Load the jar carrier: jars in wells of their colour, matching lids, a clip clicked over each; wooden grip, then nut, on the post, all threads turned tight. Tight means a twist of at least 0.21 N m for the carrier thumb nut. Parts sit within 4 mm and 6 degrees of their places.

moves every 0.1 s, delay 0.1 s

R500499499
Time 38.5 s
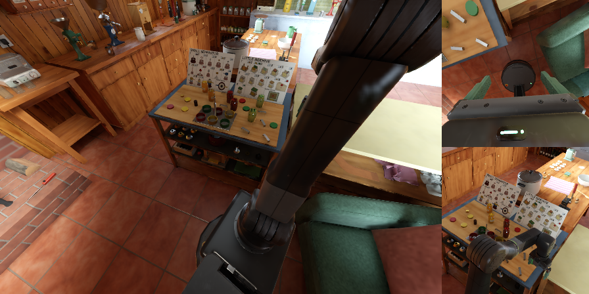C551 R598604371500600500581500442110e546507304 E535551

B501502501
R499500499 B502509503
B505518506
B507527509
B509535513
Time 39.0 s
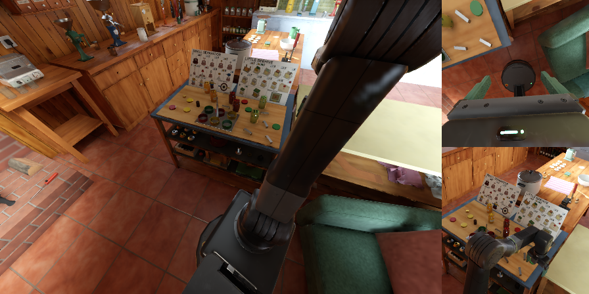C551 R597604371500600500581500442110e545507305 E535551

B511543515
B513550517
B514555519
B515559521
B516563523
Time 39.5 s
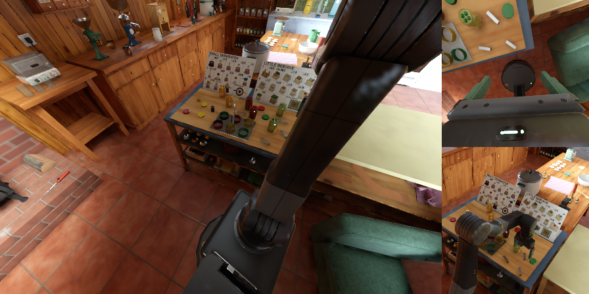C551 R597604371500600500581500442110e548507301 E535551

B516565523
B516566523
B516566523
B516564523
B516562522
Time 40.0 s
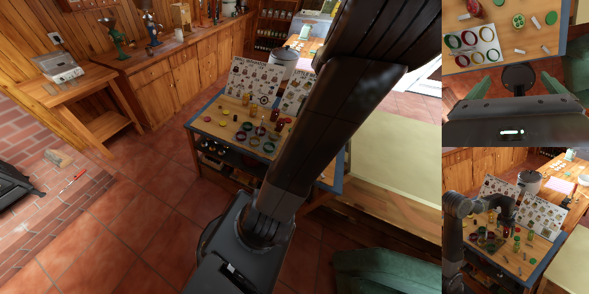C551 R598604371500600500581500442110e546507304 E535551

B515558520
B513552518
B512546517
B510539514
B508532511
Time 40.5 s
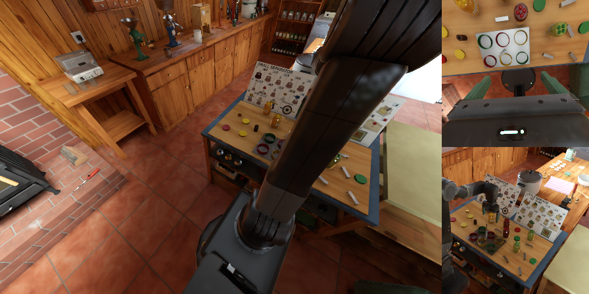C551 R598604371500600500581500442110e546507304 E535551

R501499498 B506523508
B504514505
B502506502
hold
hold
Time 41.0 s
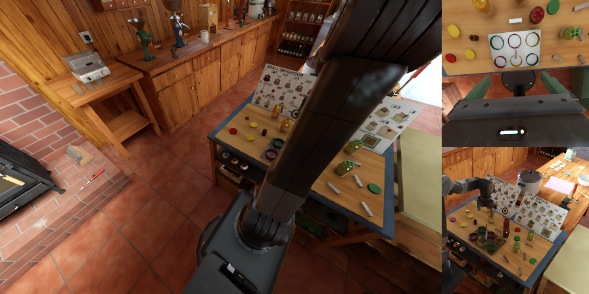C551 R598604371500600500581500442110e546507304 E535551

hold
hold
E492499
E468498
E435495
E406493
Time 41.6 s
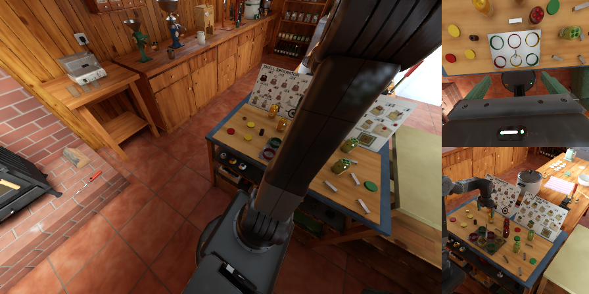C551 R587604377500600500585500448110e540507307 E531551

E392492
E398492
E423494
hold
hold
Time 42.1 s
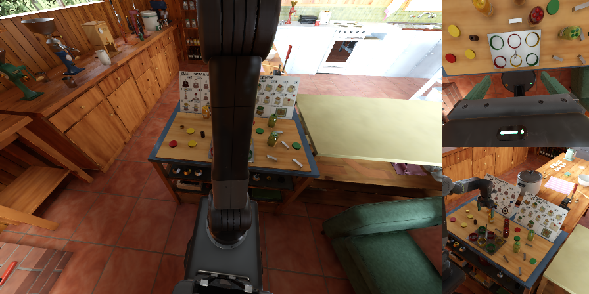C549 R506605401500600500600500496110e499508317 E502549

hold
hold
hold
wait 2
B504500500
B515500499
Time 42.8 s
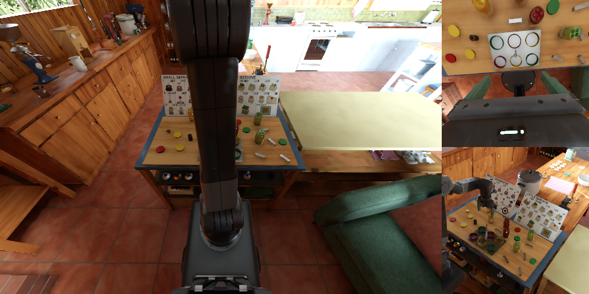C548 R499605401500600500600500499110e496508317 E500549

B530500499
B540500499
B540500498
B529500498
hold
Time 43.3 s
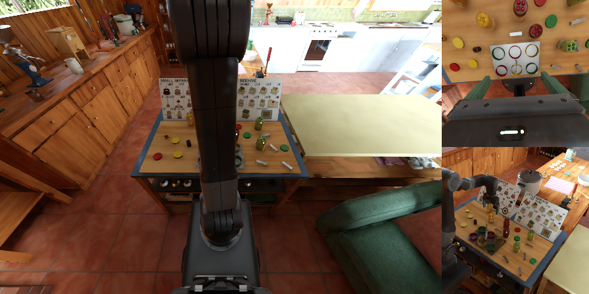C549 R499605401500600500600500499110e496508317 E500549

hold
hold
hold
hold
hold
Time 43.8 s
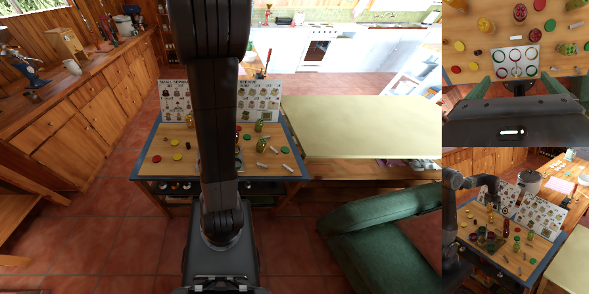C548 R499605401500600500600500500110e496508317 E500549

hold
R501500499500500500470
R504506503
R509514507
R516525513
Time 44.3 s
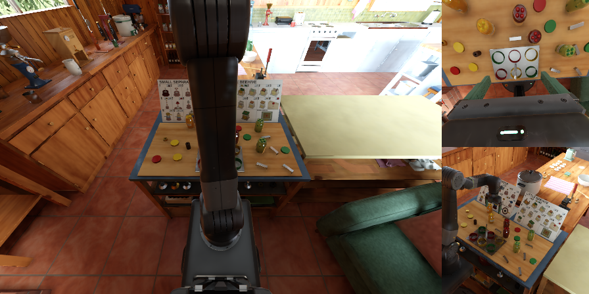C548 R501608403500600500600500500097e496509320 E500549

R522534517
R524539520
R525539520
R526539520
R525539519
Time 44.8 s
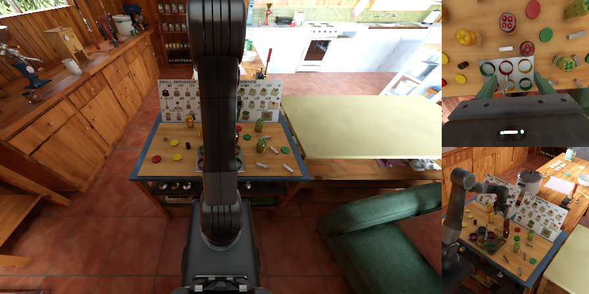C548 R514629414500600499600500500080e499517339 E500549

R523540518
R520539516
R513531510
R506521504
R502509501
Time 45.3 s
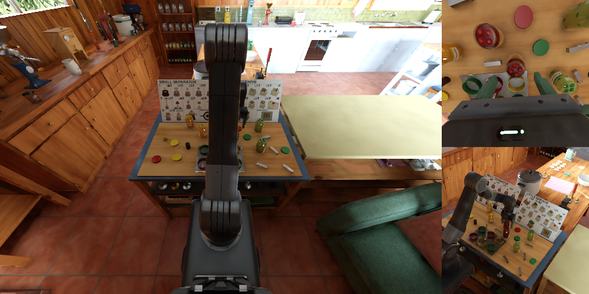C548 R523648421500600499600500500080e503527354 E500549

hold
R500499499
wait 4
R499499498
hold
R500499499
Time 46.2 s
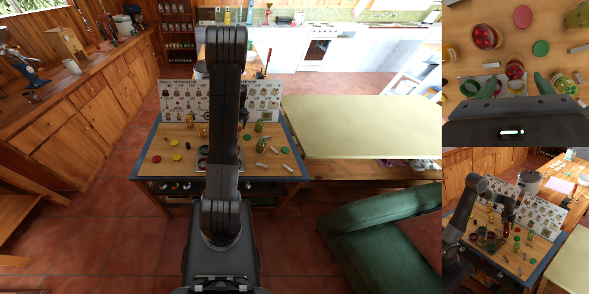C548 R523648421500600500600500500080e503527355 E500549

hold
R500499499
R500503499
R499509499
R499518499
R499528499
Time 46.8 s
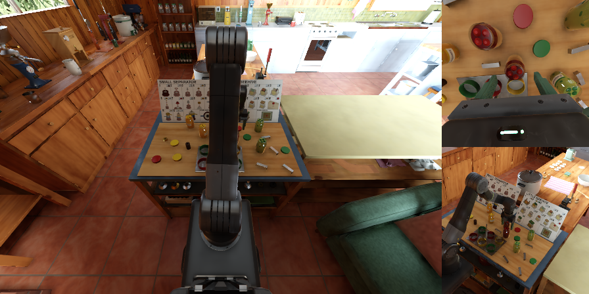C548 R523651421500600500600500500080e503529357 E500549

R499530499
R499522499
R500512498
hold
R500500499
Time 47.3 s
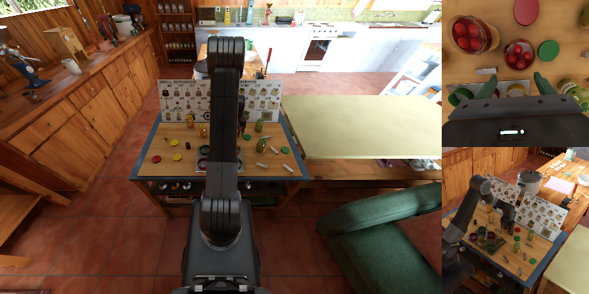C548 R523663420500600500600500500080e504534363 E500549

hold
hold
R500499503501498500500
R501499506501496500500
R503500511500492500500
R504500516500489500500
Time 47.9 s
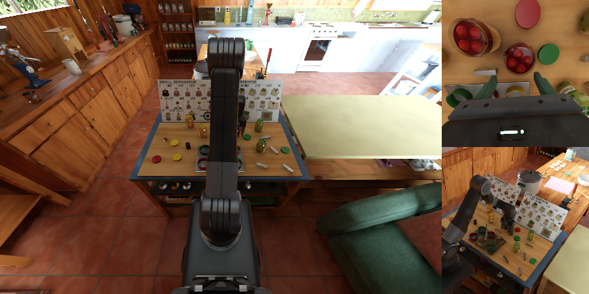C548 R524663424500600500600500506080e504535364 E500549

R505499519500488500500
R505499518500488500500
R503499513500491500500
R501499507500495500500
R500499503
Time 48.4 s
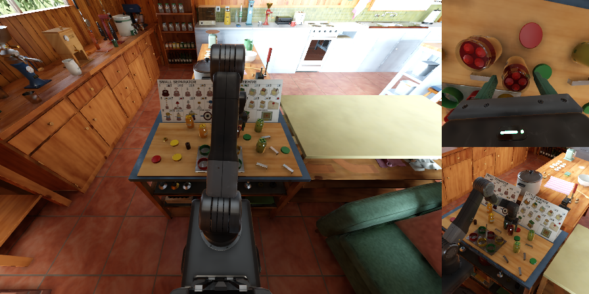C548 R526663432500600500597500524080e505540368 E500549

R500499501501499500500
hold
hold
R500500499500500500460
R500500499500500500460
R500499499500500500460
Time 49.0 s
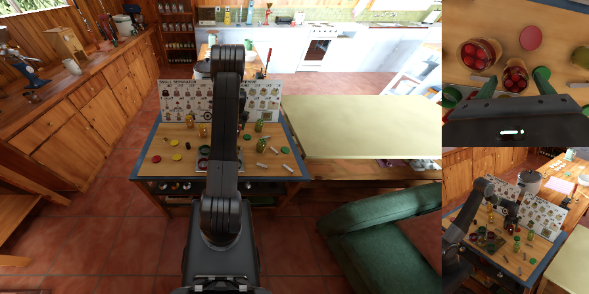C548 R526663432500600500597500525079e505540368 E500549

R500499499500500500460
R500499499500500500460
R500499499500500500490
R500499499500500500490
R500499499500500500490
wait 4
R499489499
R499478497
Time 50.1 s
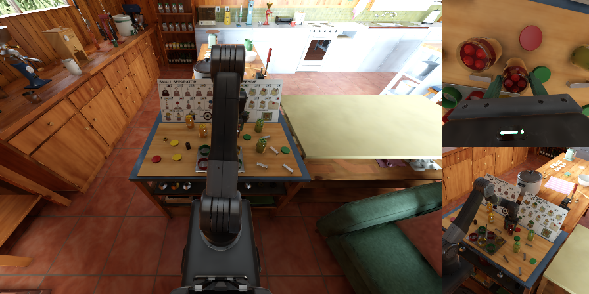C548 R526660432500600500597500525057e505539367 E500549

R496465491
R492459481
R484469468
R477485457
R471493454
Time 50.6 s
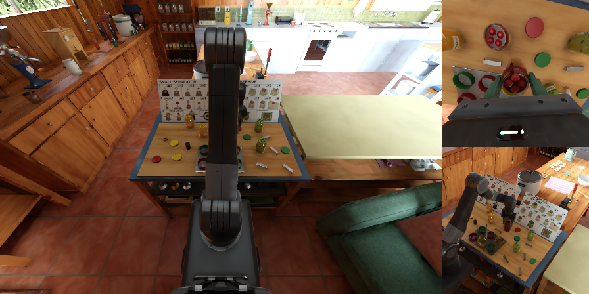C548 R519647419500600500597500525057e501525353 E500549

R467495456
R463498460
R463501465
R472506475
R484510486
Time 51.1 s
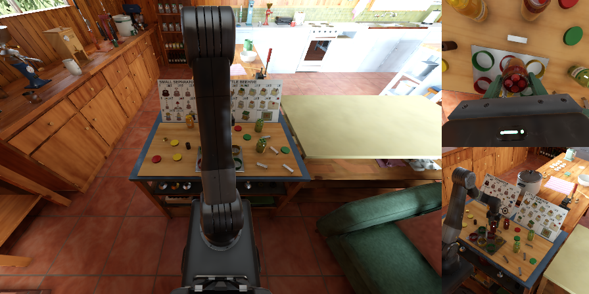C548 R500648399500600500597500525057e493518341 E500549

R494508494
R498502498500500500500
hold
hold
R501506499
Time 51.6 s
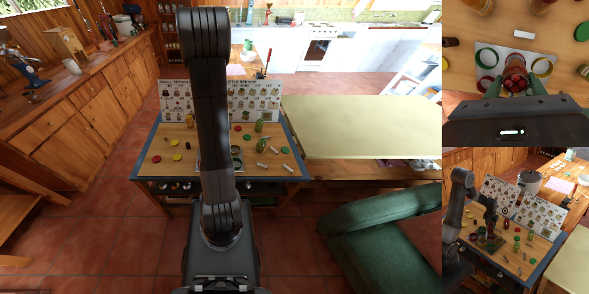C548 R499650398500600500597500525057e492518341 E500549

R501515499
R500522499
R500524499
R500518499
R500509499
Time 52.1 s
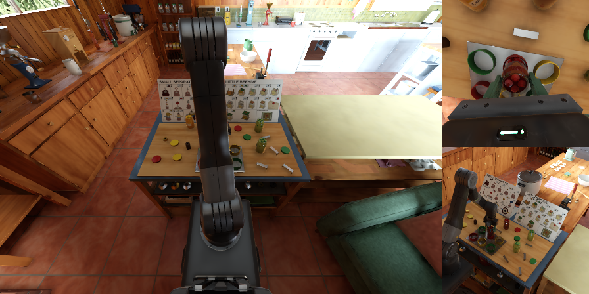C548 R499661398500600500597500525057e490524349 E500549

R500502499
hold
hold
R500501499500500500523
hold
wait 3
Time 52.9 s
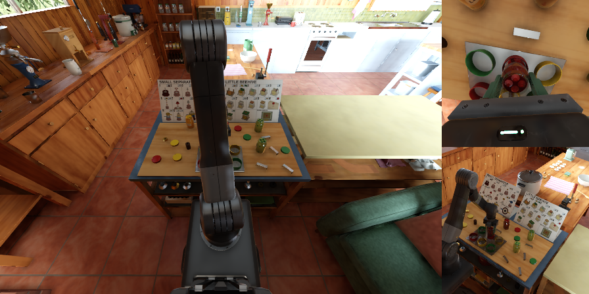C548 R499662398500600500597500525073e490524350 E500549

hold
hold
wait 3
R501492499
R501482500
R501469502
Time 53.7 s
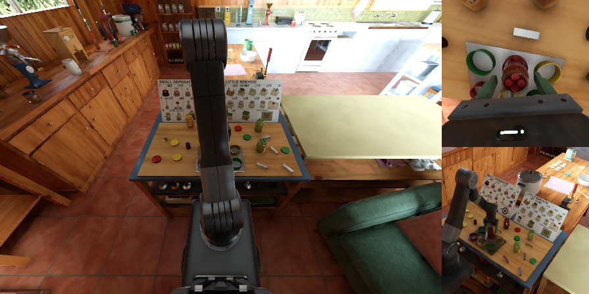C548 R499658398500600500597500525080e491522348 E500549

R501462507
R504469522
R508481537
R510491545
R510495547
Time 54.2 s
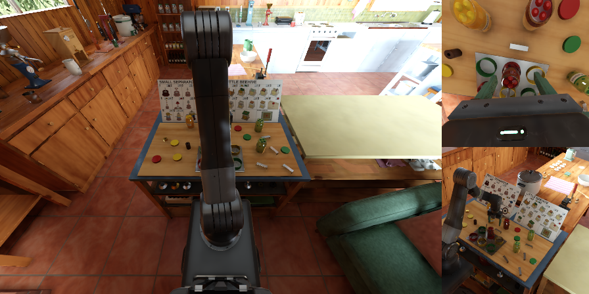C548 R503645416500600500597500525080e493522347 E500549

R509497547
R509498546
R509501544
R509505541
R506509529
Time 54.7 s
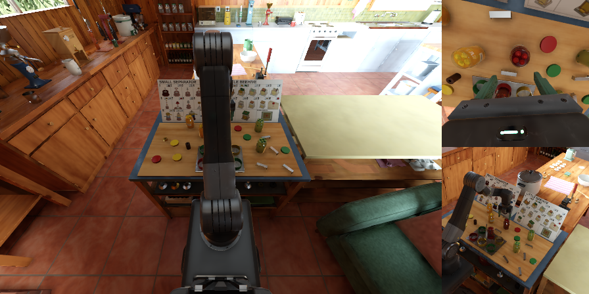C548 R507645438500600499597500525080e496534363 E500549

R503511515
R501506505
hold
R500500499
R500500499
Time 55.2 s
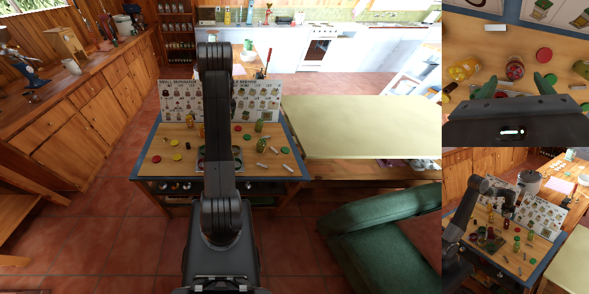C548 R508648443500600500597500525080e496538366 E500549

R500501499
R500505499
R500513498
R500524498
R500530499
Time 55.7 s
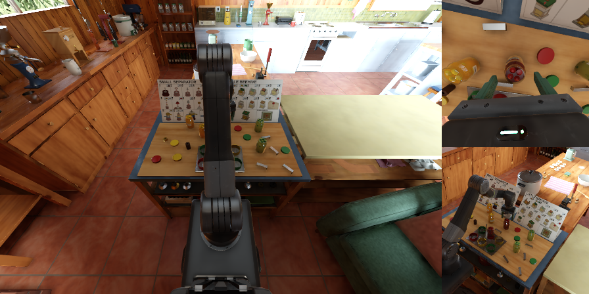C548 R508655442500600500597500525080e496540369 E500549

R500526499
R500517498
R500508498
R500502499
hold
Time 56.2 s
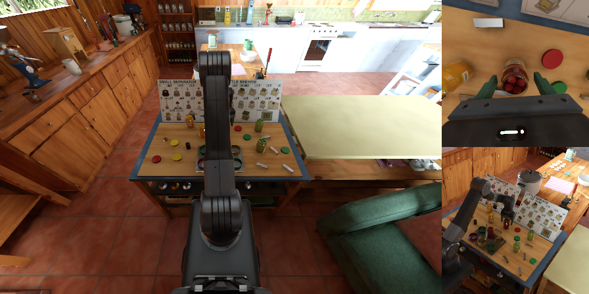C548 R508663442500600500597500525080e496544372 E500549

hold
R500499499500500500460
R500499499500500500460
R500499499500500500460
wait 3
R500499499500500500460
R500499499500500500460
R500499499500500500490
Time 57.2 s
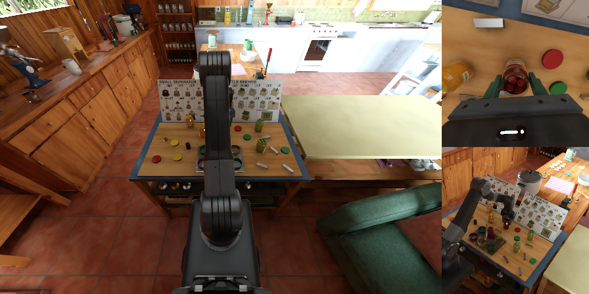C548 R508663442500600500597500525057e496544372 E500549

R500499499500500500490
R500499499500500500490
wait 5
R500490499
R500479498
R497465495
R493456489
R486457478
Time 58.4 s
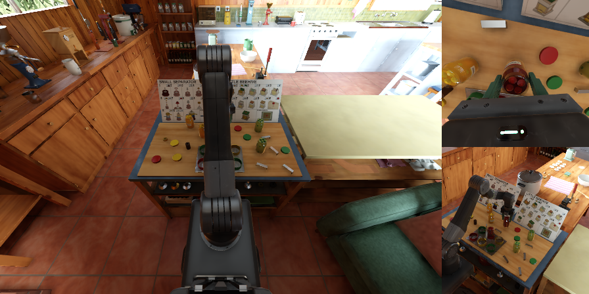C548 R507650440500600500597500525057e495537365 E500549

R479465468
R476471462
R476474460500500500500
R476477458
R477481455
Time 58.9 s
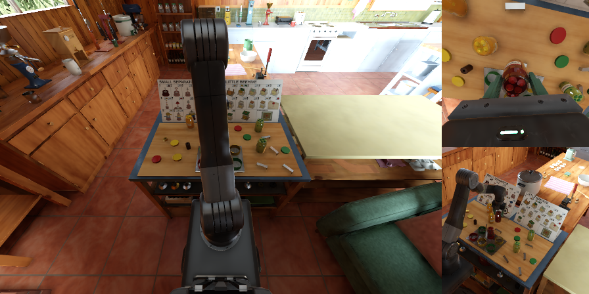C548 R494634420500600500597500525057e490521345 E500549

R478488453
R478494452
R479499451
R481504451
R484512452
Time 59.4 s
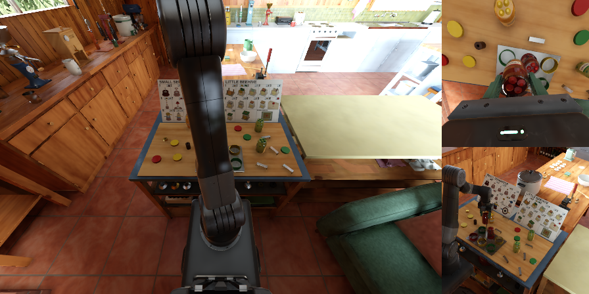C548 R482633394500600500597500525057e488512326 E500549

R486520455
R488527460
R490530465
R494527475
R497520486
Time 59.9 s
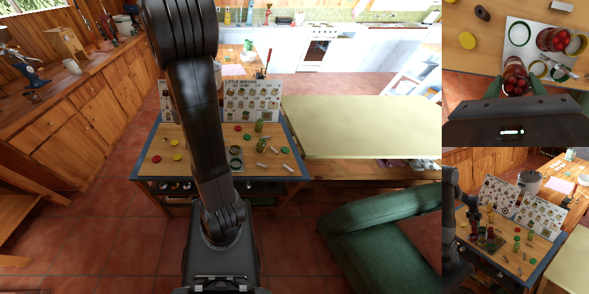C548 R476648374500600500597500525057e483512323 E500549

R499509495
R500501499
R501498499
hold
hold
hold
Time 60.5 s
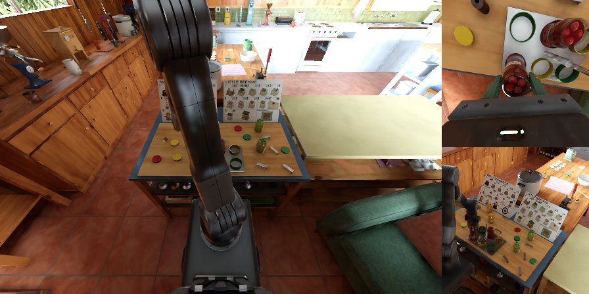C548 R476650373500600500597500525057e482512325 E500549

R501499500
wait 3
R501507499
R501515499
R500522499
R500524499
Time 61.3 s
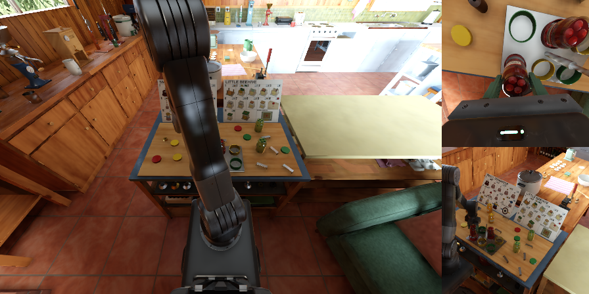C548 R476655373500600500597500525057e479515331 E500549

R501518499
R501509499
hold
hold
R500502499500500500523
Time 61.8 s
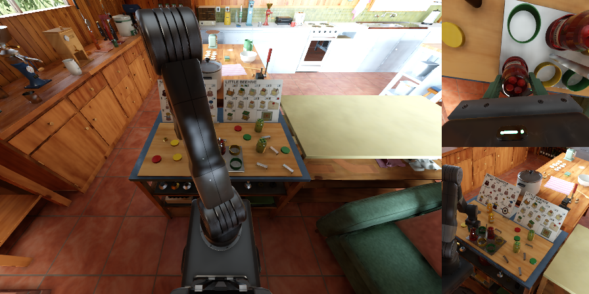C548 R476662373500600500597500525057e476518336 E500549

hold
hold
hold
R501499499
hold
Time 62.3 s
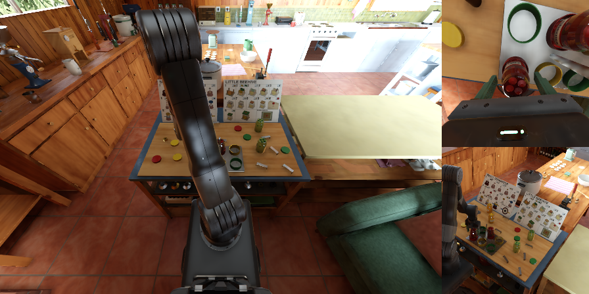C548 R476662373500600500597500525080e476518336 E500549

hold
hold
R500491500
R500480500
R500467504
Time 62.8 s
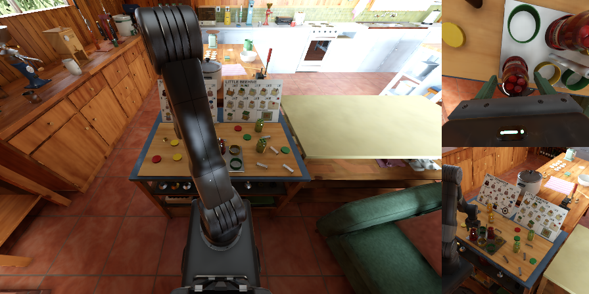C548 R476658373500600500597500525080e478516332 E500549

R500460512
R499469527
R497484543
R496494552
R496497553
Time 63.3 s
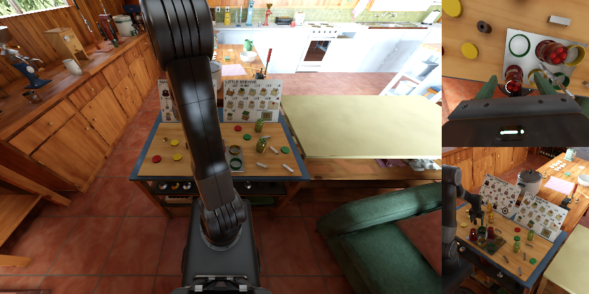C548 R475645391500600500597500525080e482515332 E500549

R496498551
R496498551
R496498551
R497498551
R497501550
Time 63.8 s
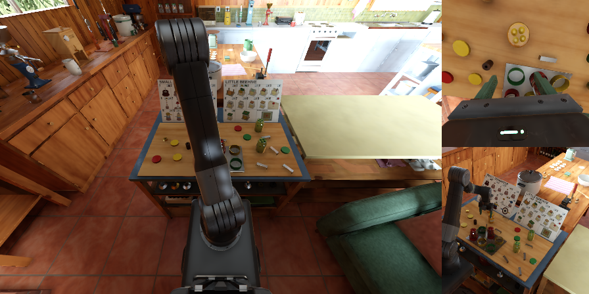C548 R473644420500600499597500525080e479525349 E500549

R497504546
R498509532
R499511518
R499507507
R500502501
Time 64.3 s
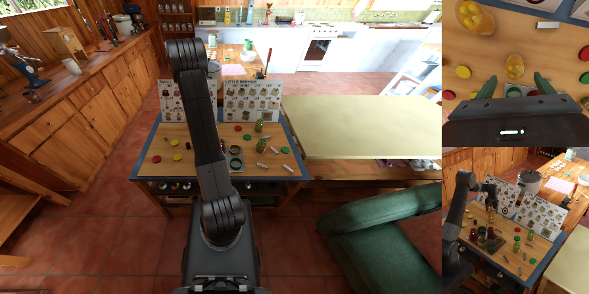C548 R471648435500600500597500525080e478535360 E500549

hold
hold
R500506499
R500514498
R500524498
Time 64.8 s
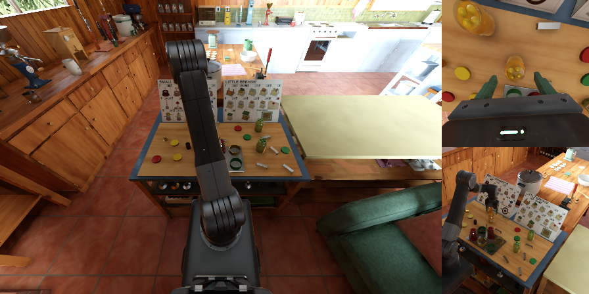C548 R471653435500600500597500525080e477536362 E500549

R500530499
R500526499
R500517499
R500507498
hold
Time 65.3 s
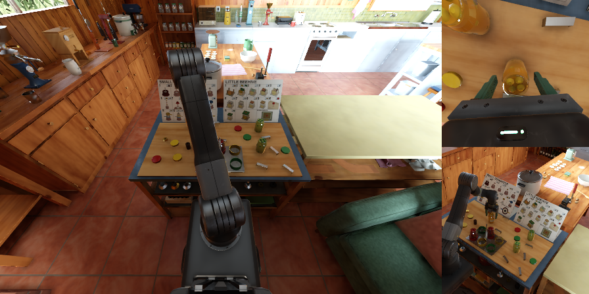C548 R471663435500600500597500525080e475542366 E500549

hold
R501499500
R501499500500500500460
R501499499500500500460
R500499499500500500460
hold
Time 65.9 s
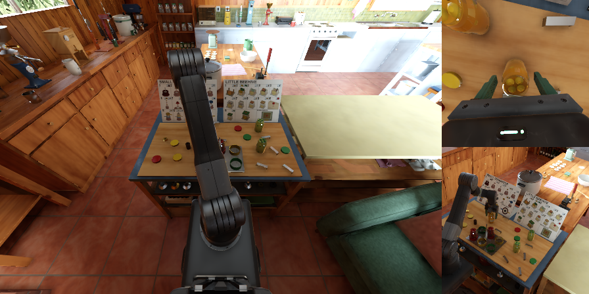C548 R471663435500600500597500525080e475542366 E500549

hold
R501499499501500500460
R501500499501500500490
R501500499500500500490
R501500499500500500490
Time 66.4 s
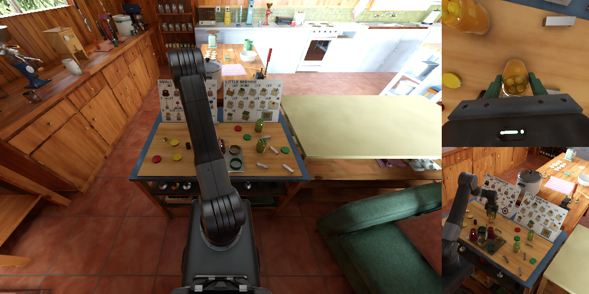C548 R471663435500600500597500525057e475542366 E500549

hold
hold
R500500499500500500500
hold
hold
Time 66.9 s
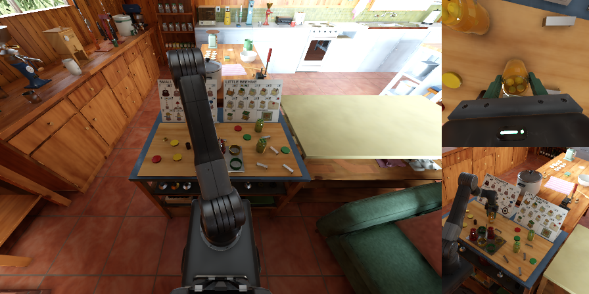C548 R471663435500600500597500525057e475542366 E500549

R501490499
R502478499
R510464499500499500500
R520459499500497500500
R536470497500495500500
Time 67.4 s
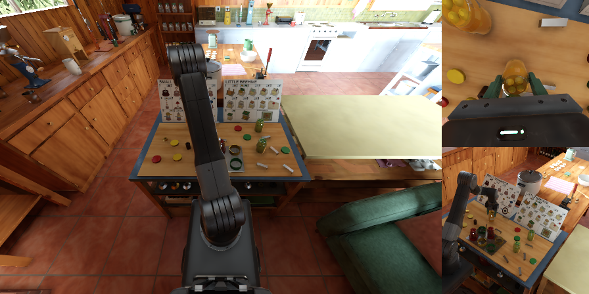C548 R475650435500600500596500527057e479535361 E500549

R549485494500494500500
R554494488500493500500
R552496482500492500500
R548496474500491500500
R545496468500491500500
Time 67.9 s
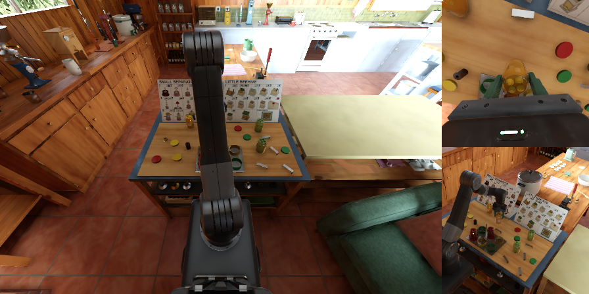C548 R500646429500600500592500539057e493528356 E500549

R540496462500491500500
R535496458500492499500
R528498454500492499500
R522502454500493500500
R514508465500495500500
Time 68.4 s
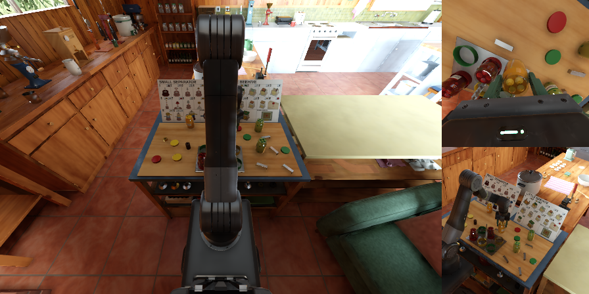C548 R519646407500600501584500554057e502519343 E500549

R508511479
R503508491499499499500
hold
hold
hold
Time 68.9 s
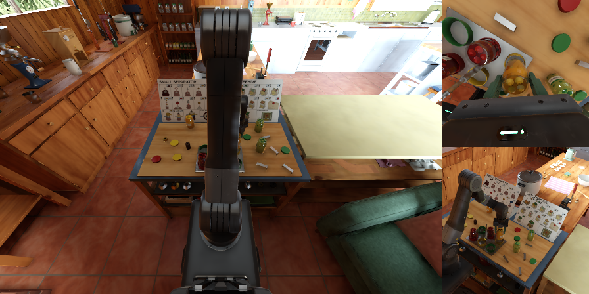C548 R522650399500600500582500557057e503519343 E500549

R499506499
R499515499
R500522499
R500523499
R500517498
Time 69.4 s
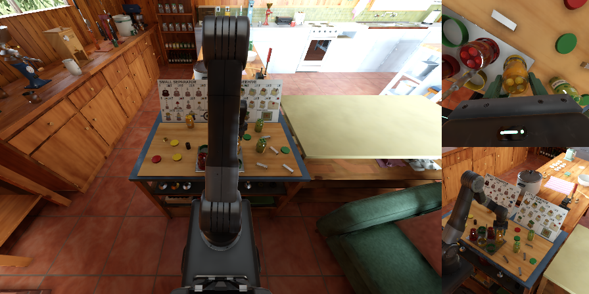C548 R522659399500600500582500557057e503524350 E500549

R500509498
R500503499
hold
hold
R500501499500500500523
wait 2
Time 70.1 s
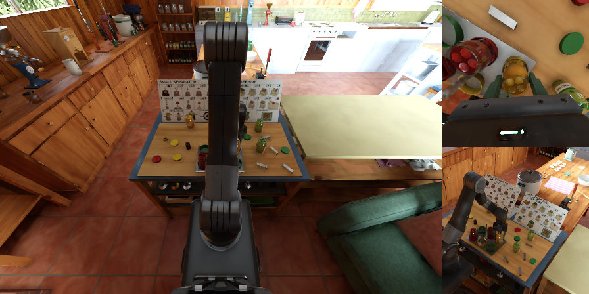C548 R522662399500600500582500557057e503525352 E500549

hold
hold
hold
hold
hold
R499490499
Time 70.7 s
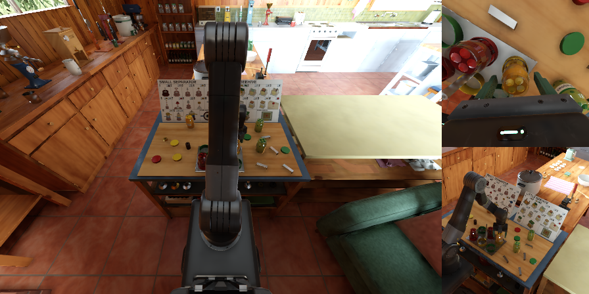C548 R522662399500600500582500557080e503525352 E500549

R500479499
R506466500
R514460501
R530469501
R544484503
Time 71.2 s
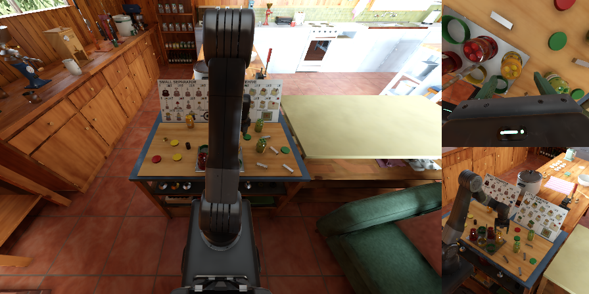C548 R529646400500600500582500557080e506518342 E500549

R552493504
R553497504500500500500
R552500503
R548503502
R534508502
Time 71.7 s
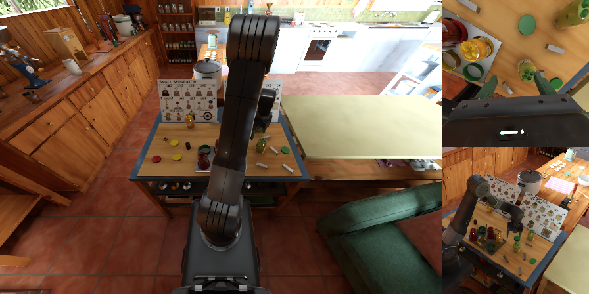C548 R557645401500600500582500557080e520523345 E500549

R519511501
R507508500
hold
hold
hold
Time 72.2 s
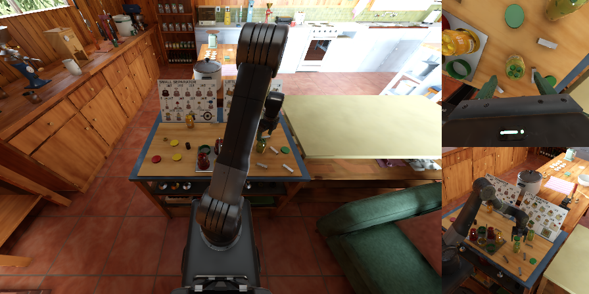C548 R562648402500600500582500557080e523525348 E500549

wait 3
R498499498
hold
R499499499
hold
hold
R499506499
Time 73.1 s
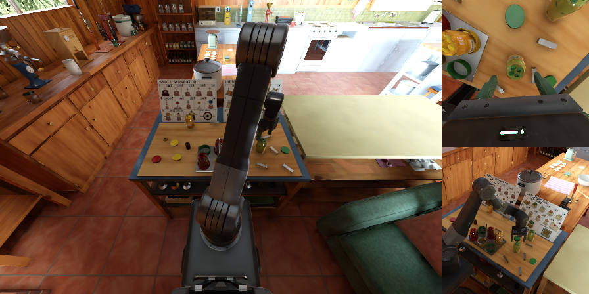C548 R562648402500600500582500557080e523525348 E500549

R499514499
R499524499
R499530499
R499526499
R499517499
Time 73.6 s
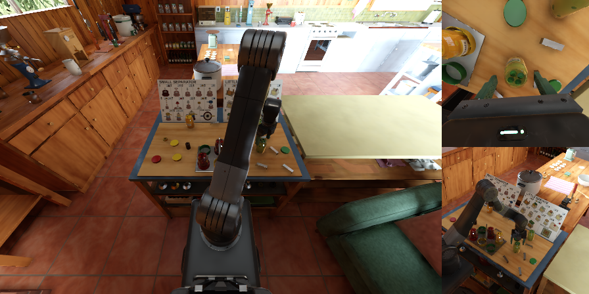C548 R562660402500600500582500557080e526531355 E500549

R499507499
hold
hold
R500499499500500500460
R500499499500500500460
R499499500501500500460
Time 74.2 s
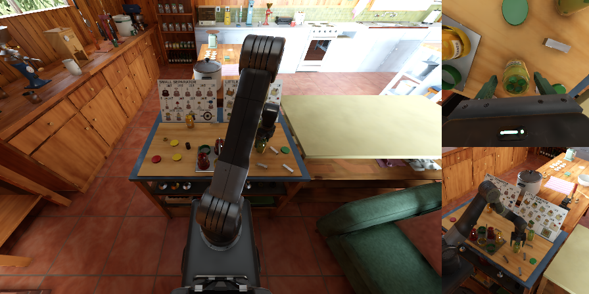C548 R562663402500600500582500557080e526532356 E500549

hold
R499499499500500500460
R499499498500500500490
R499499498500500500490
R499499499500500500490
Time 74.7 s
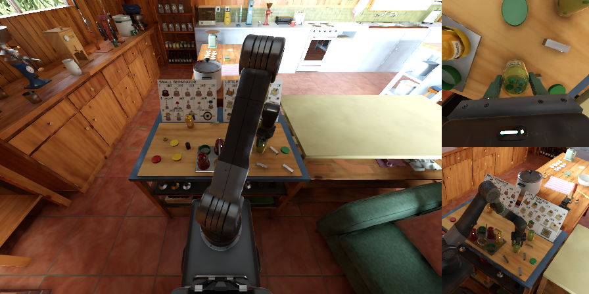C548 R562663402500600501582500557057e526532356 E500549

hold
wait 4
R499491499
R499481498
R495467495
R488460491
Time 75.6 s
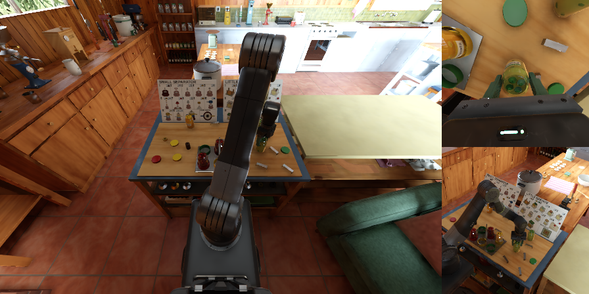C548 R561658401500600500582500557057e524528351 E500549

R476468482
R464482474
R458492470
R458495469
R459496469
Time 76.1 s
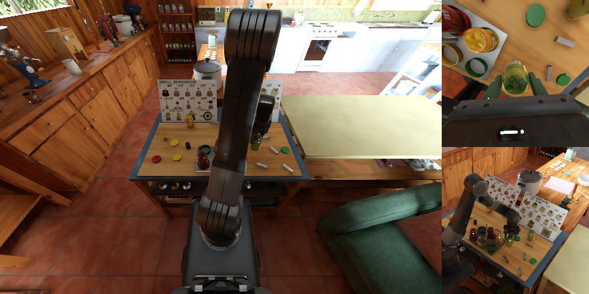C548 R545646390500600501582499557057e512516337 E500549

R459496470
R459499470
R462502472
R474507480
R485511489
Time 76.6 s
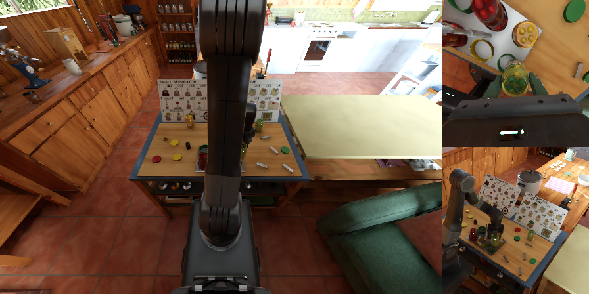C548 R524647375500600501582499557057e503511327 E500549

R494508496
hold
R500498499
R500498499
R500500499
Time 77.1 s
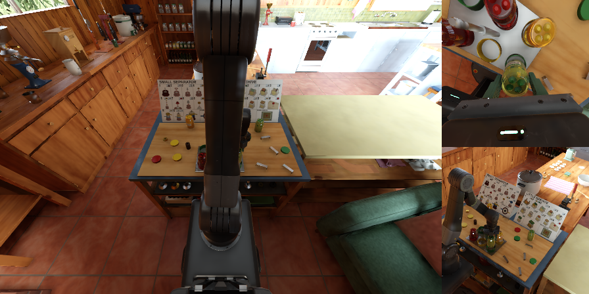C548 R521650373500600501582500557057e502512328 E500549

R500507499
R500514499
R501521500
R501524499
R500518499
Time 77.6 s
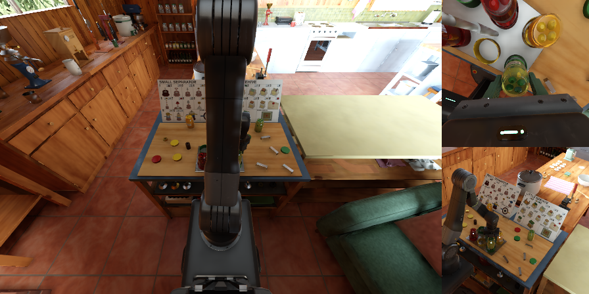C548 R522659373500600500582500557057e503516338 E500549

R499509499
hold
hold
R500500499
hold
R500501499500500500523
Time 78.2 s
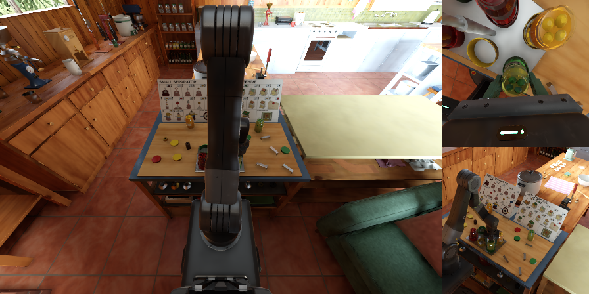C548 R522662373500600500582500557057e503518341 E500549

hold
hold
hold
hold
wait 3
R500490499
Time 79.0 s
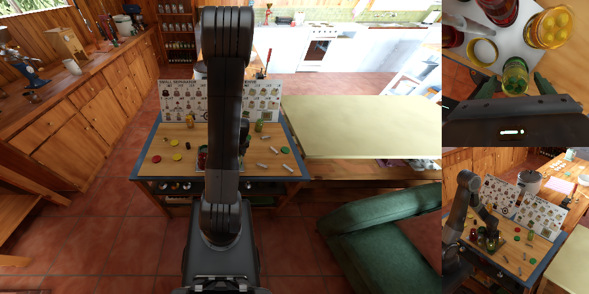C548 R522662373500600500582500557080e503518341 E500549

R500479500
R503466505
R507460512
R516470525
R523485539
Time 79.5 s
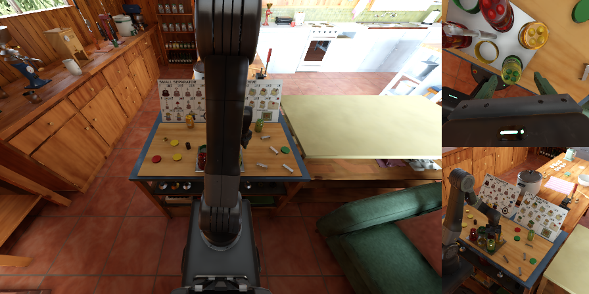C548 R527645382500600501582500557080e504512330 E500549

R527495546
R528499546
R527499545
R527498545
R527498545
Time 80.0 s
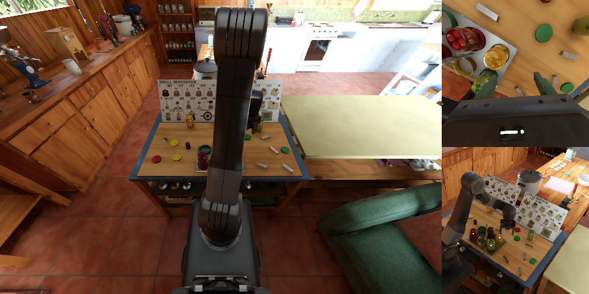C548 R542644407499600500582501557080e512521345 E500549

R527499545
R527498545
R527498544
R527498544
R526499545
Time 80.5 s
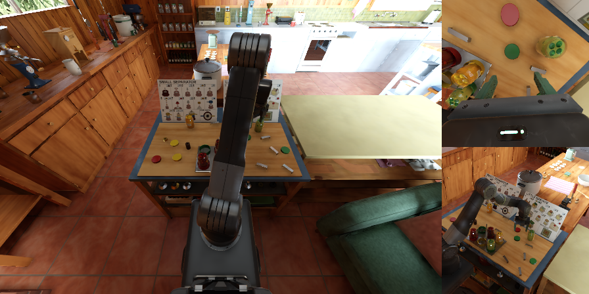C548 R556644429499600500582501557080e520534360 E500549

R526501544
R524504540
R517509529
R509512516
R503507506
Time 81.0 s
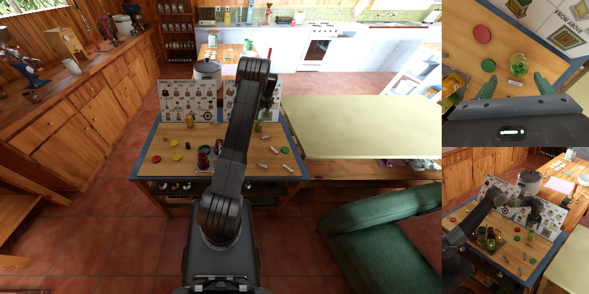C548 R567648447499600500582501557080e526551373 E500549

hold
R499499499
hold
R499501499
R500506499
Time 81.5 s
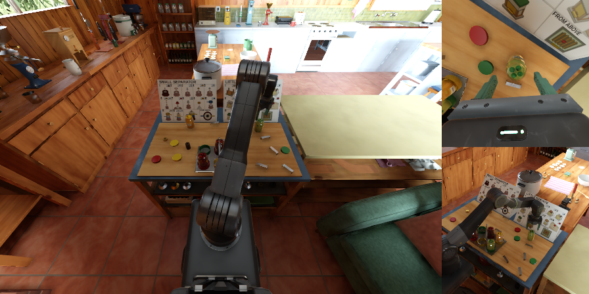C548 R567649448500600500582500557080e526551373 E500549

R500513500
R501523500
R500530500
R500526500
R499517499
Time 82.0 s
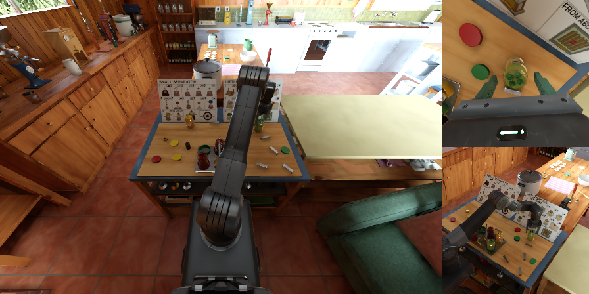C548 R567661449500600500582500557080e528558377 E500549

R499508499
hold
hold
hold
R500499499500500500460
R500499499500500500460
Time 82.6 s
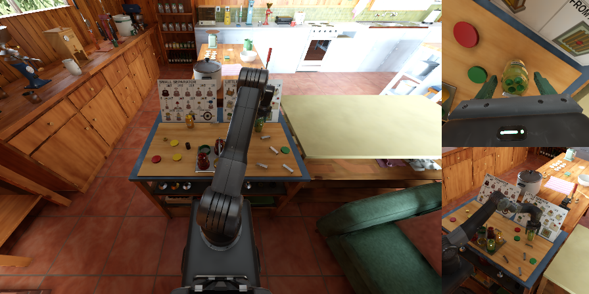C548 R568663449500600500582500557080e528559378 E500549

R499499499500500500460
hold
R499499499500500499460
R500499499500500499490
R500499499500500500490
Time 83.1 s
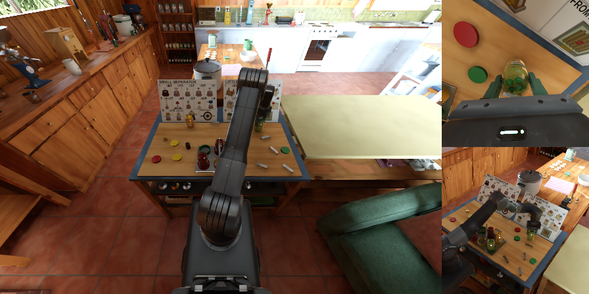C548 R567663449500600500582500557056e528559378 E500549

R500499499500500500490
hold
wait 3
R500489499
R498477498
R492463495
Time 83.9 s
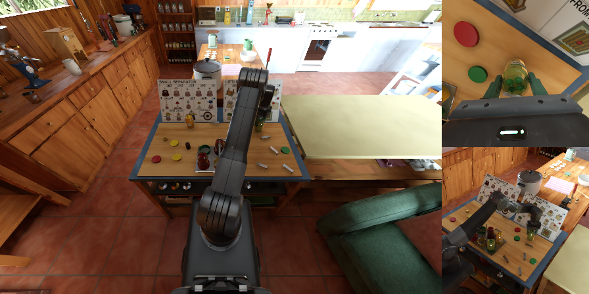C548 R567659448500600500582500557056e527556376 E500549

R483456490
R469463483
R458476477
R453483475
R452485474
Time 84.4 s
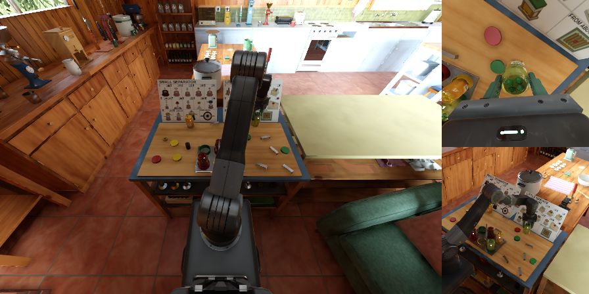C548 R553644440500600500582500557056e517538365 E500549

R452486473
R453486473
R453485474
R453485474
R453486473
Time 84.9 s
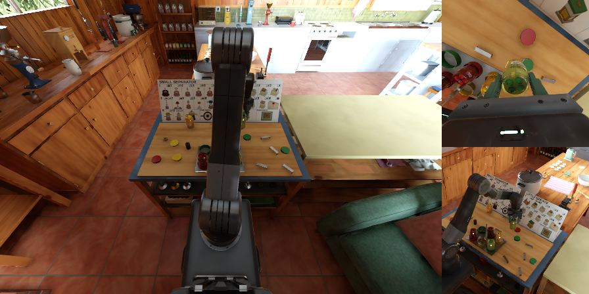C548 R524636425500600500582500557056e503525351 E500549

R453487473
R453489474
R452492473
R452495473
R452498473
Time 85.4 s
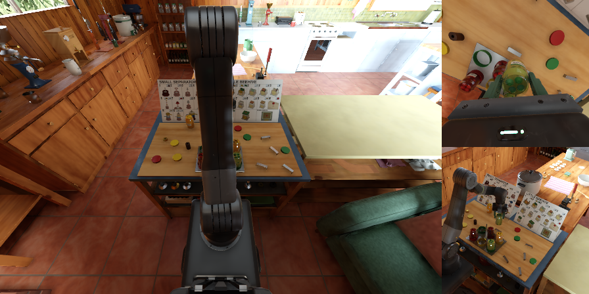C548 R501632412500600500582500557056e492516337 E500549

R453504474
R456511475
R467526481
R478538487
R488536493
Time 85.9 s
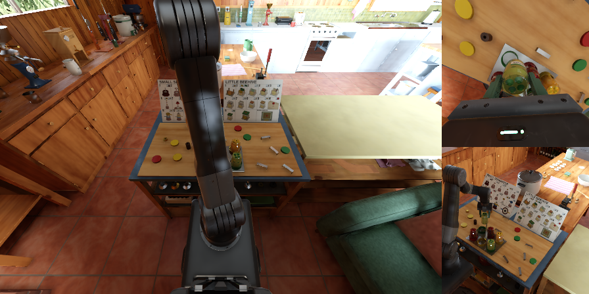C548 R478640401500600500582500557056e483517337 E500549

R495525496
R499511497
R500502499
hold
hold
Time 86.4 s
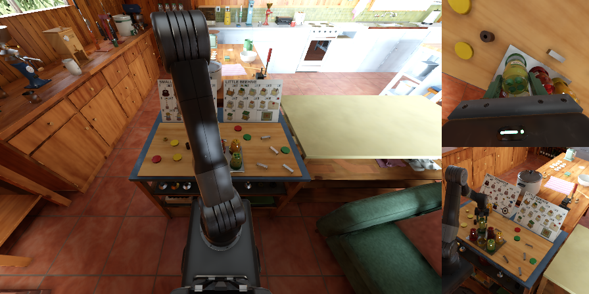C548 R476650399500600500582500557056e481520341 E500549

R501498499
hold
R502498499
R502498499
hold
hold
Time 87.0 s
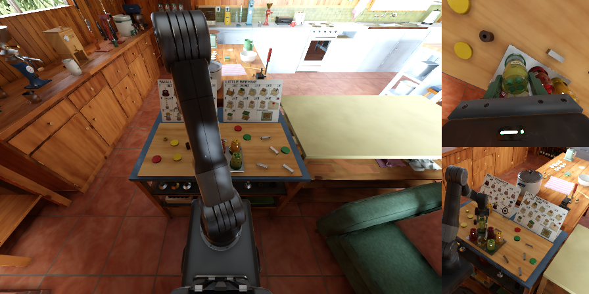C548 R476650399500600500582500557056e481520340 E500549

R501506499
R501515499
R500522499
R500524499
R501517498
R501509498
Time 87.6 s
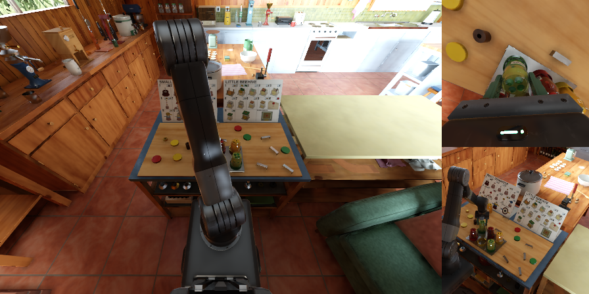C548 R476660399500600500582500557056e478525348 E500549

hold
R500500499
hold
hold
R500501499500500500523
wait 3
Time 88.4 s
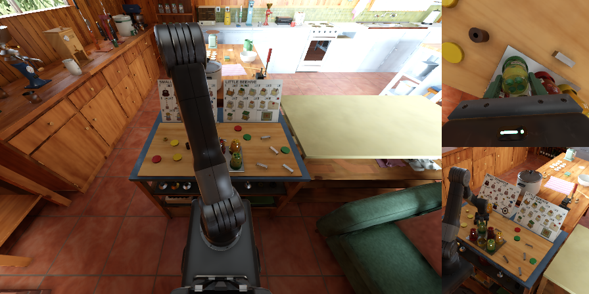C548 R476662399500600500582500557056e478525349 E500549

hold
hold
hold
hold
R501489499
R500478500
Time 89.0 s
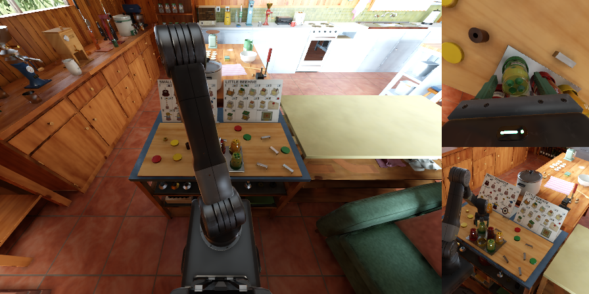C548 R476659399500600500582500557079e478525347 E500549

R498465505
R494459513
R486469528
R479485542
R476495549
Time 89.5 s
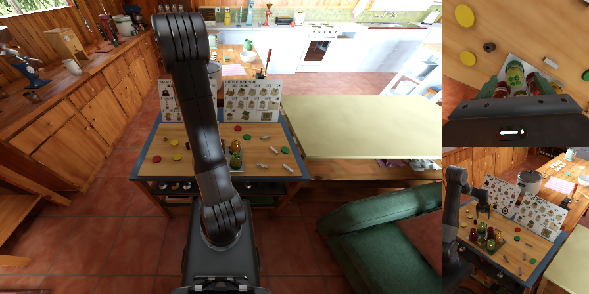C548 R469645414500600500582500557079e479522344 E500549

R476498549
R477498548
R477498548
R476498548
R476498548
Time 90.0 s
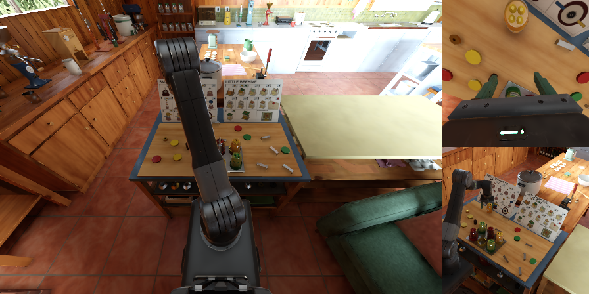C548 R457644438500600500582500557079e471537360 E500549

R477500548
R479504545
R485509532
R492512518
R497507507
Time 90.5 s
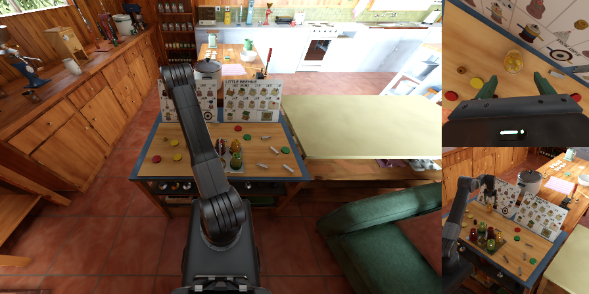C548 R448648458500600499582500557079e465556373 E500549

hold
hold
hold
R500506500
R498514500
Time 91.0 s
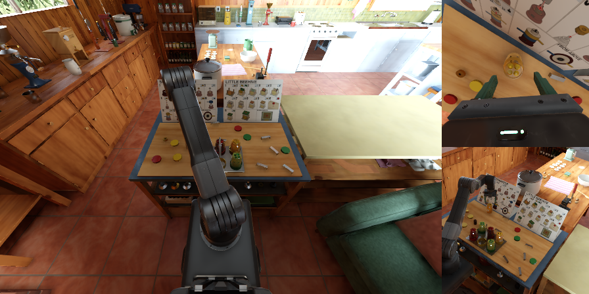C548 R447649459500600500582500557079e465557374 E500549

R496524501
R496530501
R498526500
R499517499
R501507499
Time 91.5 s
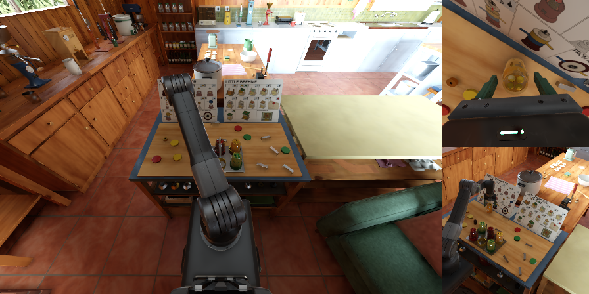C548 R445663460500600500582500557079e462564377 E500549

R501501499
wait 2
R501499499500500500460
R501499499500500500460
R501499499500500500460
hold
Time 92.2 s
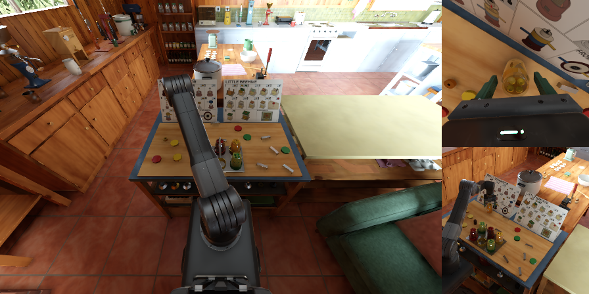C548 R445663460500600500582500557065e462564378 E500549

R501499499500500500460
R501499499500500500490
R501499499500500500490
R501499499500500500490
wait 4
R501490499
R501479498
R503464495
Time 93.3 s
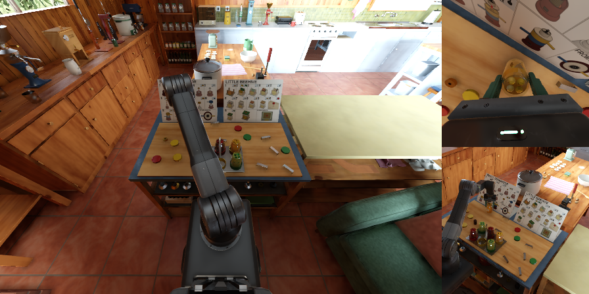C548 R446659460500600500582500557056e463562376 E500549

R507456488
R515458477
R522467467500499500500
R525474462500498500500
R526476460
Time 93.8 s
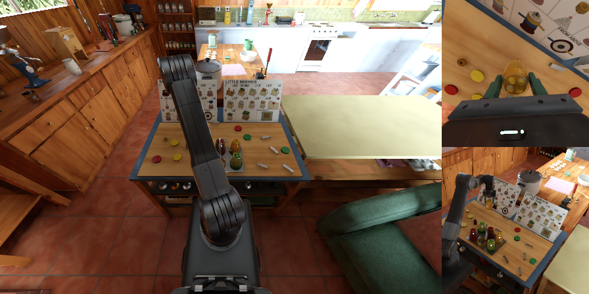C548 R455639444500600500581500558056e469541364 E500549

R526477459500499500500
R526477459
R526477459499499500500
R526477459499499500500
R525477459500499500500
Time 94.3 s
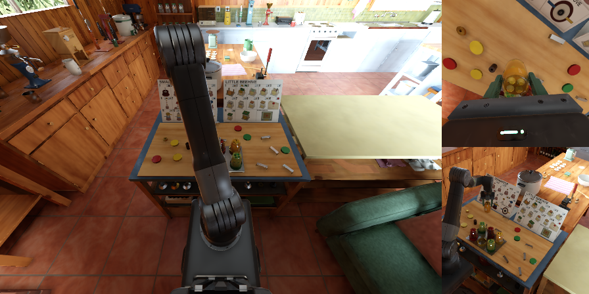C548 R467629424500600500580500559056e479523345 E500549

R525477459500499500500
R526477459500498500500
R526478460
R526478459499499500500
R526478459
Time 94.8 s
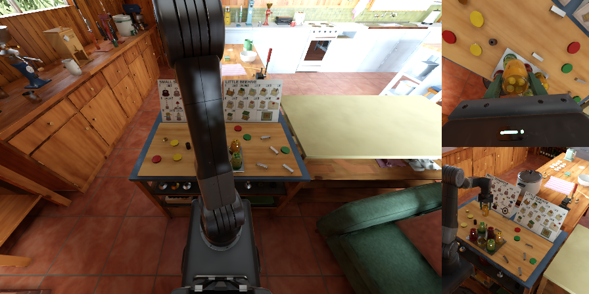C548 R481617402500600500579500562056e489510323 E500549

R526481458500499500500
R526487457
R527494457499499499500
R526503459499498499500
R520521469
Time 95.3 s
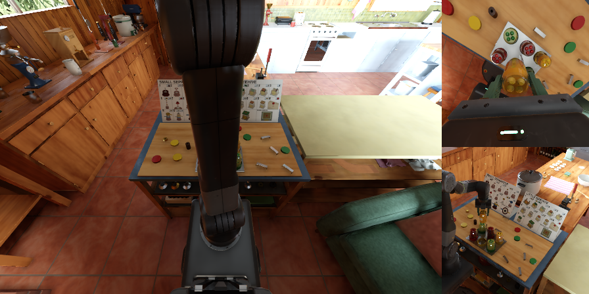C548 R495613379500600500577500563056e497505301 E500549

R512538480
R506547490
R502549496
R501548498
R501546498
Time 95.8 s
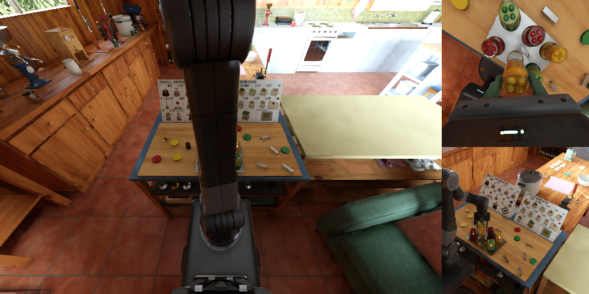C548 R499638373500600500577500564056e494508315 E500549

R501535498
R501523499
R500510499
R500502499
hold
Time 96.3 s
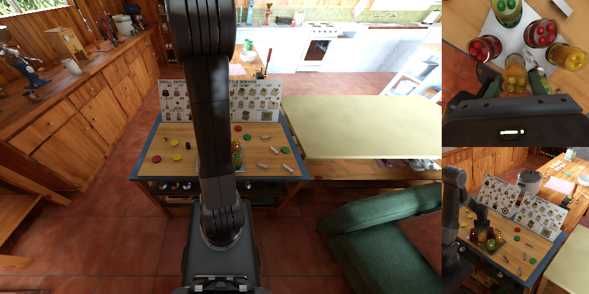C548 R499650373500600500577500564056e492511327 E500549

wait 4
R499499500
hold
hold
hold
R501507499
R501515499
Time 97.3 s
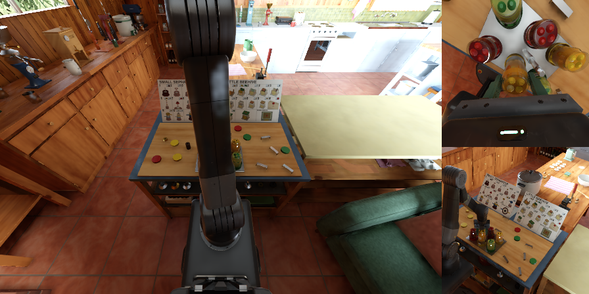C548 R499650373500600500577500564056e492512328 E500549

R500521499
R500523499
R500518499
R500509499
R500502499
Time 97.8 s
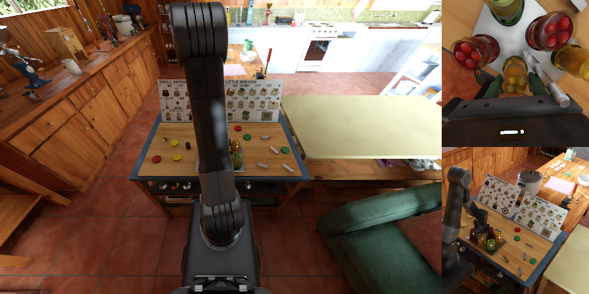C548 R499662373500600500577500564056e489517339 E500549

hold
hold
R500501499500500500523
hold
hold
hold
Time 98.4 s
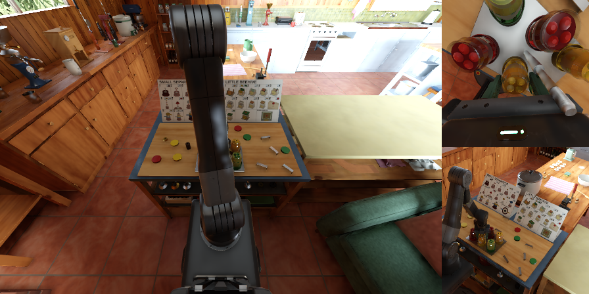C548 R499662373500600500577500564079e489518340 E500549

R501500499
hold
hold
hold
R500491499
R499481499
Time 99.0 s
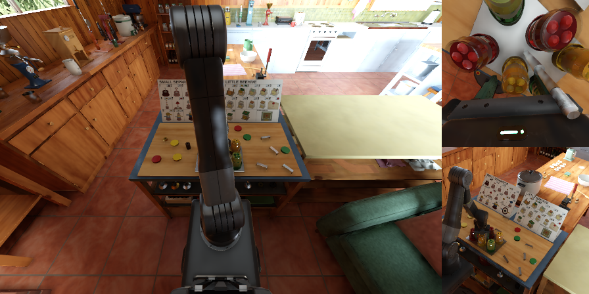C548 R499662373500600500577500564079e490517338 E500549

R496469496
R490462492
R476471485
R463486479500501500500
R456495478500502500500
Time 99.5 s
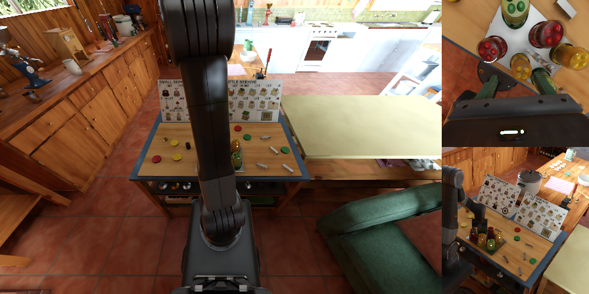C548 R489646367501600500578499563079e489509319 E500549

R453499482500502501500
R451500488
R450501495499502501500
R451502504
R452504513500502501500
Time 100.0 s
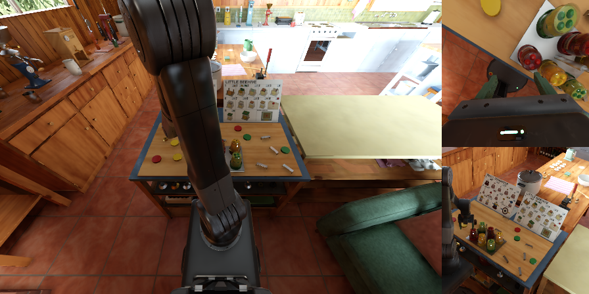C548 R465646363500600500580500561079e479510316 E500549

R456511520
R460517525500502501500
R465521530
R470523533500501500500
R475526533500501500500
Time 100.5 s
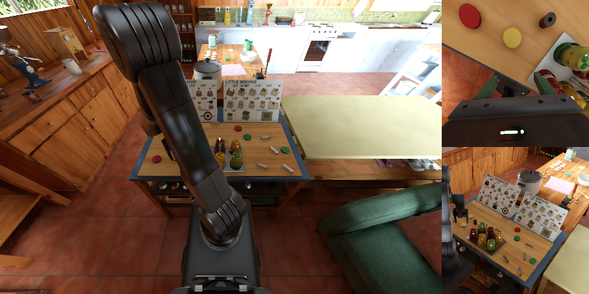C548 R443654376500600500581500558079e463520330 E500549

R479526530500501501500
R487522521
R494517511
R499509504
hold
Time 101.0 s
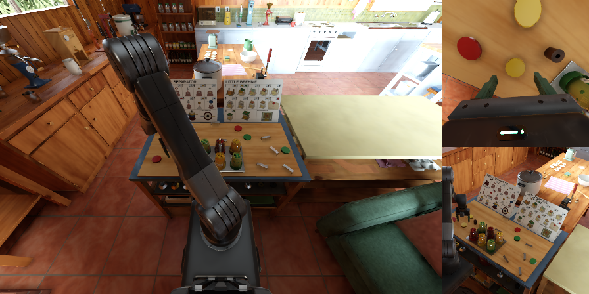C548 R435666387500600499582500557079e454530341 E500549

R501499499
hold
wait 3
R502499499
hold
hold
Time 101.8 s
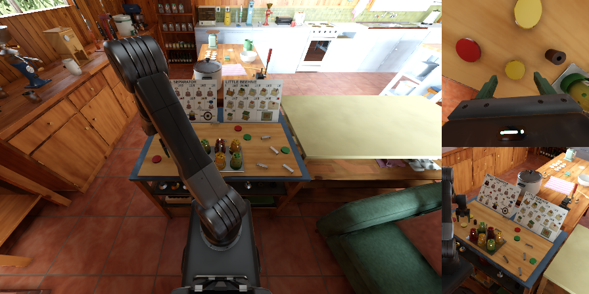C548 R435666387500600500582500557079e454530341 E500549

hold
R501509499
R500520500
R500524500
R501521500
R501513499501501500500
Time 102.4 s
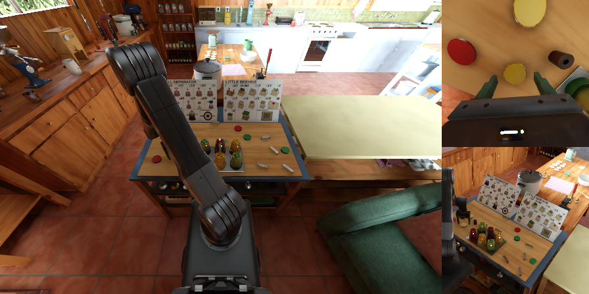C548 R435675388500600500582500557079e450536346 E500549

hold
R501499499500500500500
hold
R501499499
R501499499500500500460
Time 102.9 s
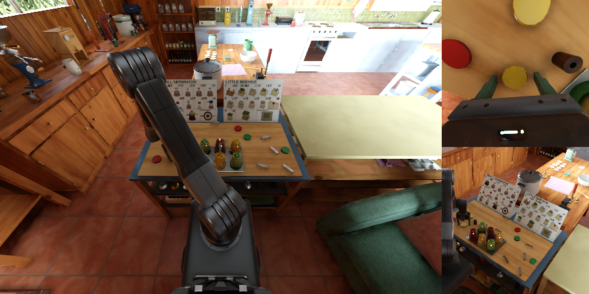C548 R435677388500600500582500557079e450536346 E500549

R501499499500500500460
R501499499500500500460
hold
hold
R501499499500500500460
R501500500501500500490
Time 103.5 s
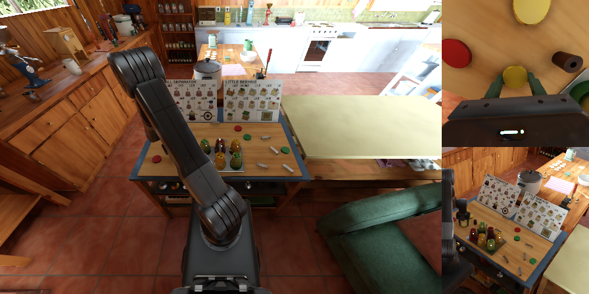C548 R435677387500600500582500557054e450536346 E500549

R501500500501500500490
R501499499500500500490
hold
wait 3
R500490499
R501479498
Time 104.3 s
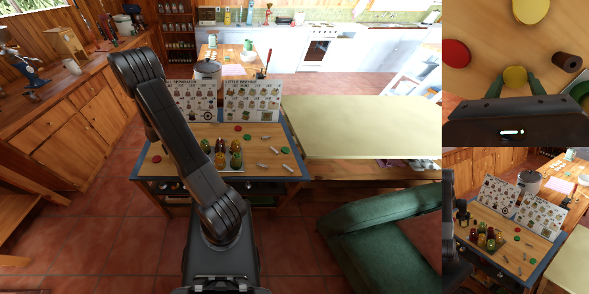C548 R435674387500600500582500557054e450535345 E500549

R505465495
R510457490
R519459481
R529467473
R535471471
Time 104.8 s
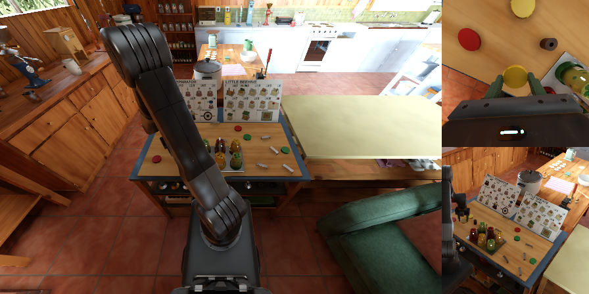C548 R443656380500600501582500557054e463520332 E500549

R539473473
R543477476
R546482480
R549488486
R552493491
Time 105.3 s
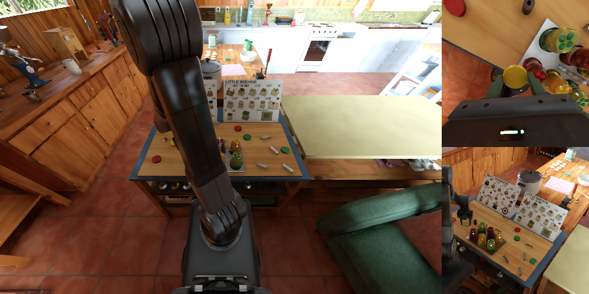C548 R466645368500600500582500557054e481510317 E500549

R554496498
R554497504
R552499510
R547503513
R534509511
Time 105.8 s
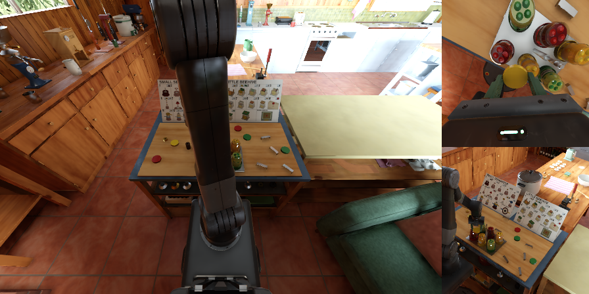C548 R494644371499600500582500557054e492509318 E500549

R520512508
R509508504
R503503501500500500500
hold
hold
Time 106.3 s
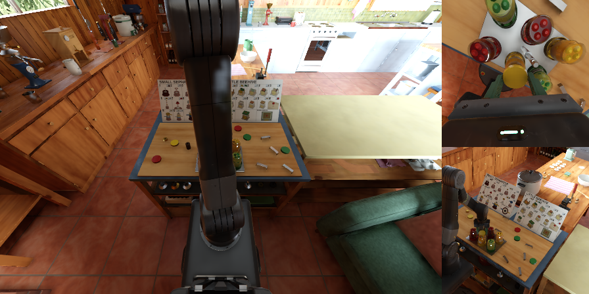C548 R500647373500600500582500557054e493510323 E500549

hold
hold
R499500500
hold
R499500500
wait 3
R501508500
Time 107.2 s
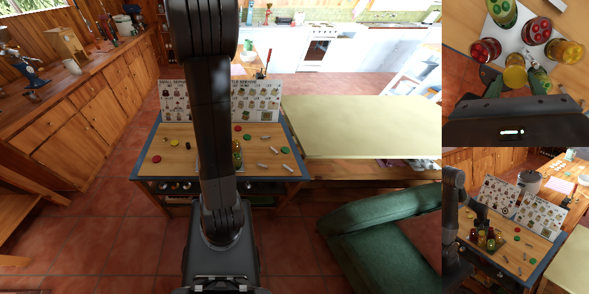C548 R499647373500600500582500557054e493510324 E500549

R501515500
R501515500
R500510500
R500505499
hold
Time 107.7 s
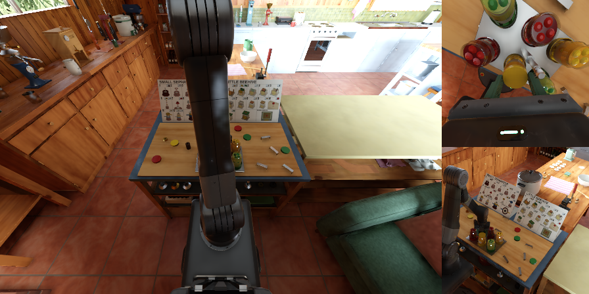C548 R499653373500600500582500557054e492513330 E500549

hold
R500502499500500500526
hold
hold
hold
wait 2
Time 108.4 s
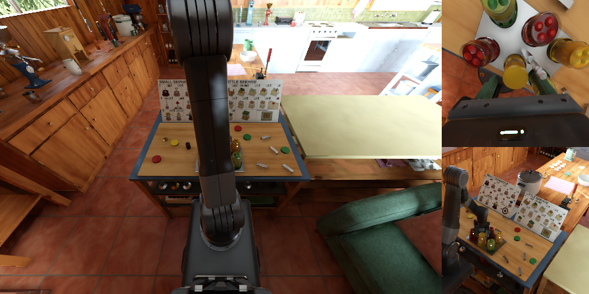C548 R499654373500600500582500557080e491513331 E500549

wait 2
R502491501
R507482503
R519480511
R532483520
R539490528
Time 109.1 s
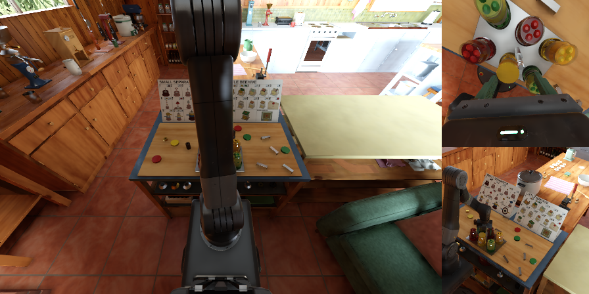C548 R507646378500600500582500557080e496511327 E500549

R540497532
R539501535
R538501537
R535501539
R532501541
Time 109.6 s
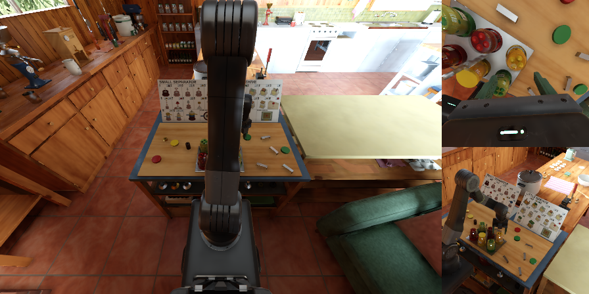C548 R528646398499600500582501557080e506518340 E500549

R529502543
R526505543
R522515542
R518524539
R515532535
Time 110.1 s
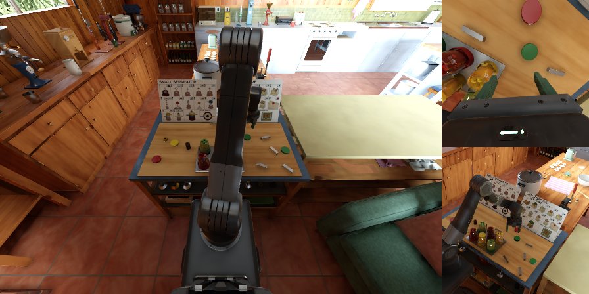C548 R542652421500600499582501557080e513531359 E500549

R511535529
R506530519
R502521509
R500511503
hold
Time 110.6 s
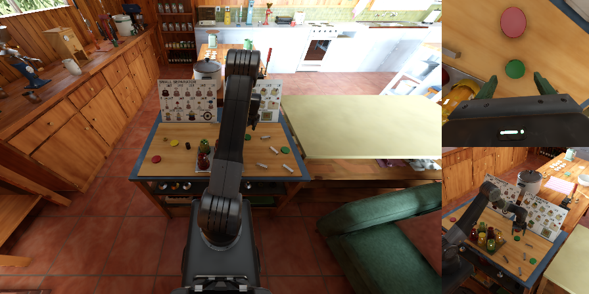C548 R546666430500600500582500557080e517543370 E500549

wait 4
R499499499
hold
hold
R499509498
R499519498
R500523499
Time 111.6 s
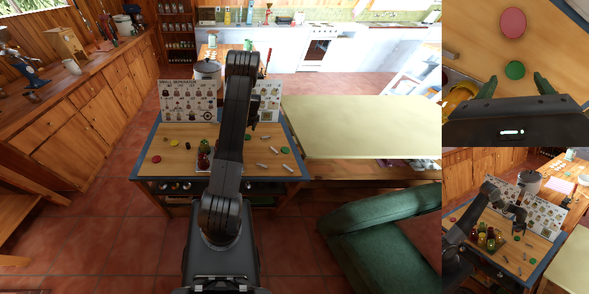C548 R545671430500600500582500557080e517546372 E500549

R500521499
R500513499
hold
hold
hold
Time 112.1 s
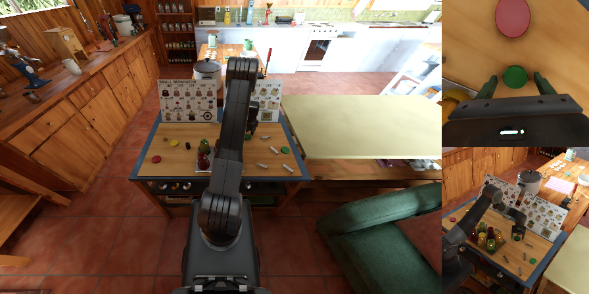C548 R546677430500600500582500557080e517549374 E500549

R499499499500500500460
R499499499500500500460
R499499499500500500460
hold
R500499499500500500460
R500499499500500500460
R500499500500500500490
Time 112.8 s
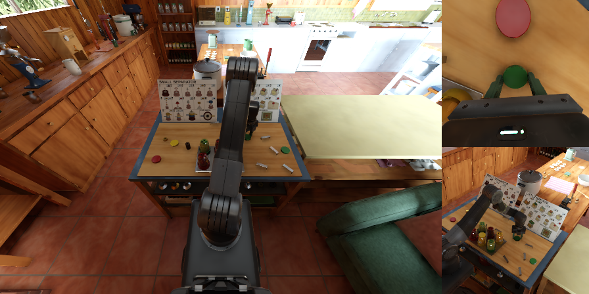C548 R546677430500600500582500557054e517549374 E500549

R499499500500500500490
R499500499500500500490
hold
hold
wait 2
R500489499
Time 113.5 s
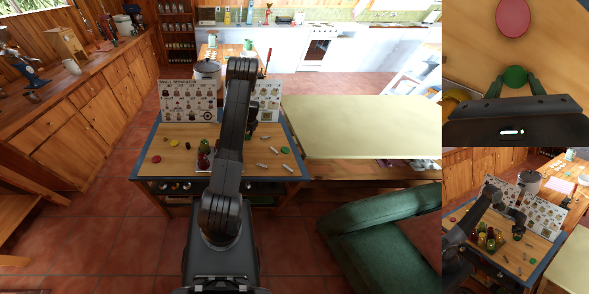C548 R545677430500600500582500557054e517549374 E500549

R499478498
R493464496
R485456493
R472460486
R461470481
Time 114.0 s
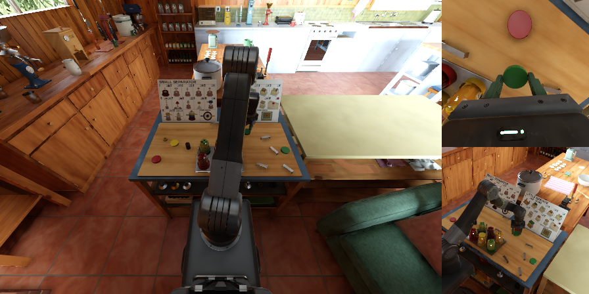C548 R539659427500600500582500557054e512537365 E500549

R455476479500500500500
R453478478
R453480478
R453481477
R452484477
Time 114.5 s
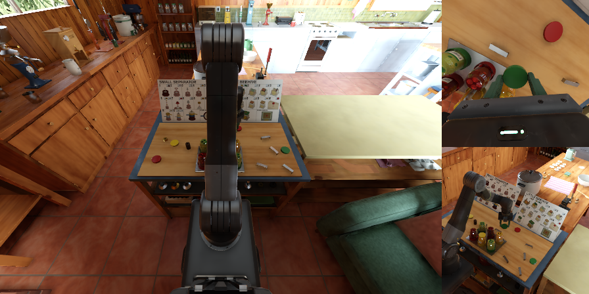C548 R514647416500600500582500557054e499524350 E500549

R451488477
R451493476
R451495476
R451497477
R454501478
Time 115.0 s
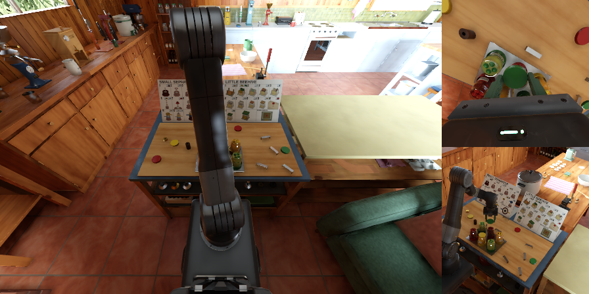C548 R486643404500600500582500557054e487518339 E500549

R467507483
R481512490
R492509496
hold
R501499499
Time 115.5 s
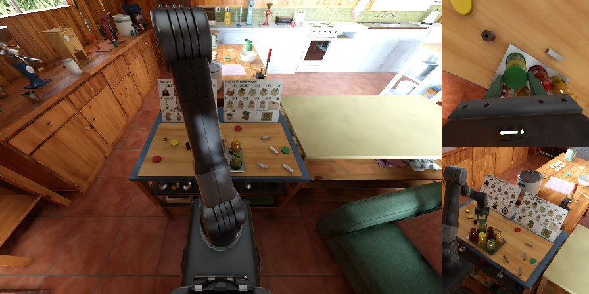C548 R476647399500600500582500557054e481518338 E500549

hold
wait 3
R501499500
hold
R501500499
hold
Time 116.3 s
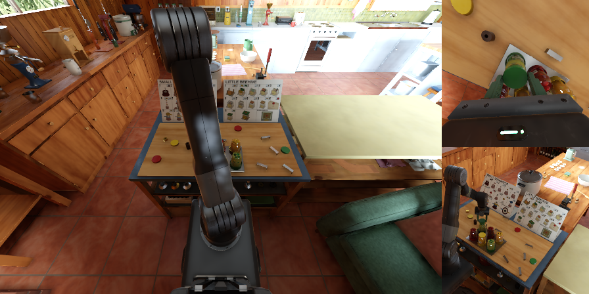C548 R476647399500600500582500557054e482518338 E500549

hold
R501507499
R501514499
R501514499
R501509499
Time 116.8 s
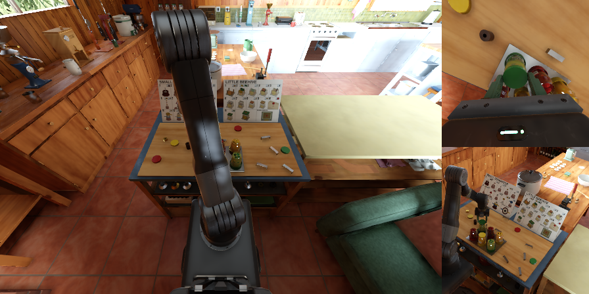C548 R477651399500600500582500557054e481520342 E500549

R501504498
hold
hold
R500500499
R500500499500500500526
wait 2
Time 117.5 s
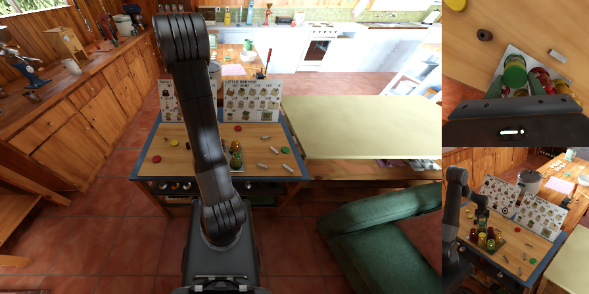C548 R477653399500600500582500557054e480521342 E500549

hold
hold
hold
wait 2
R498491500
R494483502
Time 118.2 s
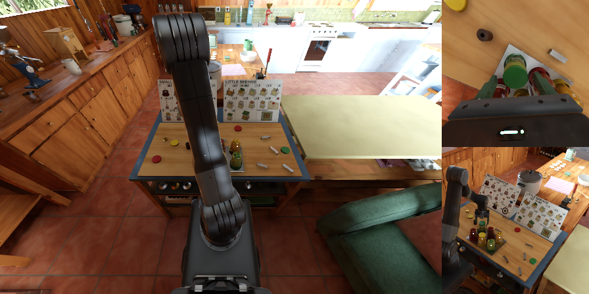C548 R477653399500600500582500557080e480520342 E500549

R480481506
R464484511
R455495515
R453506516
R453514516
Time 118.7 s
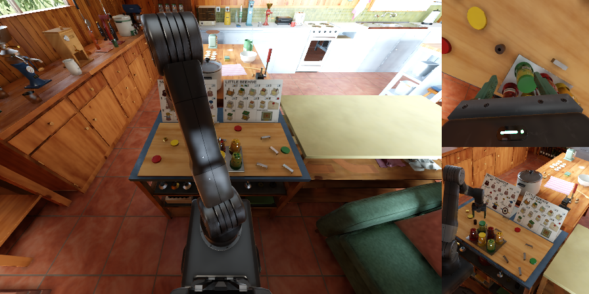C548 R460647405500600500582500557080e472523342 E500549

R454517516
R455519515
R456520515
R458521514
R462523513
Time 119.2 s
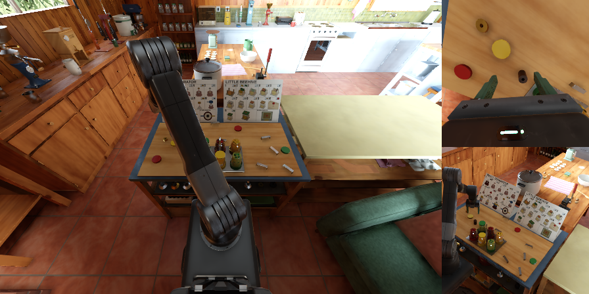C548 R435657414500600500582500557080e456536351 E500549

R474522509
R487517504
R496509501
hold
hold
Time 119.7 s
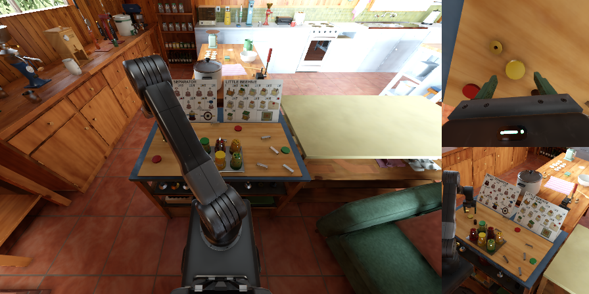C548 R424666417500600500582500557080e451544355 E500549

hold
hold
R501509499
R502519499
R501524499
R501521499
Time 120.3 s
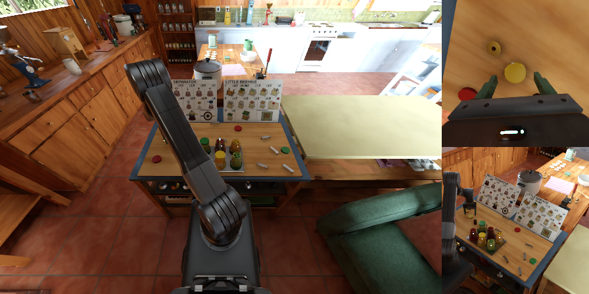C548 R425673417500600500582500557080e449547358 E500549

R501512499
hold
R501499499
hold
R501499499500500500460
R501499499500500500460
R501499500500500500460
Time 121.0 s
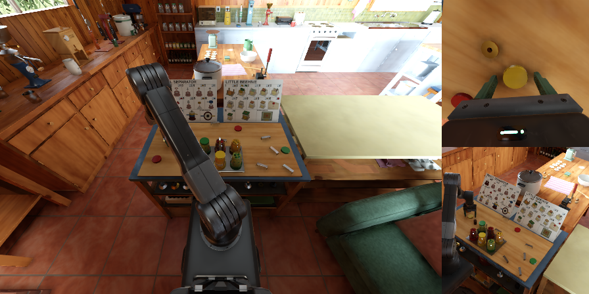C548 R425677417500600500582500557080e448549359 E500549

hold
R501499499500500500460
R500499499500500500490
R500499499500500500490
R501499499501500500490
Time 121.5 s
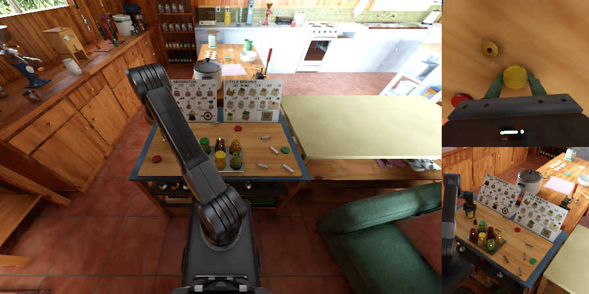C548 R425677417500600500582500557054e448550359 E500549

hold
hold
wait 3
R501489499
R502477499
R507464498
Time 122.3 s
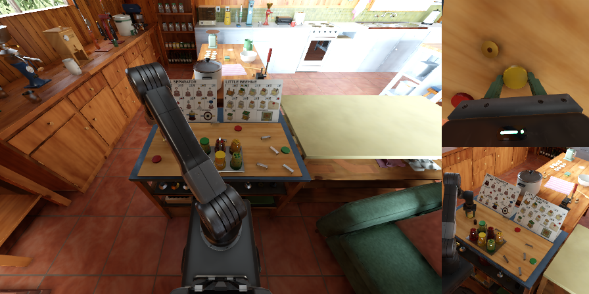C548 R425674417500600501582499557054e449546357 E500549

R516457496
R530460494
R543469492499500500500
R549475490
R550477489
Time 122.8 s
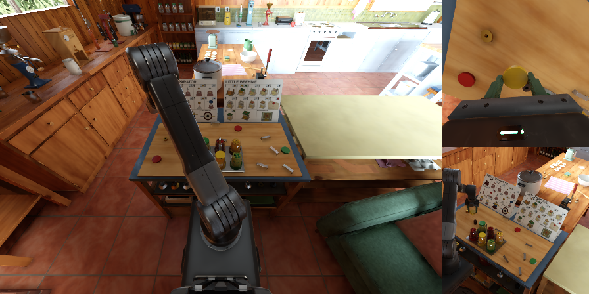C548 R440655415500600500582500557054e463531349 E500549

R550478489
R550480490
R552484490
R553489489
R554494489
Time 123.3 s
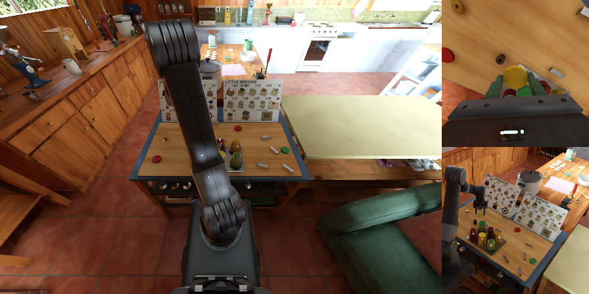C548 R470644408500600500582500557054e479521342 E500549

R554497490
R554498490
R554497489
R554497488
R554498489
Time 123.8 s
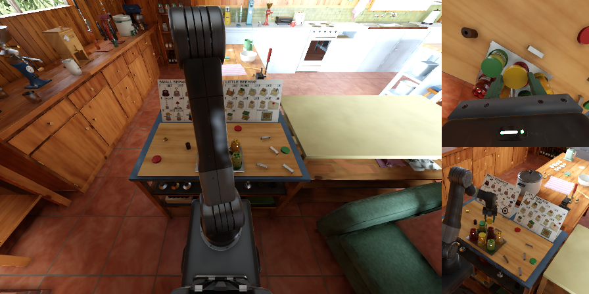C548 R497643403500600500582500557054e493517339 E500549

R553500490
R550503490
R536509492
R521513495
R508509498
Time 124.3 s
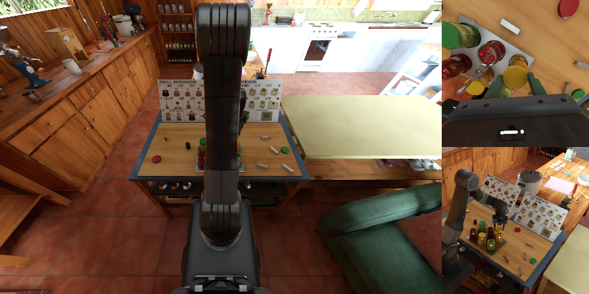C548 R521646399500600500582500557054e502518341 E500549

R502502499
hold
hold
R499507500
R499515500
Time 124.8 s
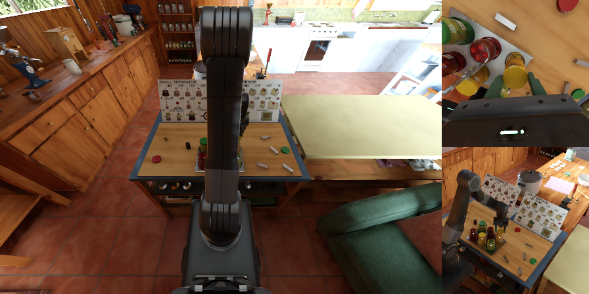C548 R523648399500600500582500557054e503519343 E500549

R499515499
R499510499
hold
R500501498
hold
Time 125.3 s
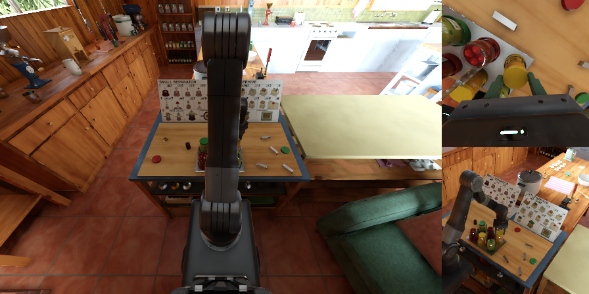C548 R522653399500600500582500557054e503521346 E500549

hold
R500500499500500500526
hold
hold
hold
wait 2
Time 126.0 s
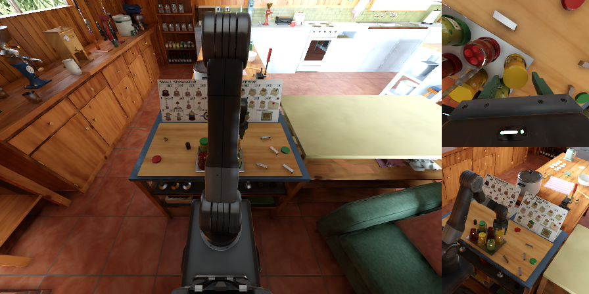C548 R522653399500600500582500557080e503521346 E500549

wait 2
R500491501
R501483506
R504480520
R506483537
R508494546
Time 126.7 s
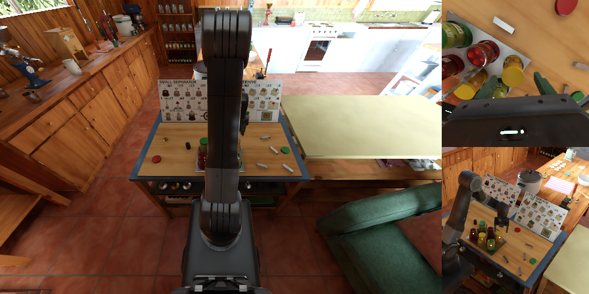C548 R524646408500600500582500557080e504521347 E500549

R508505549
R508513549
R508517548
R508519547
R508520546
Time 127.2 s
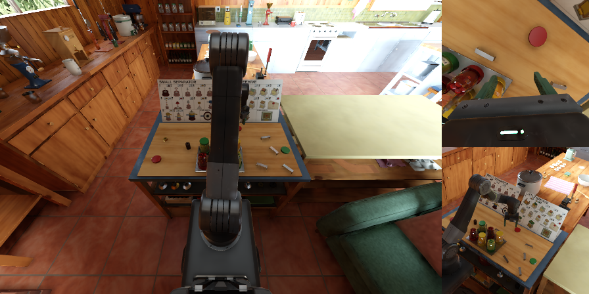C548 R528652432500600499582500557080e506537366 E500549

R508523544
R507525540
R504522527
R502517514
R501509505
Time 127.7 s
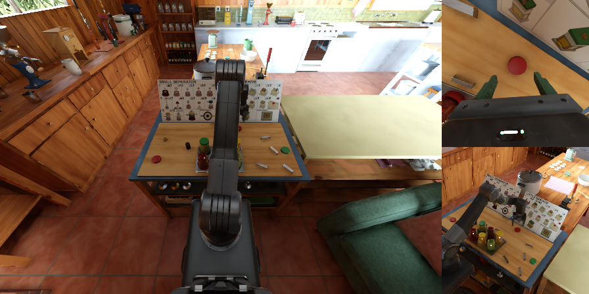C548 R532665452500600499582500557080e508555379 E500549

hold
hold
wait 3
R499499499
hold
R499499498
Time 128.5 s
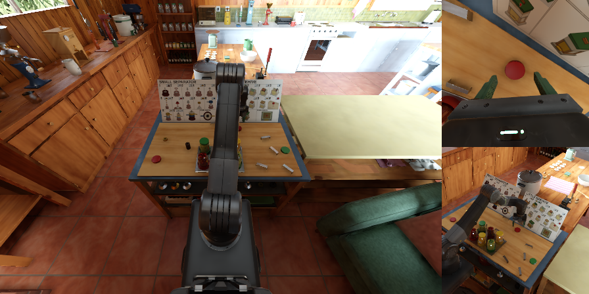C548 R532666453500600500582500557080e508555380 E500549

hold
hold
R500504499
R500510499
R500517499
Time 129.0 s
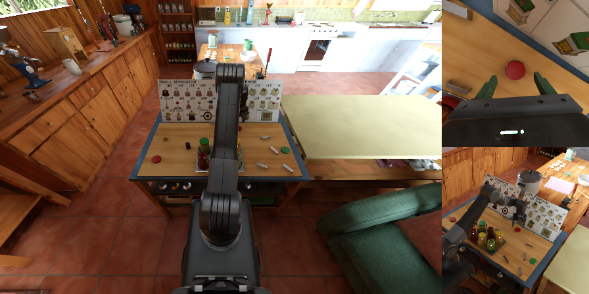C548 R532668453500600500582500557080e508556380 E500549

R500521499
R499519499
R499512499
R500506499
hold
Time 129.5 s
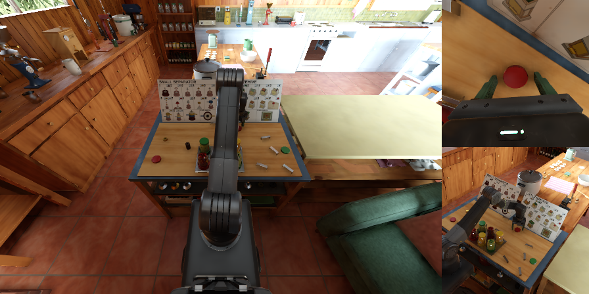C548 R532677453500600500582500557080e509561383 E500549

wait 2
R499499499500500500460
R499499499500500500460
R500499499500500500460
R500499499
hold
R500499499501500500460
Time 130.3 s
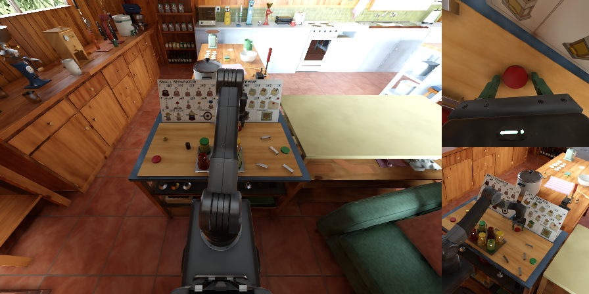C548 R532677453500600500582500557054e509561383 E500549

R500499499501500500490
R500499499500500500490
R499499500500500500490
hold
hold
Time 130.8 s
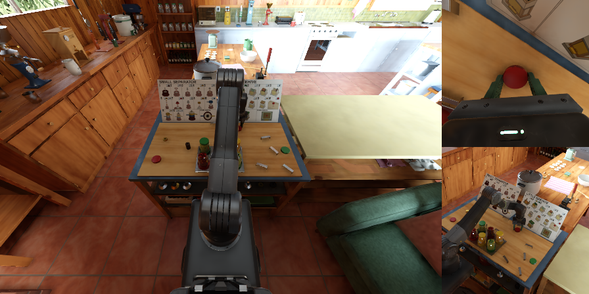C548 R532677453500600500582500557054e509561383 E500549

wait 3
R500490499
R499478498
R497465493
R492457486
R485462473
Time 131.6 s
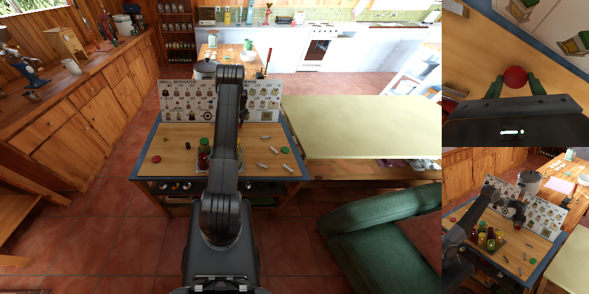C548 R530663450500600501582499557054e507551377 E500549

R478472463
R474478457
R473480456
R473481455
R474481455
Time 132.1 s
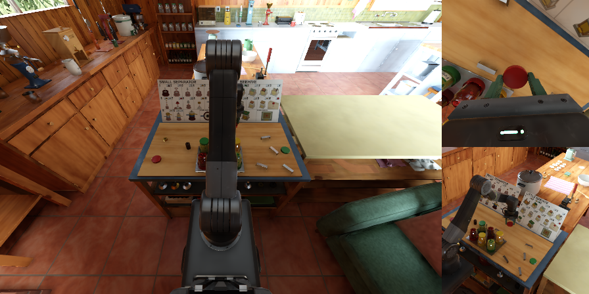C548 R516651428500600501582499557054e500531359 E500549

R474482455
R473485455
R473490455
R475496457
R482504468
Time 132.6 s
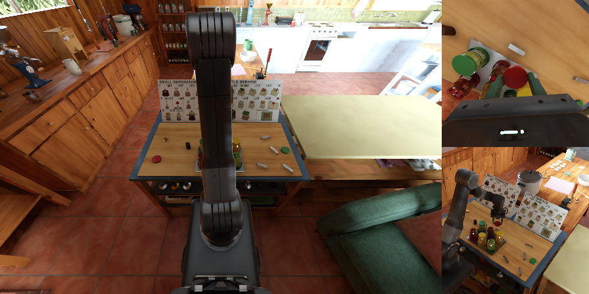C548 R502644404500600501582499557054e493518341 E500549

R489510481
R495508492
hold
hold
hold
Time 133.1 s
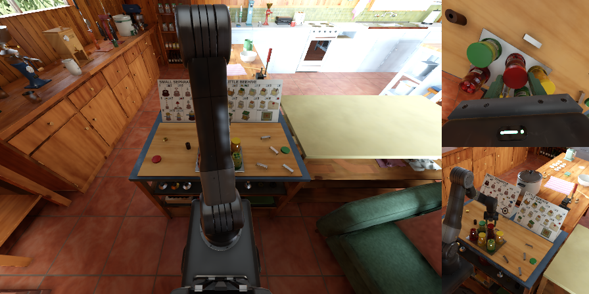C548 R499647399500600500582500557054e492517340 E500549

hold
hold
hold
R501500499
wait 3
R500507499
R500514499
R499514499
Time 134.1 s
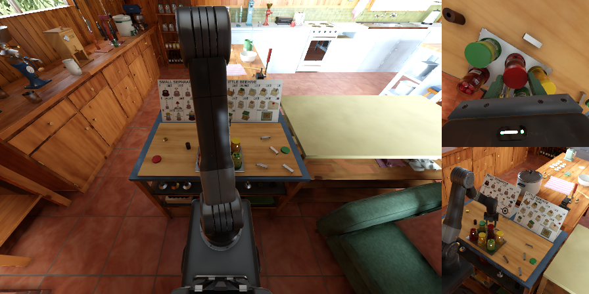C548 R499651399500600500582500557054e491519342 E500549

R500510499
hold
hold
R500501499
hold
R500501499500500500526
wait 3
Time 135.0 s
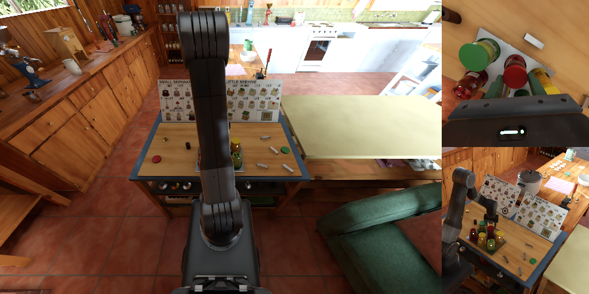C548 R499653399500600500582500557054e491520344 E500549

hold
hold
hold
hold
R498489498
R492480497
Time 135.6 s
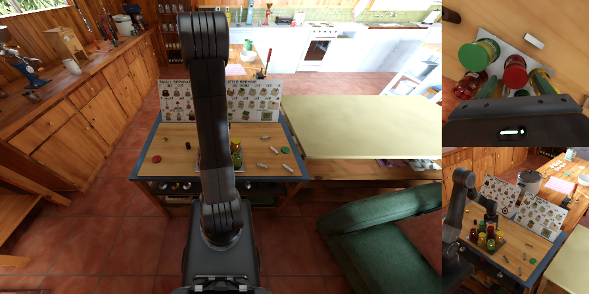C548 R499653399500600500582500557080e491519343 E500549

R476480495
R459485493
R450491492
R447496491
R446499491
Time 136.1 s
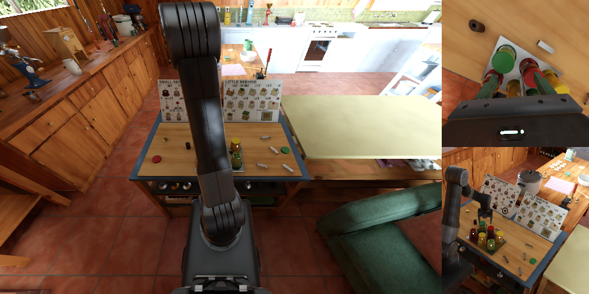C548 R480645396501600500582499557080e482516335 E500549

R446500490
R446502490
R446505491
R447509491
R448513491
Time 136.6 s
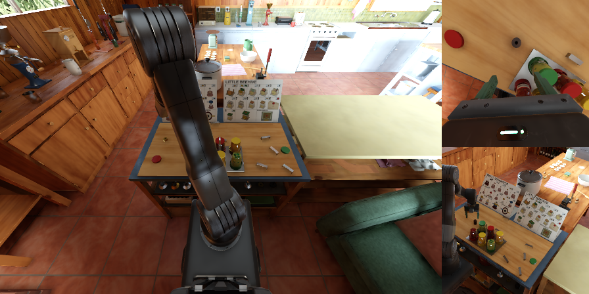C548 R450647392501600501582499557080e468519333 E500549

R449515491
R449516491
R448516492
R449516492
R451518491
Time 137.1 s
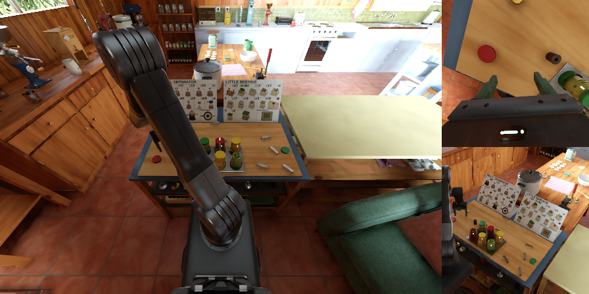C548 R421655387501600500582499557080e451528334 E500549

R456520492
R469521494
R483518497
R494510499
hold
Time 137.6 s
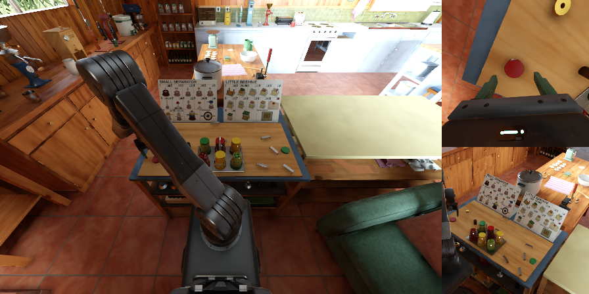C548 R404666384501600500582499557080e440537336 E500549

R501499499
hold
R501501499
R501509499
R501519499
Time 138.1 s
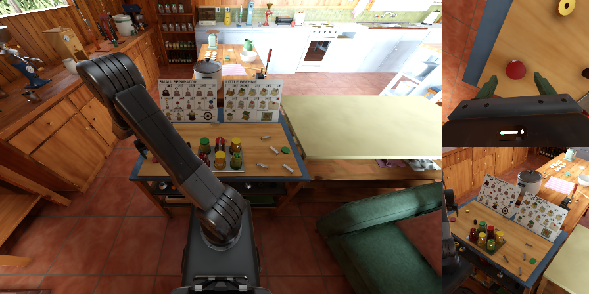C548 R404667384500600500582500557080e439538336 E500549

R501523499
R501522499
R501513499
hold
hold
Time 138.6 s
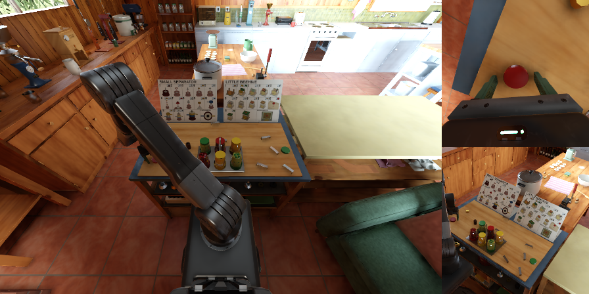C548 R404677384500600500582500557080e435543339 E500549

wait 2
R501499499500500500460
R501499499500500500460
R501499499500500501460
hold
R501499500500500500460
R501499500500500500490
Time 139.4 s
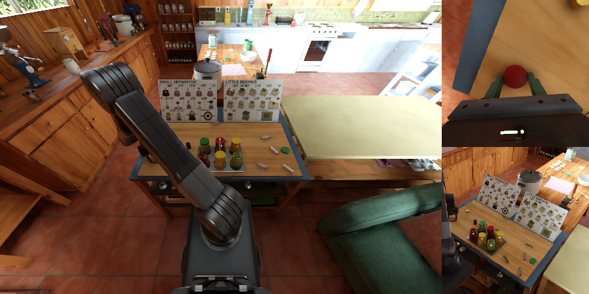C548 R404677384500600500582500557054e435543339 E500549

R501499499500500500490
R501499499500500500490
hold
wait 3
R501490499
R502479499
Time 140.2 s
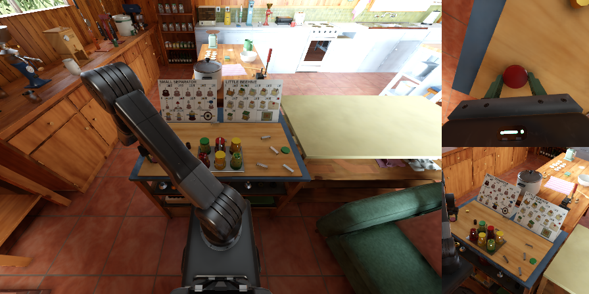C548 R404674384500600500582500557054e436542339 E500549

R507466498
R515459497
R529464495
R543474493
R549481493
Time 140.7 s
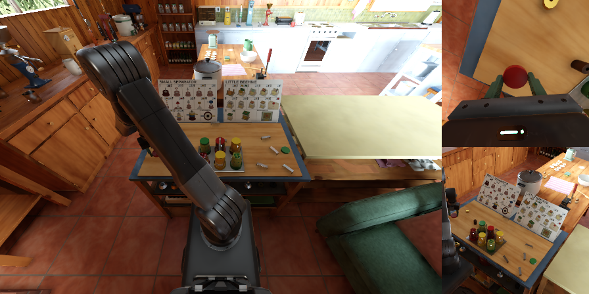C548 R419657382499600500582500557054e449528333 E500549

R551484492
R551485492
R551484492
R551484492
R551485492
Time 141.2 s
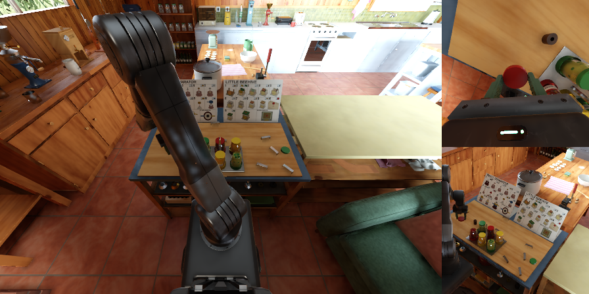C548 R443649378499600500582501557054e467517327 E500549

R552486492
R552488492
R551492492
R548497493
R535504495
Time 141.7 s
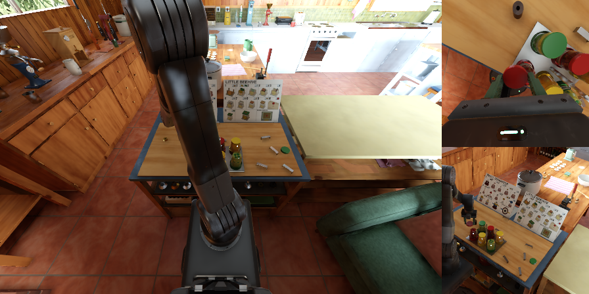C548 R473645374499600500582501557054e482511321 E500549

R521510497
R509508498
hold
R500500500
hold
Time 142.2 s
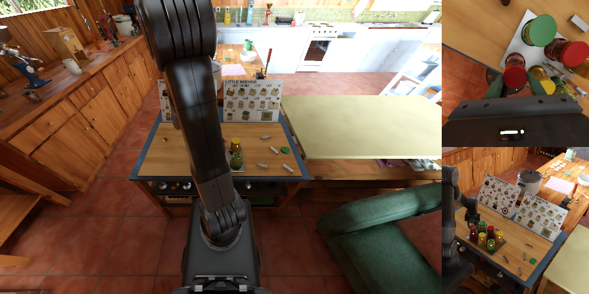C548 R476647373500600500582500557054e483511323 E500549

R500501500
R500507499
R501514499
R501514500
R500510500
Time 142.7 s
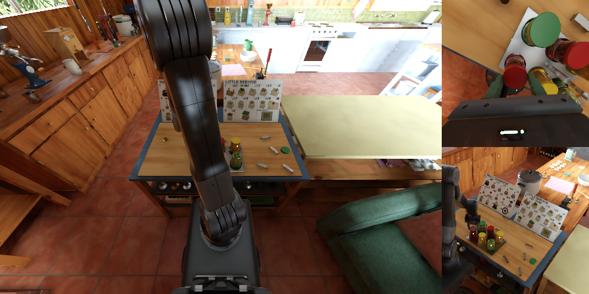C548 R476652373500600500582500557054e481513327 E500549

R500505499
hold
hold
R501501499500500500526
hold
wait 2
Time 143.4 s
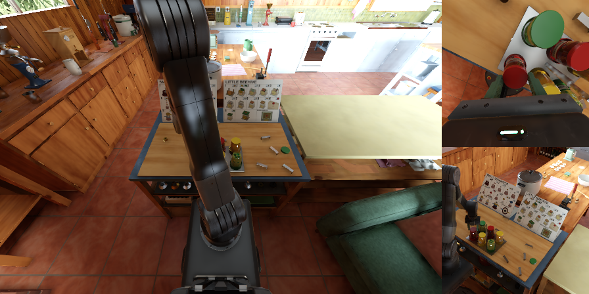C548 R476653373500600500582500557054e481514328 E500549

hold
R500499500
hold
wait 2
R501489500
R503477500
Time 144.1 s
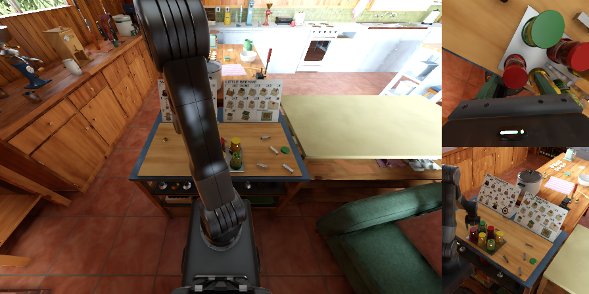C548 R476652373500600500582500557080e481513326 E500549

R510464500
R516456502500499500500
R524454505500498500500
R531459507500497500500
R541474509499496500500
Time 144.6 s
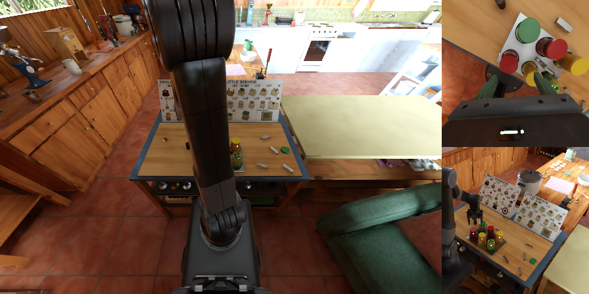C548 R485632375499600501581500559080e493506309 E500549

R550491511499495499500
R553505512500494499500
R553513512500495499500
R552517512500495499500
R552518512500495499500
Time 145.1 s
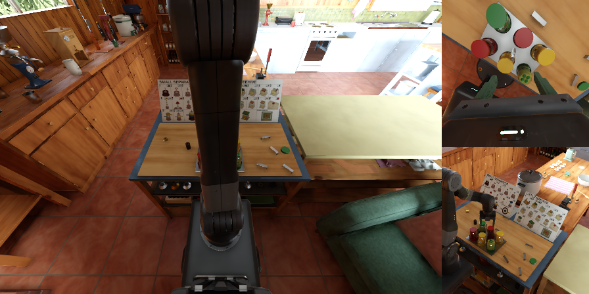C548 R514631382499600500574501567080e499508317 E500549

R552518511500495499500
R552519511500495499500
R552518511501495499500
R552518511501495499500
R552518511500495499500
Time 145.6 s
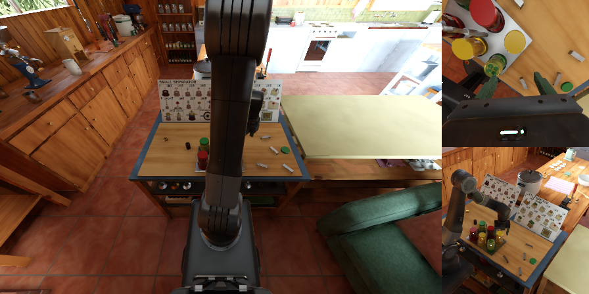C548 R539640387499600500568500573080e511514333 E500549

R552519511500495499500
R551519511500495499500
R551518511500495499500
R551518511500495499500
R551518511500495500500
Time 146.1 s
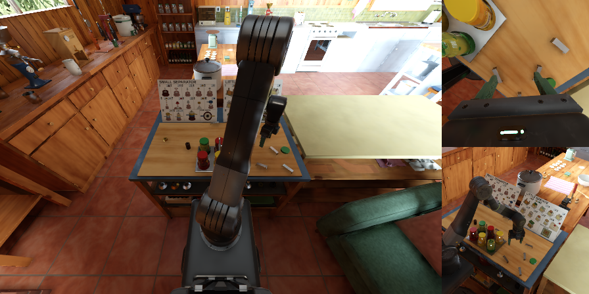C548 R568650394499600500561501579080e528525346 E500549

R551517511501494500500
R551517510501495499500
R549519510500495499500
R544522509500496499500
R531521506501497499500
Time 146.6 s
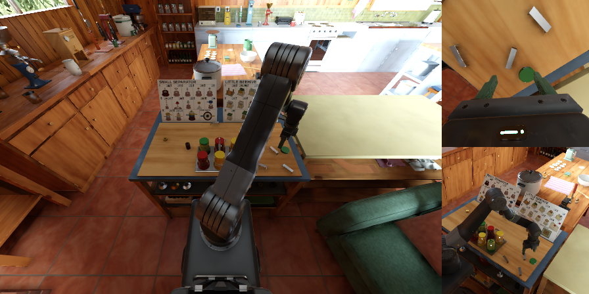C548 R595660400499600499553501585080e546541355 E500549

R516518503
R506510501
hold
hold
hold
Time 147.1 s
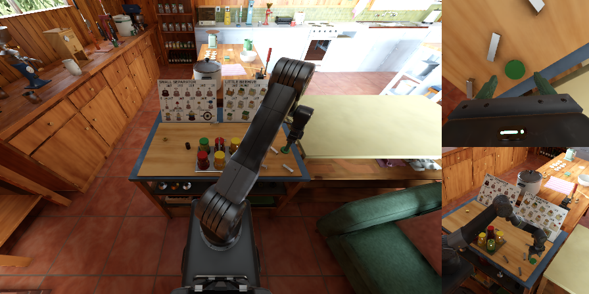C548 R602667401500600500551500586080e550545357 E500549

hold
hold
R498499499
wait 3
R498509500500499500500
R498519500
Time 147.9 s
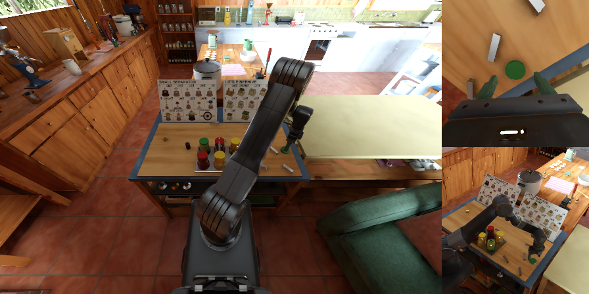C548 R602668401500600500551500586080e550546358 E500549

R499523499
R499520499
R499513499
hold
hold
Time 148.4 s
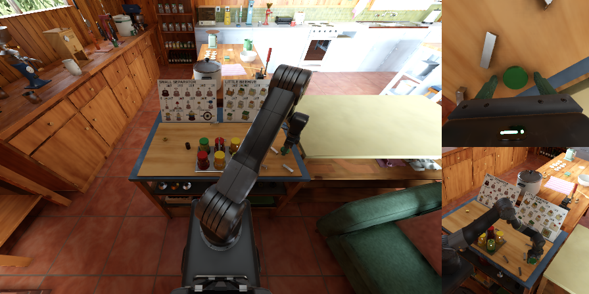C548 R602677401500600500550500586080e552551361 E500549

hold
R499499499500500500460
R499499499500500500460
R499499499500500500460
hold
R499499499500500500460
R499499499500500500490
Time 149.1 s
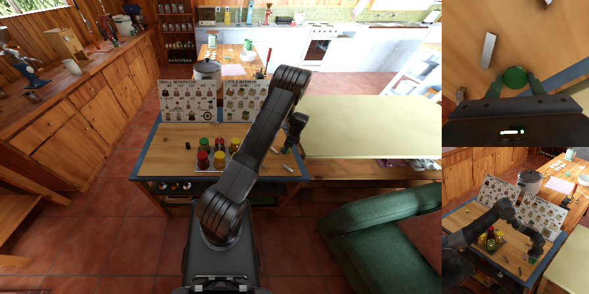C548 R602677401499600500550500586054e552551361 E500549

R499499499500500500490
R499499499500500500490
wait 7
R499490499
R498479499
R493466497
R485459494
R471464489
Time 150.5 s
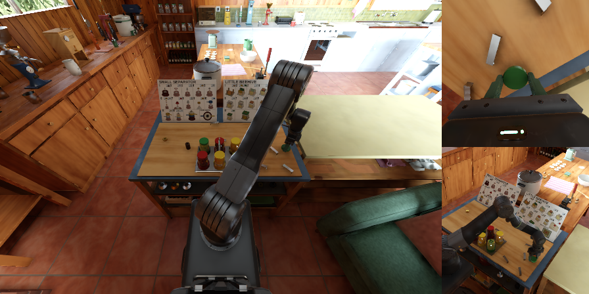C548 R599664400500600500550500586054e547542355 E500549

R459476485
R452483483
R451486482
R451487482
R451487482
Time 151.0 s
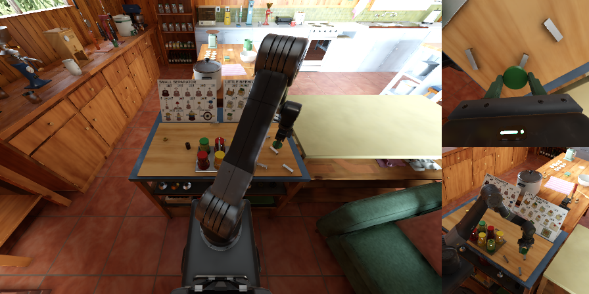C548 R577655392500600500550500586054e531527347 E500549

R451487482
R451486481
R451486481
R451487482
R451488482
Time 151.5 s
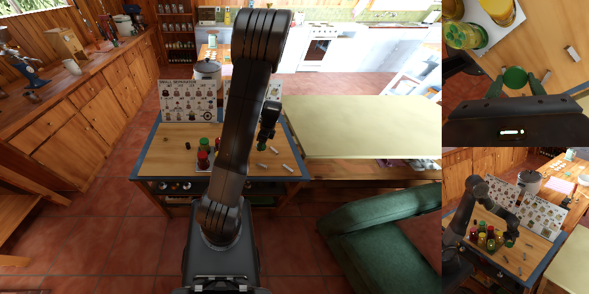C548 R550648383500600500550500586054e515516335 E500549

R451489482
R452493482
R455498483
R467505488
R480510493
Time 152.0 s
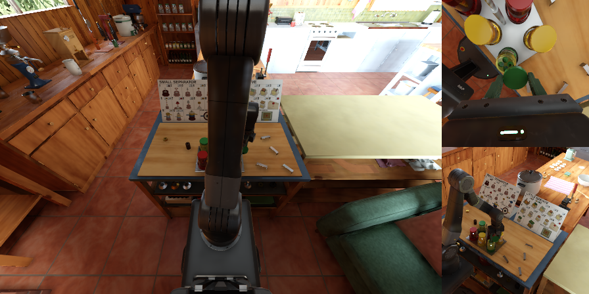C548 R524645374500600500550500586054e503511325 E500549

R491508497
hold
hold
hold
hold
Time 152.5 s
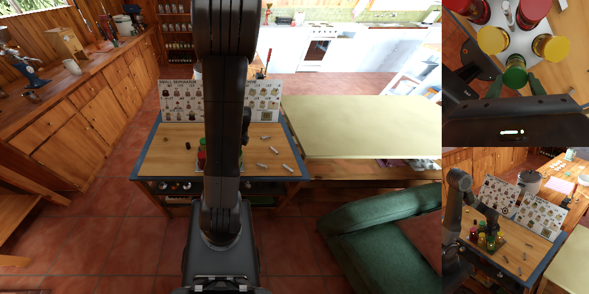C548 R521647373499600500550500586054e502511326 E500549

hold
R501500500
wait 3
R499508499
R499515499
R500515499
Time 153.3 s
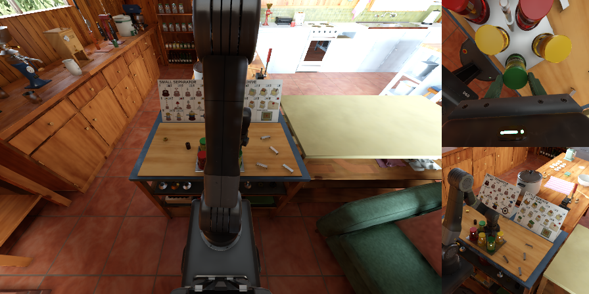C548 R521651373499600500550500586054e502513330 E500549

R500510499
R500505499
hold
hold
R500501500500500499526
hold
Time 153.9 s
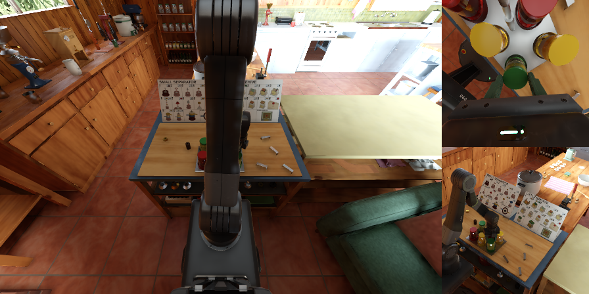C548 R521653373500600500550500586054e503514333 E500549

hold
hold
hold
hold
hold
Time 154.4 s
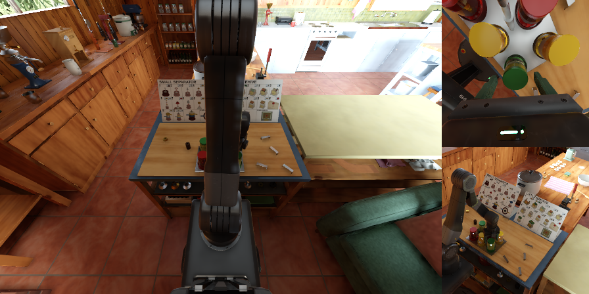C548 R521654373500600500550500586080e502514333 E500549

hold
R502490499500502500500
R505482499500506500500
R516480498499518498500
R527483497497529497500
R533490496496535497500
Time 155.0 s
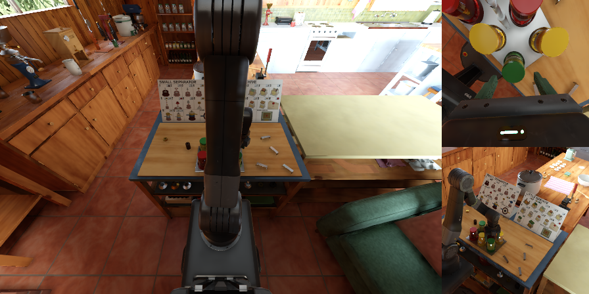C548 R527647373502600498566500575080e505511327 E500549

R534497497496537497500
R533501497495536497500
R532504496494536498500
R532513496495537498500
R532523496495537499500
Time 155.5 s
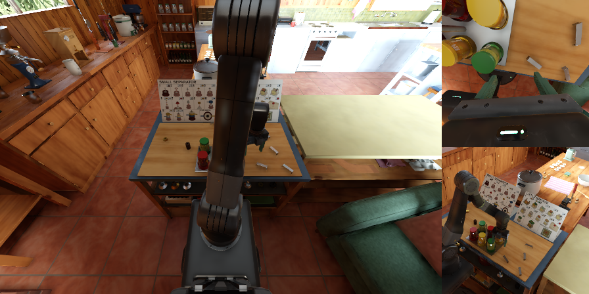C548 R545647371501599488599501515080e515515334 E500549

R530532497495534500500
R526537497496530500500
R516533498497520500500
R508523499499510500500
R502511499500504500500
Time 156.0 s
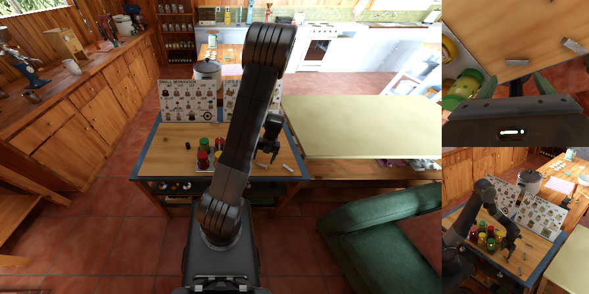C548 R558665370492598482592500462080e529527348 E500549

hold
hold
hold
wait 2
R499498499
hold
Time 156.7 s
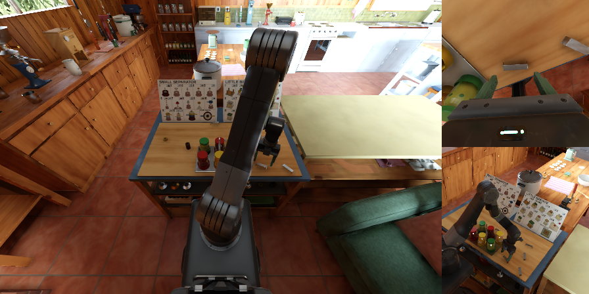C548 R558666370492598482592500461080e529528349 E500549

hold
R499500499
hold
R499502499
R500507499500501500500
R500514499500502500500
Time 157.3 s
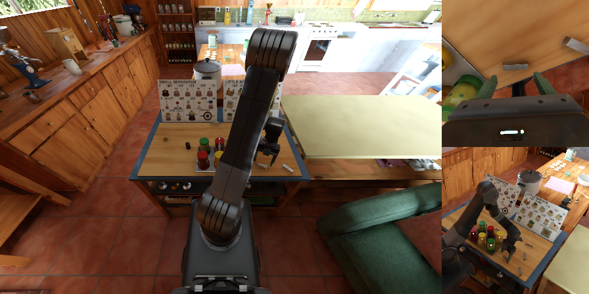C548 R558667370492598482592500461080e530529350 E500549

R500522499500502500500
R500523499500502499500
R500517499
R499509499
R499503499
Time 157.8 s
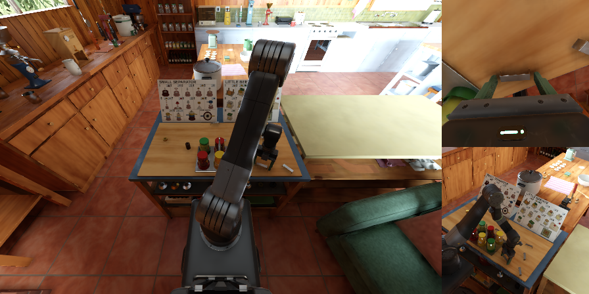C548 R558677369492598482591500458080e533535356 E500549

R499500499
hold
hold
R499499499500500500460
R499499499500500500460
R499499499500500500460
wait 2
R500500499501500500460
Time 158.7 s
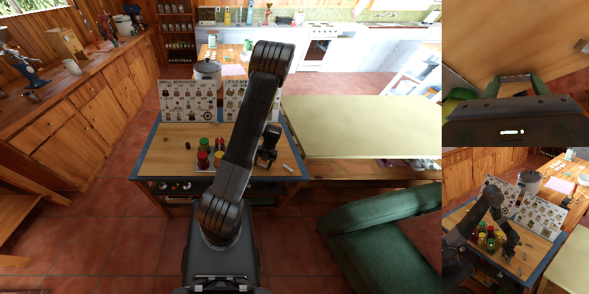C548 R558677369492598482591500458063e533535356 E500549

R500500499501500500490
R500499499500500500490
R499499499500500500490
R499500499
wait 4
R499492499500500500507
R499482499
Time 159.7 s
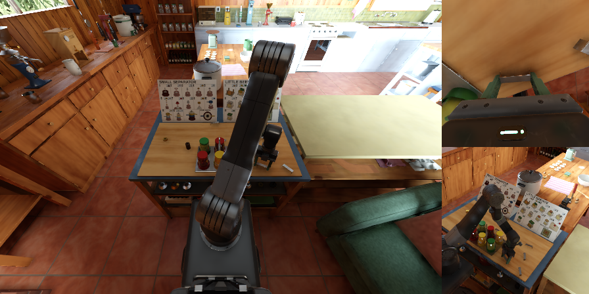C548 R558676369492598482591500458063e533534355 E500549

R497469499500499500500
R494460499500498500500
R485457500500495500500
R476458500500493500500
R469462500500491500500
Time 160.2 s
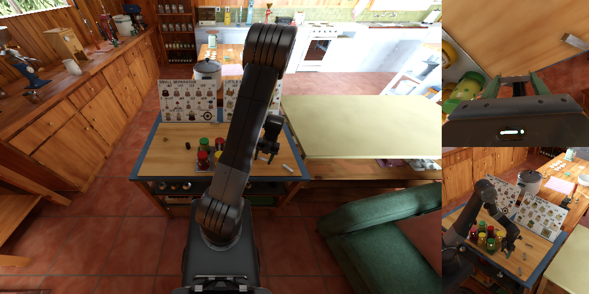C548 R554658370493598482593500463063e522521342 E500549

R465467500500489500500
R460475501499487501500
R456483501499485501500
R455492501500485500500
R458499500500486500500
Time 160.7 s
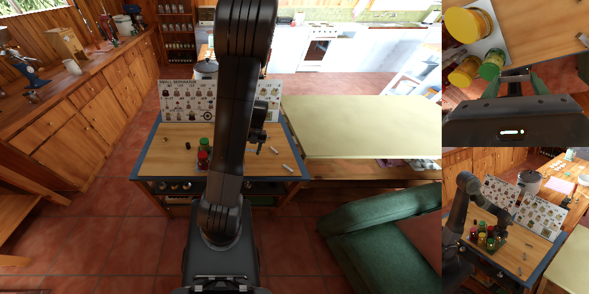C548 R530644370499598480599499489063e507513331 E500549

R470506500500490501500
R483511500500495501500
R493508501
R498503500
hold
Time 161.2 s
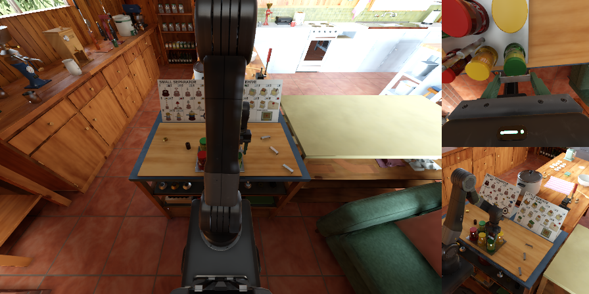C548 R521647371500598480600500499063e502514333 E500549

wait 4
R501500499
hold
hold
hold
R500506500500499500490
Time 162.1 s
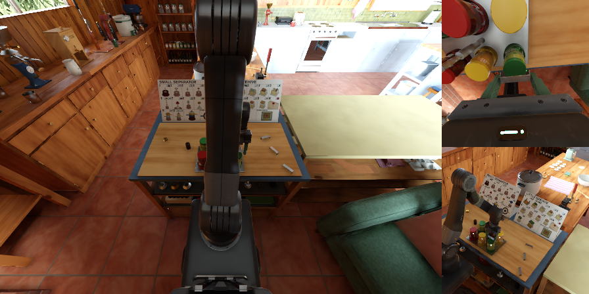C548 R522647371500598480600500499063e502514333 E500549

R500513500
R499515499
R499514499
R500512499
R500510500
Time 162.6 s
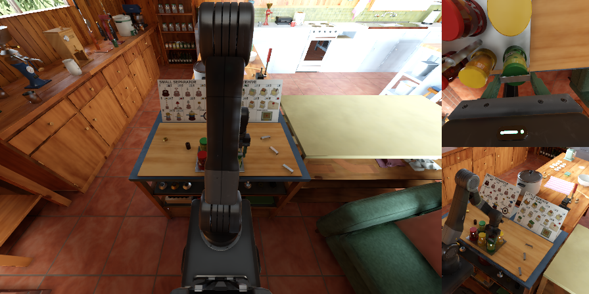C548 R522655371500598480600500500063e503517340 E500549

R500509499
R500511499
hold
hold
R500502499
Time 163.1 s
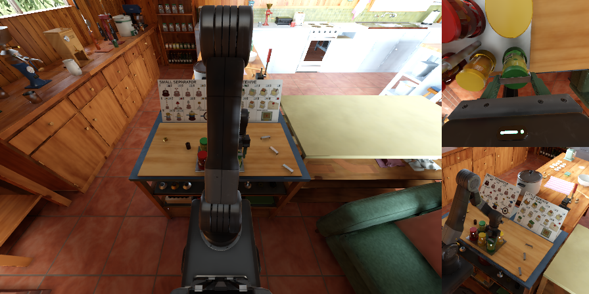C548 R522656371500598480600500500064e503518342 E500549

R500495499
R500491499
R500489499
R500492499
hold
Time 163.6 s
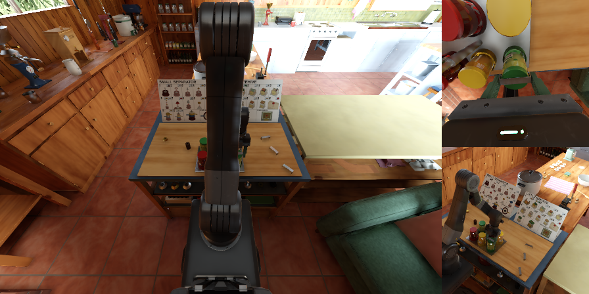C548 R522653371500598480600500500063e503516338 E500549

hold
R500498499
hold
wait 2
R499505499
R499511499
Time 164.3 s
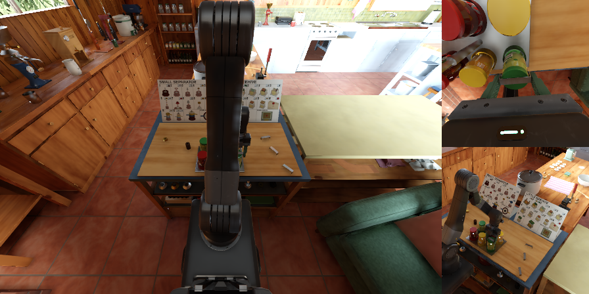C548 R522653371500598480600500500063e503517339 E500549

R500508500
hold
hold
R500500499501500500516
hold
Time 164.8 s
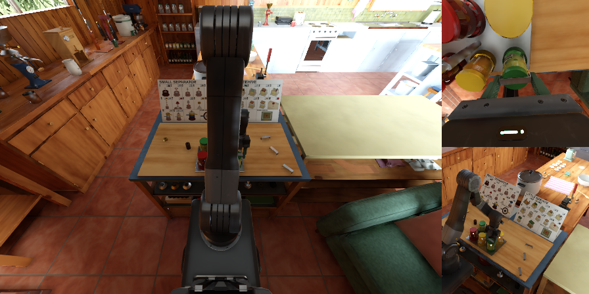C548 R522656371500598480600500500063e503518341 E500549

hold
hold
hold
hold
R500491499
R500482502
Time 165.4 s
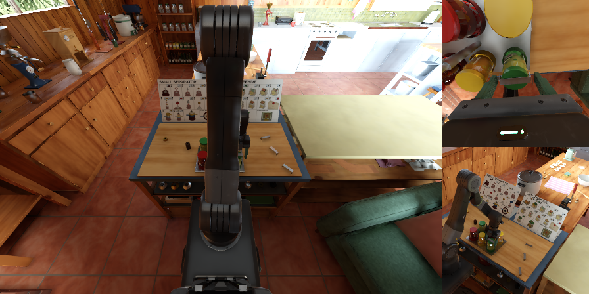C548 R522655371500598480600500500079e503517339 E500549

R500475512
R500473525
R499481538
R496493546
R491500549
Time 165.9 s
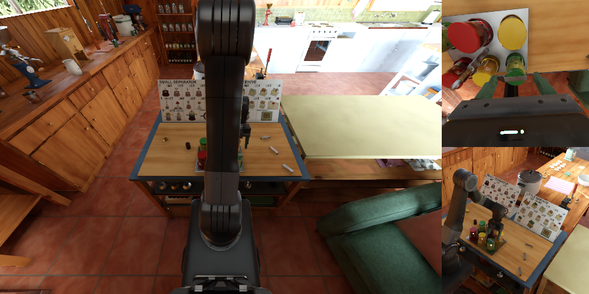C548 R521644387500598481600500500079e502517340 E500549

R485501548
R479501545500500500500
R476504542
R474514536
R474525530
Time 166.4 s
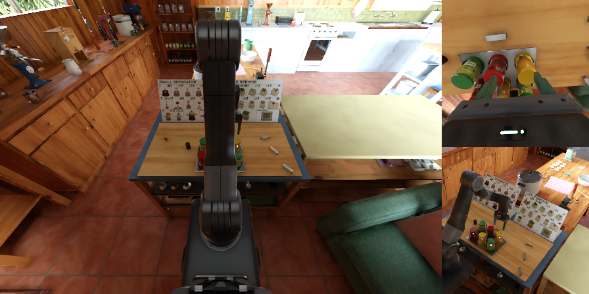C548 R512646410500598480600500500079e497528356 E500549

R478535522
R483539514
R490532507
R495521503
R499510500
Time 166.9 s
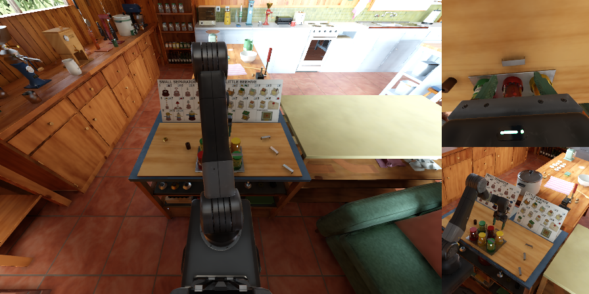C548 R502664419500598480600500500079e492540368 E500549

R500503500
hold
hold
R500504499
R500510499
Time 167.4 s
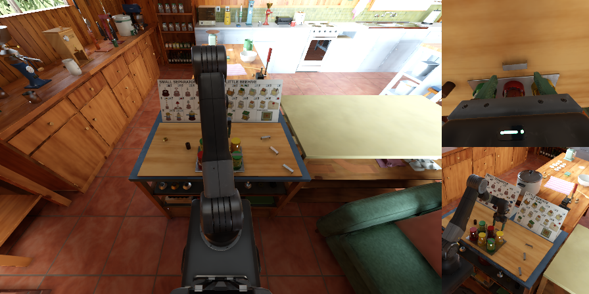C548 R502666419500598480600500500079e492540369 E500549

R500518499500499500500
R500523499
R500520499
R500514499
hold
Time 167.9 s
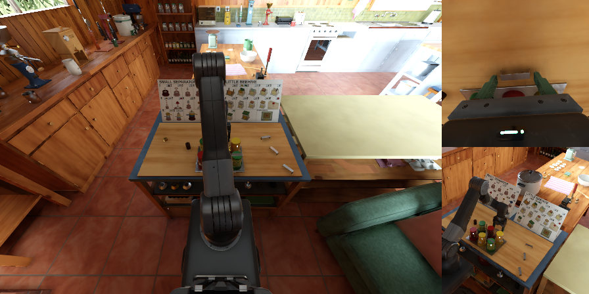C548 R502677419500598480600500501079e491547374 E500549

R500501499
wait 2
R500499499500500500460
R500499499500500500460
R500499499500500500460
hold
R501500499500500500460
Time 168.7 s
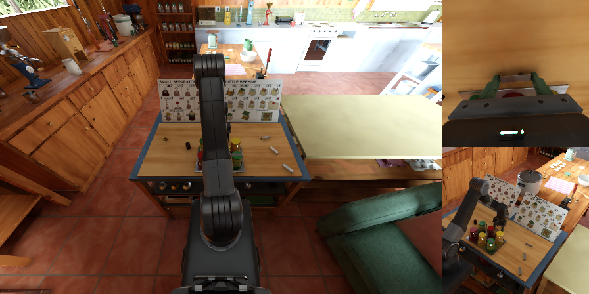C548 R502677419500598480600500501063e491547374 E500549

R501500499500500500490
R501500499500500500490
R500500499500500500490
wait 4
R500492499500500500507
R500483499
R500471498
R500461497
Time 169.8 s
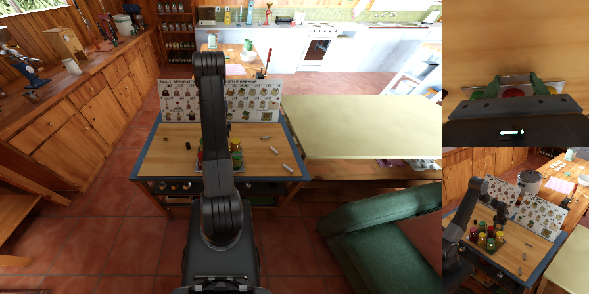C548 R502670419500598480600500501063e491542370 E500549

R499456492
R499455486
R498458478
R497464471
R495477465500501500500
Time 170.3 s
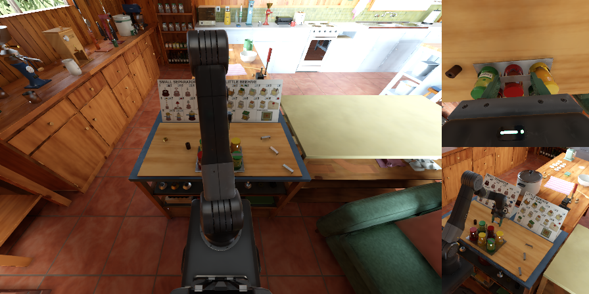C548 R501647410500598480600500501063e492527354 E500549

R495490462
R496501470
R498506482
R499505492
hold
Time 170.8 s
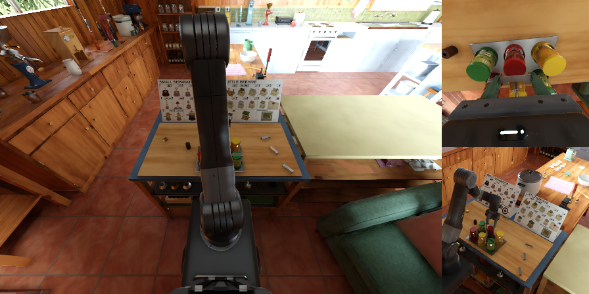C548 R499647397500598480600500500063e492521346 E500549

hold
hold
R500506499500501501490
R500513499
R501515499500501500500
R501514499
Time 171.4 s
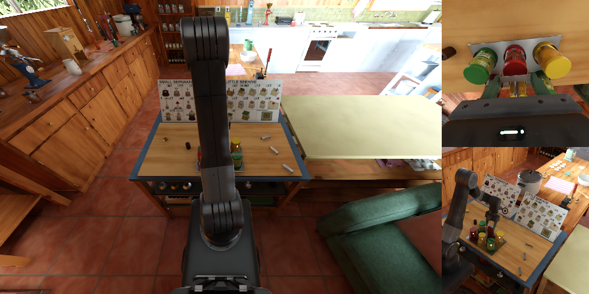C548 R499652397499598480600500498063e491523349 E500549

R500512498
R500510499
R500509499
R500511499
R500511499
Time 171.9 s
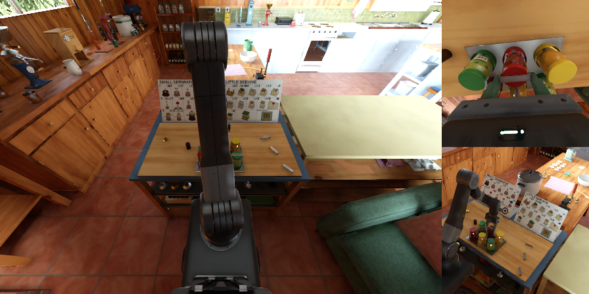C548 R499655398500598480600500498063e491525352 E500549

R500510499
R500504499
R500498498
R500493498
R500490499
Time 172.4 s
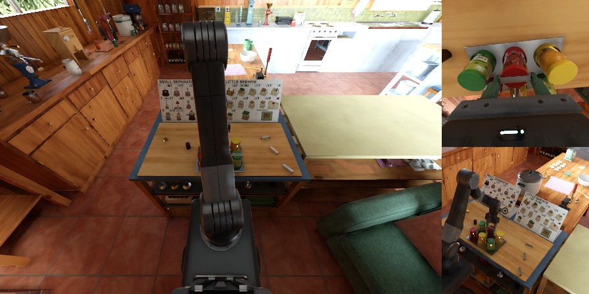C548 R499654397499598480600500498063e491524350 E500549

R500492499
hold
hold
hold
R500503499
R500508499500499500500
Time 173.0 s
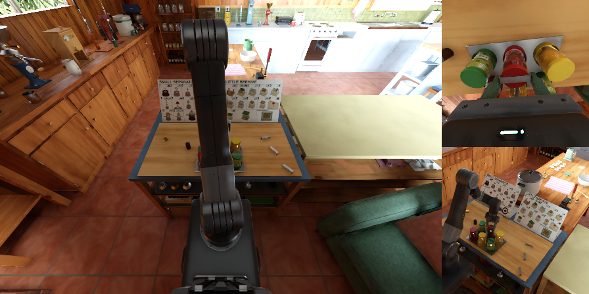C548 R499654397499598480600500498063e491524350 E500549

R500506499
hold
R501499499
hold
R500500499500500500517
hold
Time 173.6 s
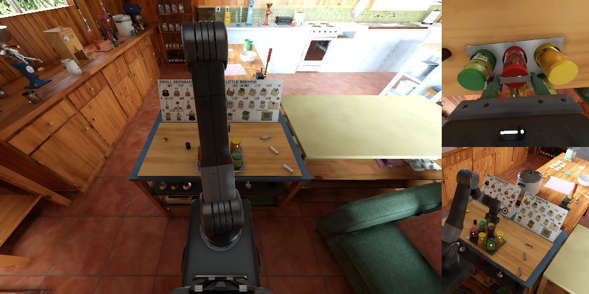C548 R499655397499598480600500499063e491525351 E500549

hold
hold
hold
hold
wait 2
R500489501501500500500
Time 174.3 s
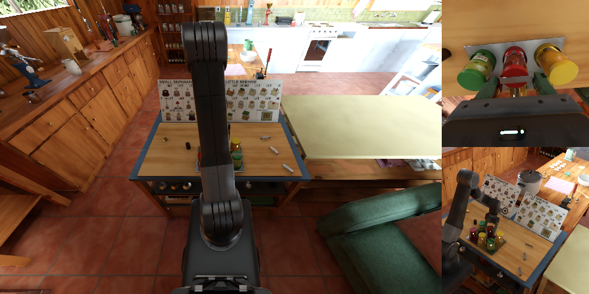C548 R499655397500598480600500499080e491525351 E500549

R500480504
R498476518503499500500
R496479535506497500500
R494491547508496500500
R493504552509496500500
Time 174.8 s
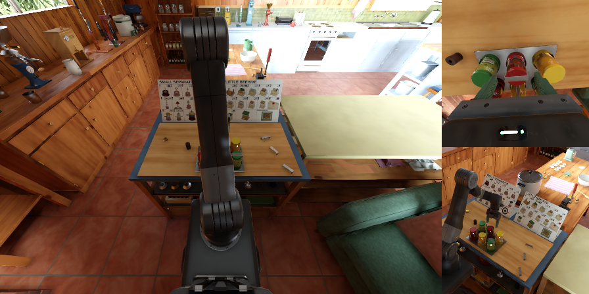C548 R498646408500599486600500502080e491524351 E500549

R493511554509497501500
R493512555509497501500
R493512555510496501500
R493513554510496501500
R493513554510496501500
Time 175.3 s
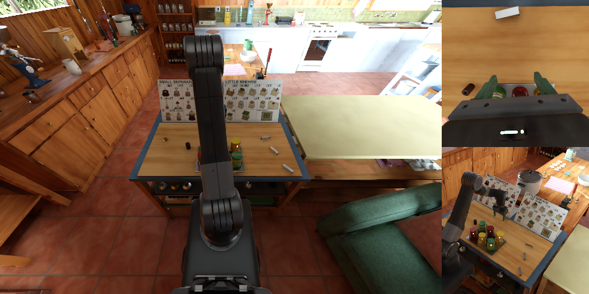C548 R494652438499600503600500509080e488537365 E500549

R493513554510496501500
R493516552509497501500
R493520546508497501500
R496522531506498501500
R498520515504499501500
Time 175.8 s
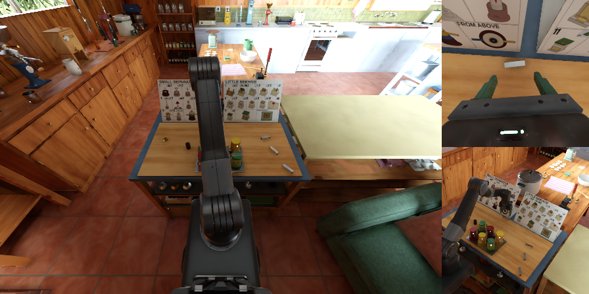C548 R490661465497598517599500516080e487554378 E500549

R500511504
R500503500
hold
hold
R500504499
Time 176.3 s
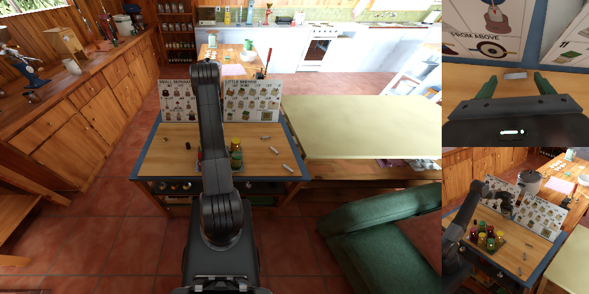C548 R490666468497598519599500516080e487556379 E500549

R500510500
R499519500500499500500
R499524500
R500520500
R500513499
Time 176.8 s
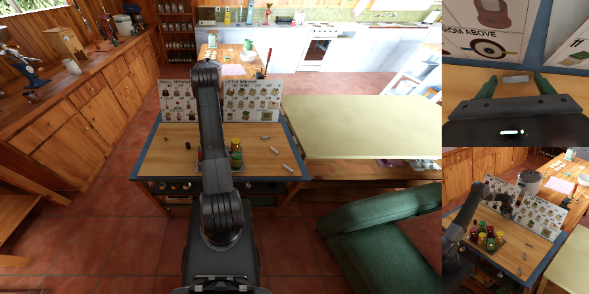C548 R490675468496598519599500517080e486562383 E500549

R500505499
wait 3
R501499499500500500460
R501499499500500500460
R500499499500500500460
hold
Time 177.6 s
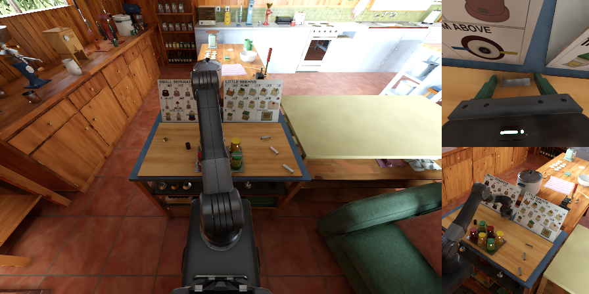C548 R490677468496598519599500517080e486563383 E500549

hold
R500500499500500500460
R500500499501500500490
R500499499501500500490
R501500499500500500490
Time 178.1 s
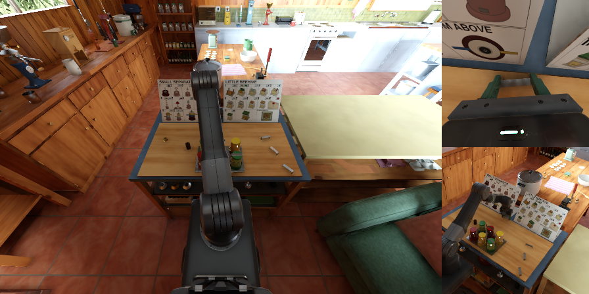C548 R489677468496598520599500517063e486562383 E500549

hold
hold
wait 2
R500491499500499500507
R500480499
R500465497
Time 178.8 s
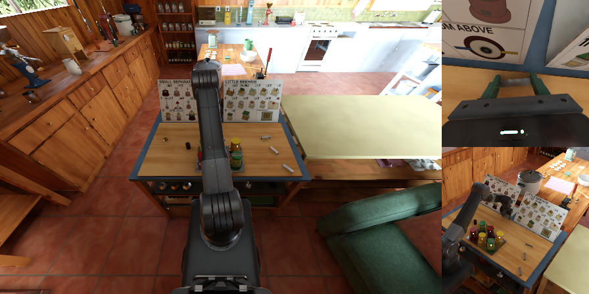C548 R490671468496598520598500518063e486560382 E500549

R499457492500501500500
R496460478500502500500
R493470463500503500500
R492478454500504500500
R491484451499504500500
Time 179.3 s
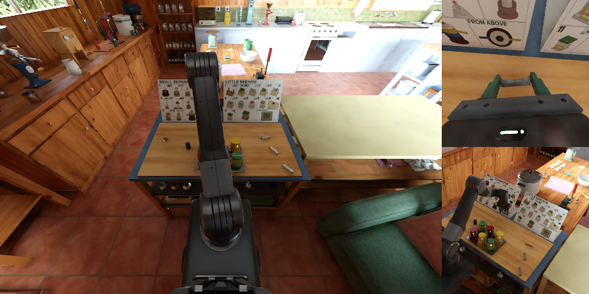C548 R486654451497598520599500512063e485541368 E500549

R491487451499503500500
R491487450500503500500
R491486450500504500500
R491486450499504500500
R491487450499504500500
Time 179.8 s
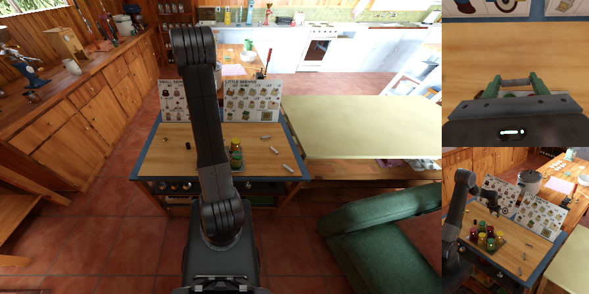C548 R481648427499598520600500506063e483525350 E500549

R491488450500504500500
R491491451500503500500
R492495454499503500500
R494503466499503500500
R497509480
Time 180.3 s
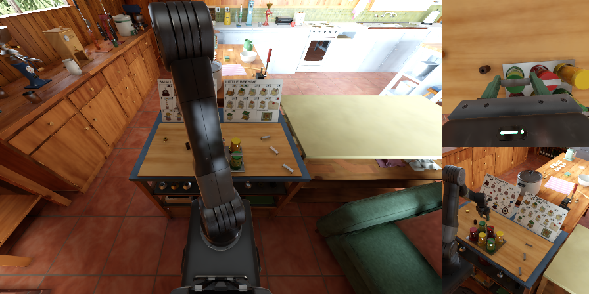C548 R477645403500598520600500500063e482516334 E500549

R499507491
R500502497
hold
hold
R501506500500501500490
R501513500
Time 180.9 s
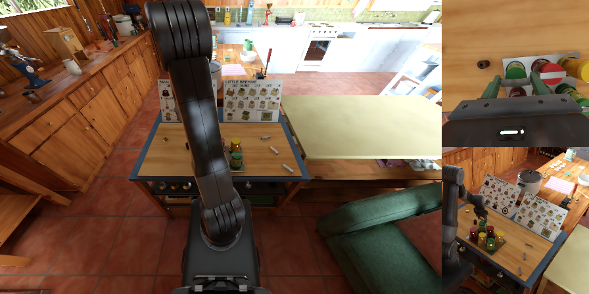C548 R476647401500598520600500499063e481516334 E500549

R500516500
R500515499
R500512499
R501509499
R501509499
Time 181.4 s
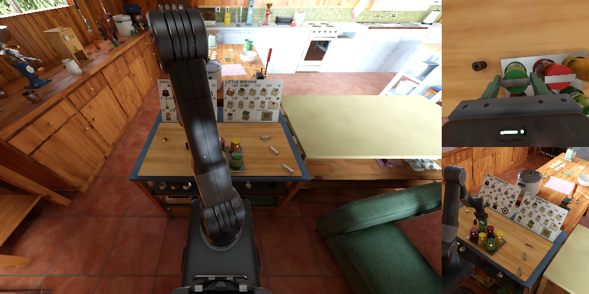C548 R476654401500598520600500499063e479519340 E500549

R501512499
hold
R501510499
R501504499
R501499499
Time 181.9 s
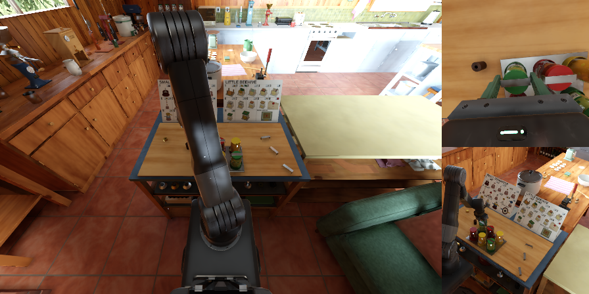C548 R476655401500598520600500499063e479519340 E500549

R500494499
R500491499
R500492499
hold
hold
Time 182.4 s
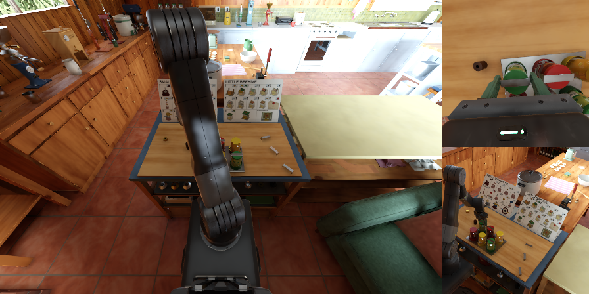C548 R476653401500598520600500499063e480518338 E500549

R501498499
R501499499
R501503499
R500507499
R500505499
hold
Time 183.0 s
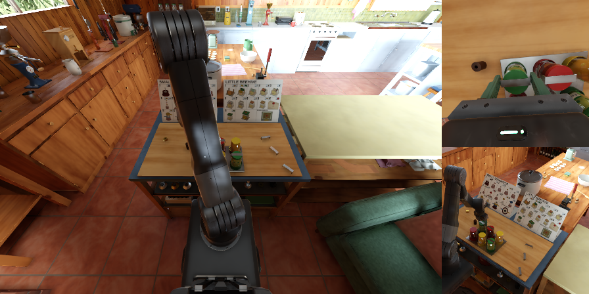C548 R476655401500598520600500499063e479519340 E500549

hold
hold
R501500499500500500517
hold
hold
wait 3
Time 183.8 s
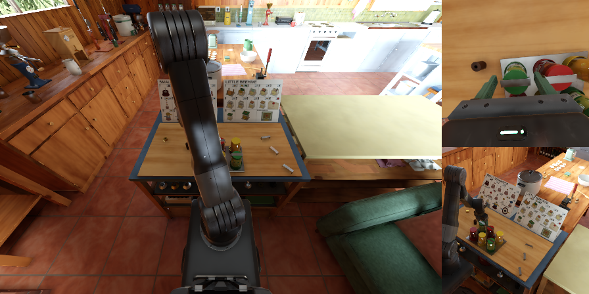C548 R477655401500598520600500499080e479519340 E500549

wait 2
R501490500
R504480501500499500500
R518475504500498500500
R533476508500498500500
R544485512500497500500
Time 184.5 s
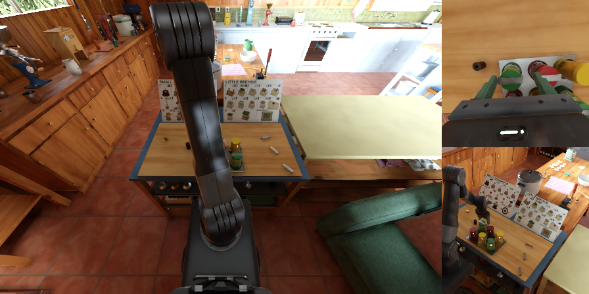C548 R484646403500598520600500501080e486515334 E500549

R549495515500496500500
R552500515500496500500
R552500515501496500500
R551502514500496499500
R551504514500497499500
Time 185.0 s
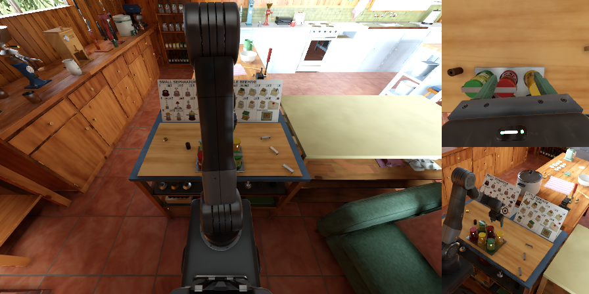C548 R515645412498598519600500509080e498517340 E500549

R551507515500497500500
R551510514500496500500
R550512514501496499500
R549513514501496499500
R549513514500497499500
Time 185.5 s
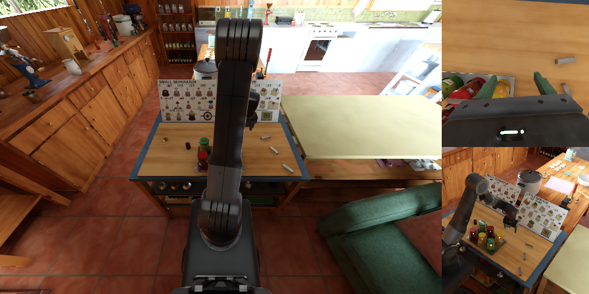C548 R540651419496598520599501516080e513525351 E500549

R549513514500497499500
R549513514500496500500
R549513513500496500500
R548515513501497499500
R543517512501497499500
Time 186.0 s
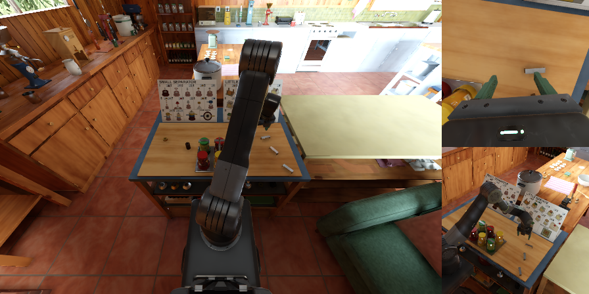C548 R567659427495598519597500523080e529538361 E500549

R530518509
R516517505500499500500
R506509501
hold
R499499499
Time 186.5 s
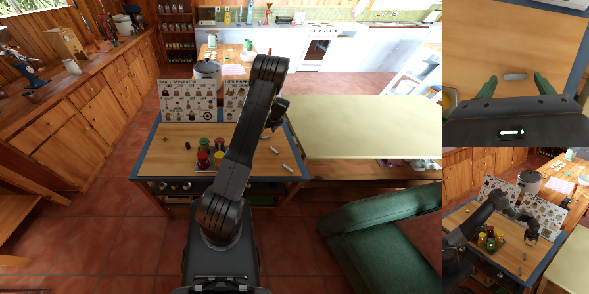C548 R576666430494598519597501525080e536545365 E500549

hold
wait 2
R498499499
R497498499
R498498499
hold
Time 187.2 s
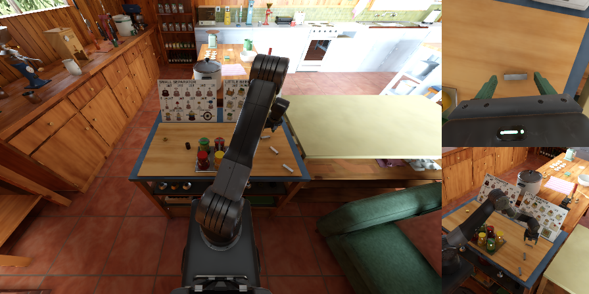C548 R576666430494598519597501525080e536545365 E500549

hold
R499504499500501499500
R498510498500502499500
R498518499500503500500
R499523499501503500500
R499520499501502500500
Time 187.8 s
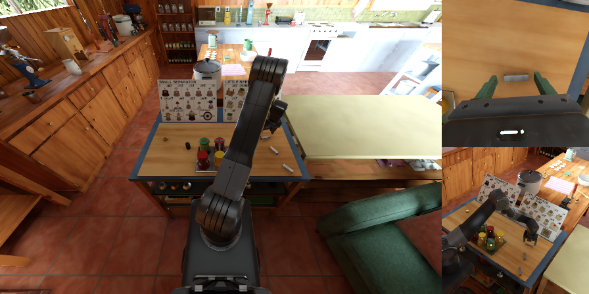C548 R576672430496598519598500522080e537549368 E500549

R499513498
R499505499
R499501499
hold
hold
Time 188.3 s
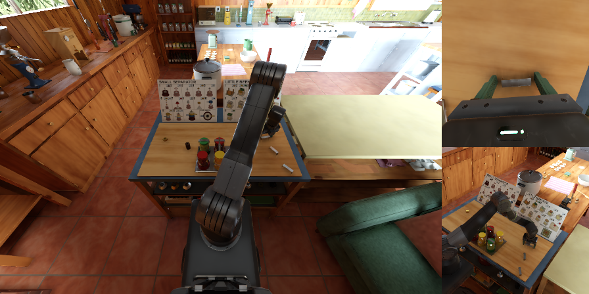C548 R575677430496598520598500521080e537551369 E500549

R499499499500500500460
R499499499500500500460
R499499499500500500460
hold
R499499500500500500460
R499499500500500500490
R499499499500500500490
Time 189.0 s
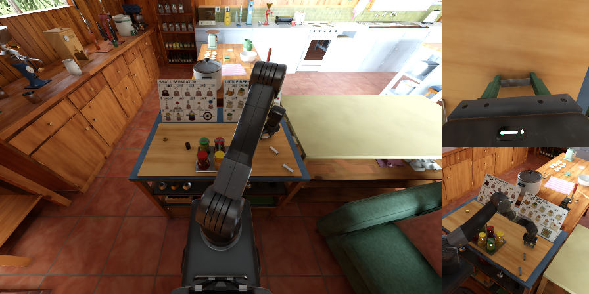C548 R575677430496598520598500521063e537551369 E500549

R500499499500500500490
hold
R499499499
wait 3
R499490499500500500507
R498479499
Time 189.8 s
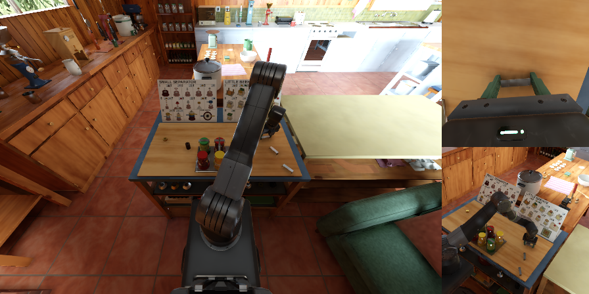C548 R575676430495598519598500521063e537550369 E500549

R494465496500501499500
R488457492
R475460485500502500500
R463470479500504501500
R457476477500505500500
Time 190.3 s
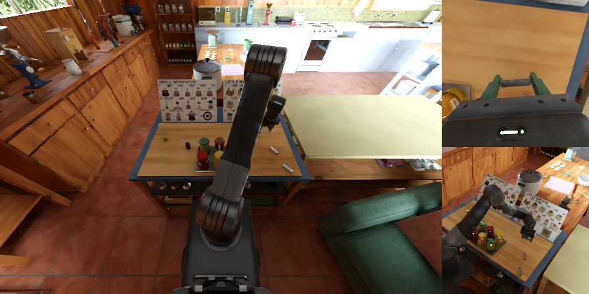C548 R565657424497598520599500517063e528535358 E500549

R456478476500505500500
R456479475500505500500
R457480474499505500500
R456482474499505501500
R455486475500505501500
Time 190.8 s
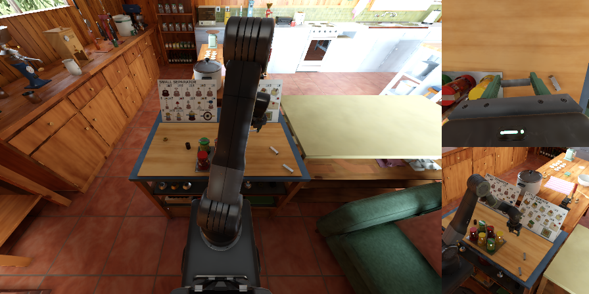C548 R541646411499598520600500507063e512520343 E500549

R455491474500505500500
R457497475500504500500
R469505482500503501500
R482510489500502501500
R493508495
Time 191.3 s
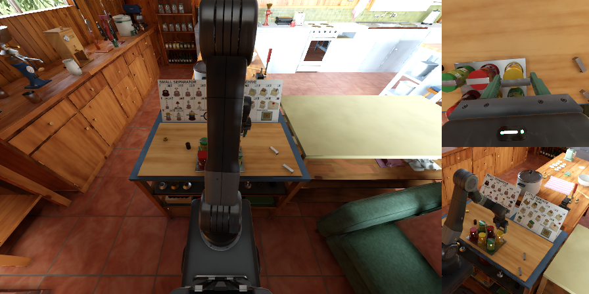C548 R523646401500598520600500500063e503515336 E500549

hold
hold
hold
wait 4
R500500500
hold
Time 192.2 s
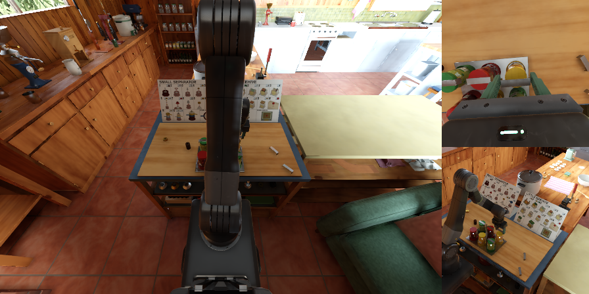C548 R522647400500598520600500500063e503515336 E500549

hold
hold
R500506498500500500490
R500513498
R500515499500499500500
R500514500
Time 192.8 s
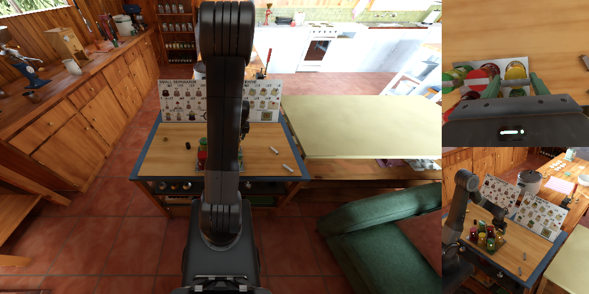C548 R522651400500598520600500500063e503517340 E500549

R500512499
R500509499
R500509498
R500511498
R500511498
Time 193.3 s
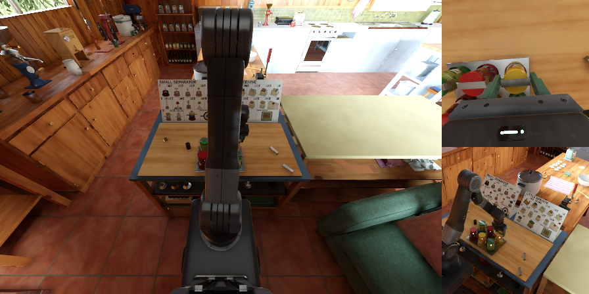C548 R522655401500598521600500501063e503519344 E500549

R500510498
R500505498
R500499498
R500495498
R500491498
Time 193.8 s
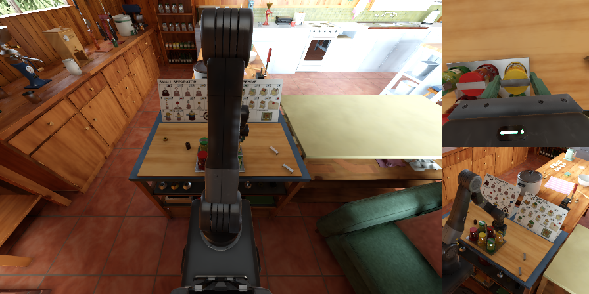C548 R522654400499598520600500500063e503519342 E500549

hold
hold
R500498499
hold
hold
R500502499
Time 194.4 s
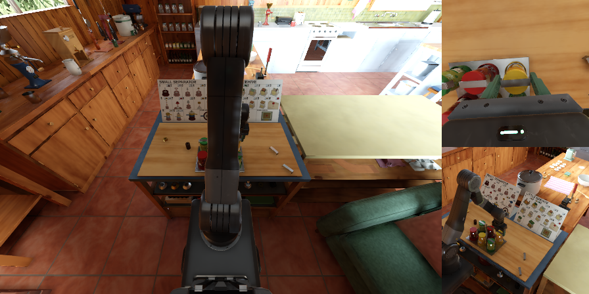C548 R522653400500598520600500500063e503518341 E500549

R500506499500501499500
R500505499
hold
hold
R500500498500500500517
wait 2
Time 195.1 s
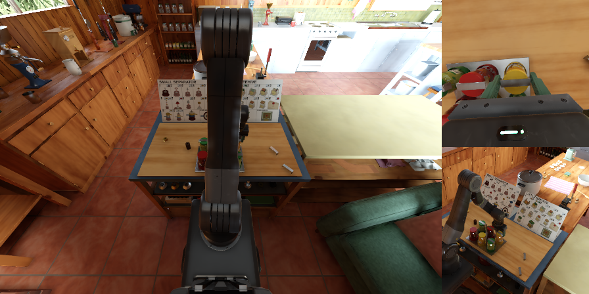C548 R522655400500598521600500500063e503519343 E500549

hold
hold
hold
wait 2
R501490499
R504480499500502500500
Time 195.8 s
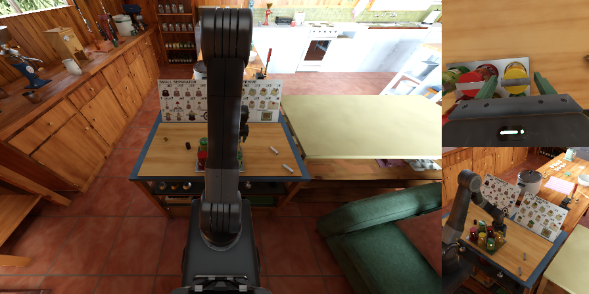C548 R522654400500598520600500500080e503518341 E500549

R516475499500508500500
R528477500500513500500
R536485501500517500500
R539495500500519500500
R540501500500519500500
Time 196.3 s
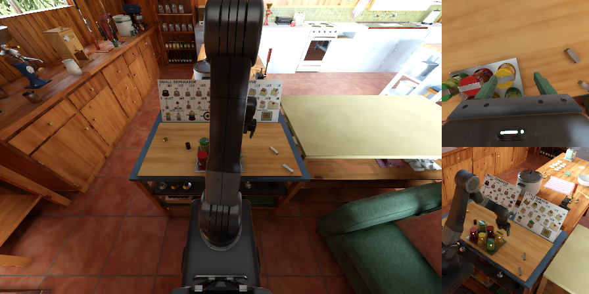C548 R535644400504598519598500478080e508516336 E500549

R540505499500519500500
R540509499500519499500
R539512499500519499500
R539514500500519500500
R540515499500519500500
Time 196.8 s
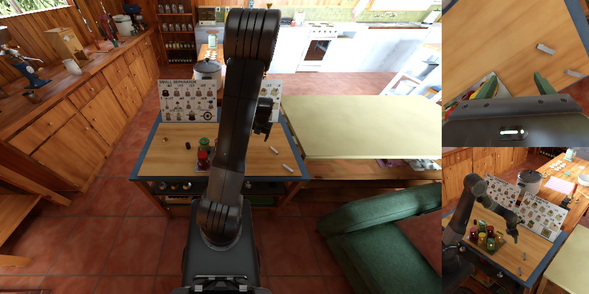C548 R558649400511598516583500444080e519521343 E500549

R540516499500519499500
R539516499501519499500
R538518499501519499500
R536521499500518499500
R526521499500513500500
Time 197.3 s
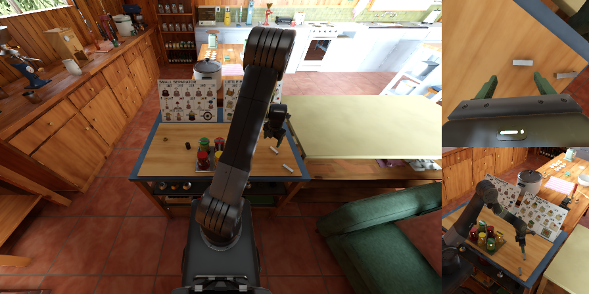C548 R581660400516598511555500417080e532531352 E500549

R515518499500507500500
R505510499500503499500
hold
hold
hold
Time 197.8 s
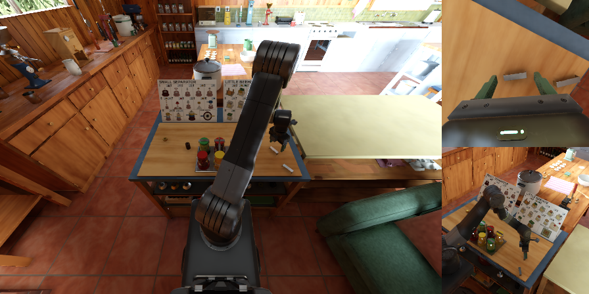C548 R585666400517598510549500413080e535535355 E500549

R500499499
hold
R499502499
R499506500500498500500
R498513500500497500500
R498521500500496500500
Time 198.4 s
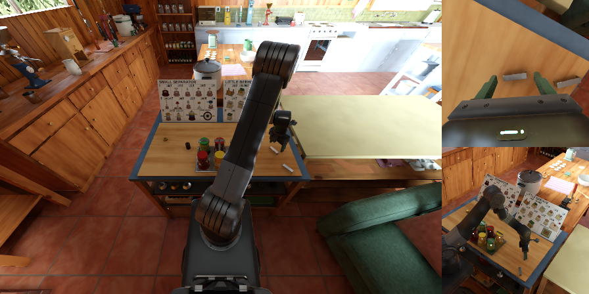C548 R585668400517598510551500414080e536537357 E500549

R498522500500496500500
R499517499
R499509499
R499503499
hold
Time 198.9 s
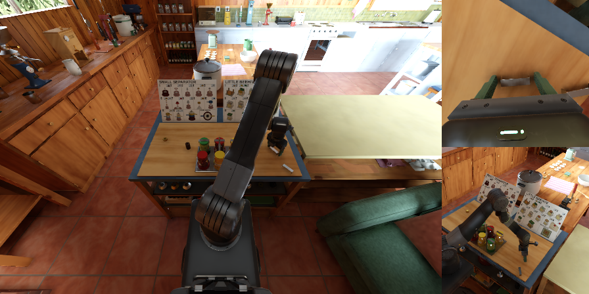C548 R585677400517598510554500416080e539542360 E500549

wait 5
R499499499501500500460
R499499499501500500460
R499499499500500500460
hold
R499499499500500500460
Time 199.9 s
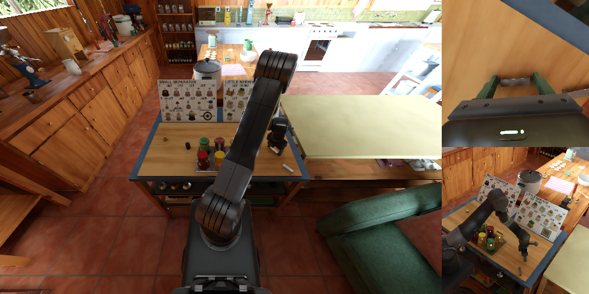C548 R585677400516598511554500416063e539542360 E500549

R499499499500500500490
R499499499500500500490
R499499499500500499490
hold
R499499499500500500500
hold
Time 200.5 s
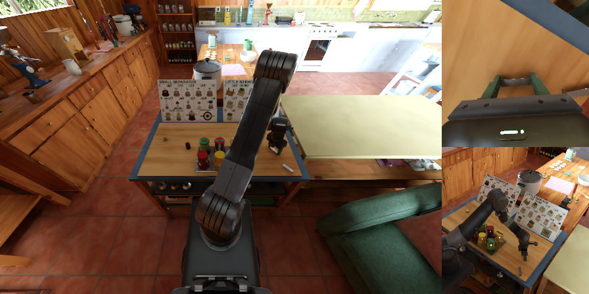C548 R585677400517598511554500416063e538542360 E500549

hold
hold
R499490499500500500507
R499479499
R495467496500499500500
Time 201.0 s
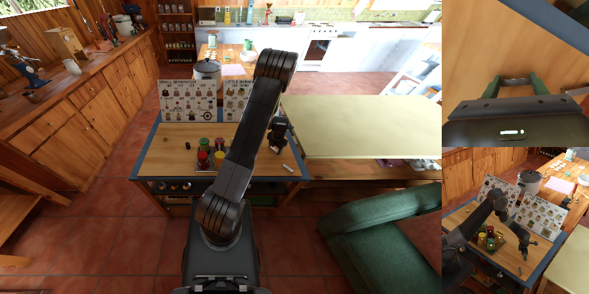C548 R585673400517598511554500416063e537539358 E500549

R489459492500497500500
R478463484500494500500
R467473477500491500500
R460479475500489500500
R458482475500488500500
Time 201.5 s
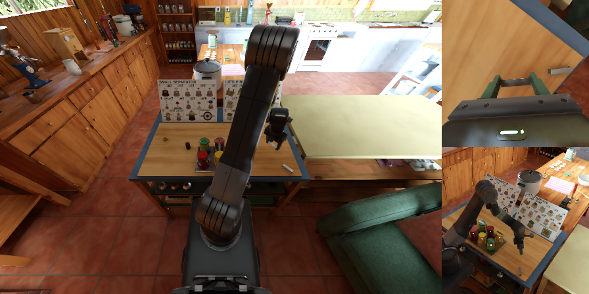C548 R571656392516598513565500424063e526523344 E500549

R457483475500488500500
R456483477500488500500
R455483479499488501500
R454483481499488501500
R452486483500487501500
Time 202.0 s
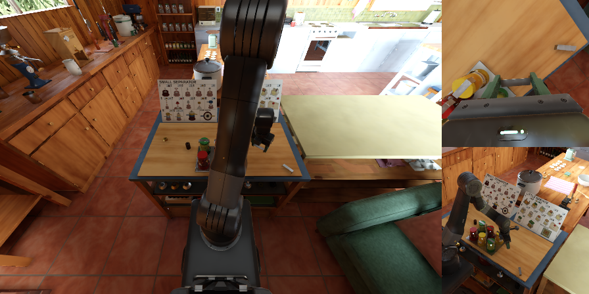C548 R547646380512598516581500441063e511512328 E500549

R451489484500487500500
R450493487500487500500
R449496490500487501500
R449498492500487501500
R448499493500487501500
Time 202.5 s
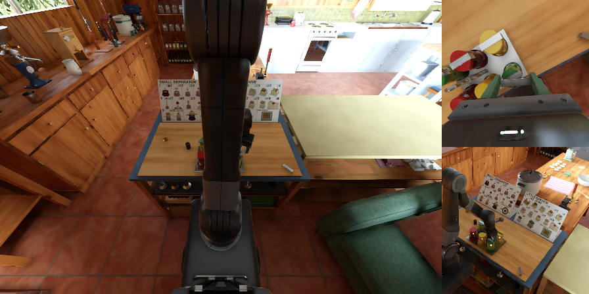C548 R520643373508598519593499463063e500508316 E500549

R448498496500487501500
R448498498500487501500
R447499501500487501500
R447499502499487501500
R449501504499488501500
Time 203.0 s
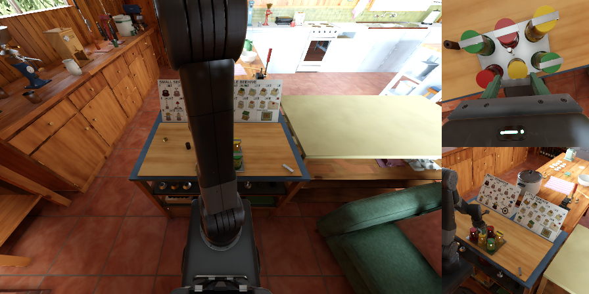C548 R489642373503598520599499489063e491507311 E500549

R453505506500489501500
R465510506500492501500
R480513504500495501500
R492509502
hold
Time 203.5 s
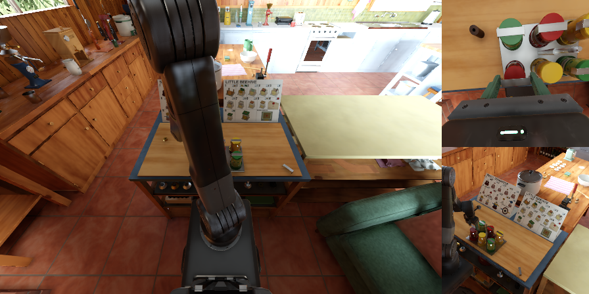C548 R476647375500598520600500499063e484510317 E500549

hold
R500499500
R500501500500500500490
R500507500
R500513500500501500500
R500515501
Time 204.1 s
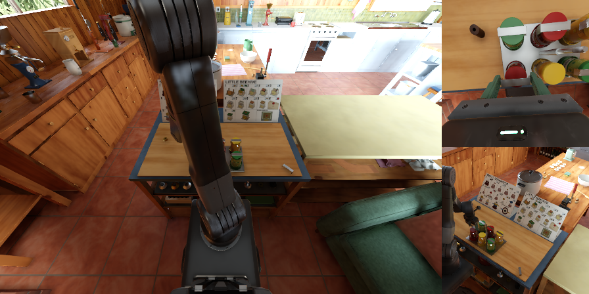C548 R476650375500598520600500499063e482511321 E500549

R501515500
R501512499
R500509499
R500509500
R500510500
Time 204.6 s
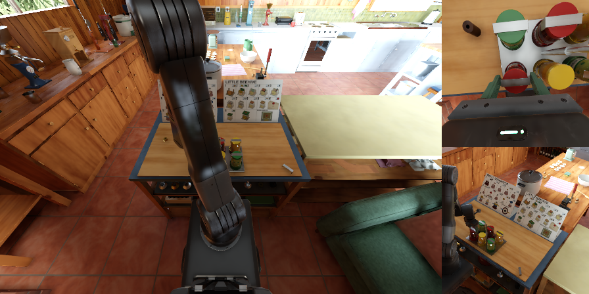C548 R476655375500598520600500498063e479513327 E500549

R500510499
hold
R500502500
R500496500
R500492500
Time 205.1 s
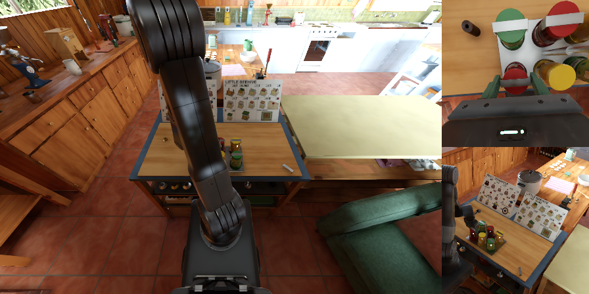C548 R476655375501598520600500498063e479513326 E500549

R500489499
hold
hold
hold
R501504500
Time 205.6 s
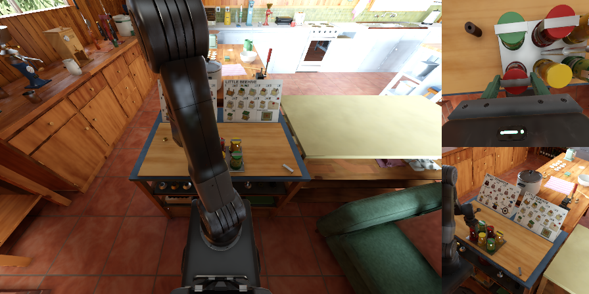C548 R476653375500598520600500498063e480512324 E500549

R501509499500499500500
R500507499
R500500499
hold
hold
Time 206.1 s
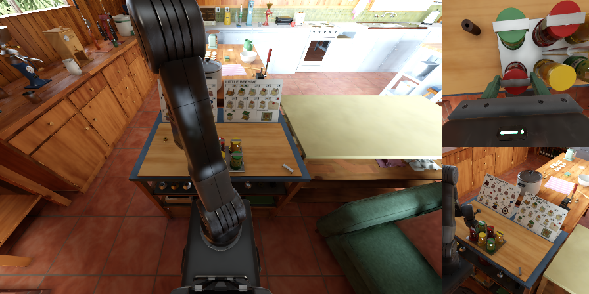C548 R476655375500598520600500499063e479514327 E500549

hold
hold
R501499500
R502500500
hold
hold
R501501500500500500516
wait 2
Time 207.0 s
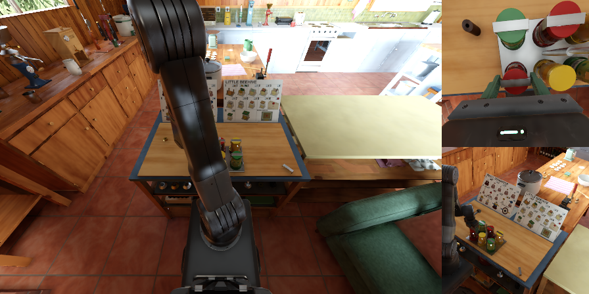C548 R476655375500598520600500499063e479514327 E500549

hold
hold
hold
R501499499
hold
hold
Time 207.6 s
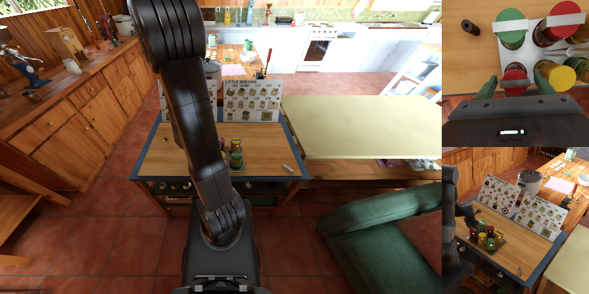C548 R476656375500598520600500499079e479514327 E500549

hold
R501491500
R504482499500501500500
R515475498500503500500
R529474498500505500500
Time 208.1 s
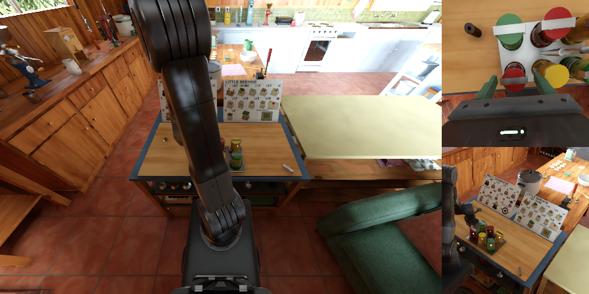C548 R479649375500598520600500497079e484510320 E500549

R541483497500508500500
R548494497500509499500
R552499497500510499500
R552500497500510500500
R552500496500510499500
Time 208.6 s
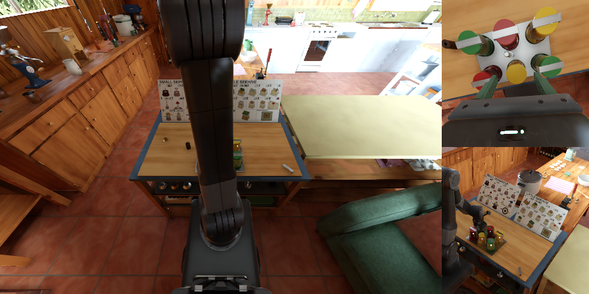C548 R504644373503598520598501481079e495508315 E500549

R553500497500510499500
R553500497500510499500
R553500497500510499500
R552500497500510499500
R552501497500510499500
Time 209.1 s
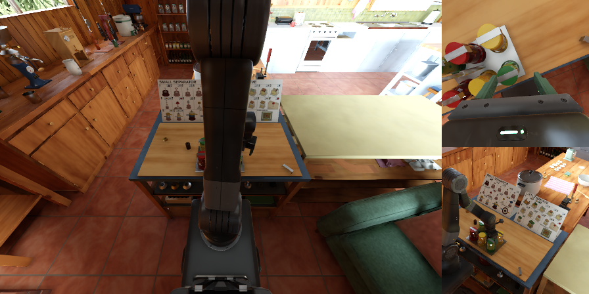C548 R536644371507598519592501461079e505508318 E500549

R552504496500510499500
R552507496499510499500
R551511497499509499500
R550514497500509499500
R550516497500509499500
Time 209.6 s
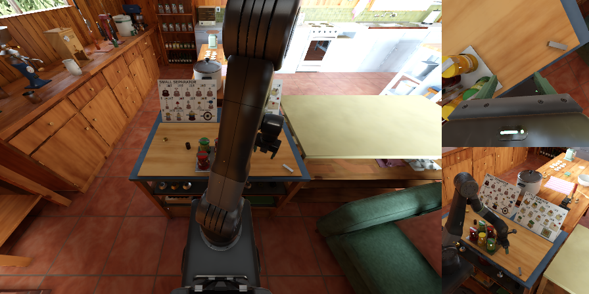C548 R563650369510598517584501445079e519513326 E500549

R550516497500509499500
R549517497500510499500
R548517497500510499500
R546519497500509499500
R542522497500508499500
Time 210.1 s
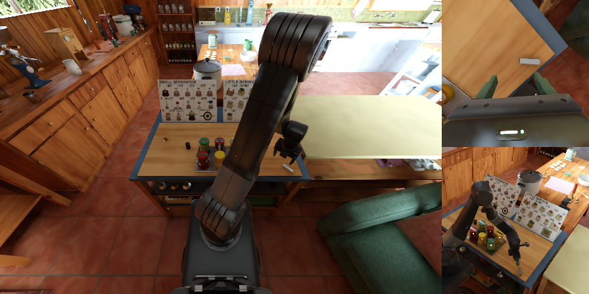C548 R587658368513598515574501433079e537522334 E500549

R529521497500505499500
R515517498500503499500
R505509499
hold
hold
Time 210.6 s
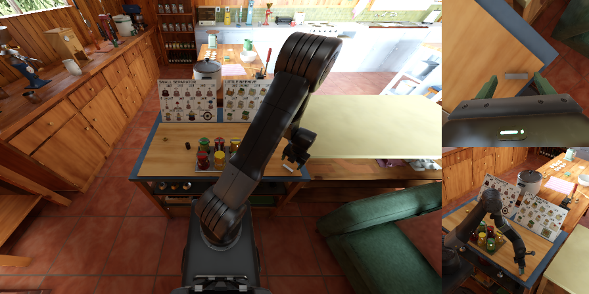C548 R596666367514598514570500429079e546528338 E500549

R499500500
R499501500
R500504499500501500500
R500510499500503500500
R500518499500504500500
R500523499500504500500
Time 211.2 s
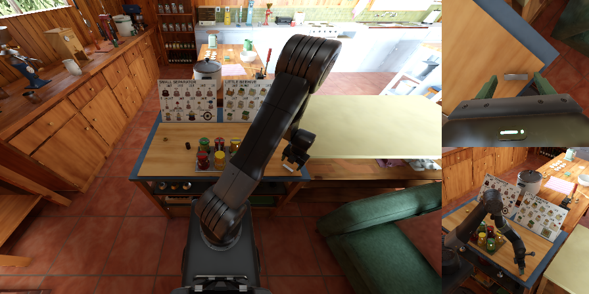C548 R596669367515598514568500427079e548531341 E500549

R500520499500503500500
R499513499
R499506499
hold
hold
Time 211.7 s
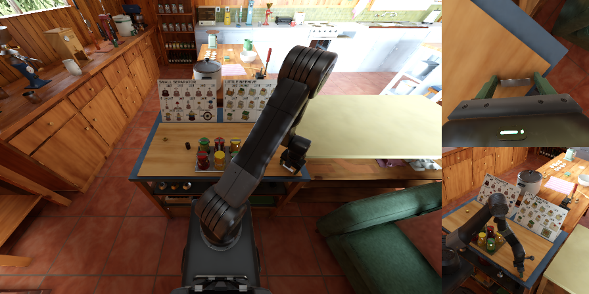C548 R596677367515598513566500425079e551536344 E500549

hold
hold
hold
R498499499
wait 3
R499499499500500500460
R499499499500500500460
R499499500500500500460
hold
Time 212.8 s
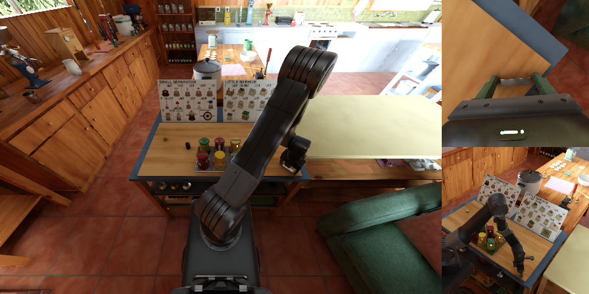C548 R596677367515598513566500425078e551536344 E500549

R499500499500500500460
R499500499500500500490
R499500499500500500490
R499500499500500500490
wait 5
R499490499500500500507
R498479499
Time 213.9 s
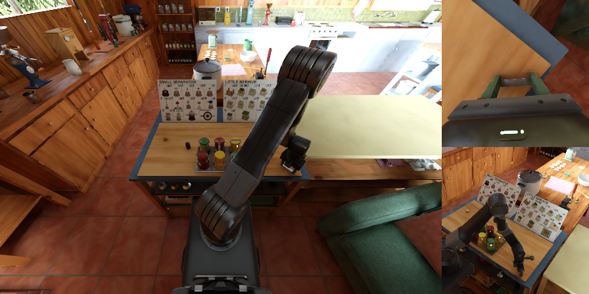C548 R596676367515598513566500425063e550534344 E500549

R493466500500499500500
R485458501500497500500
R470462501500493500500
R457473503500489500500
R451480504500487500500
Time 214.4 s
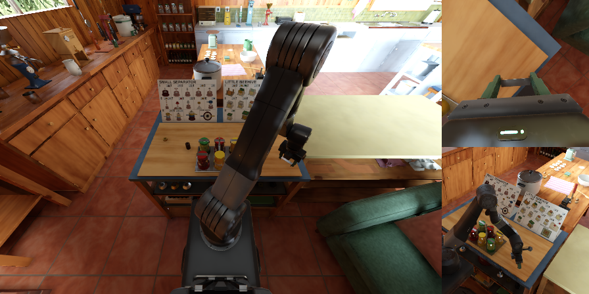C548 R581657368514598515575500434063e535521334 E500549

R449482504500487500500
R448483503500487500500
R448483503500487501500
R448483504500487501500
R448484504500487501500
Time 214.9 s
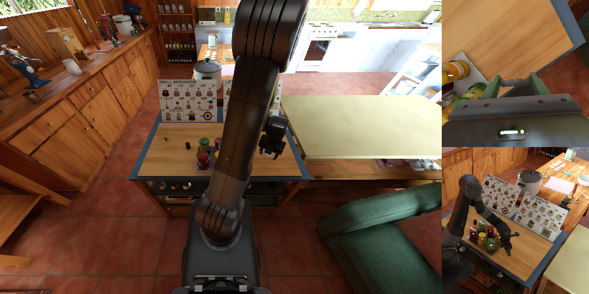C548 R556648370510598517588499452063e516512325 E500549

R447487503500487501500
R447490504501487501500
R446493504501487501500
R445496504500487501500
R445497504500486501500
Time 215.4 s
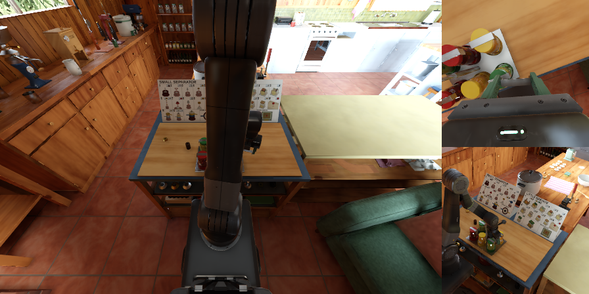C548 R524643373505598519597499477063e503508316 E500549

R446498505500486501500
R447500504500487501500
R450503504500488501500
R464509503500491501500
R479513501500494501500
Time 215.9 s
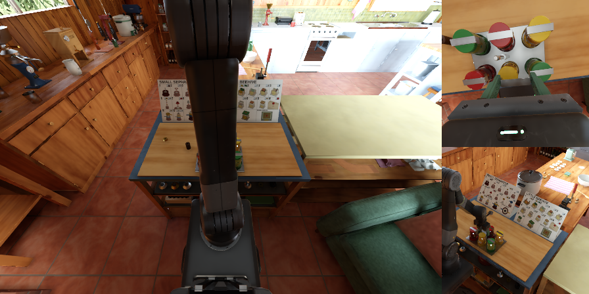C548 R501645375501598520600500498063e494508316 E500549

R490509501
R497503500
hold
hold
hold
hold
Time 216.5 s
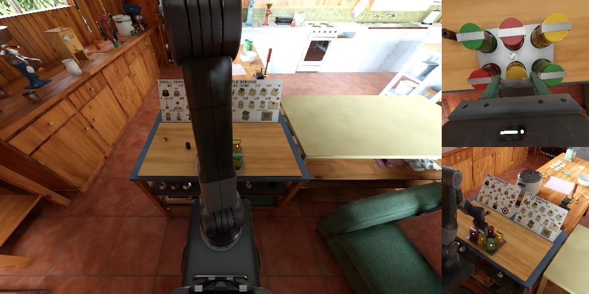C548 R499647375500598520600500499063e493509319 E500549

R501500500
hold
hold
R500500500
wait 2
R501506499500499500490
R501513499
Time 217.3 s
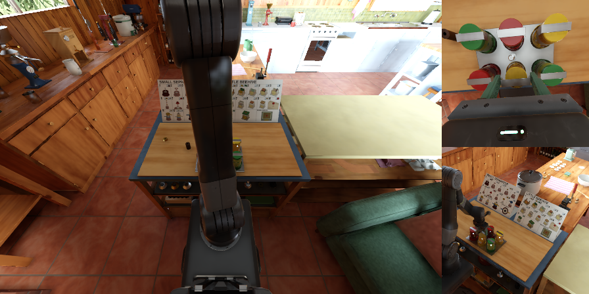C548 R499647375500598520600500499063e493509320 E500549

R500516500
R500515500
R500512499
R500509499
R500509499
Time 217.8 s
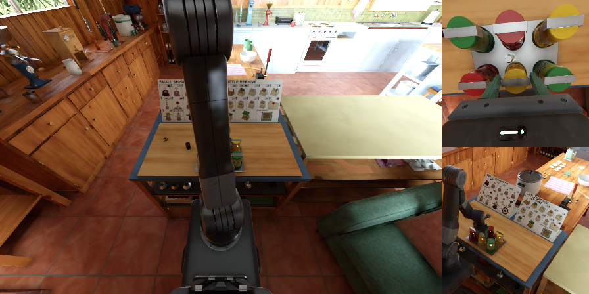C548 R499655375500598520600500500063e491512329 E500549

R501511499
hold
hold
R501503500
R501497500
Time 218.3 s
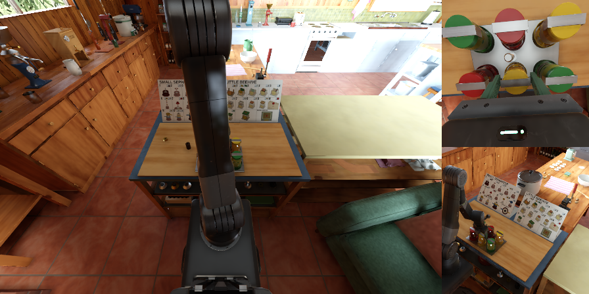C548 R499655375500598521600500500063e491513330 E500549

R501492499
R500490499
R500492499
hold
hold
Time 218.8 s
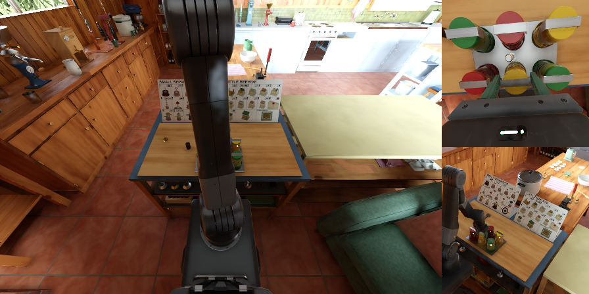C548 R499653375500598520600500500063e492511326 E500549

R500498500
R500499499
R500504499
R500509499
R500507499500501500500
hold
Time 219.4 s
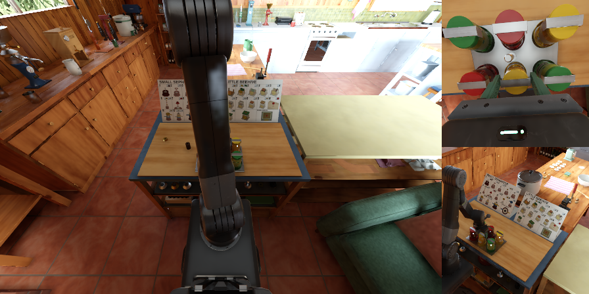C548 R499655375500598520600500500063e491513329 E500549

hold
hold
R500501500500500500516
hold
hold
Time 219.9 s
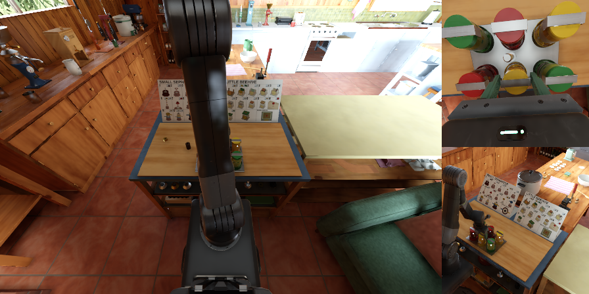C548 R499655375500598520600500499074e491513329 E500549

hold
hold
hold
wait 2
R500491499
R497482499
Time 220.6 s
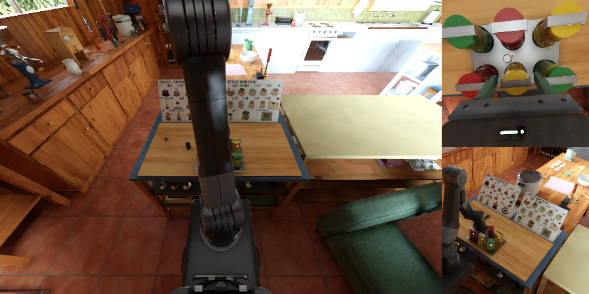C548 R499654375500598520600500499079e491512328 E500549

R487475498499500500500
R474474499498500499500
R462483501497500500500
R454494503496500500500
R452499509495500500500
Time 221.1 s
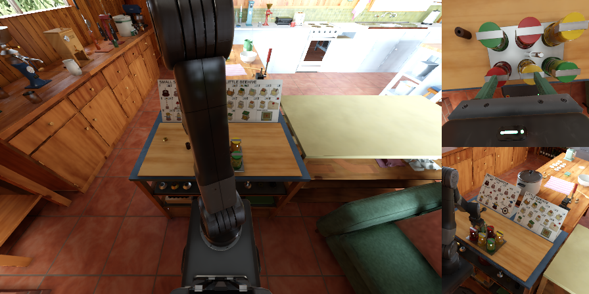C548 R481644376501599515600499499079e487509317 E500549

R452501515495499501500
R455501521495500501500
R459501526495500501500
R463501532495500501500
R468502536495500500500
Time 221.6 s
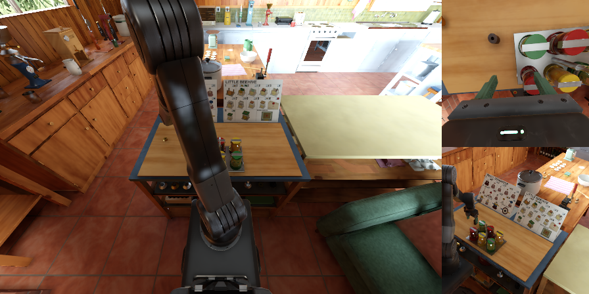C548 R460645388500600506600500499079e476515328 E500549

R474508538496500500500
R479517537497500501500
R486528530498500501500
R492535521
R496530512499500500500
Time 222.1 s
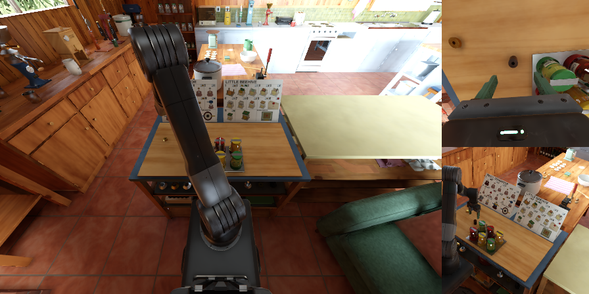C548 R449657406501600500600499499079e465528346 E500549

R499521505
R500510501
hold
R501499499
hold
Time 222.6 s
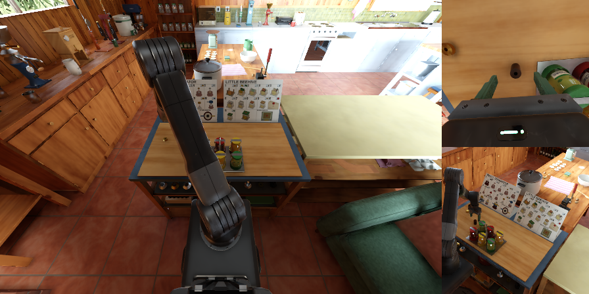C548 R449663407501600500600499499079e463532351 E500549

hold
hold
R502498499
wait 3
R501505499500500501473
R501512499
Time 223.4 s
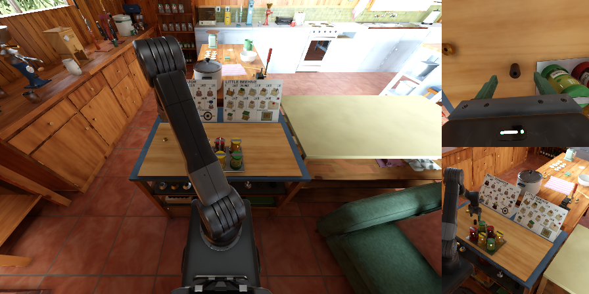C548 R449663407500600500600500499079e463532351 E500549

R501521499
R501526499
R500523499
R501515499501500500500
R501507498
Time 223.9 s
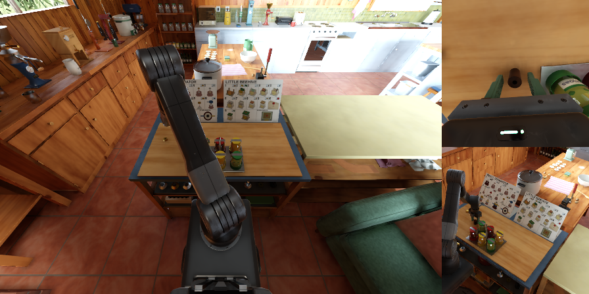C548 R449674407500600500600500499052e460539357 E500549

hold
hold
hold
R501499500500500500460
R501499500500500500460
R501499499500500500460
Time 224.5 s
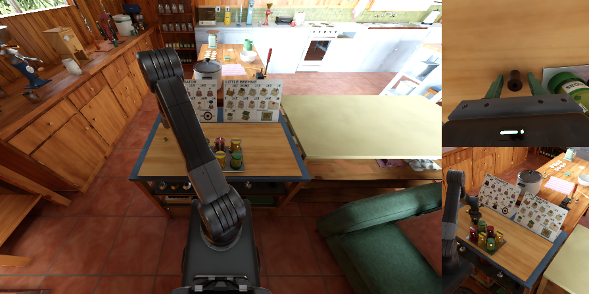C548 R449675407500600500600500499052e460539357 E500549

hold
R501499499500500500460
R501499499500500500471
hold
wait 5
R500491499
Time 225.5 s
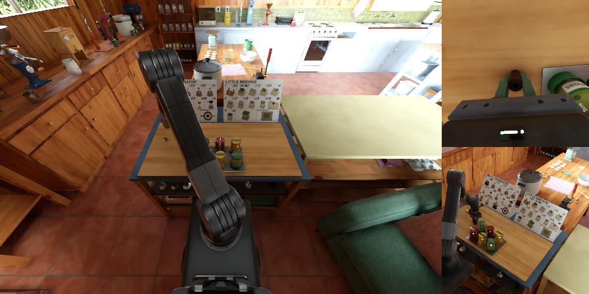C548 R449675407500600500600500499025e460539357 E500549

R501481499
R503468498
R506459497
R513455494
R521456491
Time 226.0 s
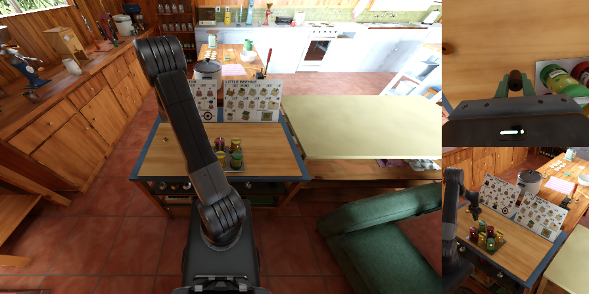C548 R452658406500600500600500499025e467528347 E500549

R526459488
R530462486
R534466485
R538470484
R539473483
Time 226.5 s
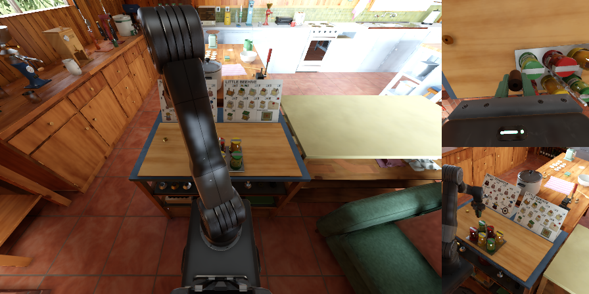C548 R469638399500600500600500499025e481516332 E500549

R540475482
R540475482
R540476482
R540479483
R538483483
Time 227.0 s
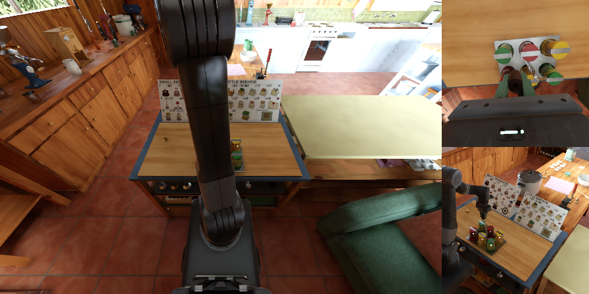C548 R490625390500600500600500499025e493508317 E500549

R529494487
R518504492
R508506497
hold
hold
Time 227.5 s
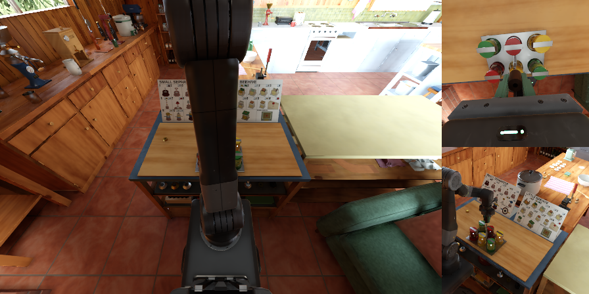C548 R499625386500600500600500499025e495507314 E500549

hold
hold
hold
R499500500
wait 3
R500505500
R500510500
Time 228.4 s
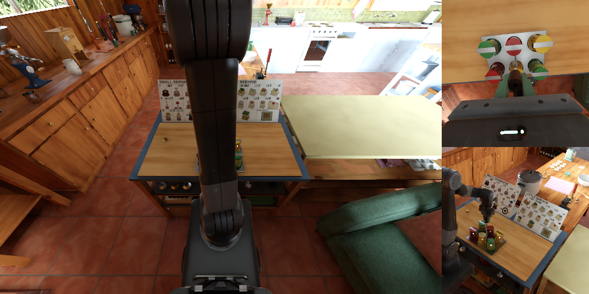C548 R499626386500600500600500499025e495508315 E500549

R500512500
R500511500
R500509499
R500507499
hold
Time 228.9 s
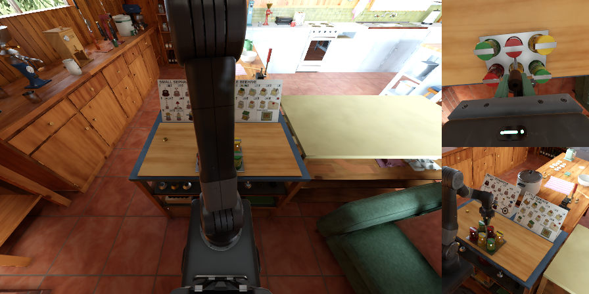C548 R499631386500600500600500499025e494509319 E500549

hold
hold
hold
R501508499
R501517499
R500525500
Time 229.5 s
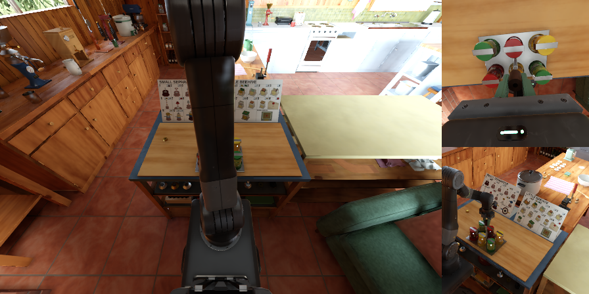C548 R499634386500600500600500499025e494510322 E500549

R500527500
R500521499
R500511499
R500504499
hold
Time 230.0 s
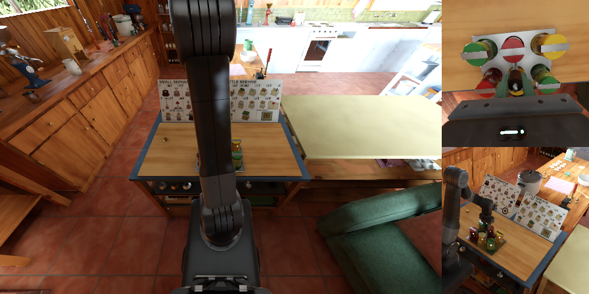C548 R499644386500600500600500499025e493513329 E500549

hold
R500501499500500500527
hold
hold
hold
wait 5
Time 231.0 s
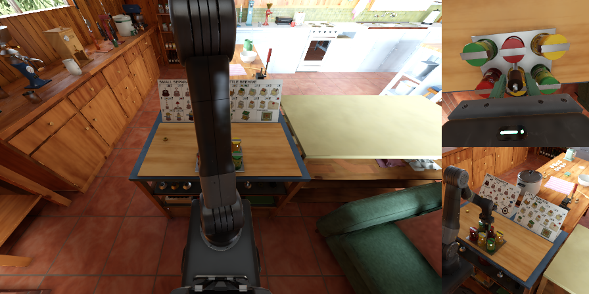C548 R499645386500600500600500499052e493513330 E500549

hold
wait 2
R500490499
R500479499
R496466500500498500500
R490459503500496500500
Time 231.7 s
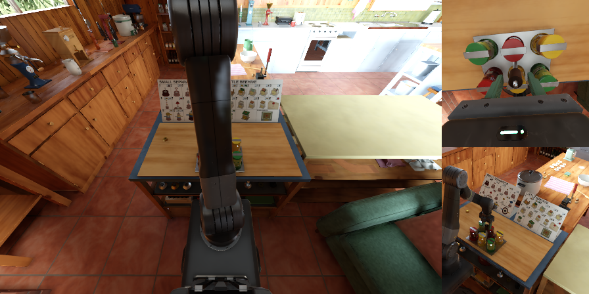C548 R499638386500600500600500500052e494510323 E500549

R476468510500491500500
R463484516500486500500
R455501519500483500500
R454512519500482500500
R455517519500482501500
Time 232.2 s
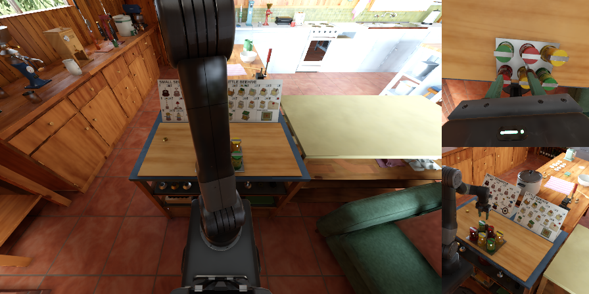C548 R481629394501600500597499523052e487511324 E500549

R455519519500483501500
R456520518500483501500
R456520518500483500500
R456519518500483500500
R456519518501483501500
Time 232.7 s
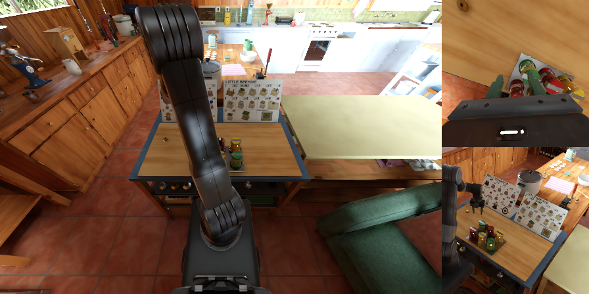C548 R454640405501600499583500556052e472521338 E500549

R456519518501483501500
R456519518500483501500
R456519518500483501500
R457519518501484501500
R457519517501483501500
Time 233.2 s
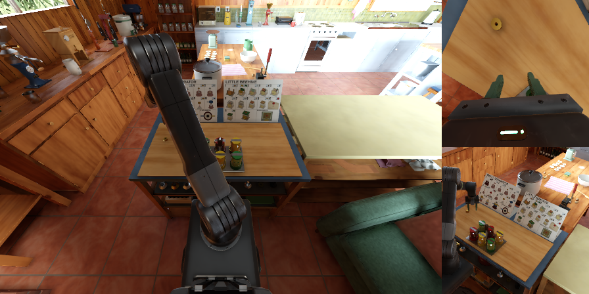C548 R432650415500600500563500578052e457534349 E500549

R457519517500483500500
R459521517500484500500
R463523516501486501500
R475522511501490501500
R487518505500495501500
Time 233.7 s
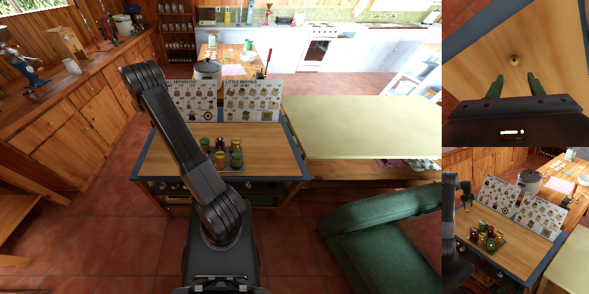C548 R410663424501600500538500593052e444551357 E500549

R496509501500498501500
hold
hold
R501499500
R500499500501499500500
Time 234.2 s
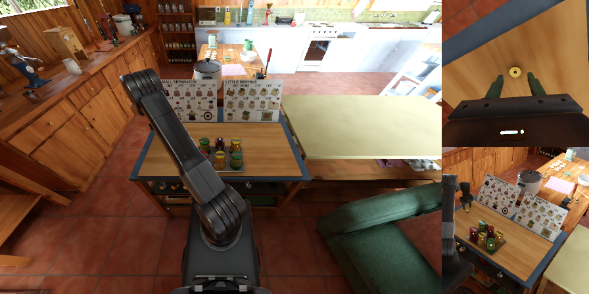C548 R408666425500600500535500594052e442553358 E500549

R501500499501495500500
R501500499500489500500
R501501499500479500500
R501505499500471500500
R501512498500469500500
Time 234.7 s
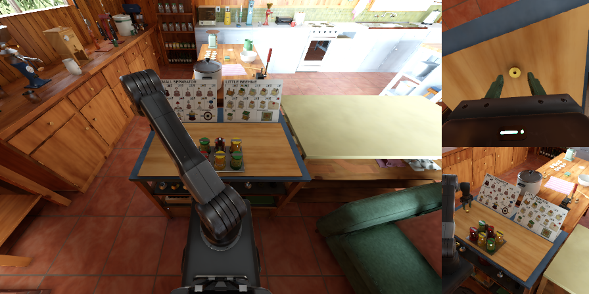C548 R407668425500600500505500600052e442554358 E500549

R501518499500471500500
R501519499500481500500
R501516499500491500500
R501509499
R500502499
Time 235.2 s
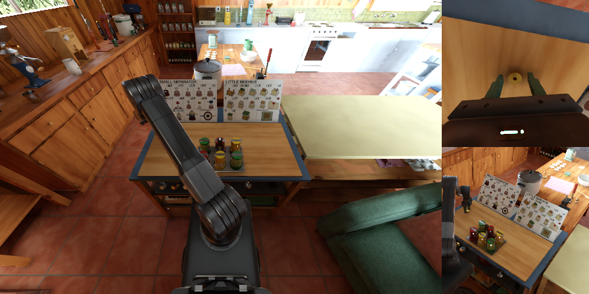C548 R408677425500600500474500597052e440559361 E500549

hold
R501499499
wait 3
R502498499
hold
hold
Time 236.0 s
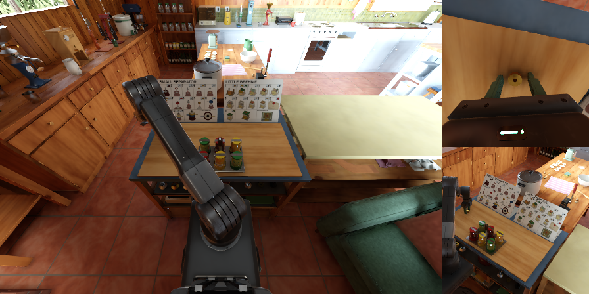C548 R408677425500600500475500597052e440559361 E500549

hold
R501499499500500500460
R501499499500500500460
R501499499500500500460
R501499499501500500460
hold
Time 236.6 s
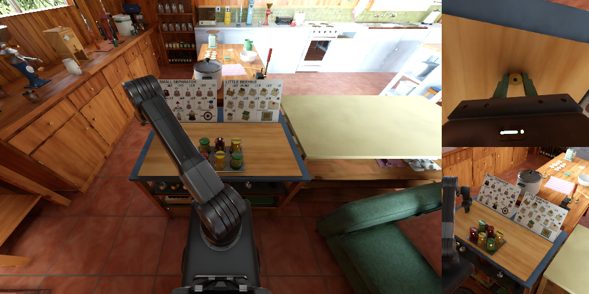C548 R408677425500600500475500597029e440559360 E500549

hold
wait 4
R501490499
R501480499
R505466497500498501500
R511458494499496500500
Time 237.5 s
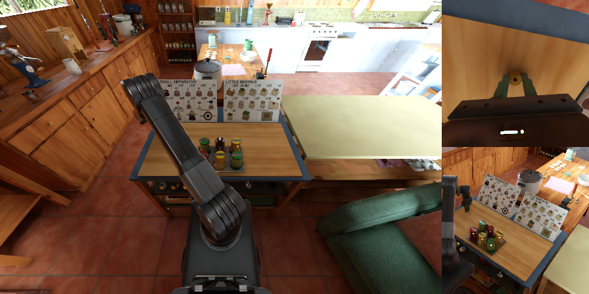C548 R409669424500600501473499596029e443553358 E500549

R524461489500492500500
R536470485500487500500
R543476482500485500500
R544479481500484500500
R544480481500483499500
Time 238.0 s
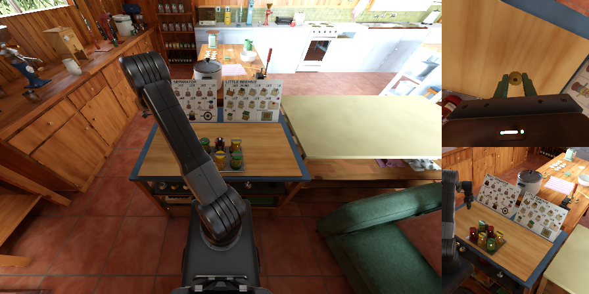C548 R427653416499600501452499587029e456535350 E500549

R545480481499483499500
R545480481499484500500
R545480481500484500500
R545480481500484499500
R544480481500484499500
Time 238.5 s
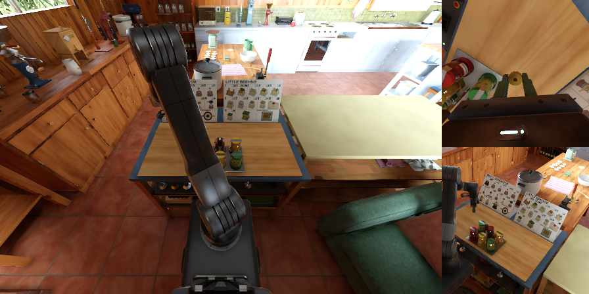C548 R451642406500600500427500568029e471522340 E500549

R544480481500484500500
R545480480500483500500
R545480481500483499500
R545480481500484499500
R544480481500484500500
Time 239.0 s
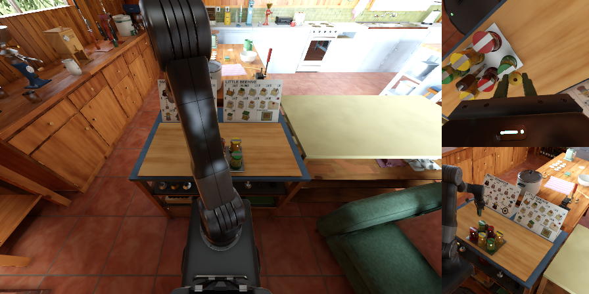C548 R473632397500600501410500544029e485512326 E500549

R544481481500484500500
R544484481500484499500
R542488482499484499500
R531498487499488499500
R519507493500493499500
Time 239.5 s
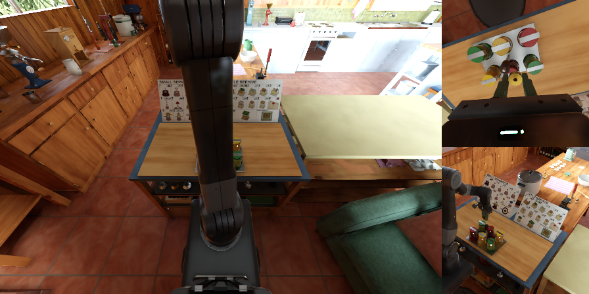C548 R496624388500600500401500516029e495508315 E500549

R508507497
hold
hold
hold
hold
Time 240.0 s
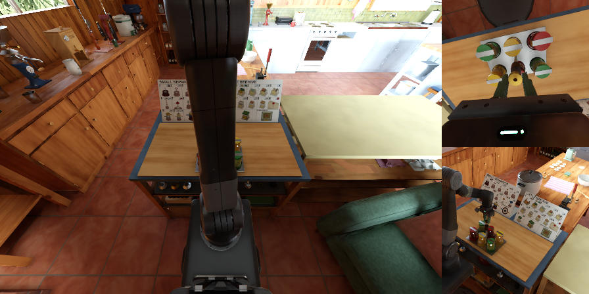C548 R499627386500600500401500512029e495508316 E500549

hold
R500500500
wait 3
R499509499
R499517499500500501500
R500517499
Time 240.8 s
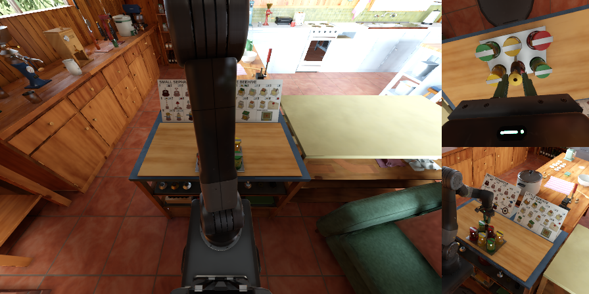C548 R499631386500600500401500512029e495509319 E500549

R501511499
R500505499
hold
hold
R500501499500523500500
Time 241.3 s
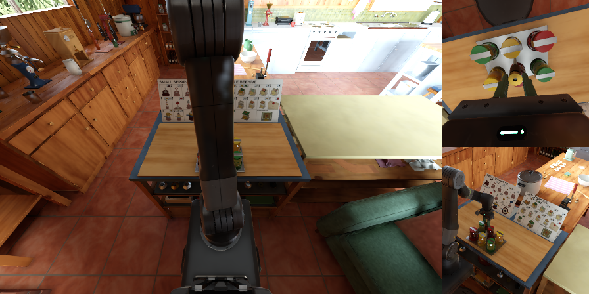C548 R499634386500600500401500512029e494509321 E500549

R500501499500546500500
R500501499500554500500
R500501499500555500500
R500501499500556500500
R500501499500556500500
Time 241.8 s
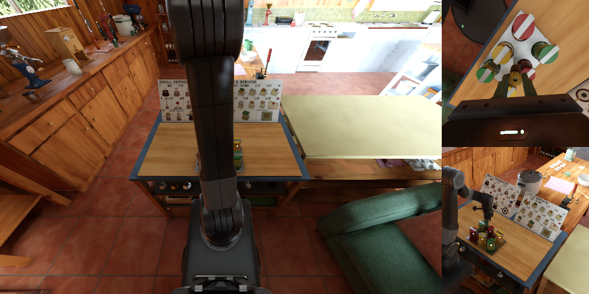C548 R499634386500600500444499583029e494509321 E500549

R500501499500555500500
R500501500500555500500
R500501500500556500500
R500501500500556500500
R500501500500555500500
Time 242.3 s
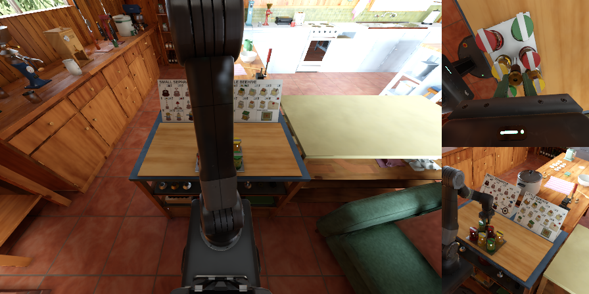C548 R499634386500600500544500590029e494509321 E500549

R500501500500555500500
R500501500500556501500
R500501500500556501500
R500501500500555500500
R500501500500555500500
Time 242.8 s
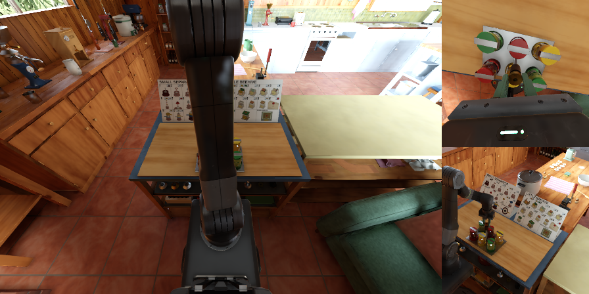C548 R499634386500600500600500507029e494509321 E500549

R500501500500556501500
R500501500500556501500
R500501500500555500500
R500501500500555500500
R500501500500556500500
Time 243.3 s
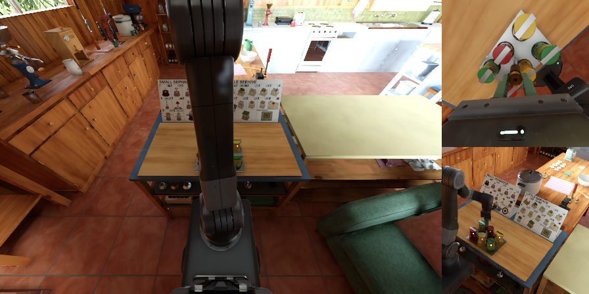C548 R499634386500600500548500412029e494509321 E500549

R500501500500556500500
R500501500500555500500
R500501500500555500500
R500501500500556500500
R500501500500552500500
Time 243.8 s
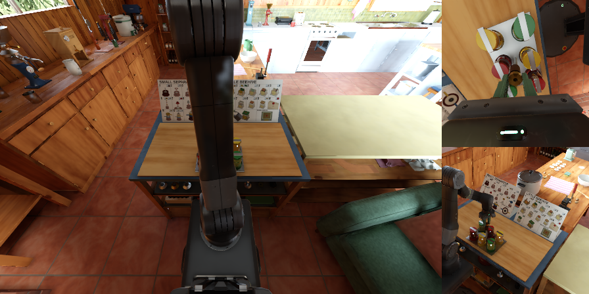C548 R499634386500600500448500415029e494510321 E500549

R500501499500532500500
hold
R500501499500502500500
hold
R500501499500501500511
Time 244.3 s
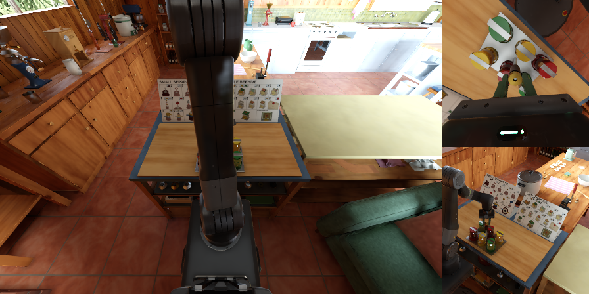C548 R499634386500600500426500433029e494510321 E500549

hold
hold
hold
hold
hold
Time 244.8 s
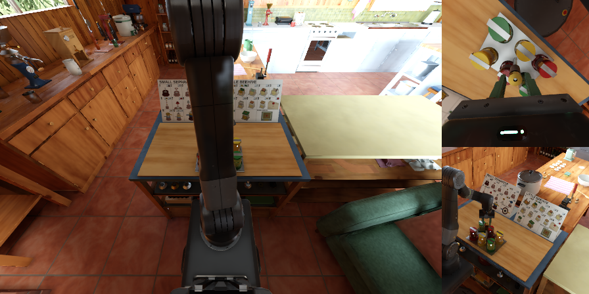C548 R499634386500600500425500433040e494510321 E500549

hold
hold
R500500500500477500500
R500500500500453500500
R501500499500445500500
R501499499500445500500
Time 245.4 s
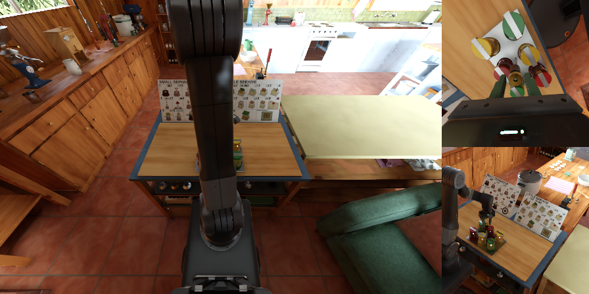C548 R499635386500600500472500404040e494510322 E500549

R500499499500446500500
R500499500500446500500
R500500500500445500500
R500500499500445500500
R500500499500445500500
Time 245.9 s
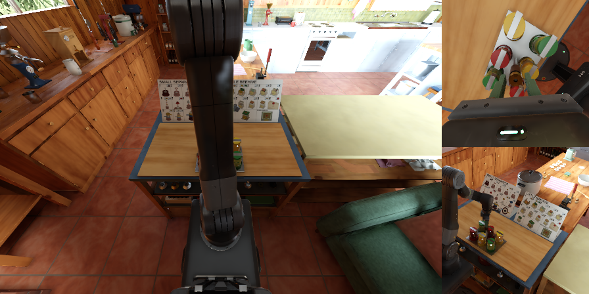C548 R499634386500600500569500427040e494510321 E500549

R500499499500445500500
R500500499500446500500
R500500499500446500500
R500500499500445500500
R500499500500445500500
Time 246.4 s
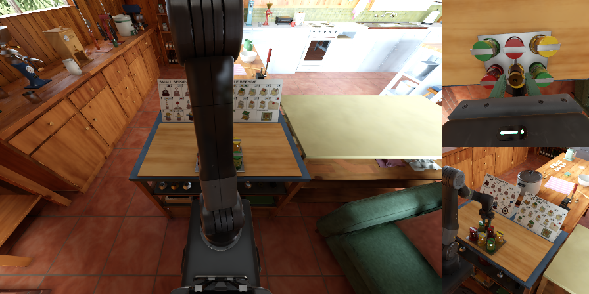C548 R499634386500600500594500533040e494510321 E500549

R501499500500445500500
R501500499500445500500
R500500499500446500500
R500499499500446500500
R500499499500445500500
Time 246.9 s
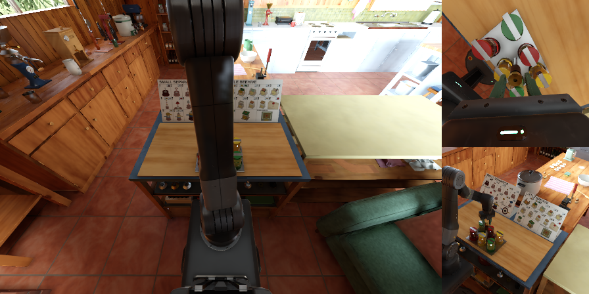C548 R499634386500600500519500598040e494510321 E500549

R500500499501445500500
R500500500501445500500
R500499500500445500500
R500499499500445500500
R500500499500446500500
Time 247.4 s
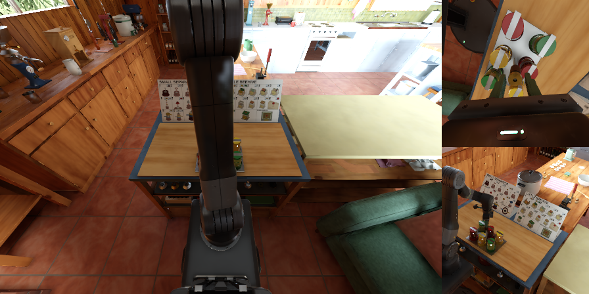C548 R499634386500600500431500573040e494510321 E500549

R500500499501446500500
R500500500501449500500
R500499499500468500500
R500499499500489500500
hold
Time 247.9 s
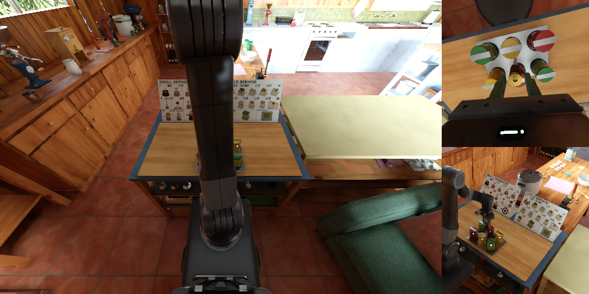C548 R499634386500600500401500511040e494510321 E500549

hold
R501500499500500500460
hold
hold
hold
hold
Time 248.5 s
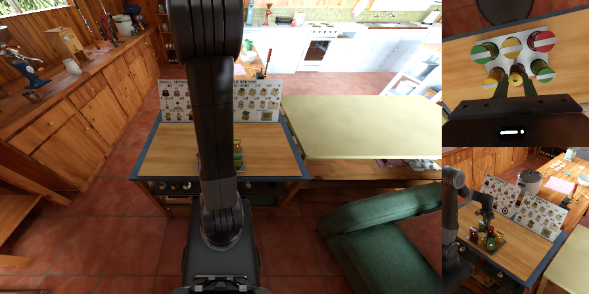C548 R499634386500600500401500511029e494510321 E500549

hold
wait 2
R500500500500524500500
R500500500500547500500
R500500500500554500500
R500500500500554500500
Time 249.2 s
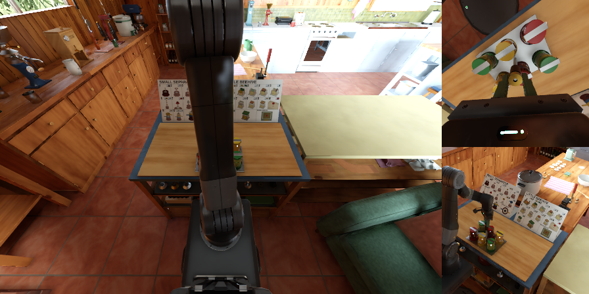C548 R499634386500600500422500562029e494510322 E500549

R500500500500555500500
R500500500500555500500
R500500500500555500500
R500500500500555500500
R500500500500554500500
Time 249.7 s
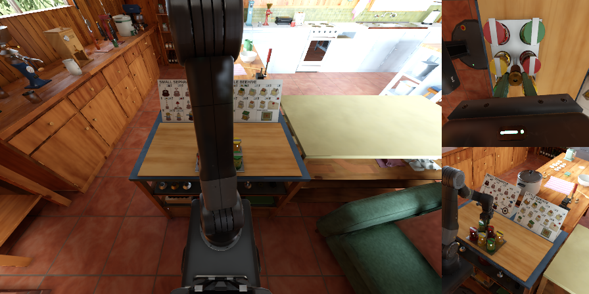C548 R499634386500600500515500599029e494510322 E500549

R500500500500554500500
R500500500500555500500
R500500500500555501500
R500500500500555501500
R500500500500555500500
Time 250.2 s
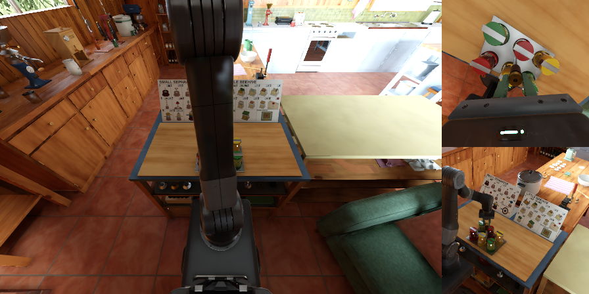C548 R499634386500600500593500537029e494510322 E500549

R500500500500555500500
R500500500500555500500
R500500500500555500500
R500500500500555500500
R500500500500555500500
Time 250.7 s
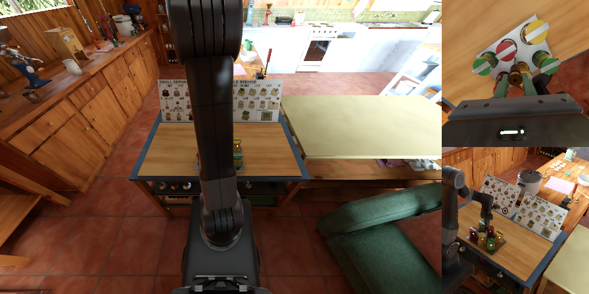C548 R499635386500600500572500430029e494510322 E500549

R500500500500554500500
R500500500500554500500
R500500500500555500500
R500500500500555500500
R500500500500555500500
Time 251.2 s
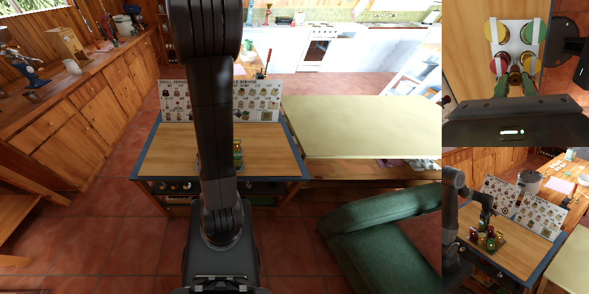C548 R499635386500600500476500403029e494510322 E500549

R500500500500555500500
R500500500500551500500
R500500500500531500500
R500500500500511500500
hold
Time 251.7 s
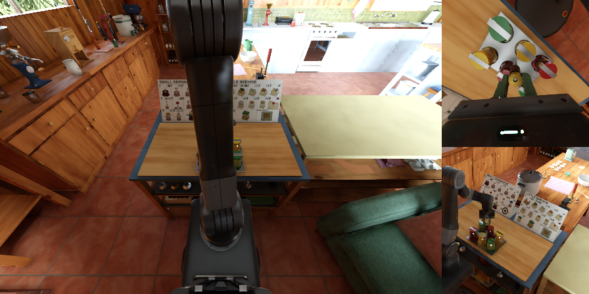C548 R499635386500600500425500433029e494510322 E500549

hold
R500500500500499500511
hold
hold
hold
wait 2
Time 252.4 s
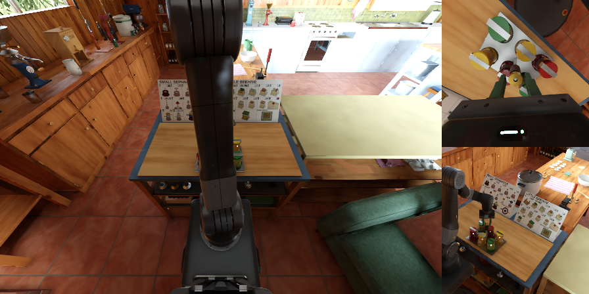C548 R499635386500600500426500433040e494510322 E500549

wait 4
R500499498
hold
hold
hold
R501500499500477500500
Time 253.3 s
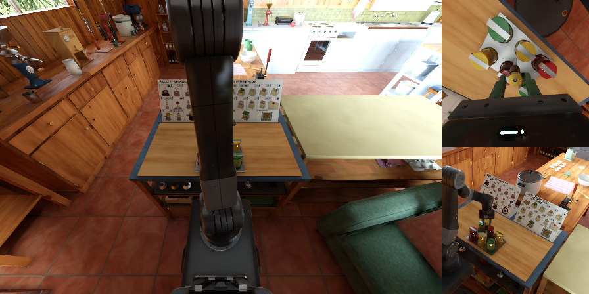C548 R499635386500600500426500433040e494510322 E500549

R501500499500454500500
R500500499501446500500
R500499499500445500500
R500499499500445500500
R500500500500446500500
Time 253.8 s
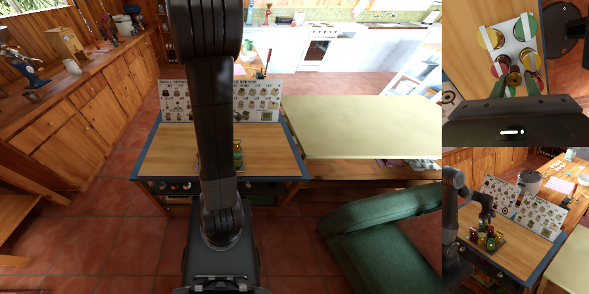C548 R499634386500600500503500400040e494510321 E500549

R500500500500446500500
R500500499500445500500
R500499499500445500500
R500499499500445500500
R500500499500445500500
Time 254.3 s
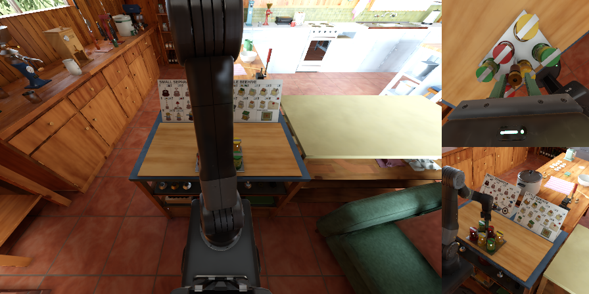C548 R499635386500600500592500462040e494510321 E500549

R500500499500446500500
R500500500500446500500
R501499500500445500500
R501499499500445500500
R500499499500445500500
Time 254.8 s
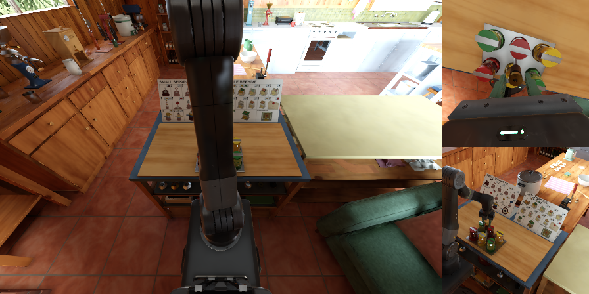C548 R499635386500600500585500552040e494510321 E500549

R500500499500445500500
R500500500501446500500
R500500500501446500500
R500499499500445500500
R500499499500445500500
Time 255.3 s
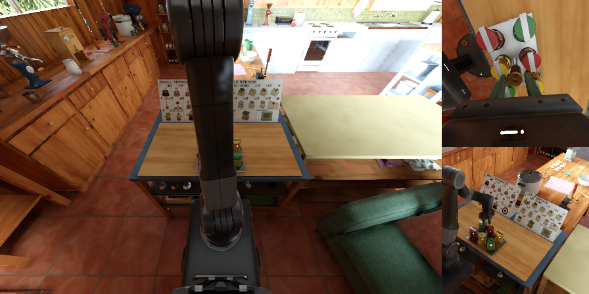C548 R499635386500600500498500600040e494510322 E500549

R500500499500445500500
R500500499501445500500
R500500499501445500500
R501499499500446500500
R500499500500450500500
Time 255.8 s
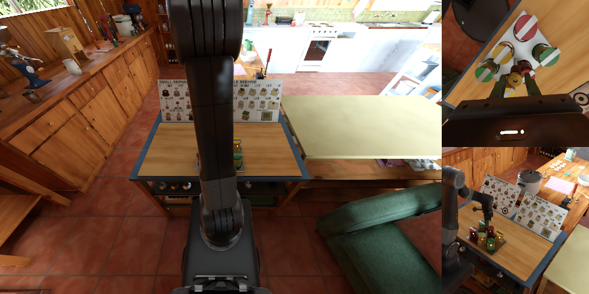C548 R499635386500600500412500548040e494510322 E500549

R500500500500468500500
hold
hold
hold
R500499499501500500460
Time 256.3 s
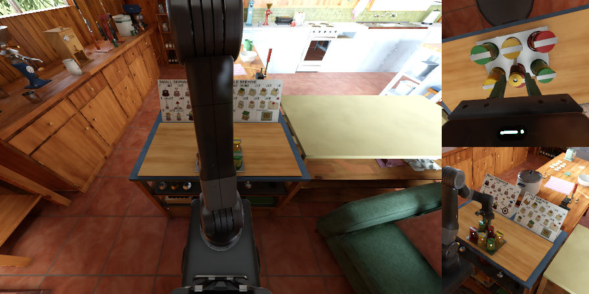C548 R499635386500600500401500512040e494510322 E500549

hold
R500499499500500500500
hold
hold
hold
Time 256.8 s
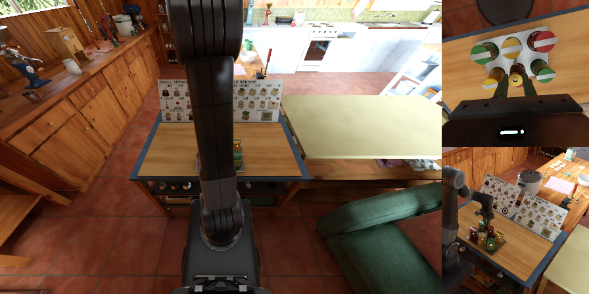C548 R499634386500600500401500512028e494510321 E500549

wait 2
R500500499500523500500
R500500499500547500500
R500500499500554500500
R501500499500554500500
R501500499500555500500
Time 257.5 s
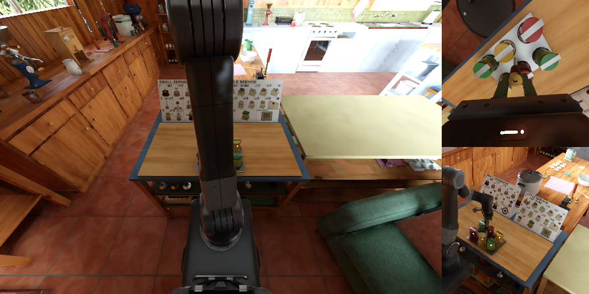C548 R499635386500600500428500570028e494510321 E500549

R501500499500555500500
R501500499500555500500
R501500499500555500500
R501500499500555500500
R501500499500555500500
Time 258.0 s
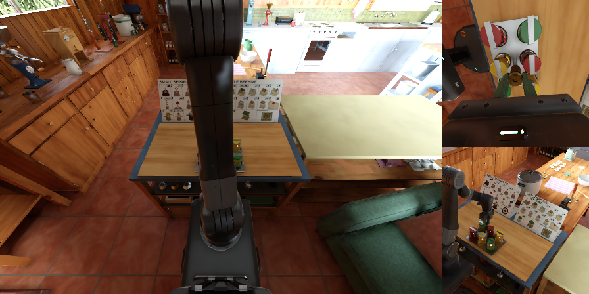C548 R499635386500600500525500597028e494510321 E500549

R501500499500555500500
R501500498500555500500
R501500498500554500500
R501500498500554500500
R501500498500555500500
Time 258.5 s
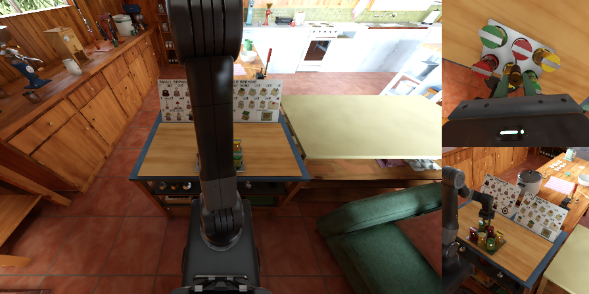C548 R499635386500600500596500528028e494510321 E500549

R500500498500555500500
R500500498500555500500
R500500498500555500500
R500500498500555500500
R500500498500555500500
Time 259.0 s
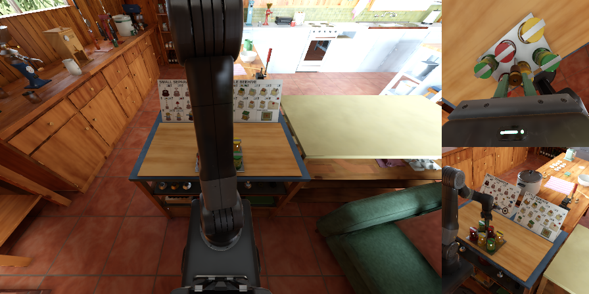C548 R499635386500600500564500423028e494510321 E500549

R500500498500555500500
R500500498500555500500
R500500499500555500500
R500500499500554500500
R500500499500554500500
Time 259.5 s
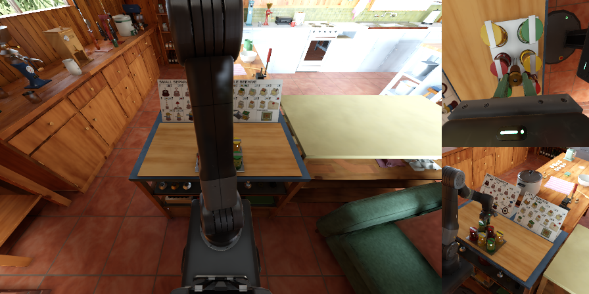C548 R499635386500600500466500406028e494510322 E500549

R500500499500551500500
R500500499500532500500
R500500499500511500500
hold
hold
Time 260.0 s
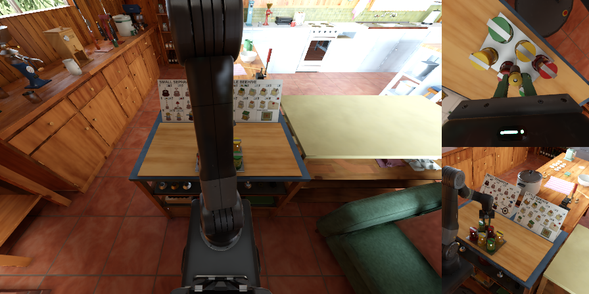C548 R499635386500600500426500433028e494510322 E500549

R500500499500500500512
hold
hold
hold
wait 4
R500500500500477500500
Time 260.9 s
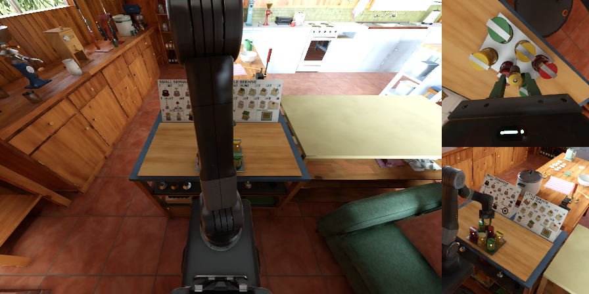C548 R499635386500600500426500433040e494510322 E500549

R500500500500454500500
R500499499500446500500
R500499499500445501500
R500500499500445501500
R500500499500445500500
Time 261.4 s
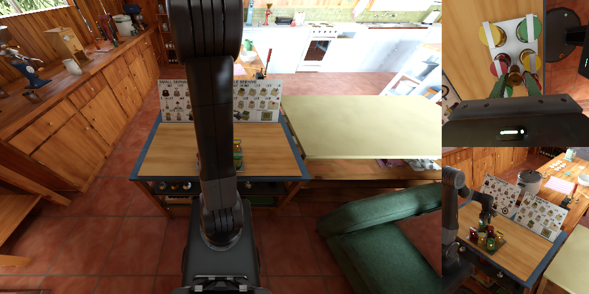C548 R499635386500600500513500401040e494510322 E500549

R500499499500445500500
R500499499500445500500
R501500500501446500500
R500500500500446500500
R500500499500445500500
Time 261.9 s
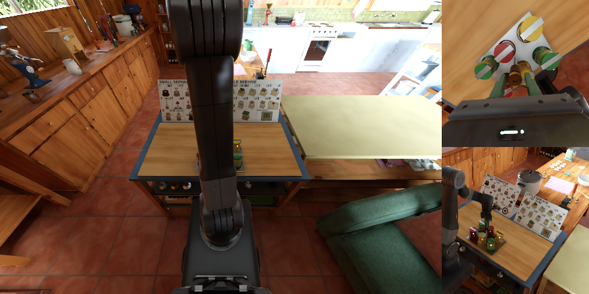C548 R499635386500600500596500471040e494510322 E500549

R500500499500445500500
R500499499500445500500
R500499499500445500500
R500499500500446500500
R501500500500446500500
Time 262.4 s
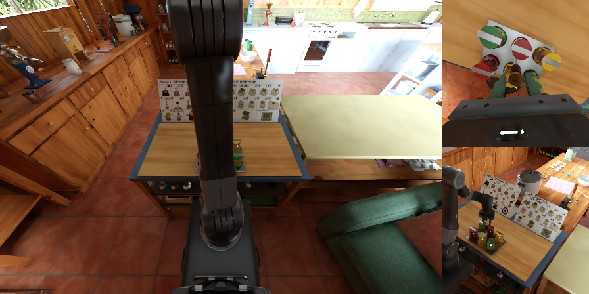C548 R499635386500600500580500561040e494510322 E500549

R500500499501445500500
R500500499501445500500
R500499499500445500500
R500499499500445500500
R500500499500446500500
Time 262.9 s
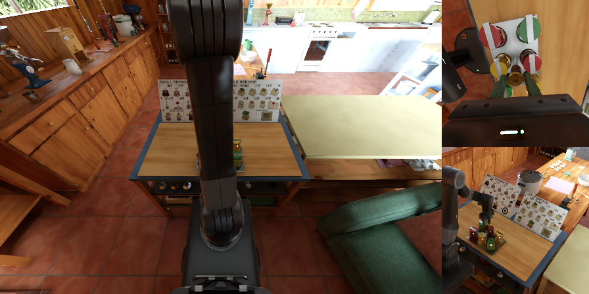C548 R499635386500600500477500597040e494510322 E500549

R501500499500446500500
R500500500501445500500
R500499500501445500500
R500499499500445500500
R500499499500449500500
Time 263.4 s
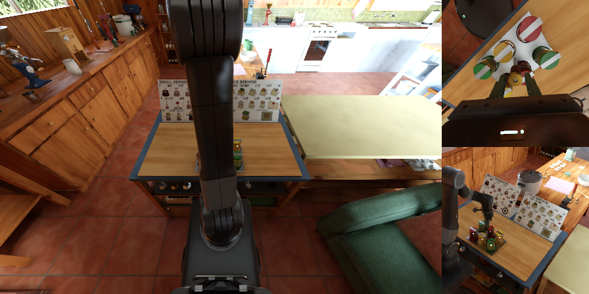C548 R499635386500600500408500539040e494510322 E500549

R500500499500469500500
R500500499500489500500
hold
hold
R501499500500501500460
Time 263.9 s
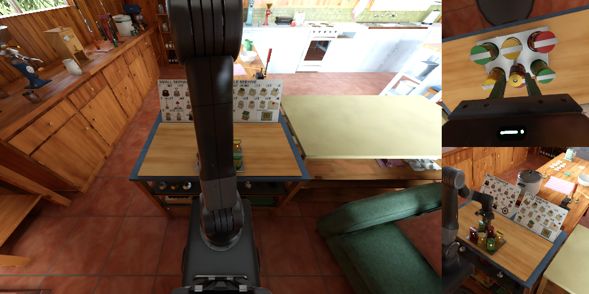C548 R499635386500600500401500511040e494510322 E500549

hold
R500500499
hold
hold
hold
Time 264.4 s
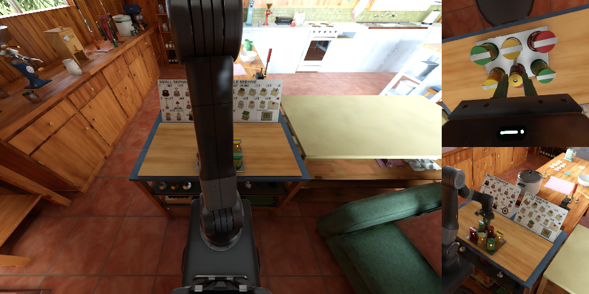C548 R499635386500600500401500512029e494510322 E500549

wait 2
R500499499501523500500
R500499499500546500500
R500499499500554500500
R501499499500555500500
R501499499500555500500
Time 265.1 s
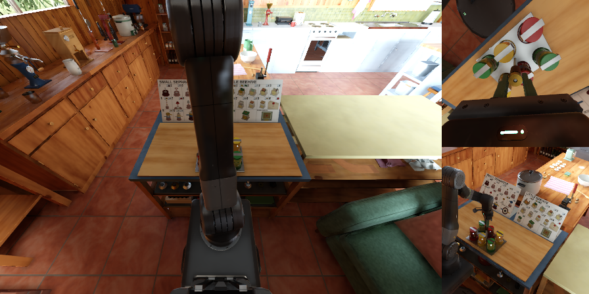C548 R499635386500600500429500570029e494510322 E500549

R501499499500554500500
R501499499500554500500
R501499499500555500500
R501499499500555500500
R501499499500555500500
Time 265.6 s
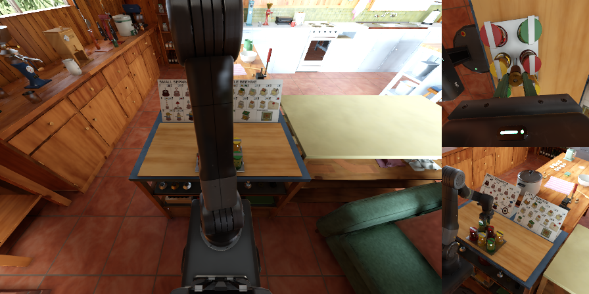C548 R499635386500600500535500594029e494510322 E500549

R501499499500555500500
R501499498500555500500
R501499498500555500500
R501499498500555500500
R501499498500554500500
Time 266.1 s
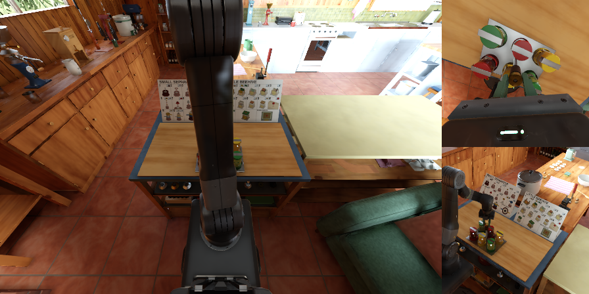C548 R499635386500600500599500517029e494510322 E500549

R500499498500554500500
R500499498500555500500
R500499498500555500500
R500499498500555500500
R500499498500555500500
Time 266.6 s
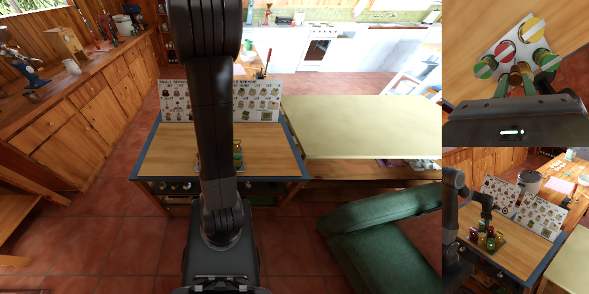C548 R499635386500600500572500431029e494510322 E500549

R500499498500555500500
R500499499500555500500
R500499499500555500500
R500499499500555500500
R500499499500555500500
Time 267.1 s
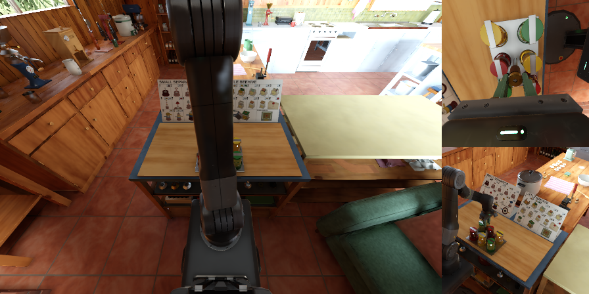C548 R499635386500600500476500403029e494510322 E500549

R500499499500551500500
R500499499500531500500
R500499499500511500500
hold
hold
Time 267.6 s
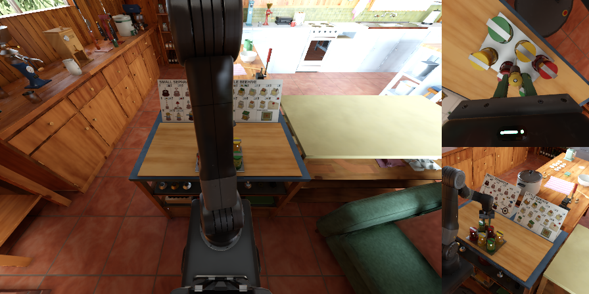C548 R499635386500600500425500434029e494510322 E500549

R500499499500500500511
hold
hold
hold
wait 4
R500500499500477500500
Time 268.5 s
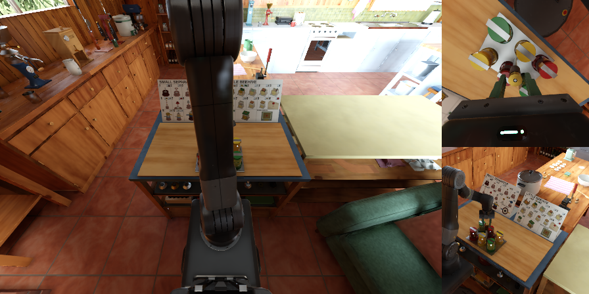C548 R499635386500600500425500434040e494510322 E500549

R500500499501454500500
R500500500501446500500
R500499499500446500500
R500499499499446500500
R500500499500446500500
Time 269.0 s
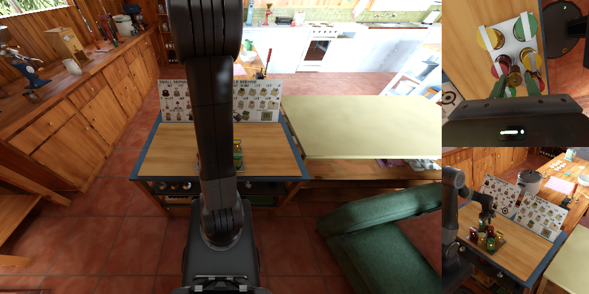C548 R499635386500600500502500400040e494510322 E500549

R500500500500446500500
R500499499500446500500
R500500499500446500500
R501500499500446500500
R501500500500446500500
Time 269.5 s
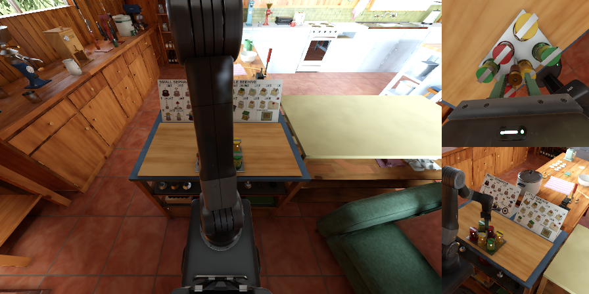C548 R499635386500600500587500450040e494510322 E500549

R500499500500446500500
R500499499500446500500
R500499499500446500500
R500500499500446500500
R500500499500446500500
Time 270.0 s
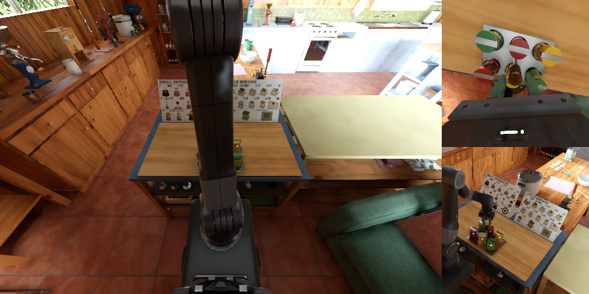C548 R499635386500600500587500549040e494510322 E500549

R500500499501446500500
R500499500501446500500
R500499499500446500500
R500500499500446500500
R501500500500446500500
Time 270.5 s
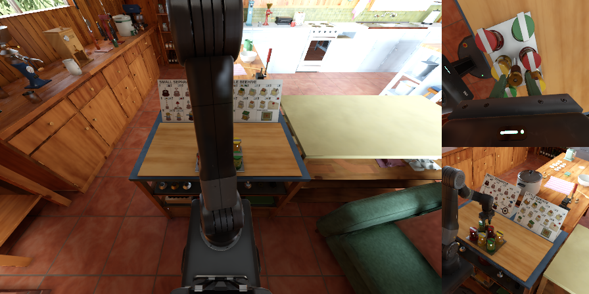C548 R499635386500600500493500600040e494510322 E500549

R501499500500450500500
R500499499501469500500
R500499499501489500500
R500500499
hold
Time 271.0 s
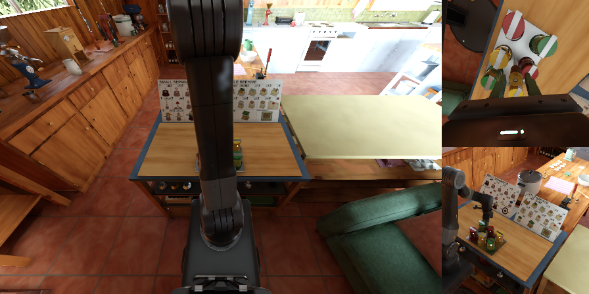C548 R499635386500600500447500585040e494510322 E500549

hold
hold
R500499499500500500460
hold
hold
hold
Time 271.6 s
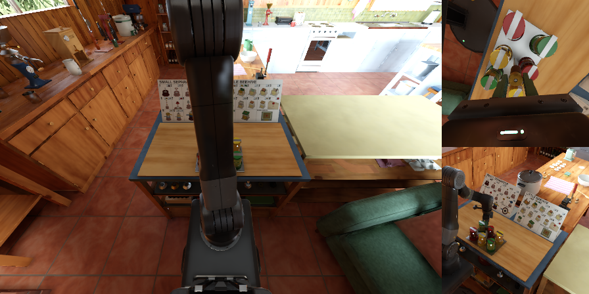C548 R499635386500600500447500585029e494510322 E500549

hold
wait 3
R501500499500523500500
R501500499500546500500
R500500499500554500500
R500500499500554500500
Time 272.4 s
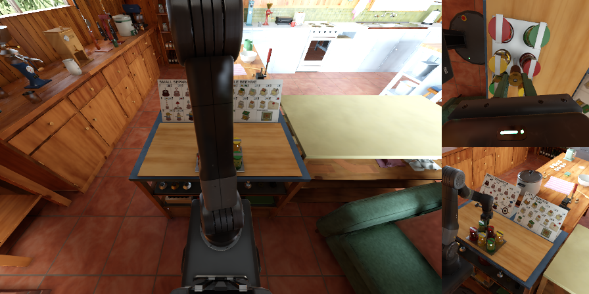C548 R499635386500600501499499600028e494510322 E500549

R500500499500554500500
R500500499500554500500
R500500499500554500500
R500500499500554501500
R500500499500554501500
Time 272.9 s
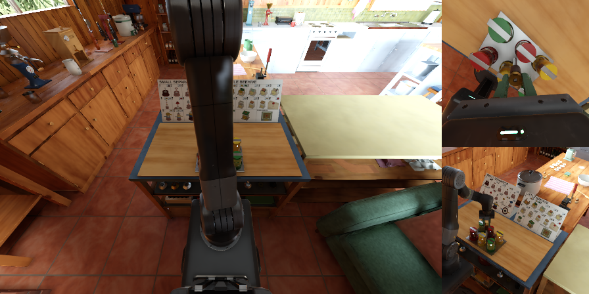C548 R499635386500600501585500552028e494510322 E500549

R500500499500554500500
R500500499499554500500
R500500499500554501500
R500500499500554501500
R500500499500554500500
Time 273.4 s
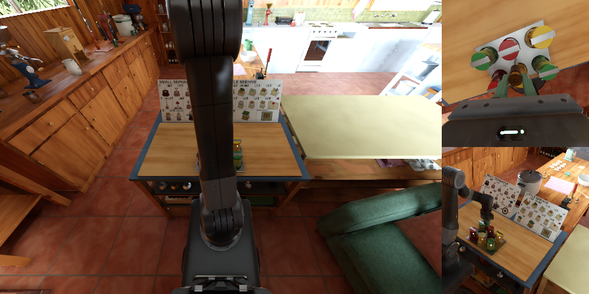C548 R499635386500600500589500454028e494510322 E500549

R500500499500554500500
R500500499500554500500
R500500499500554500500
R500500499500555500500
R500500499500555500500
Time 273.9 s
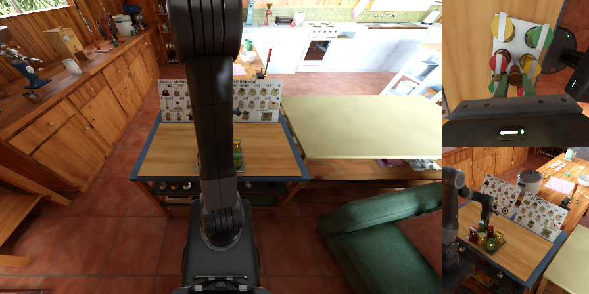C548 R499635386500600500506500400028e494510322 E500549

R500500499500554500500
R500500499500555500500
R501500499500552500500
R501499499500533500500
R500499499
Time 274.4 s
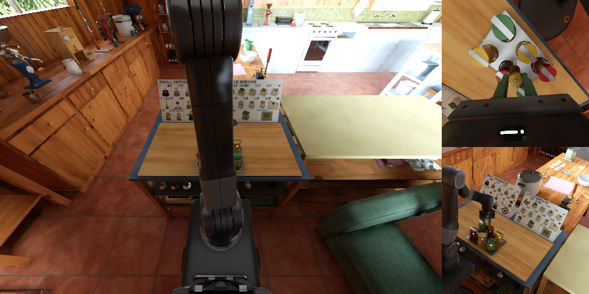C548 R499635386500600500427500432029e494510322 E500549

hold
hold
R500499499500516500500
R500499499500528500500
R500499499501521500500
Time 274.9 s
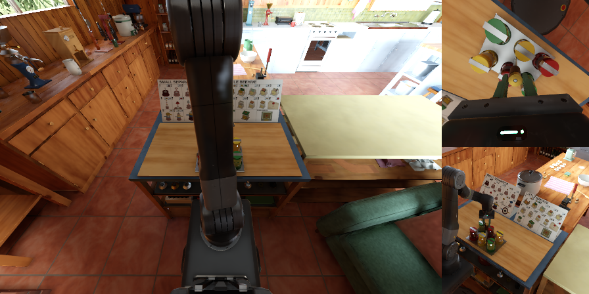C548 R499635386500600500412500453029e494510322 E500549

hold
R500500499500501500500
hold
R500500499500500500524
hold
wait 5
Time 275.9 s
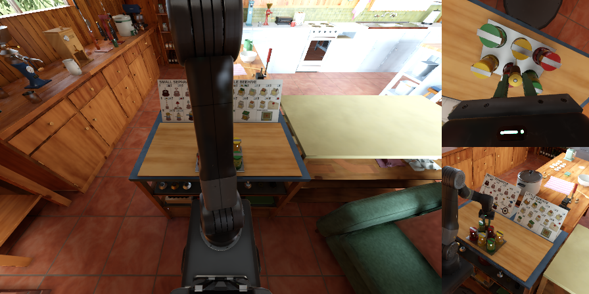C548 R499635386500600500410500456041e494510322 E500549

hold
R500499500
hold
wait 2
R500492499
R500482500
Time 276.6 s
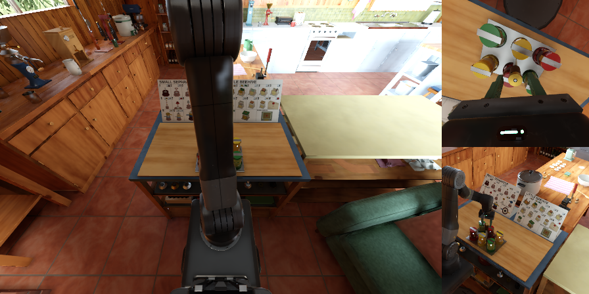C548 R499633386500600500410500456052e494509321 E500549

R499470502
R498460504
R497455506
R496457508
R496467507
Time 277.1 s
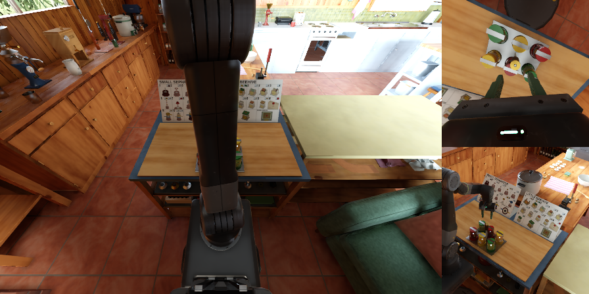C548 R497611390500600501410500455052e496506310 E500549

R497479505
R499490502
hold
R500500500
hold
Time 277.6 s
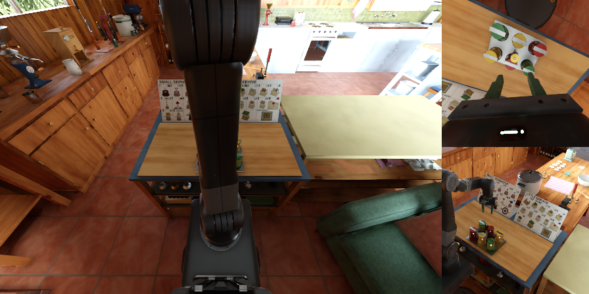C548 R497608390500600500410500456052e496506308 E500549

hold
hold
hold
hold
hold
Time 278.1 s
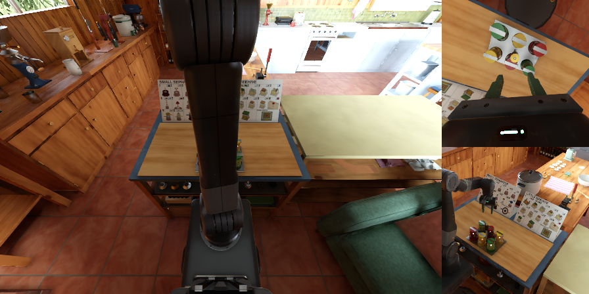C548 R497608391500600500410500456052e496506308 E500549

hold
hold
hold
hold
hold
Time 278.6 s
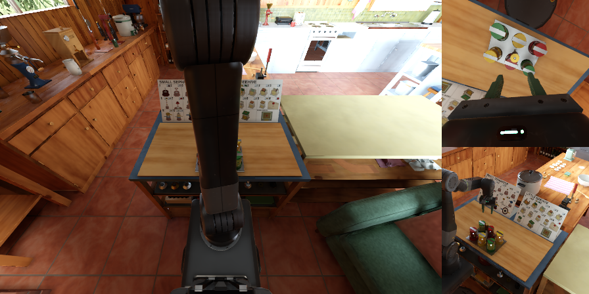C548 R497608391500600500410500456052e496506308 E500549

done
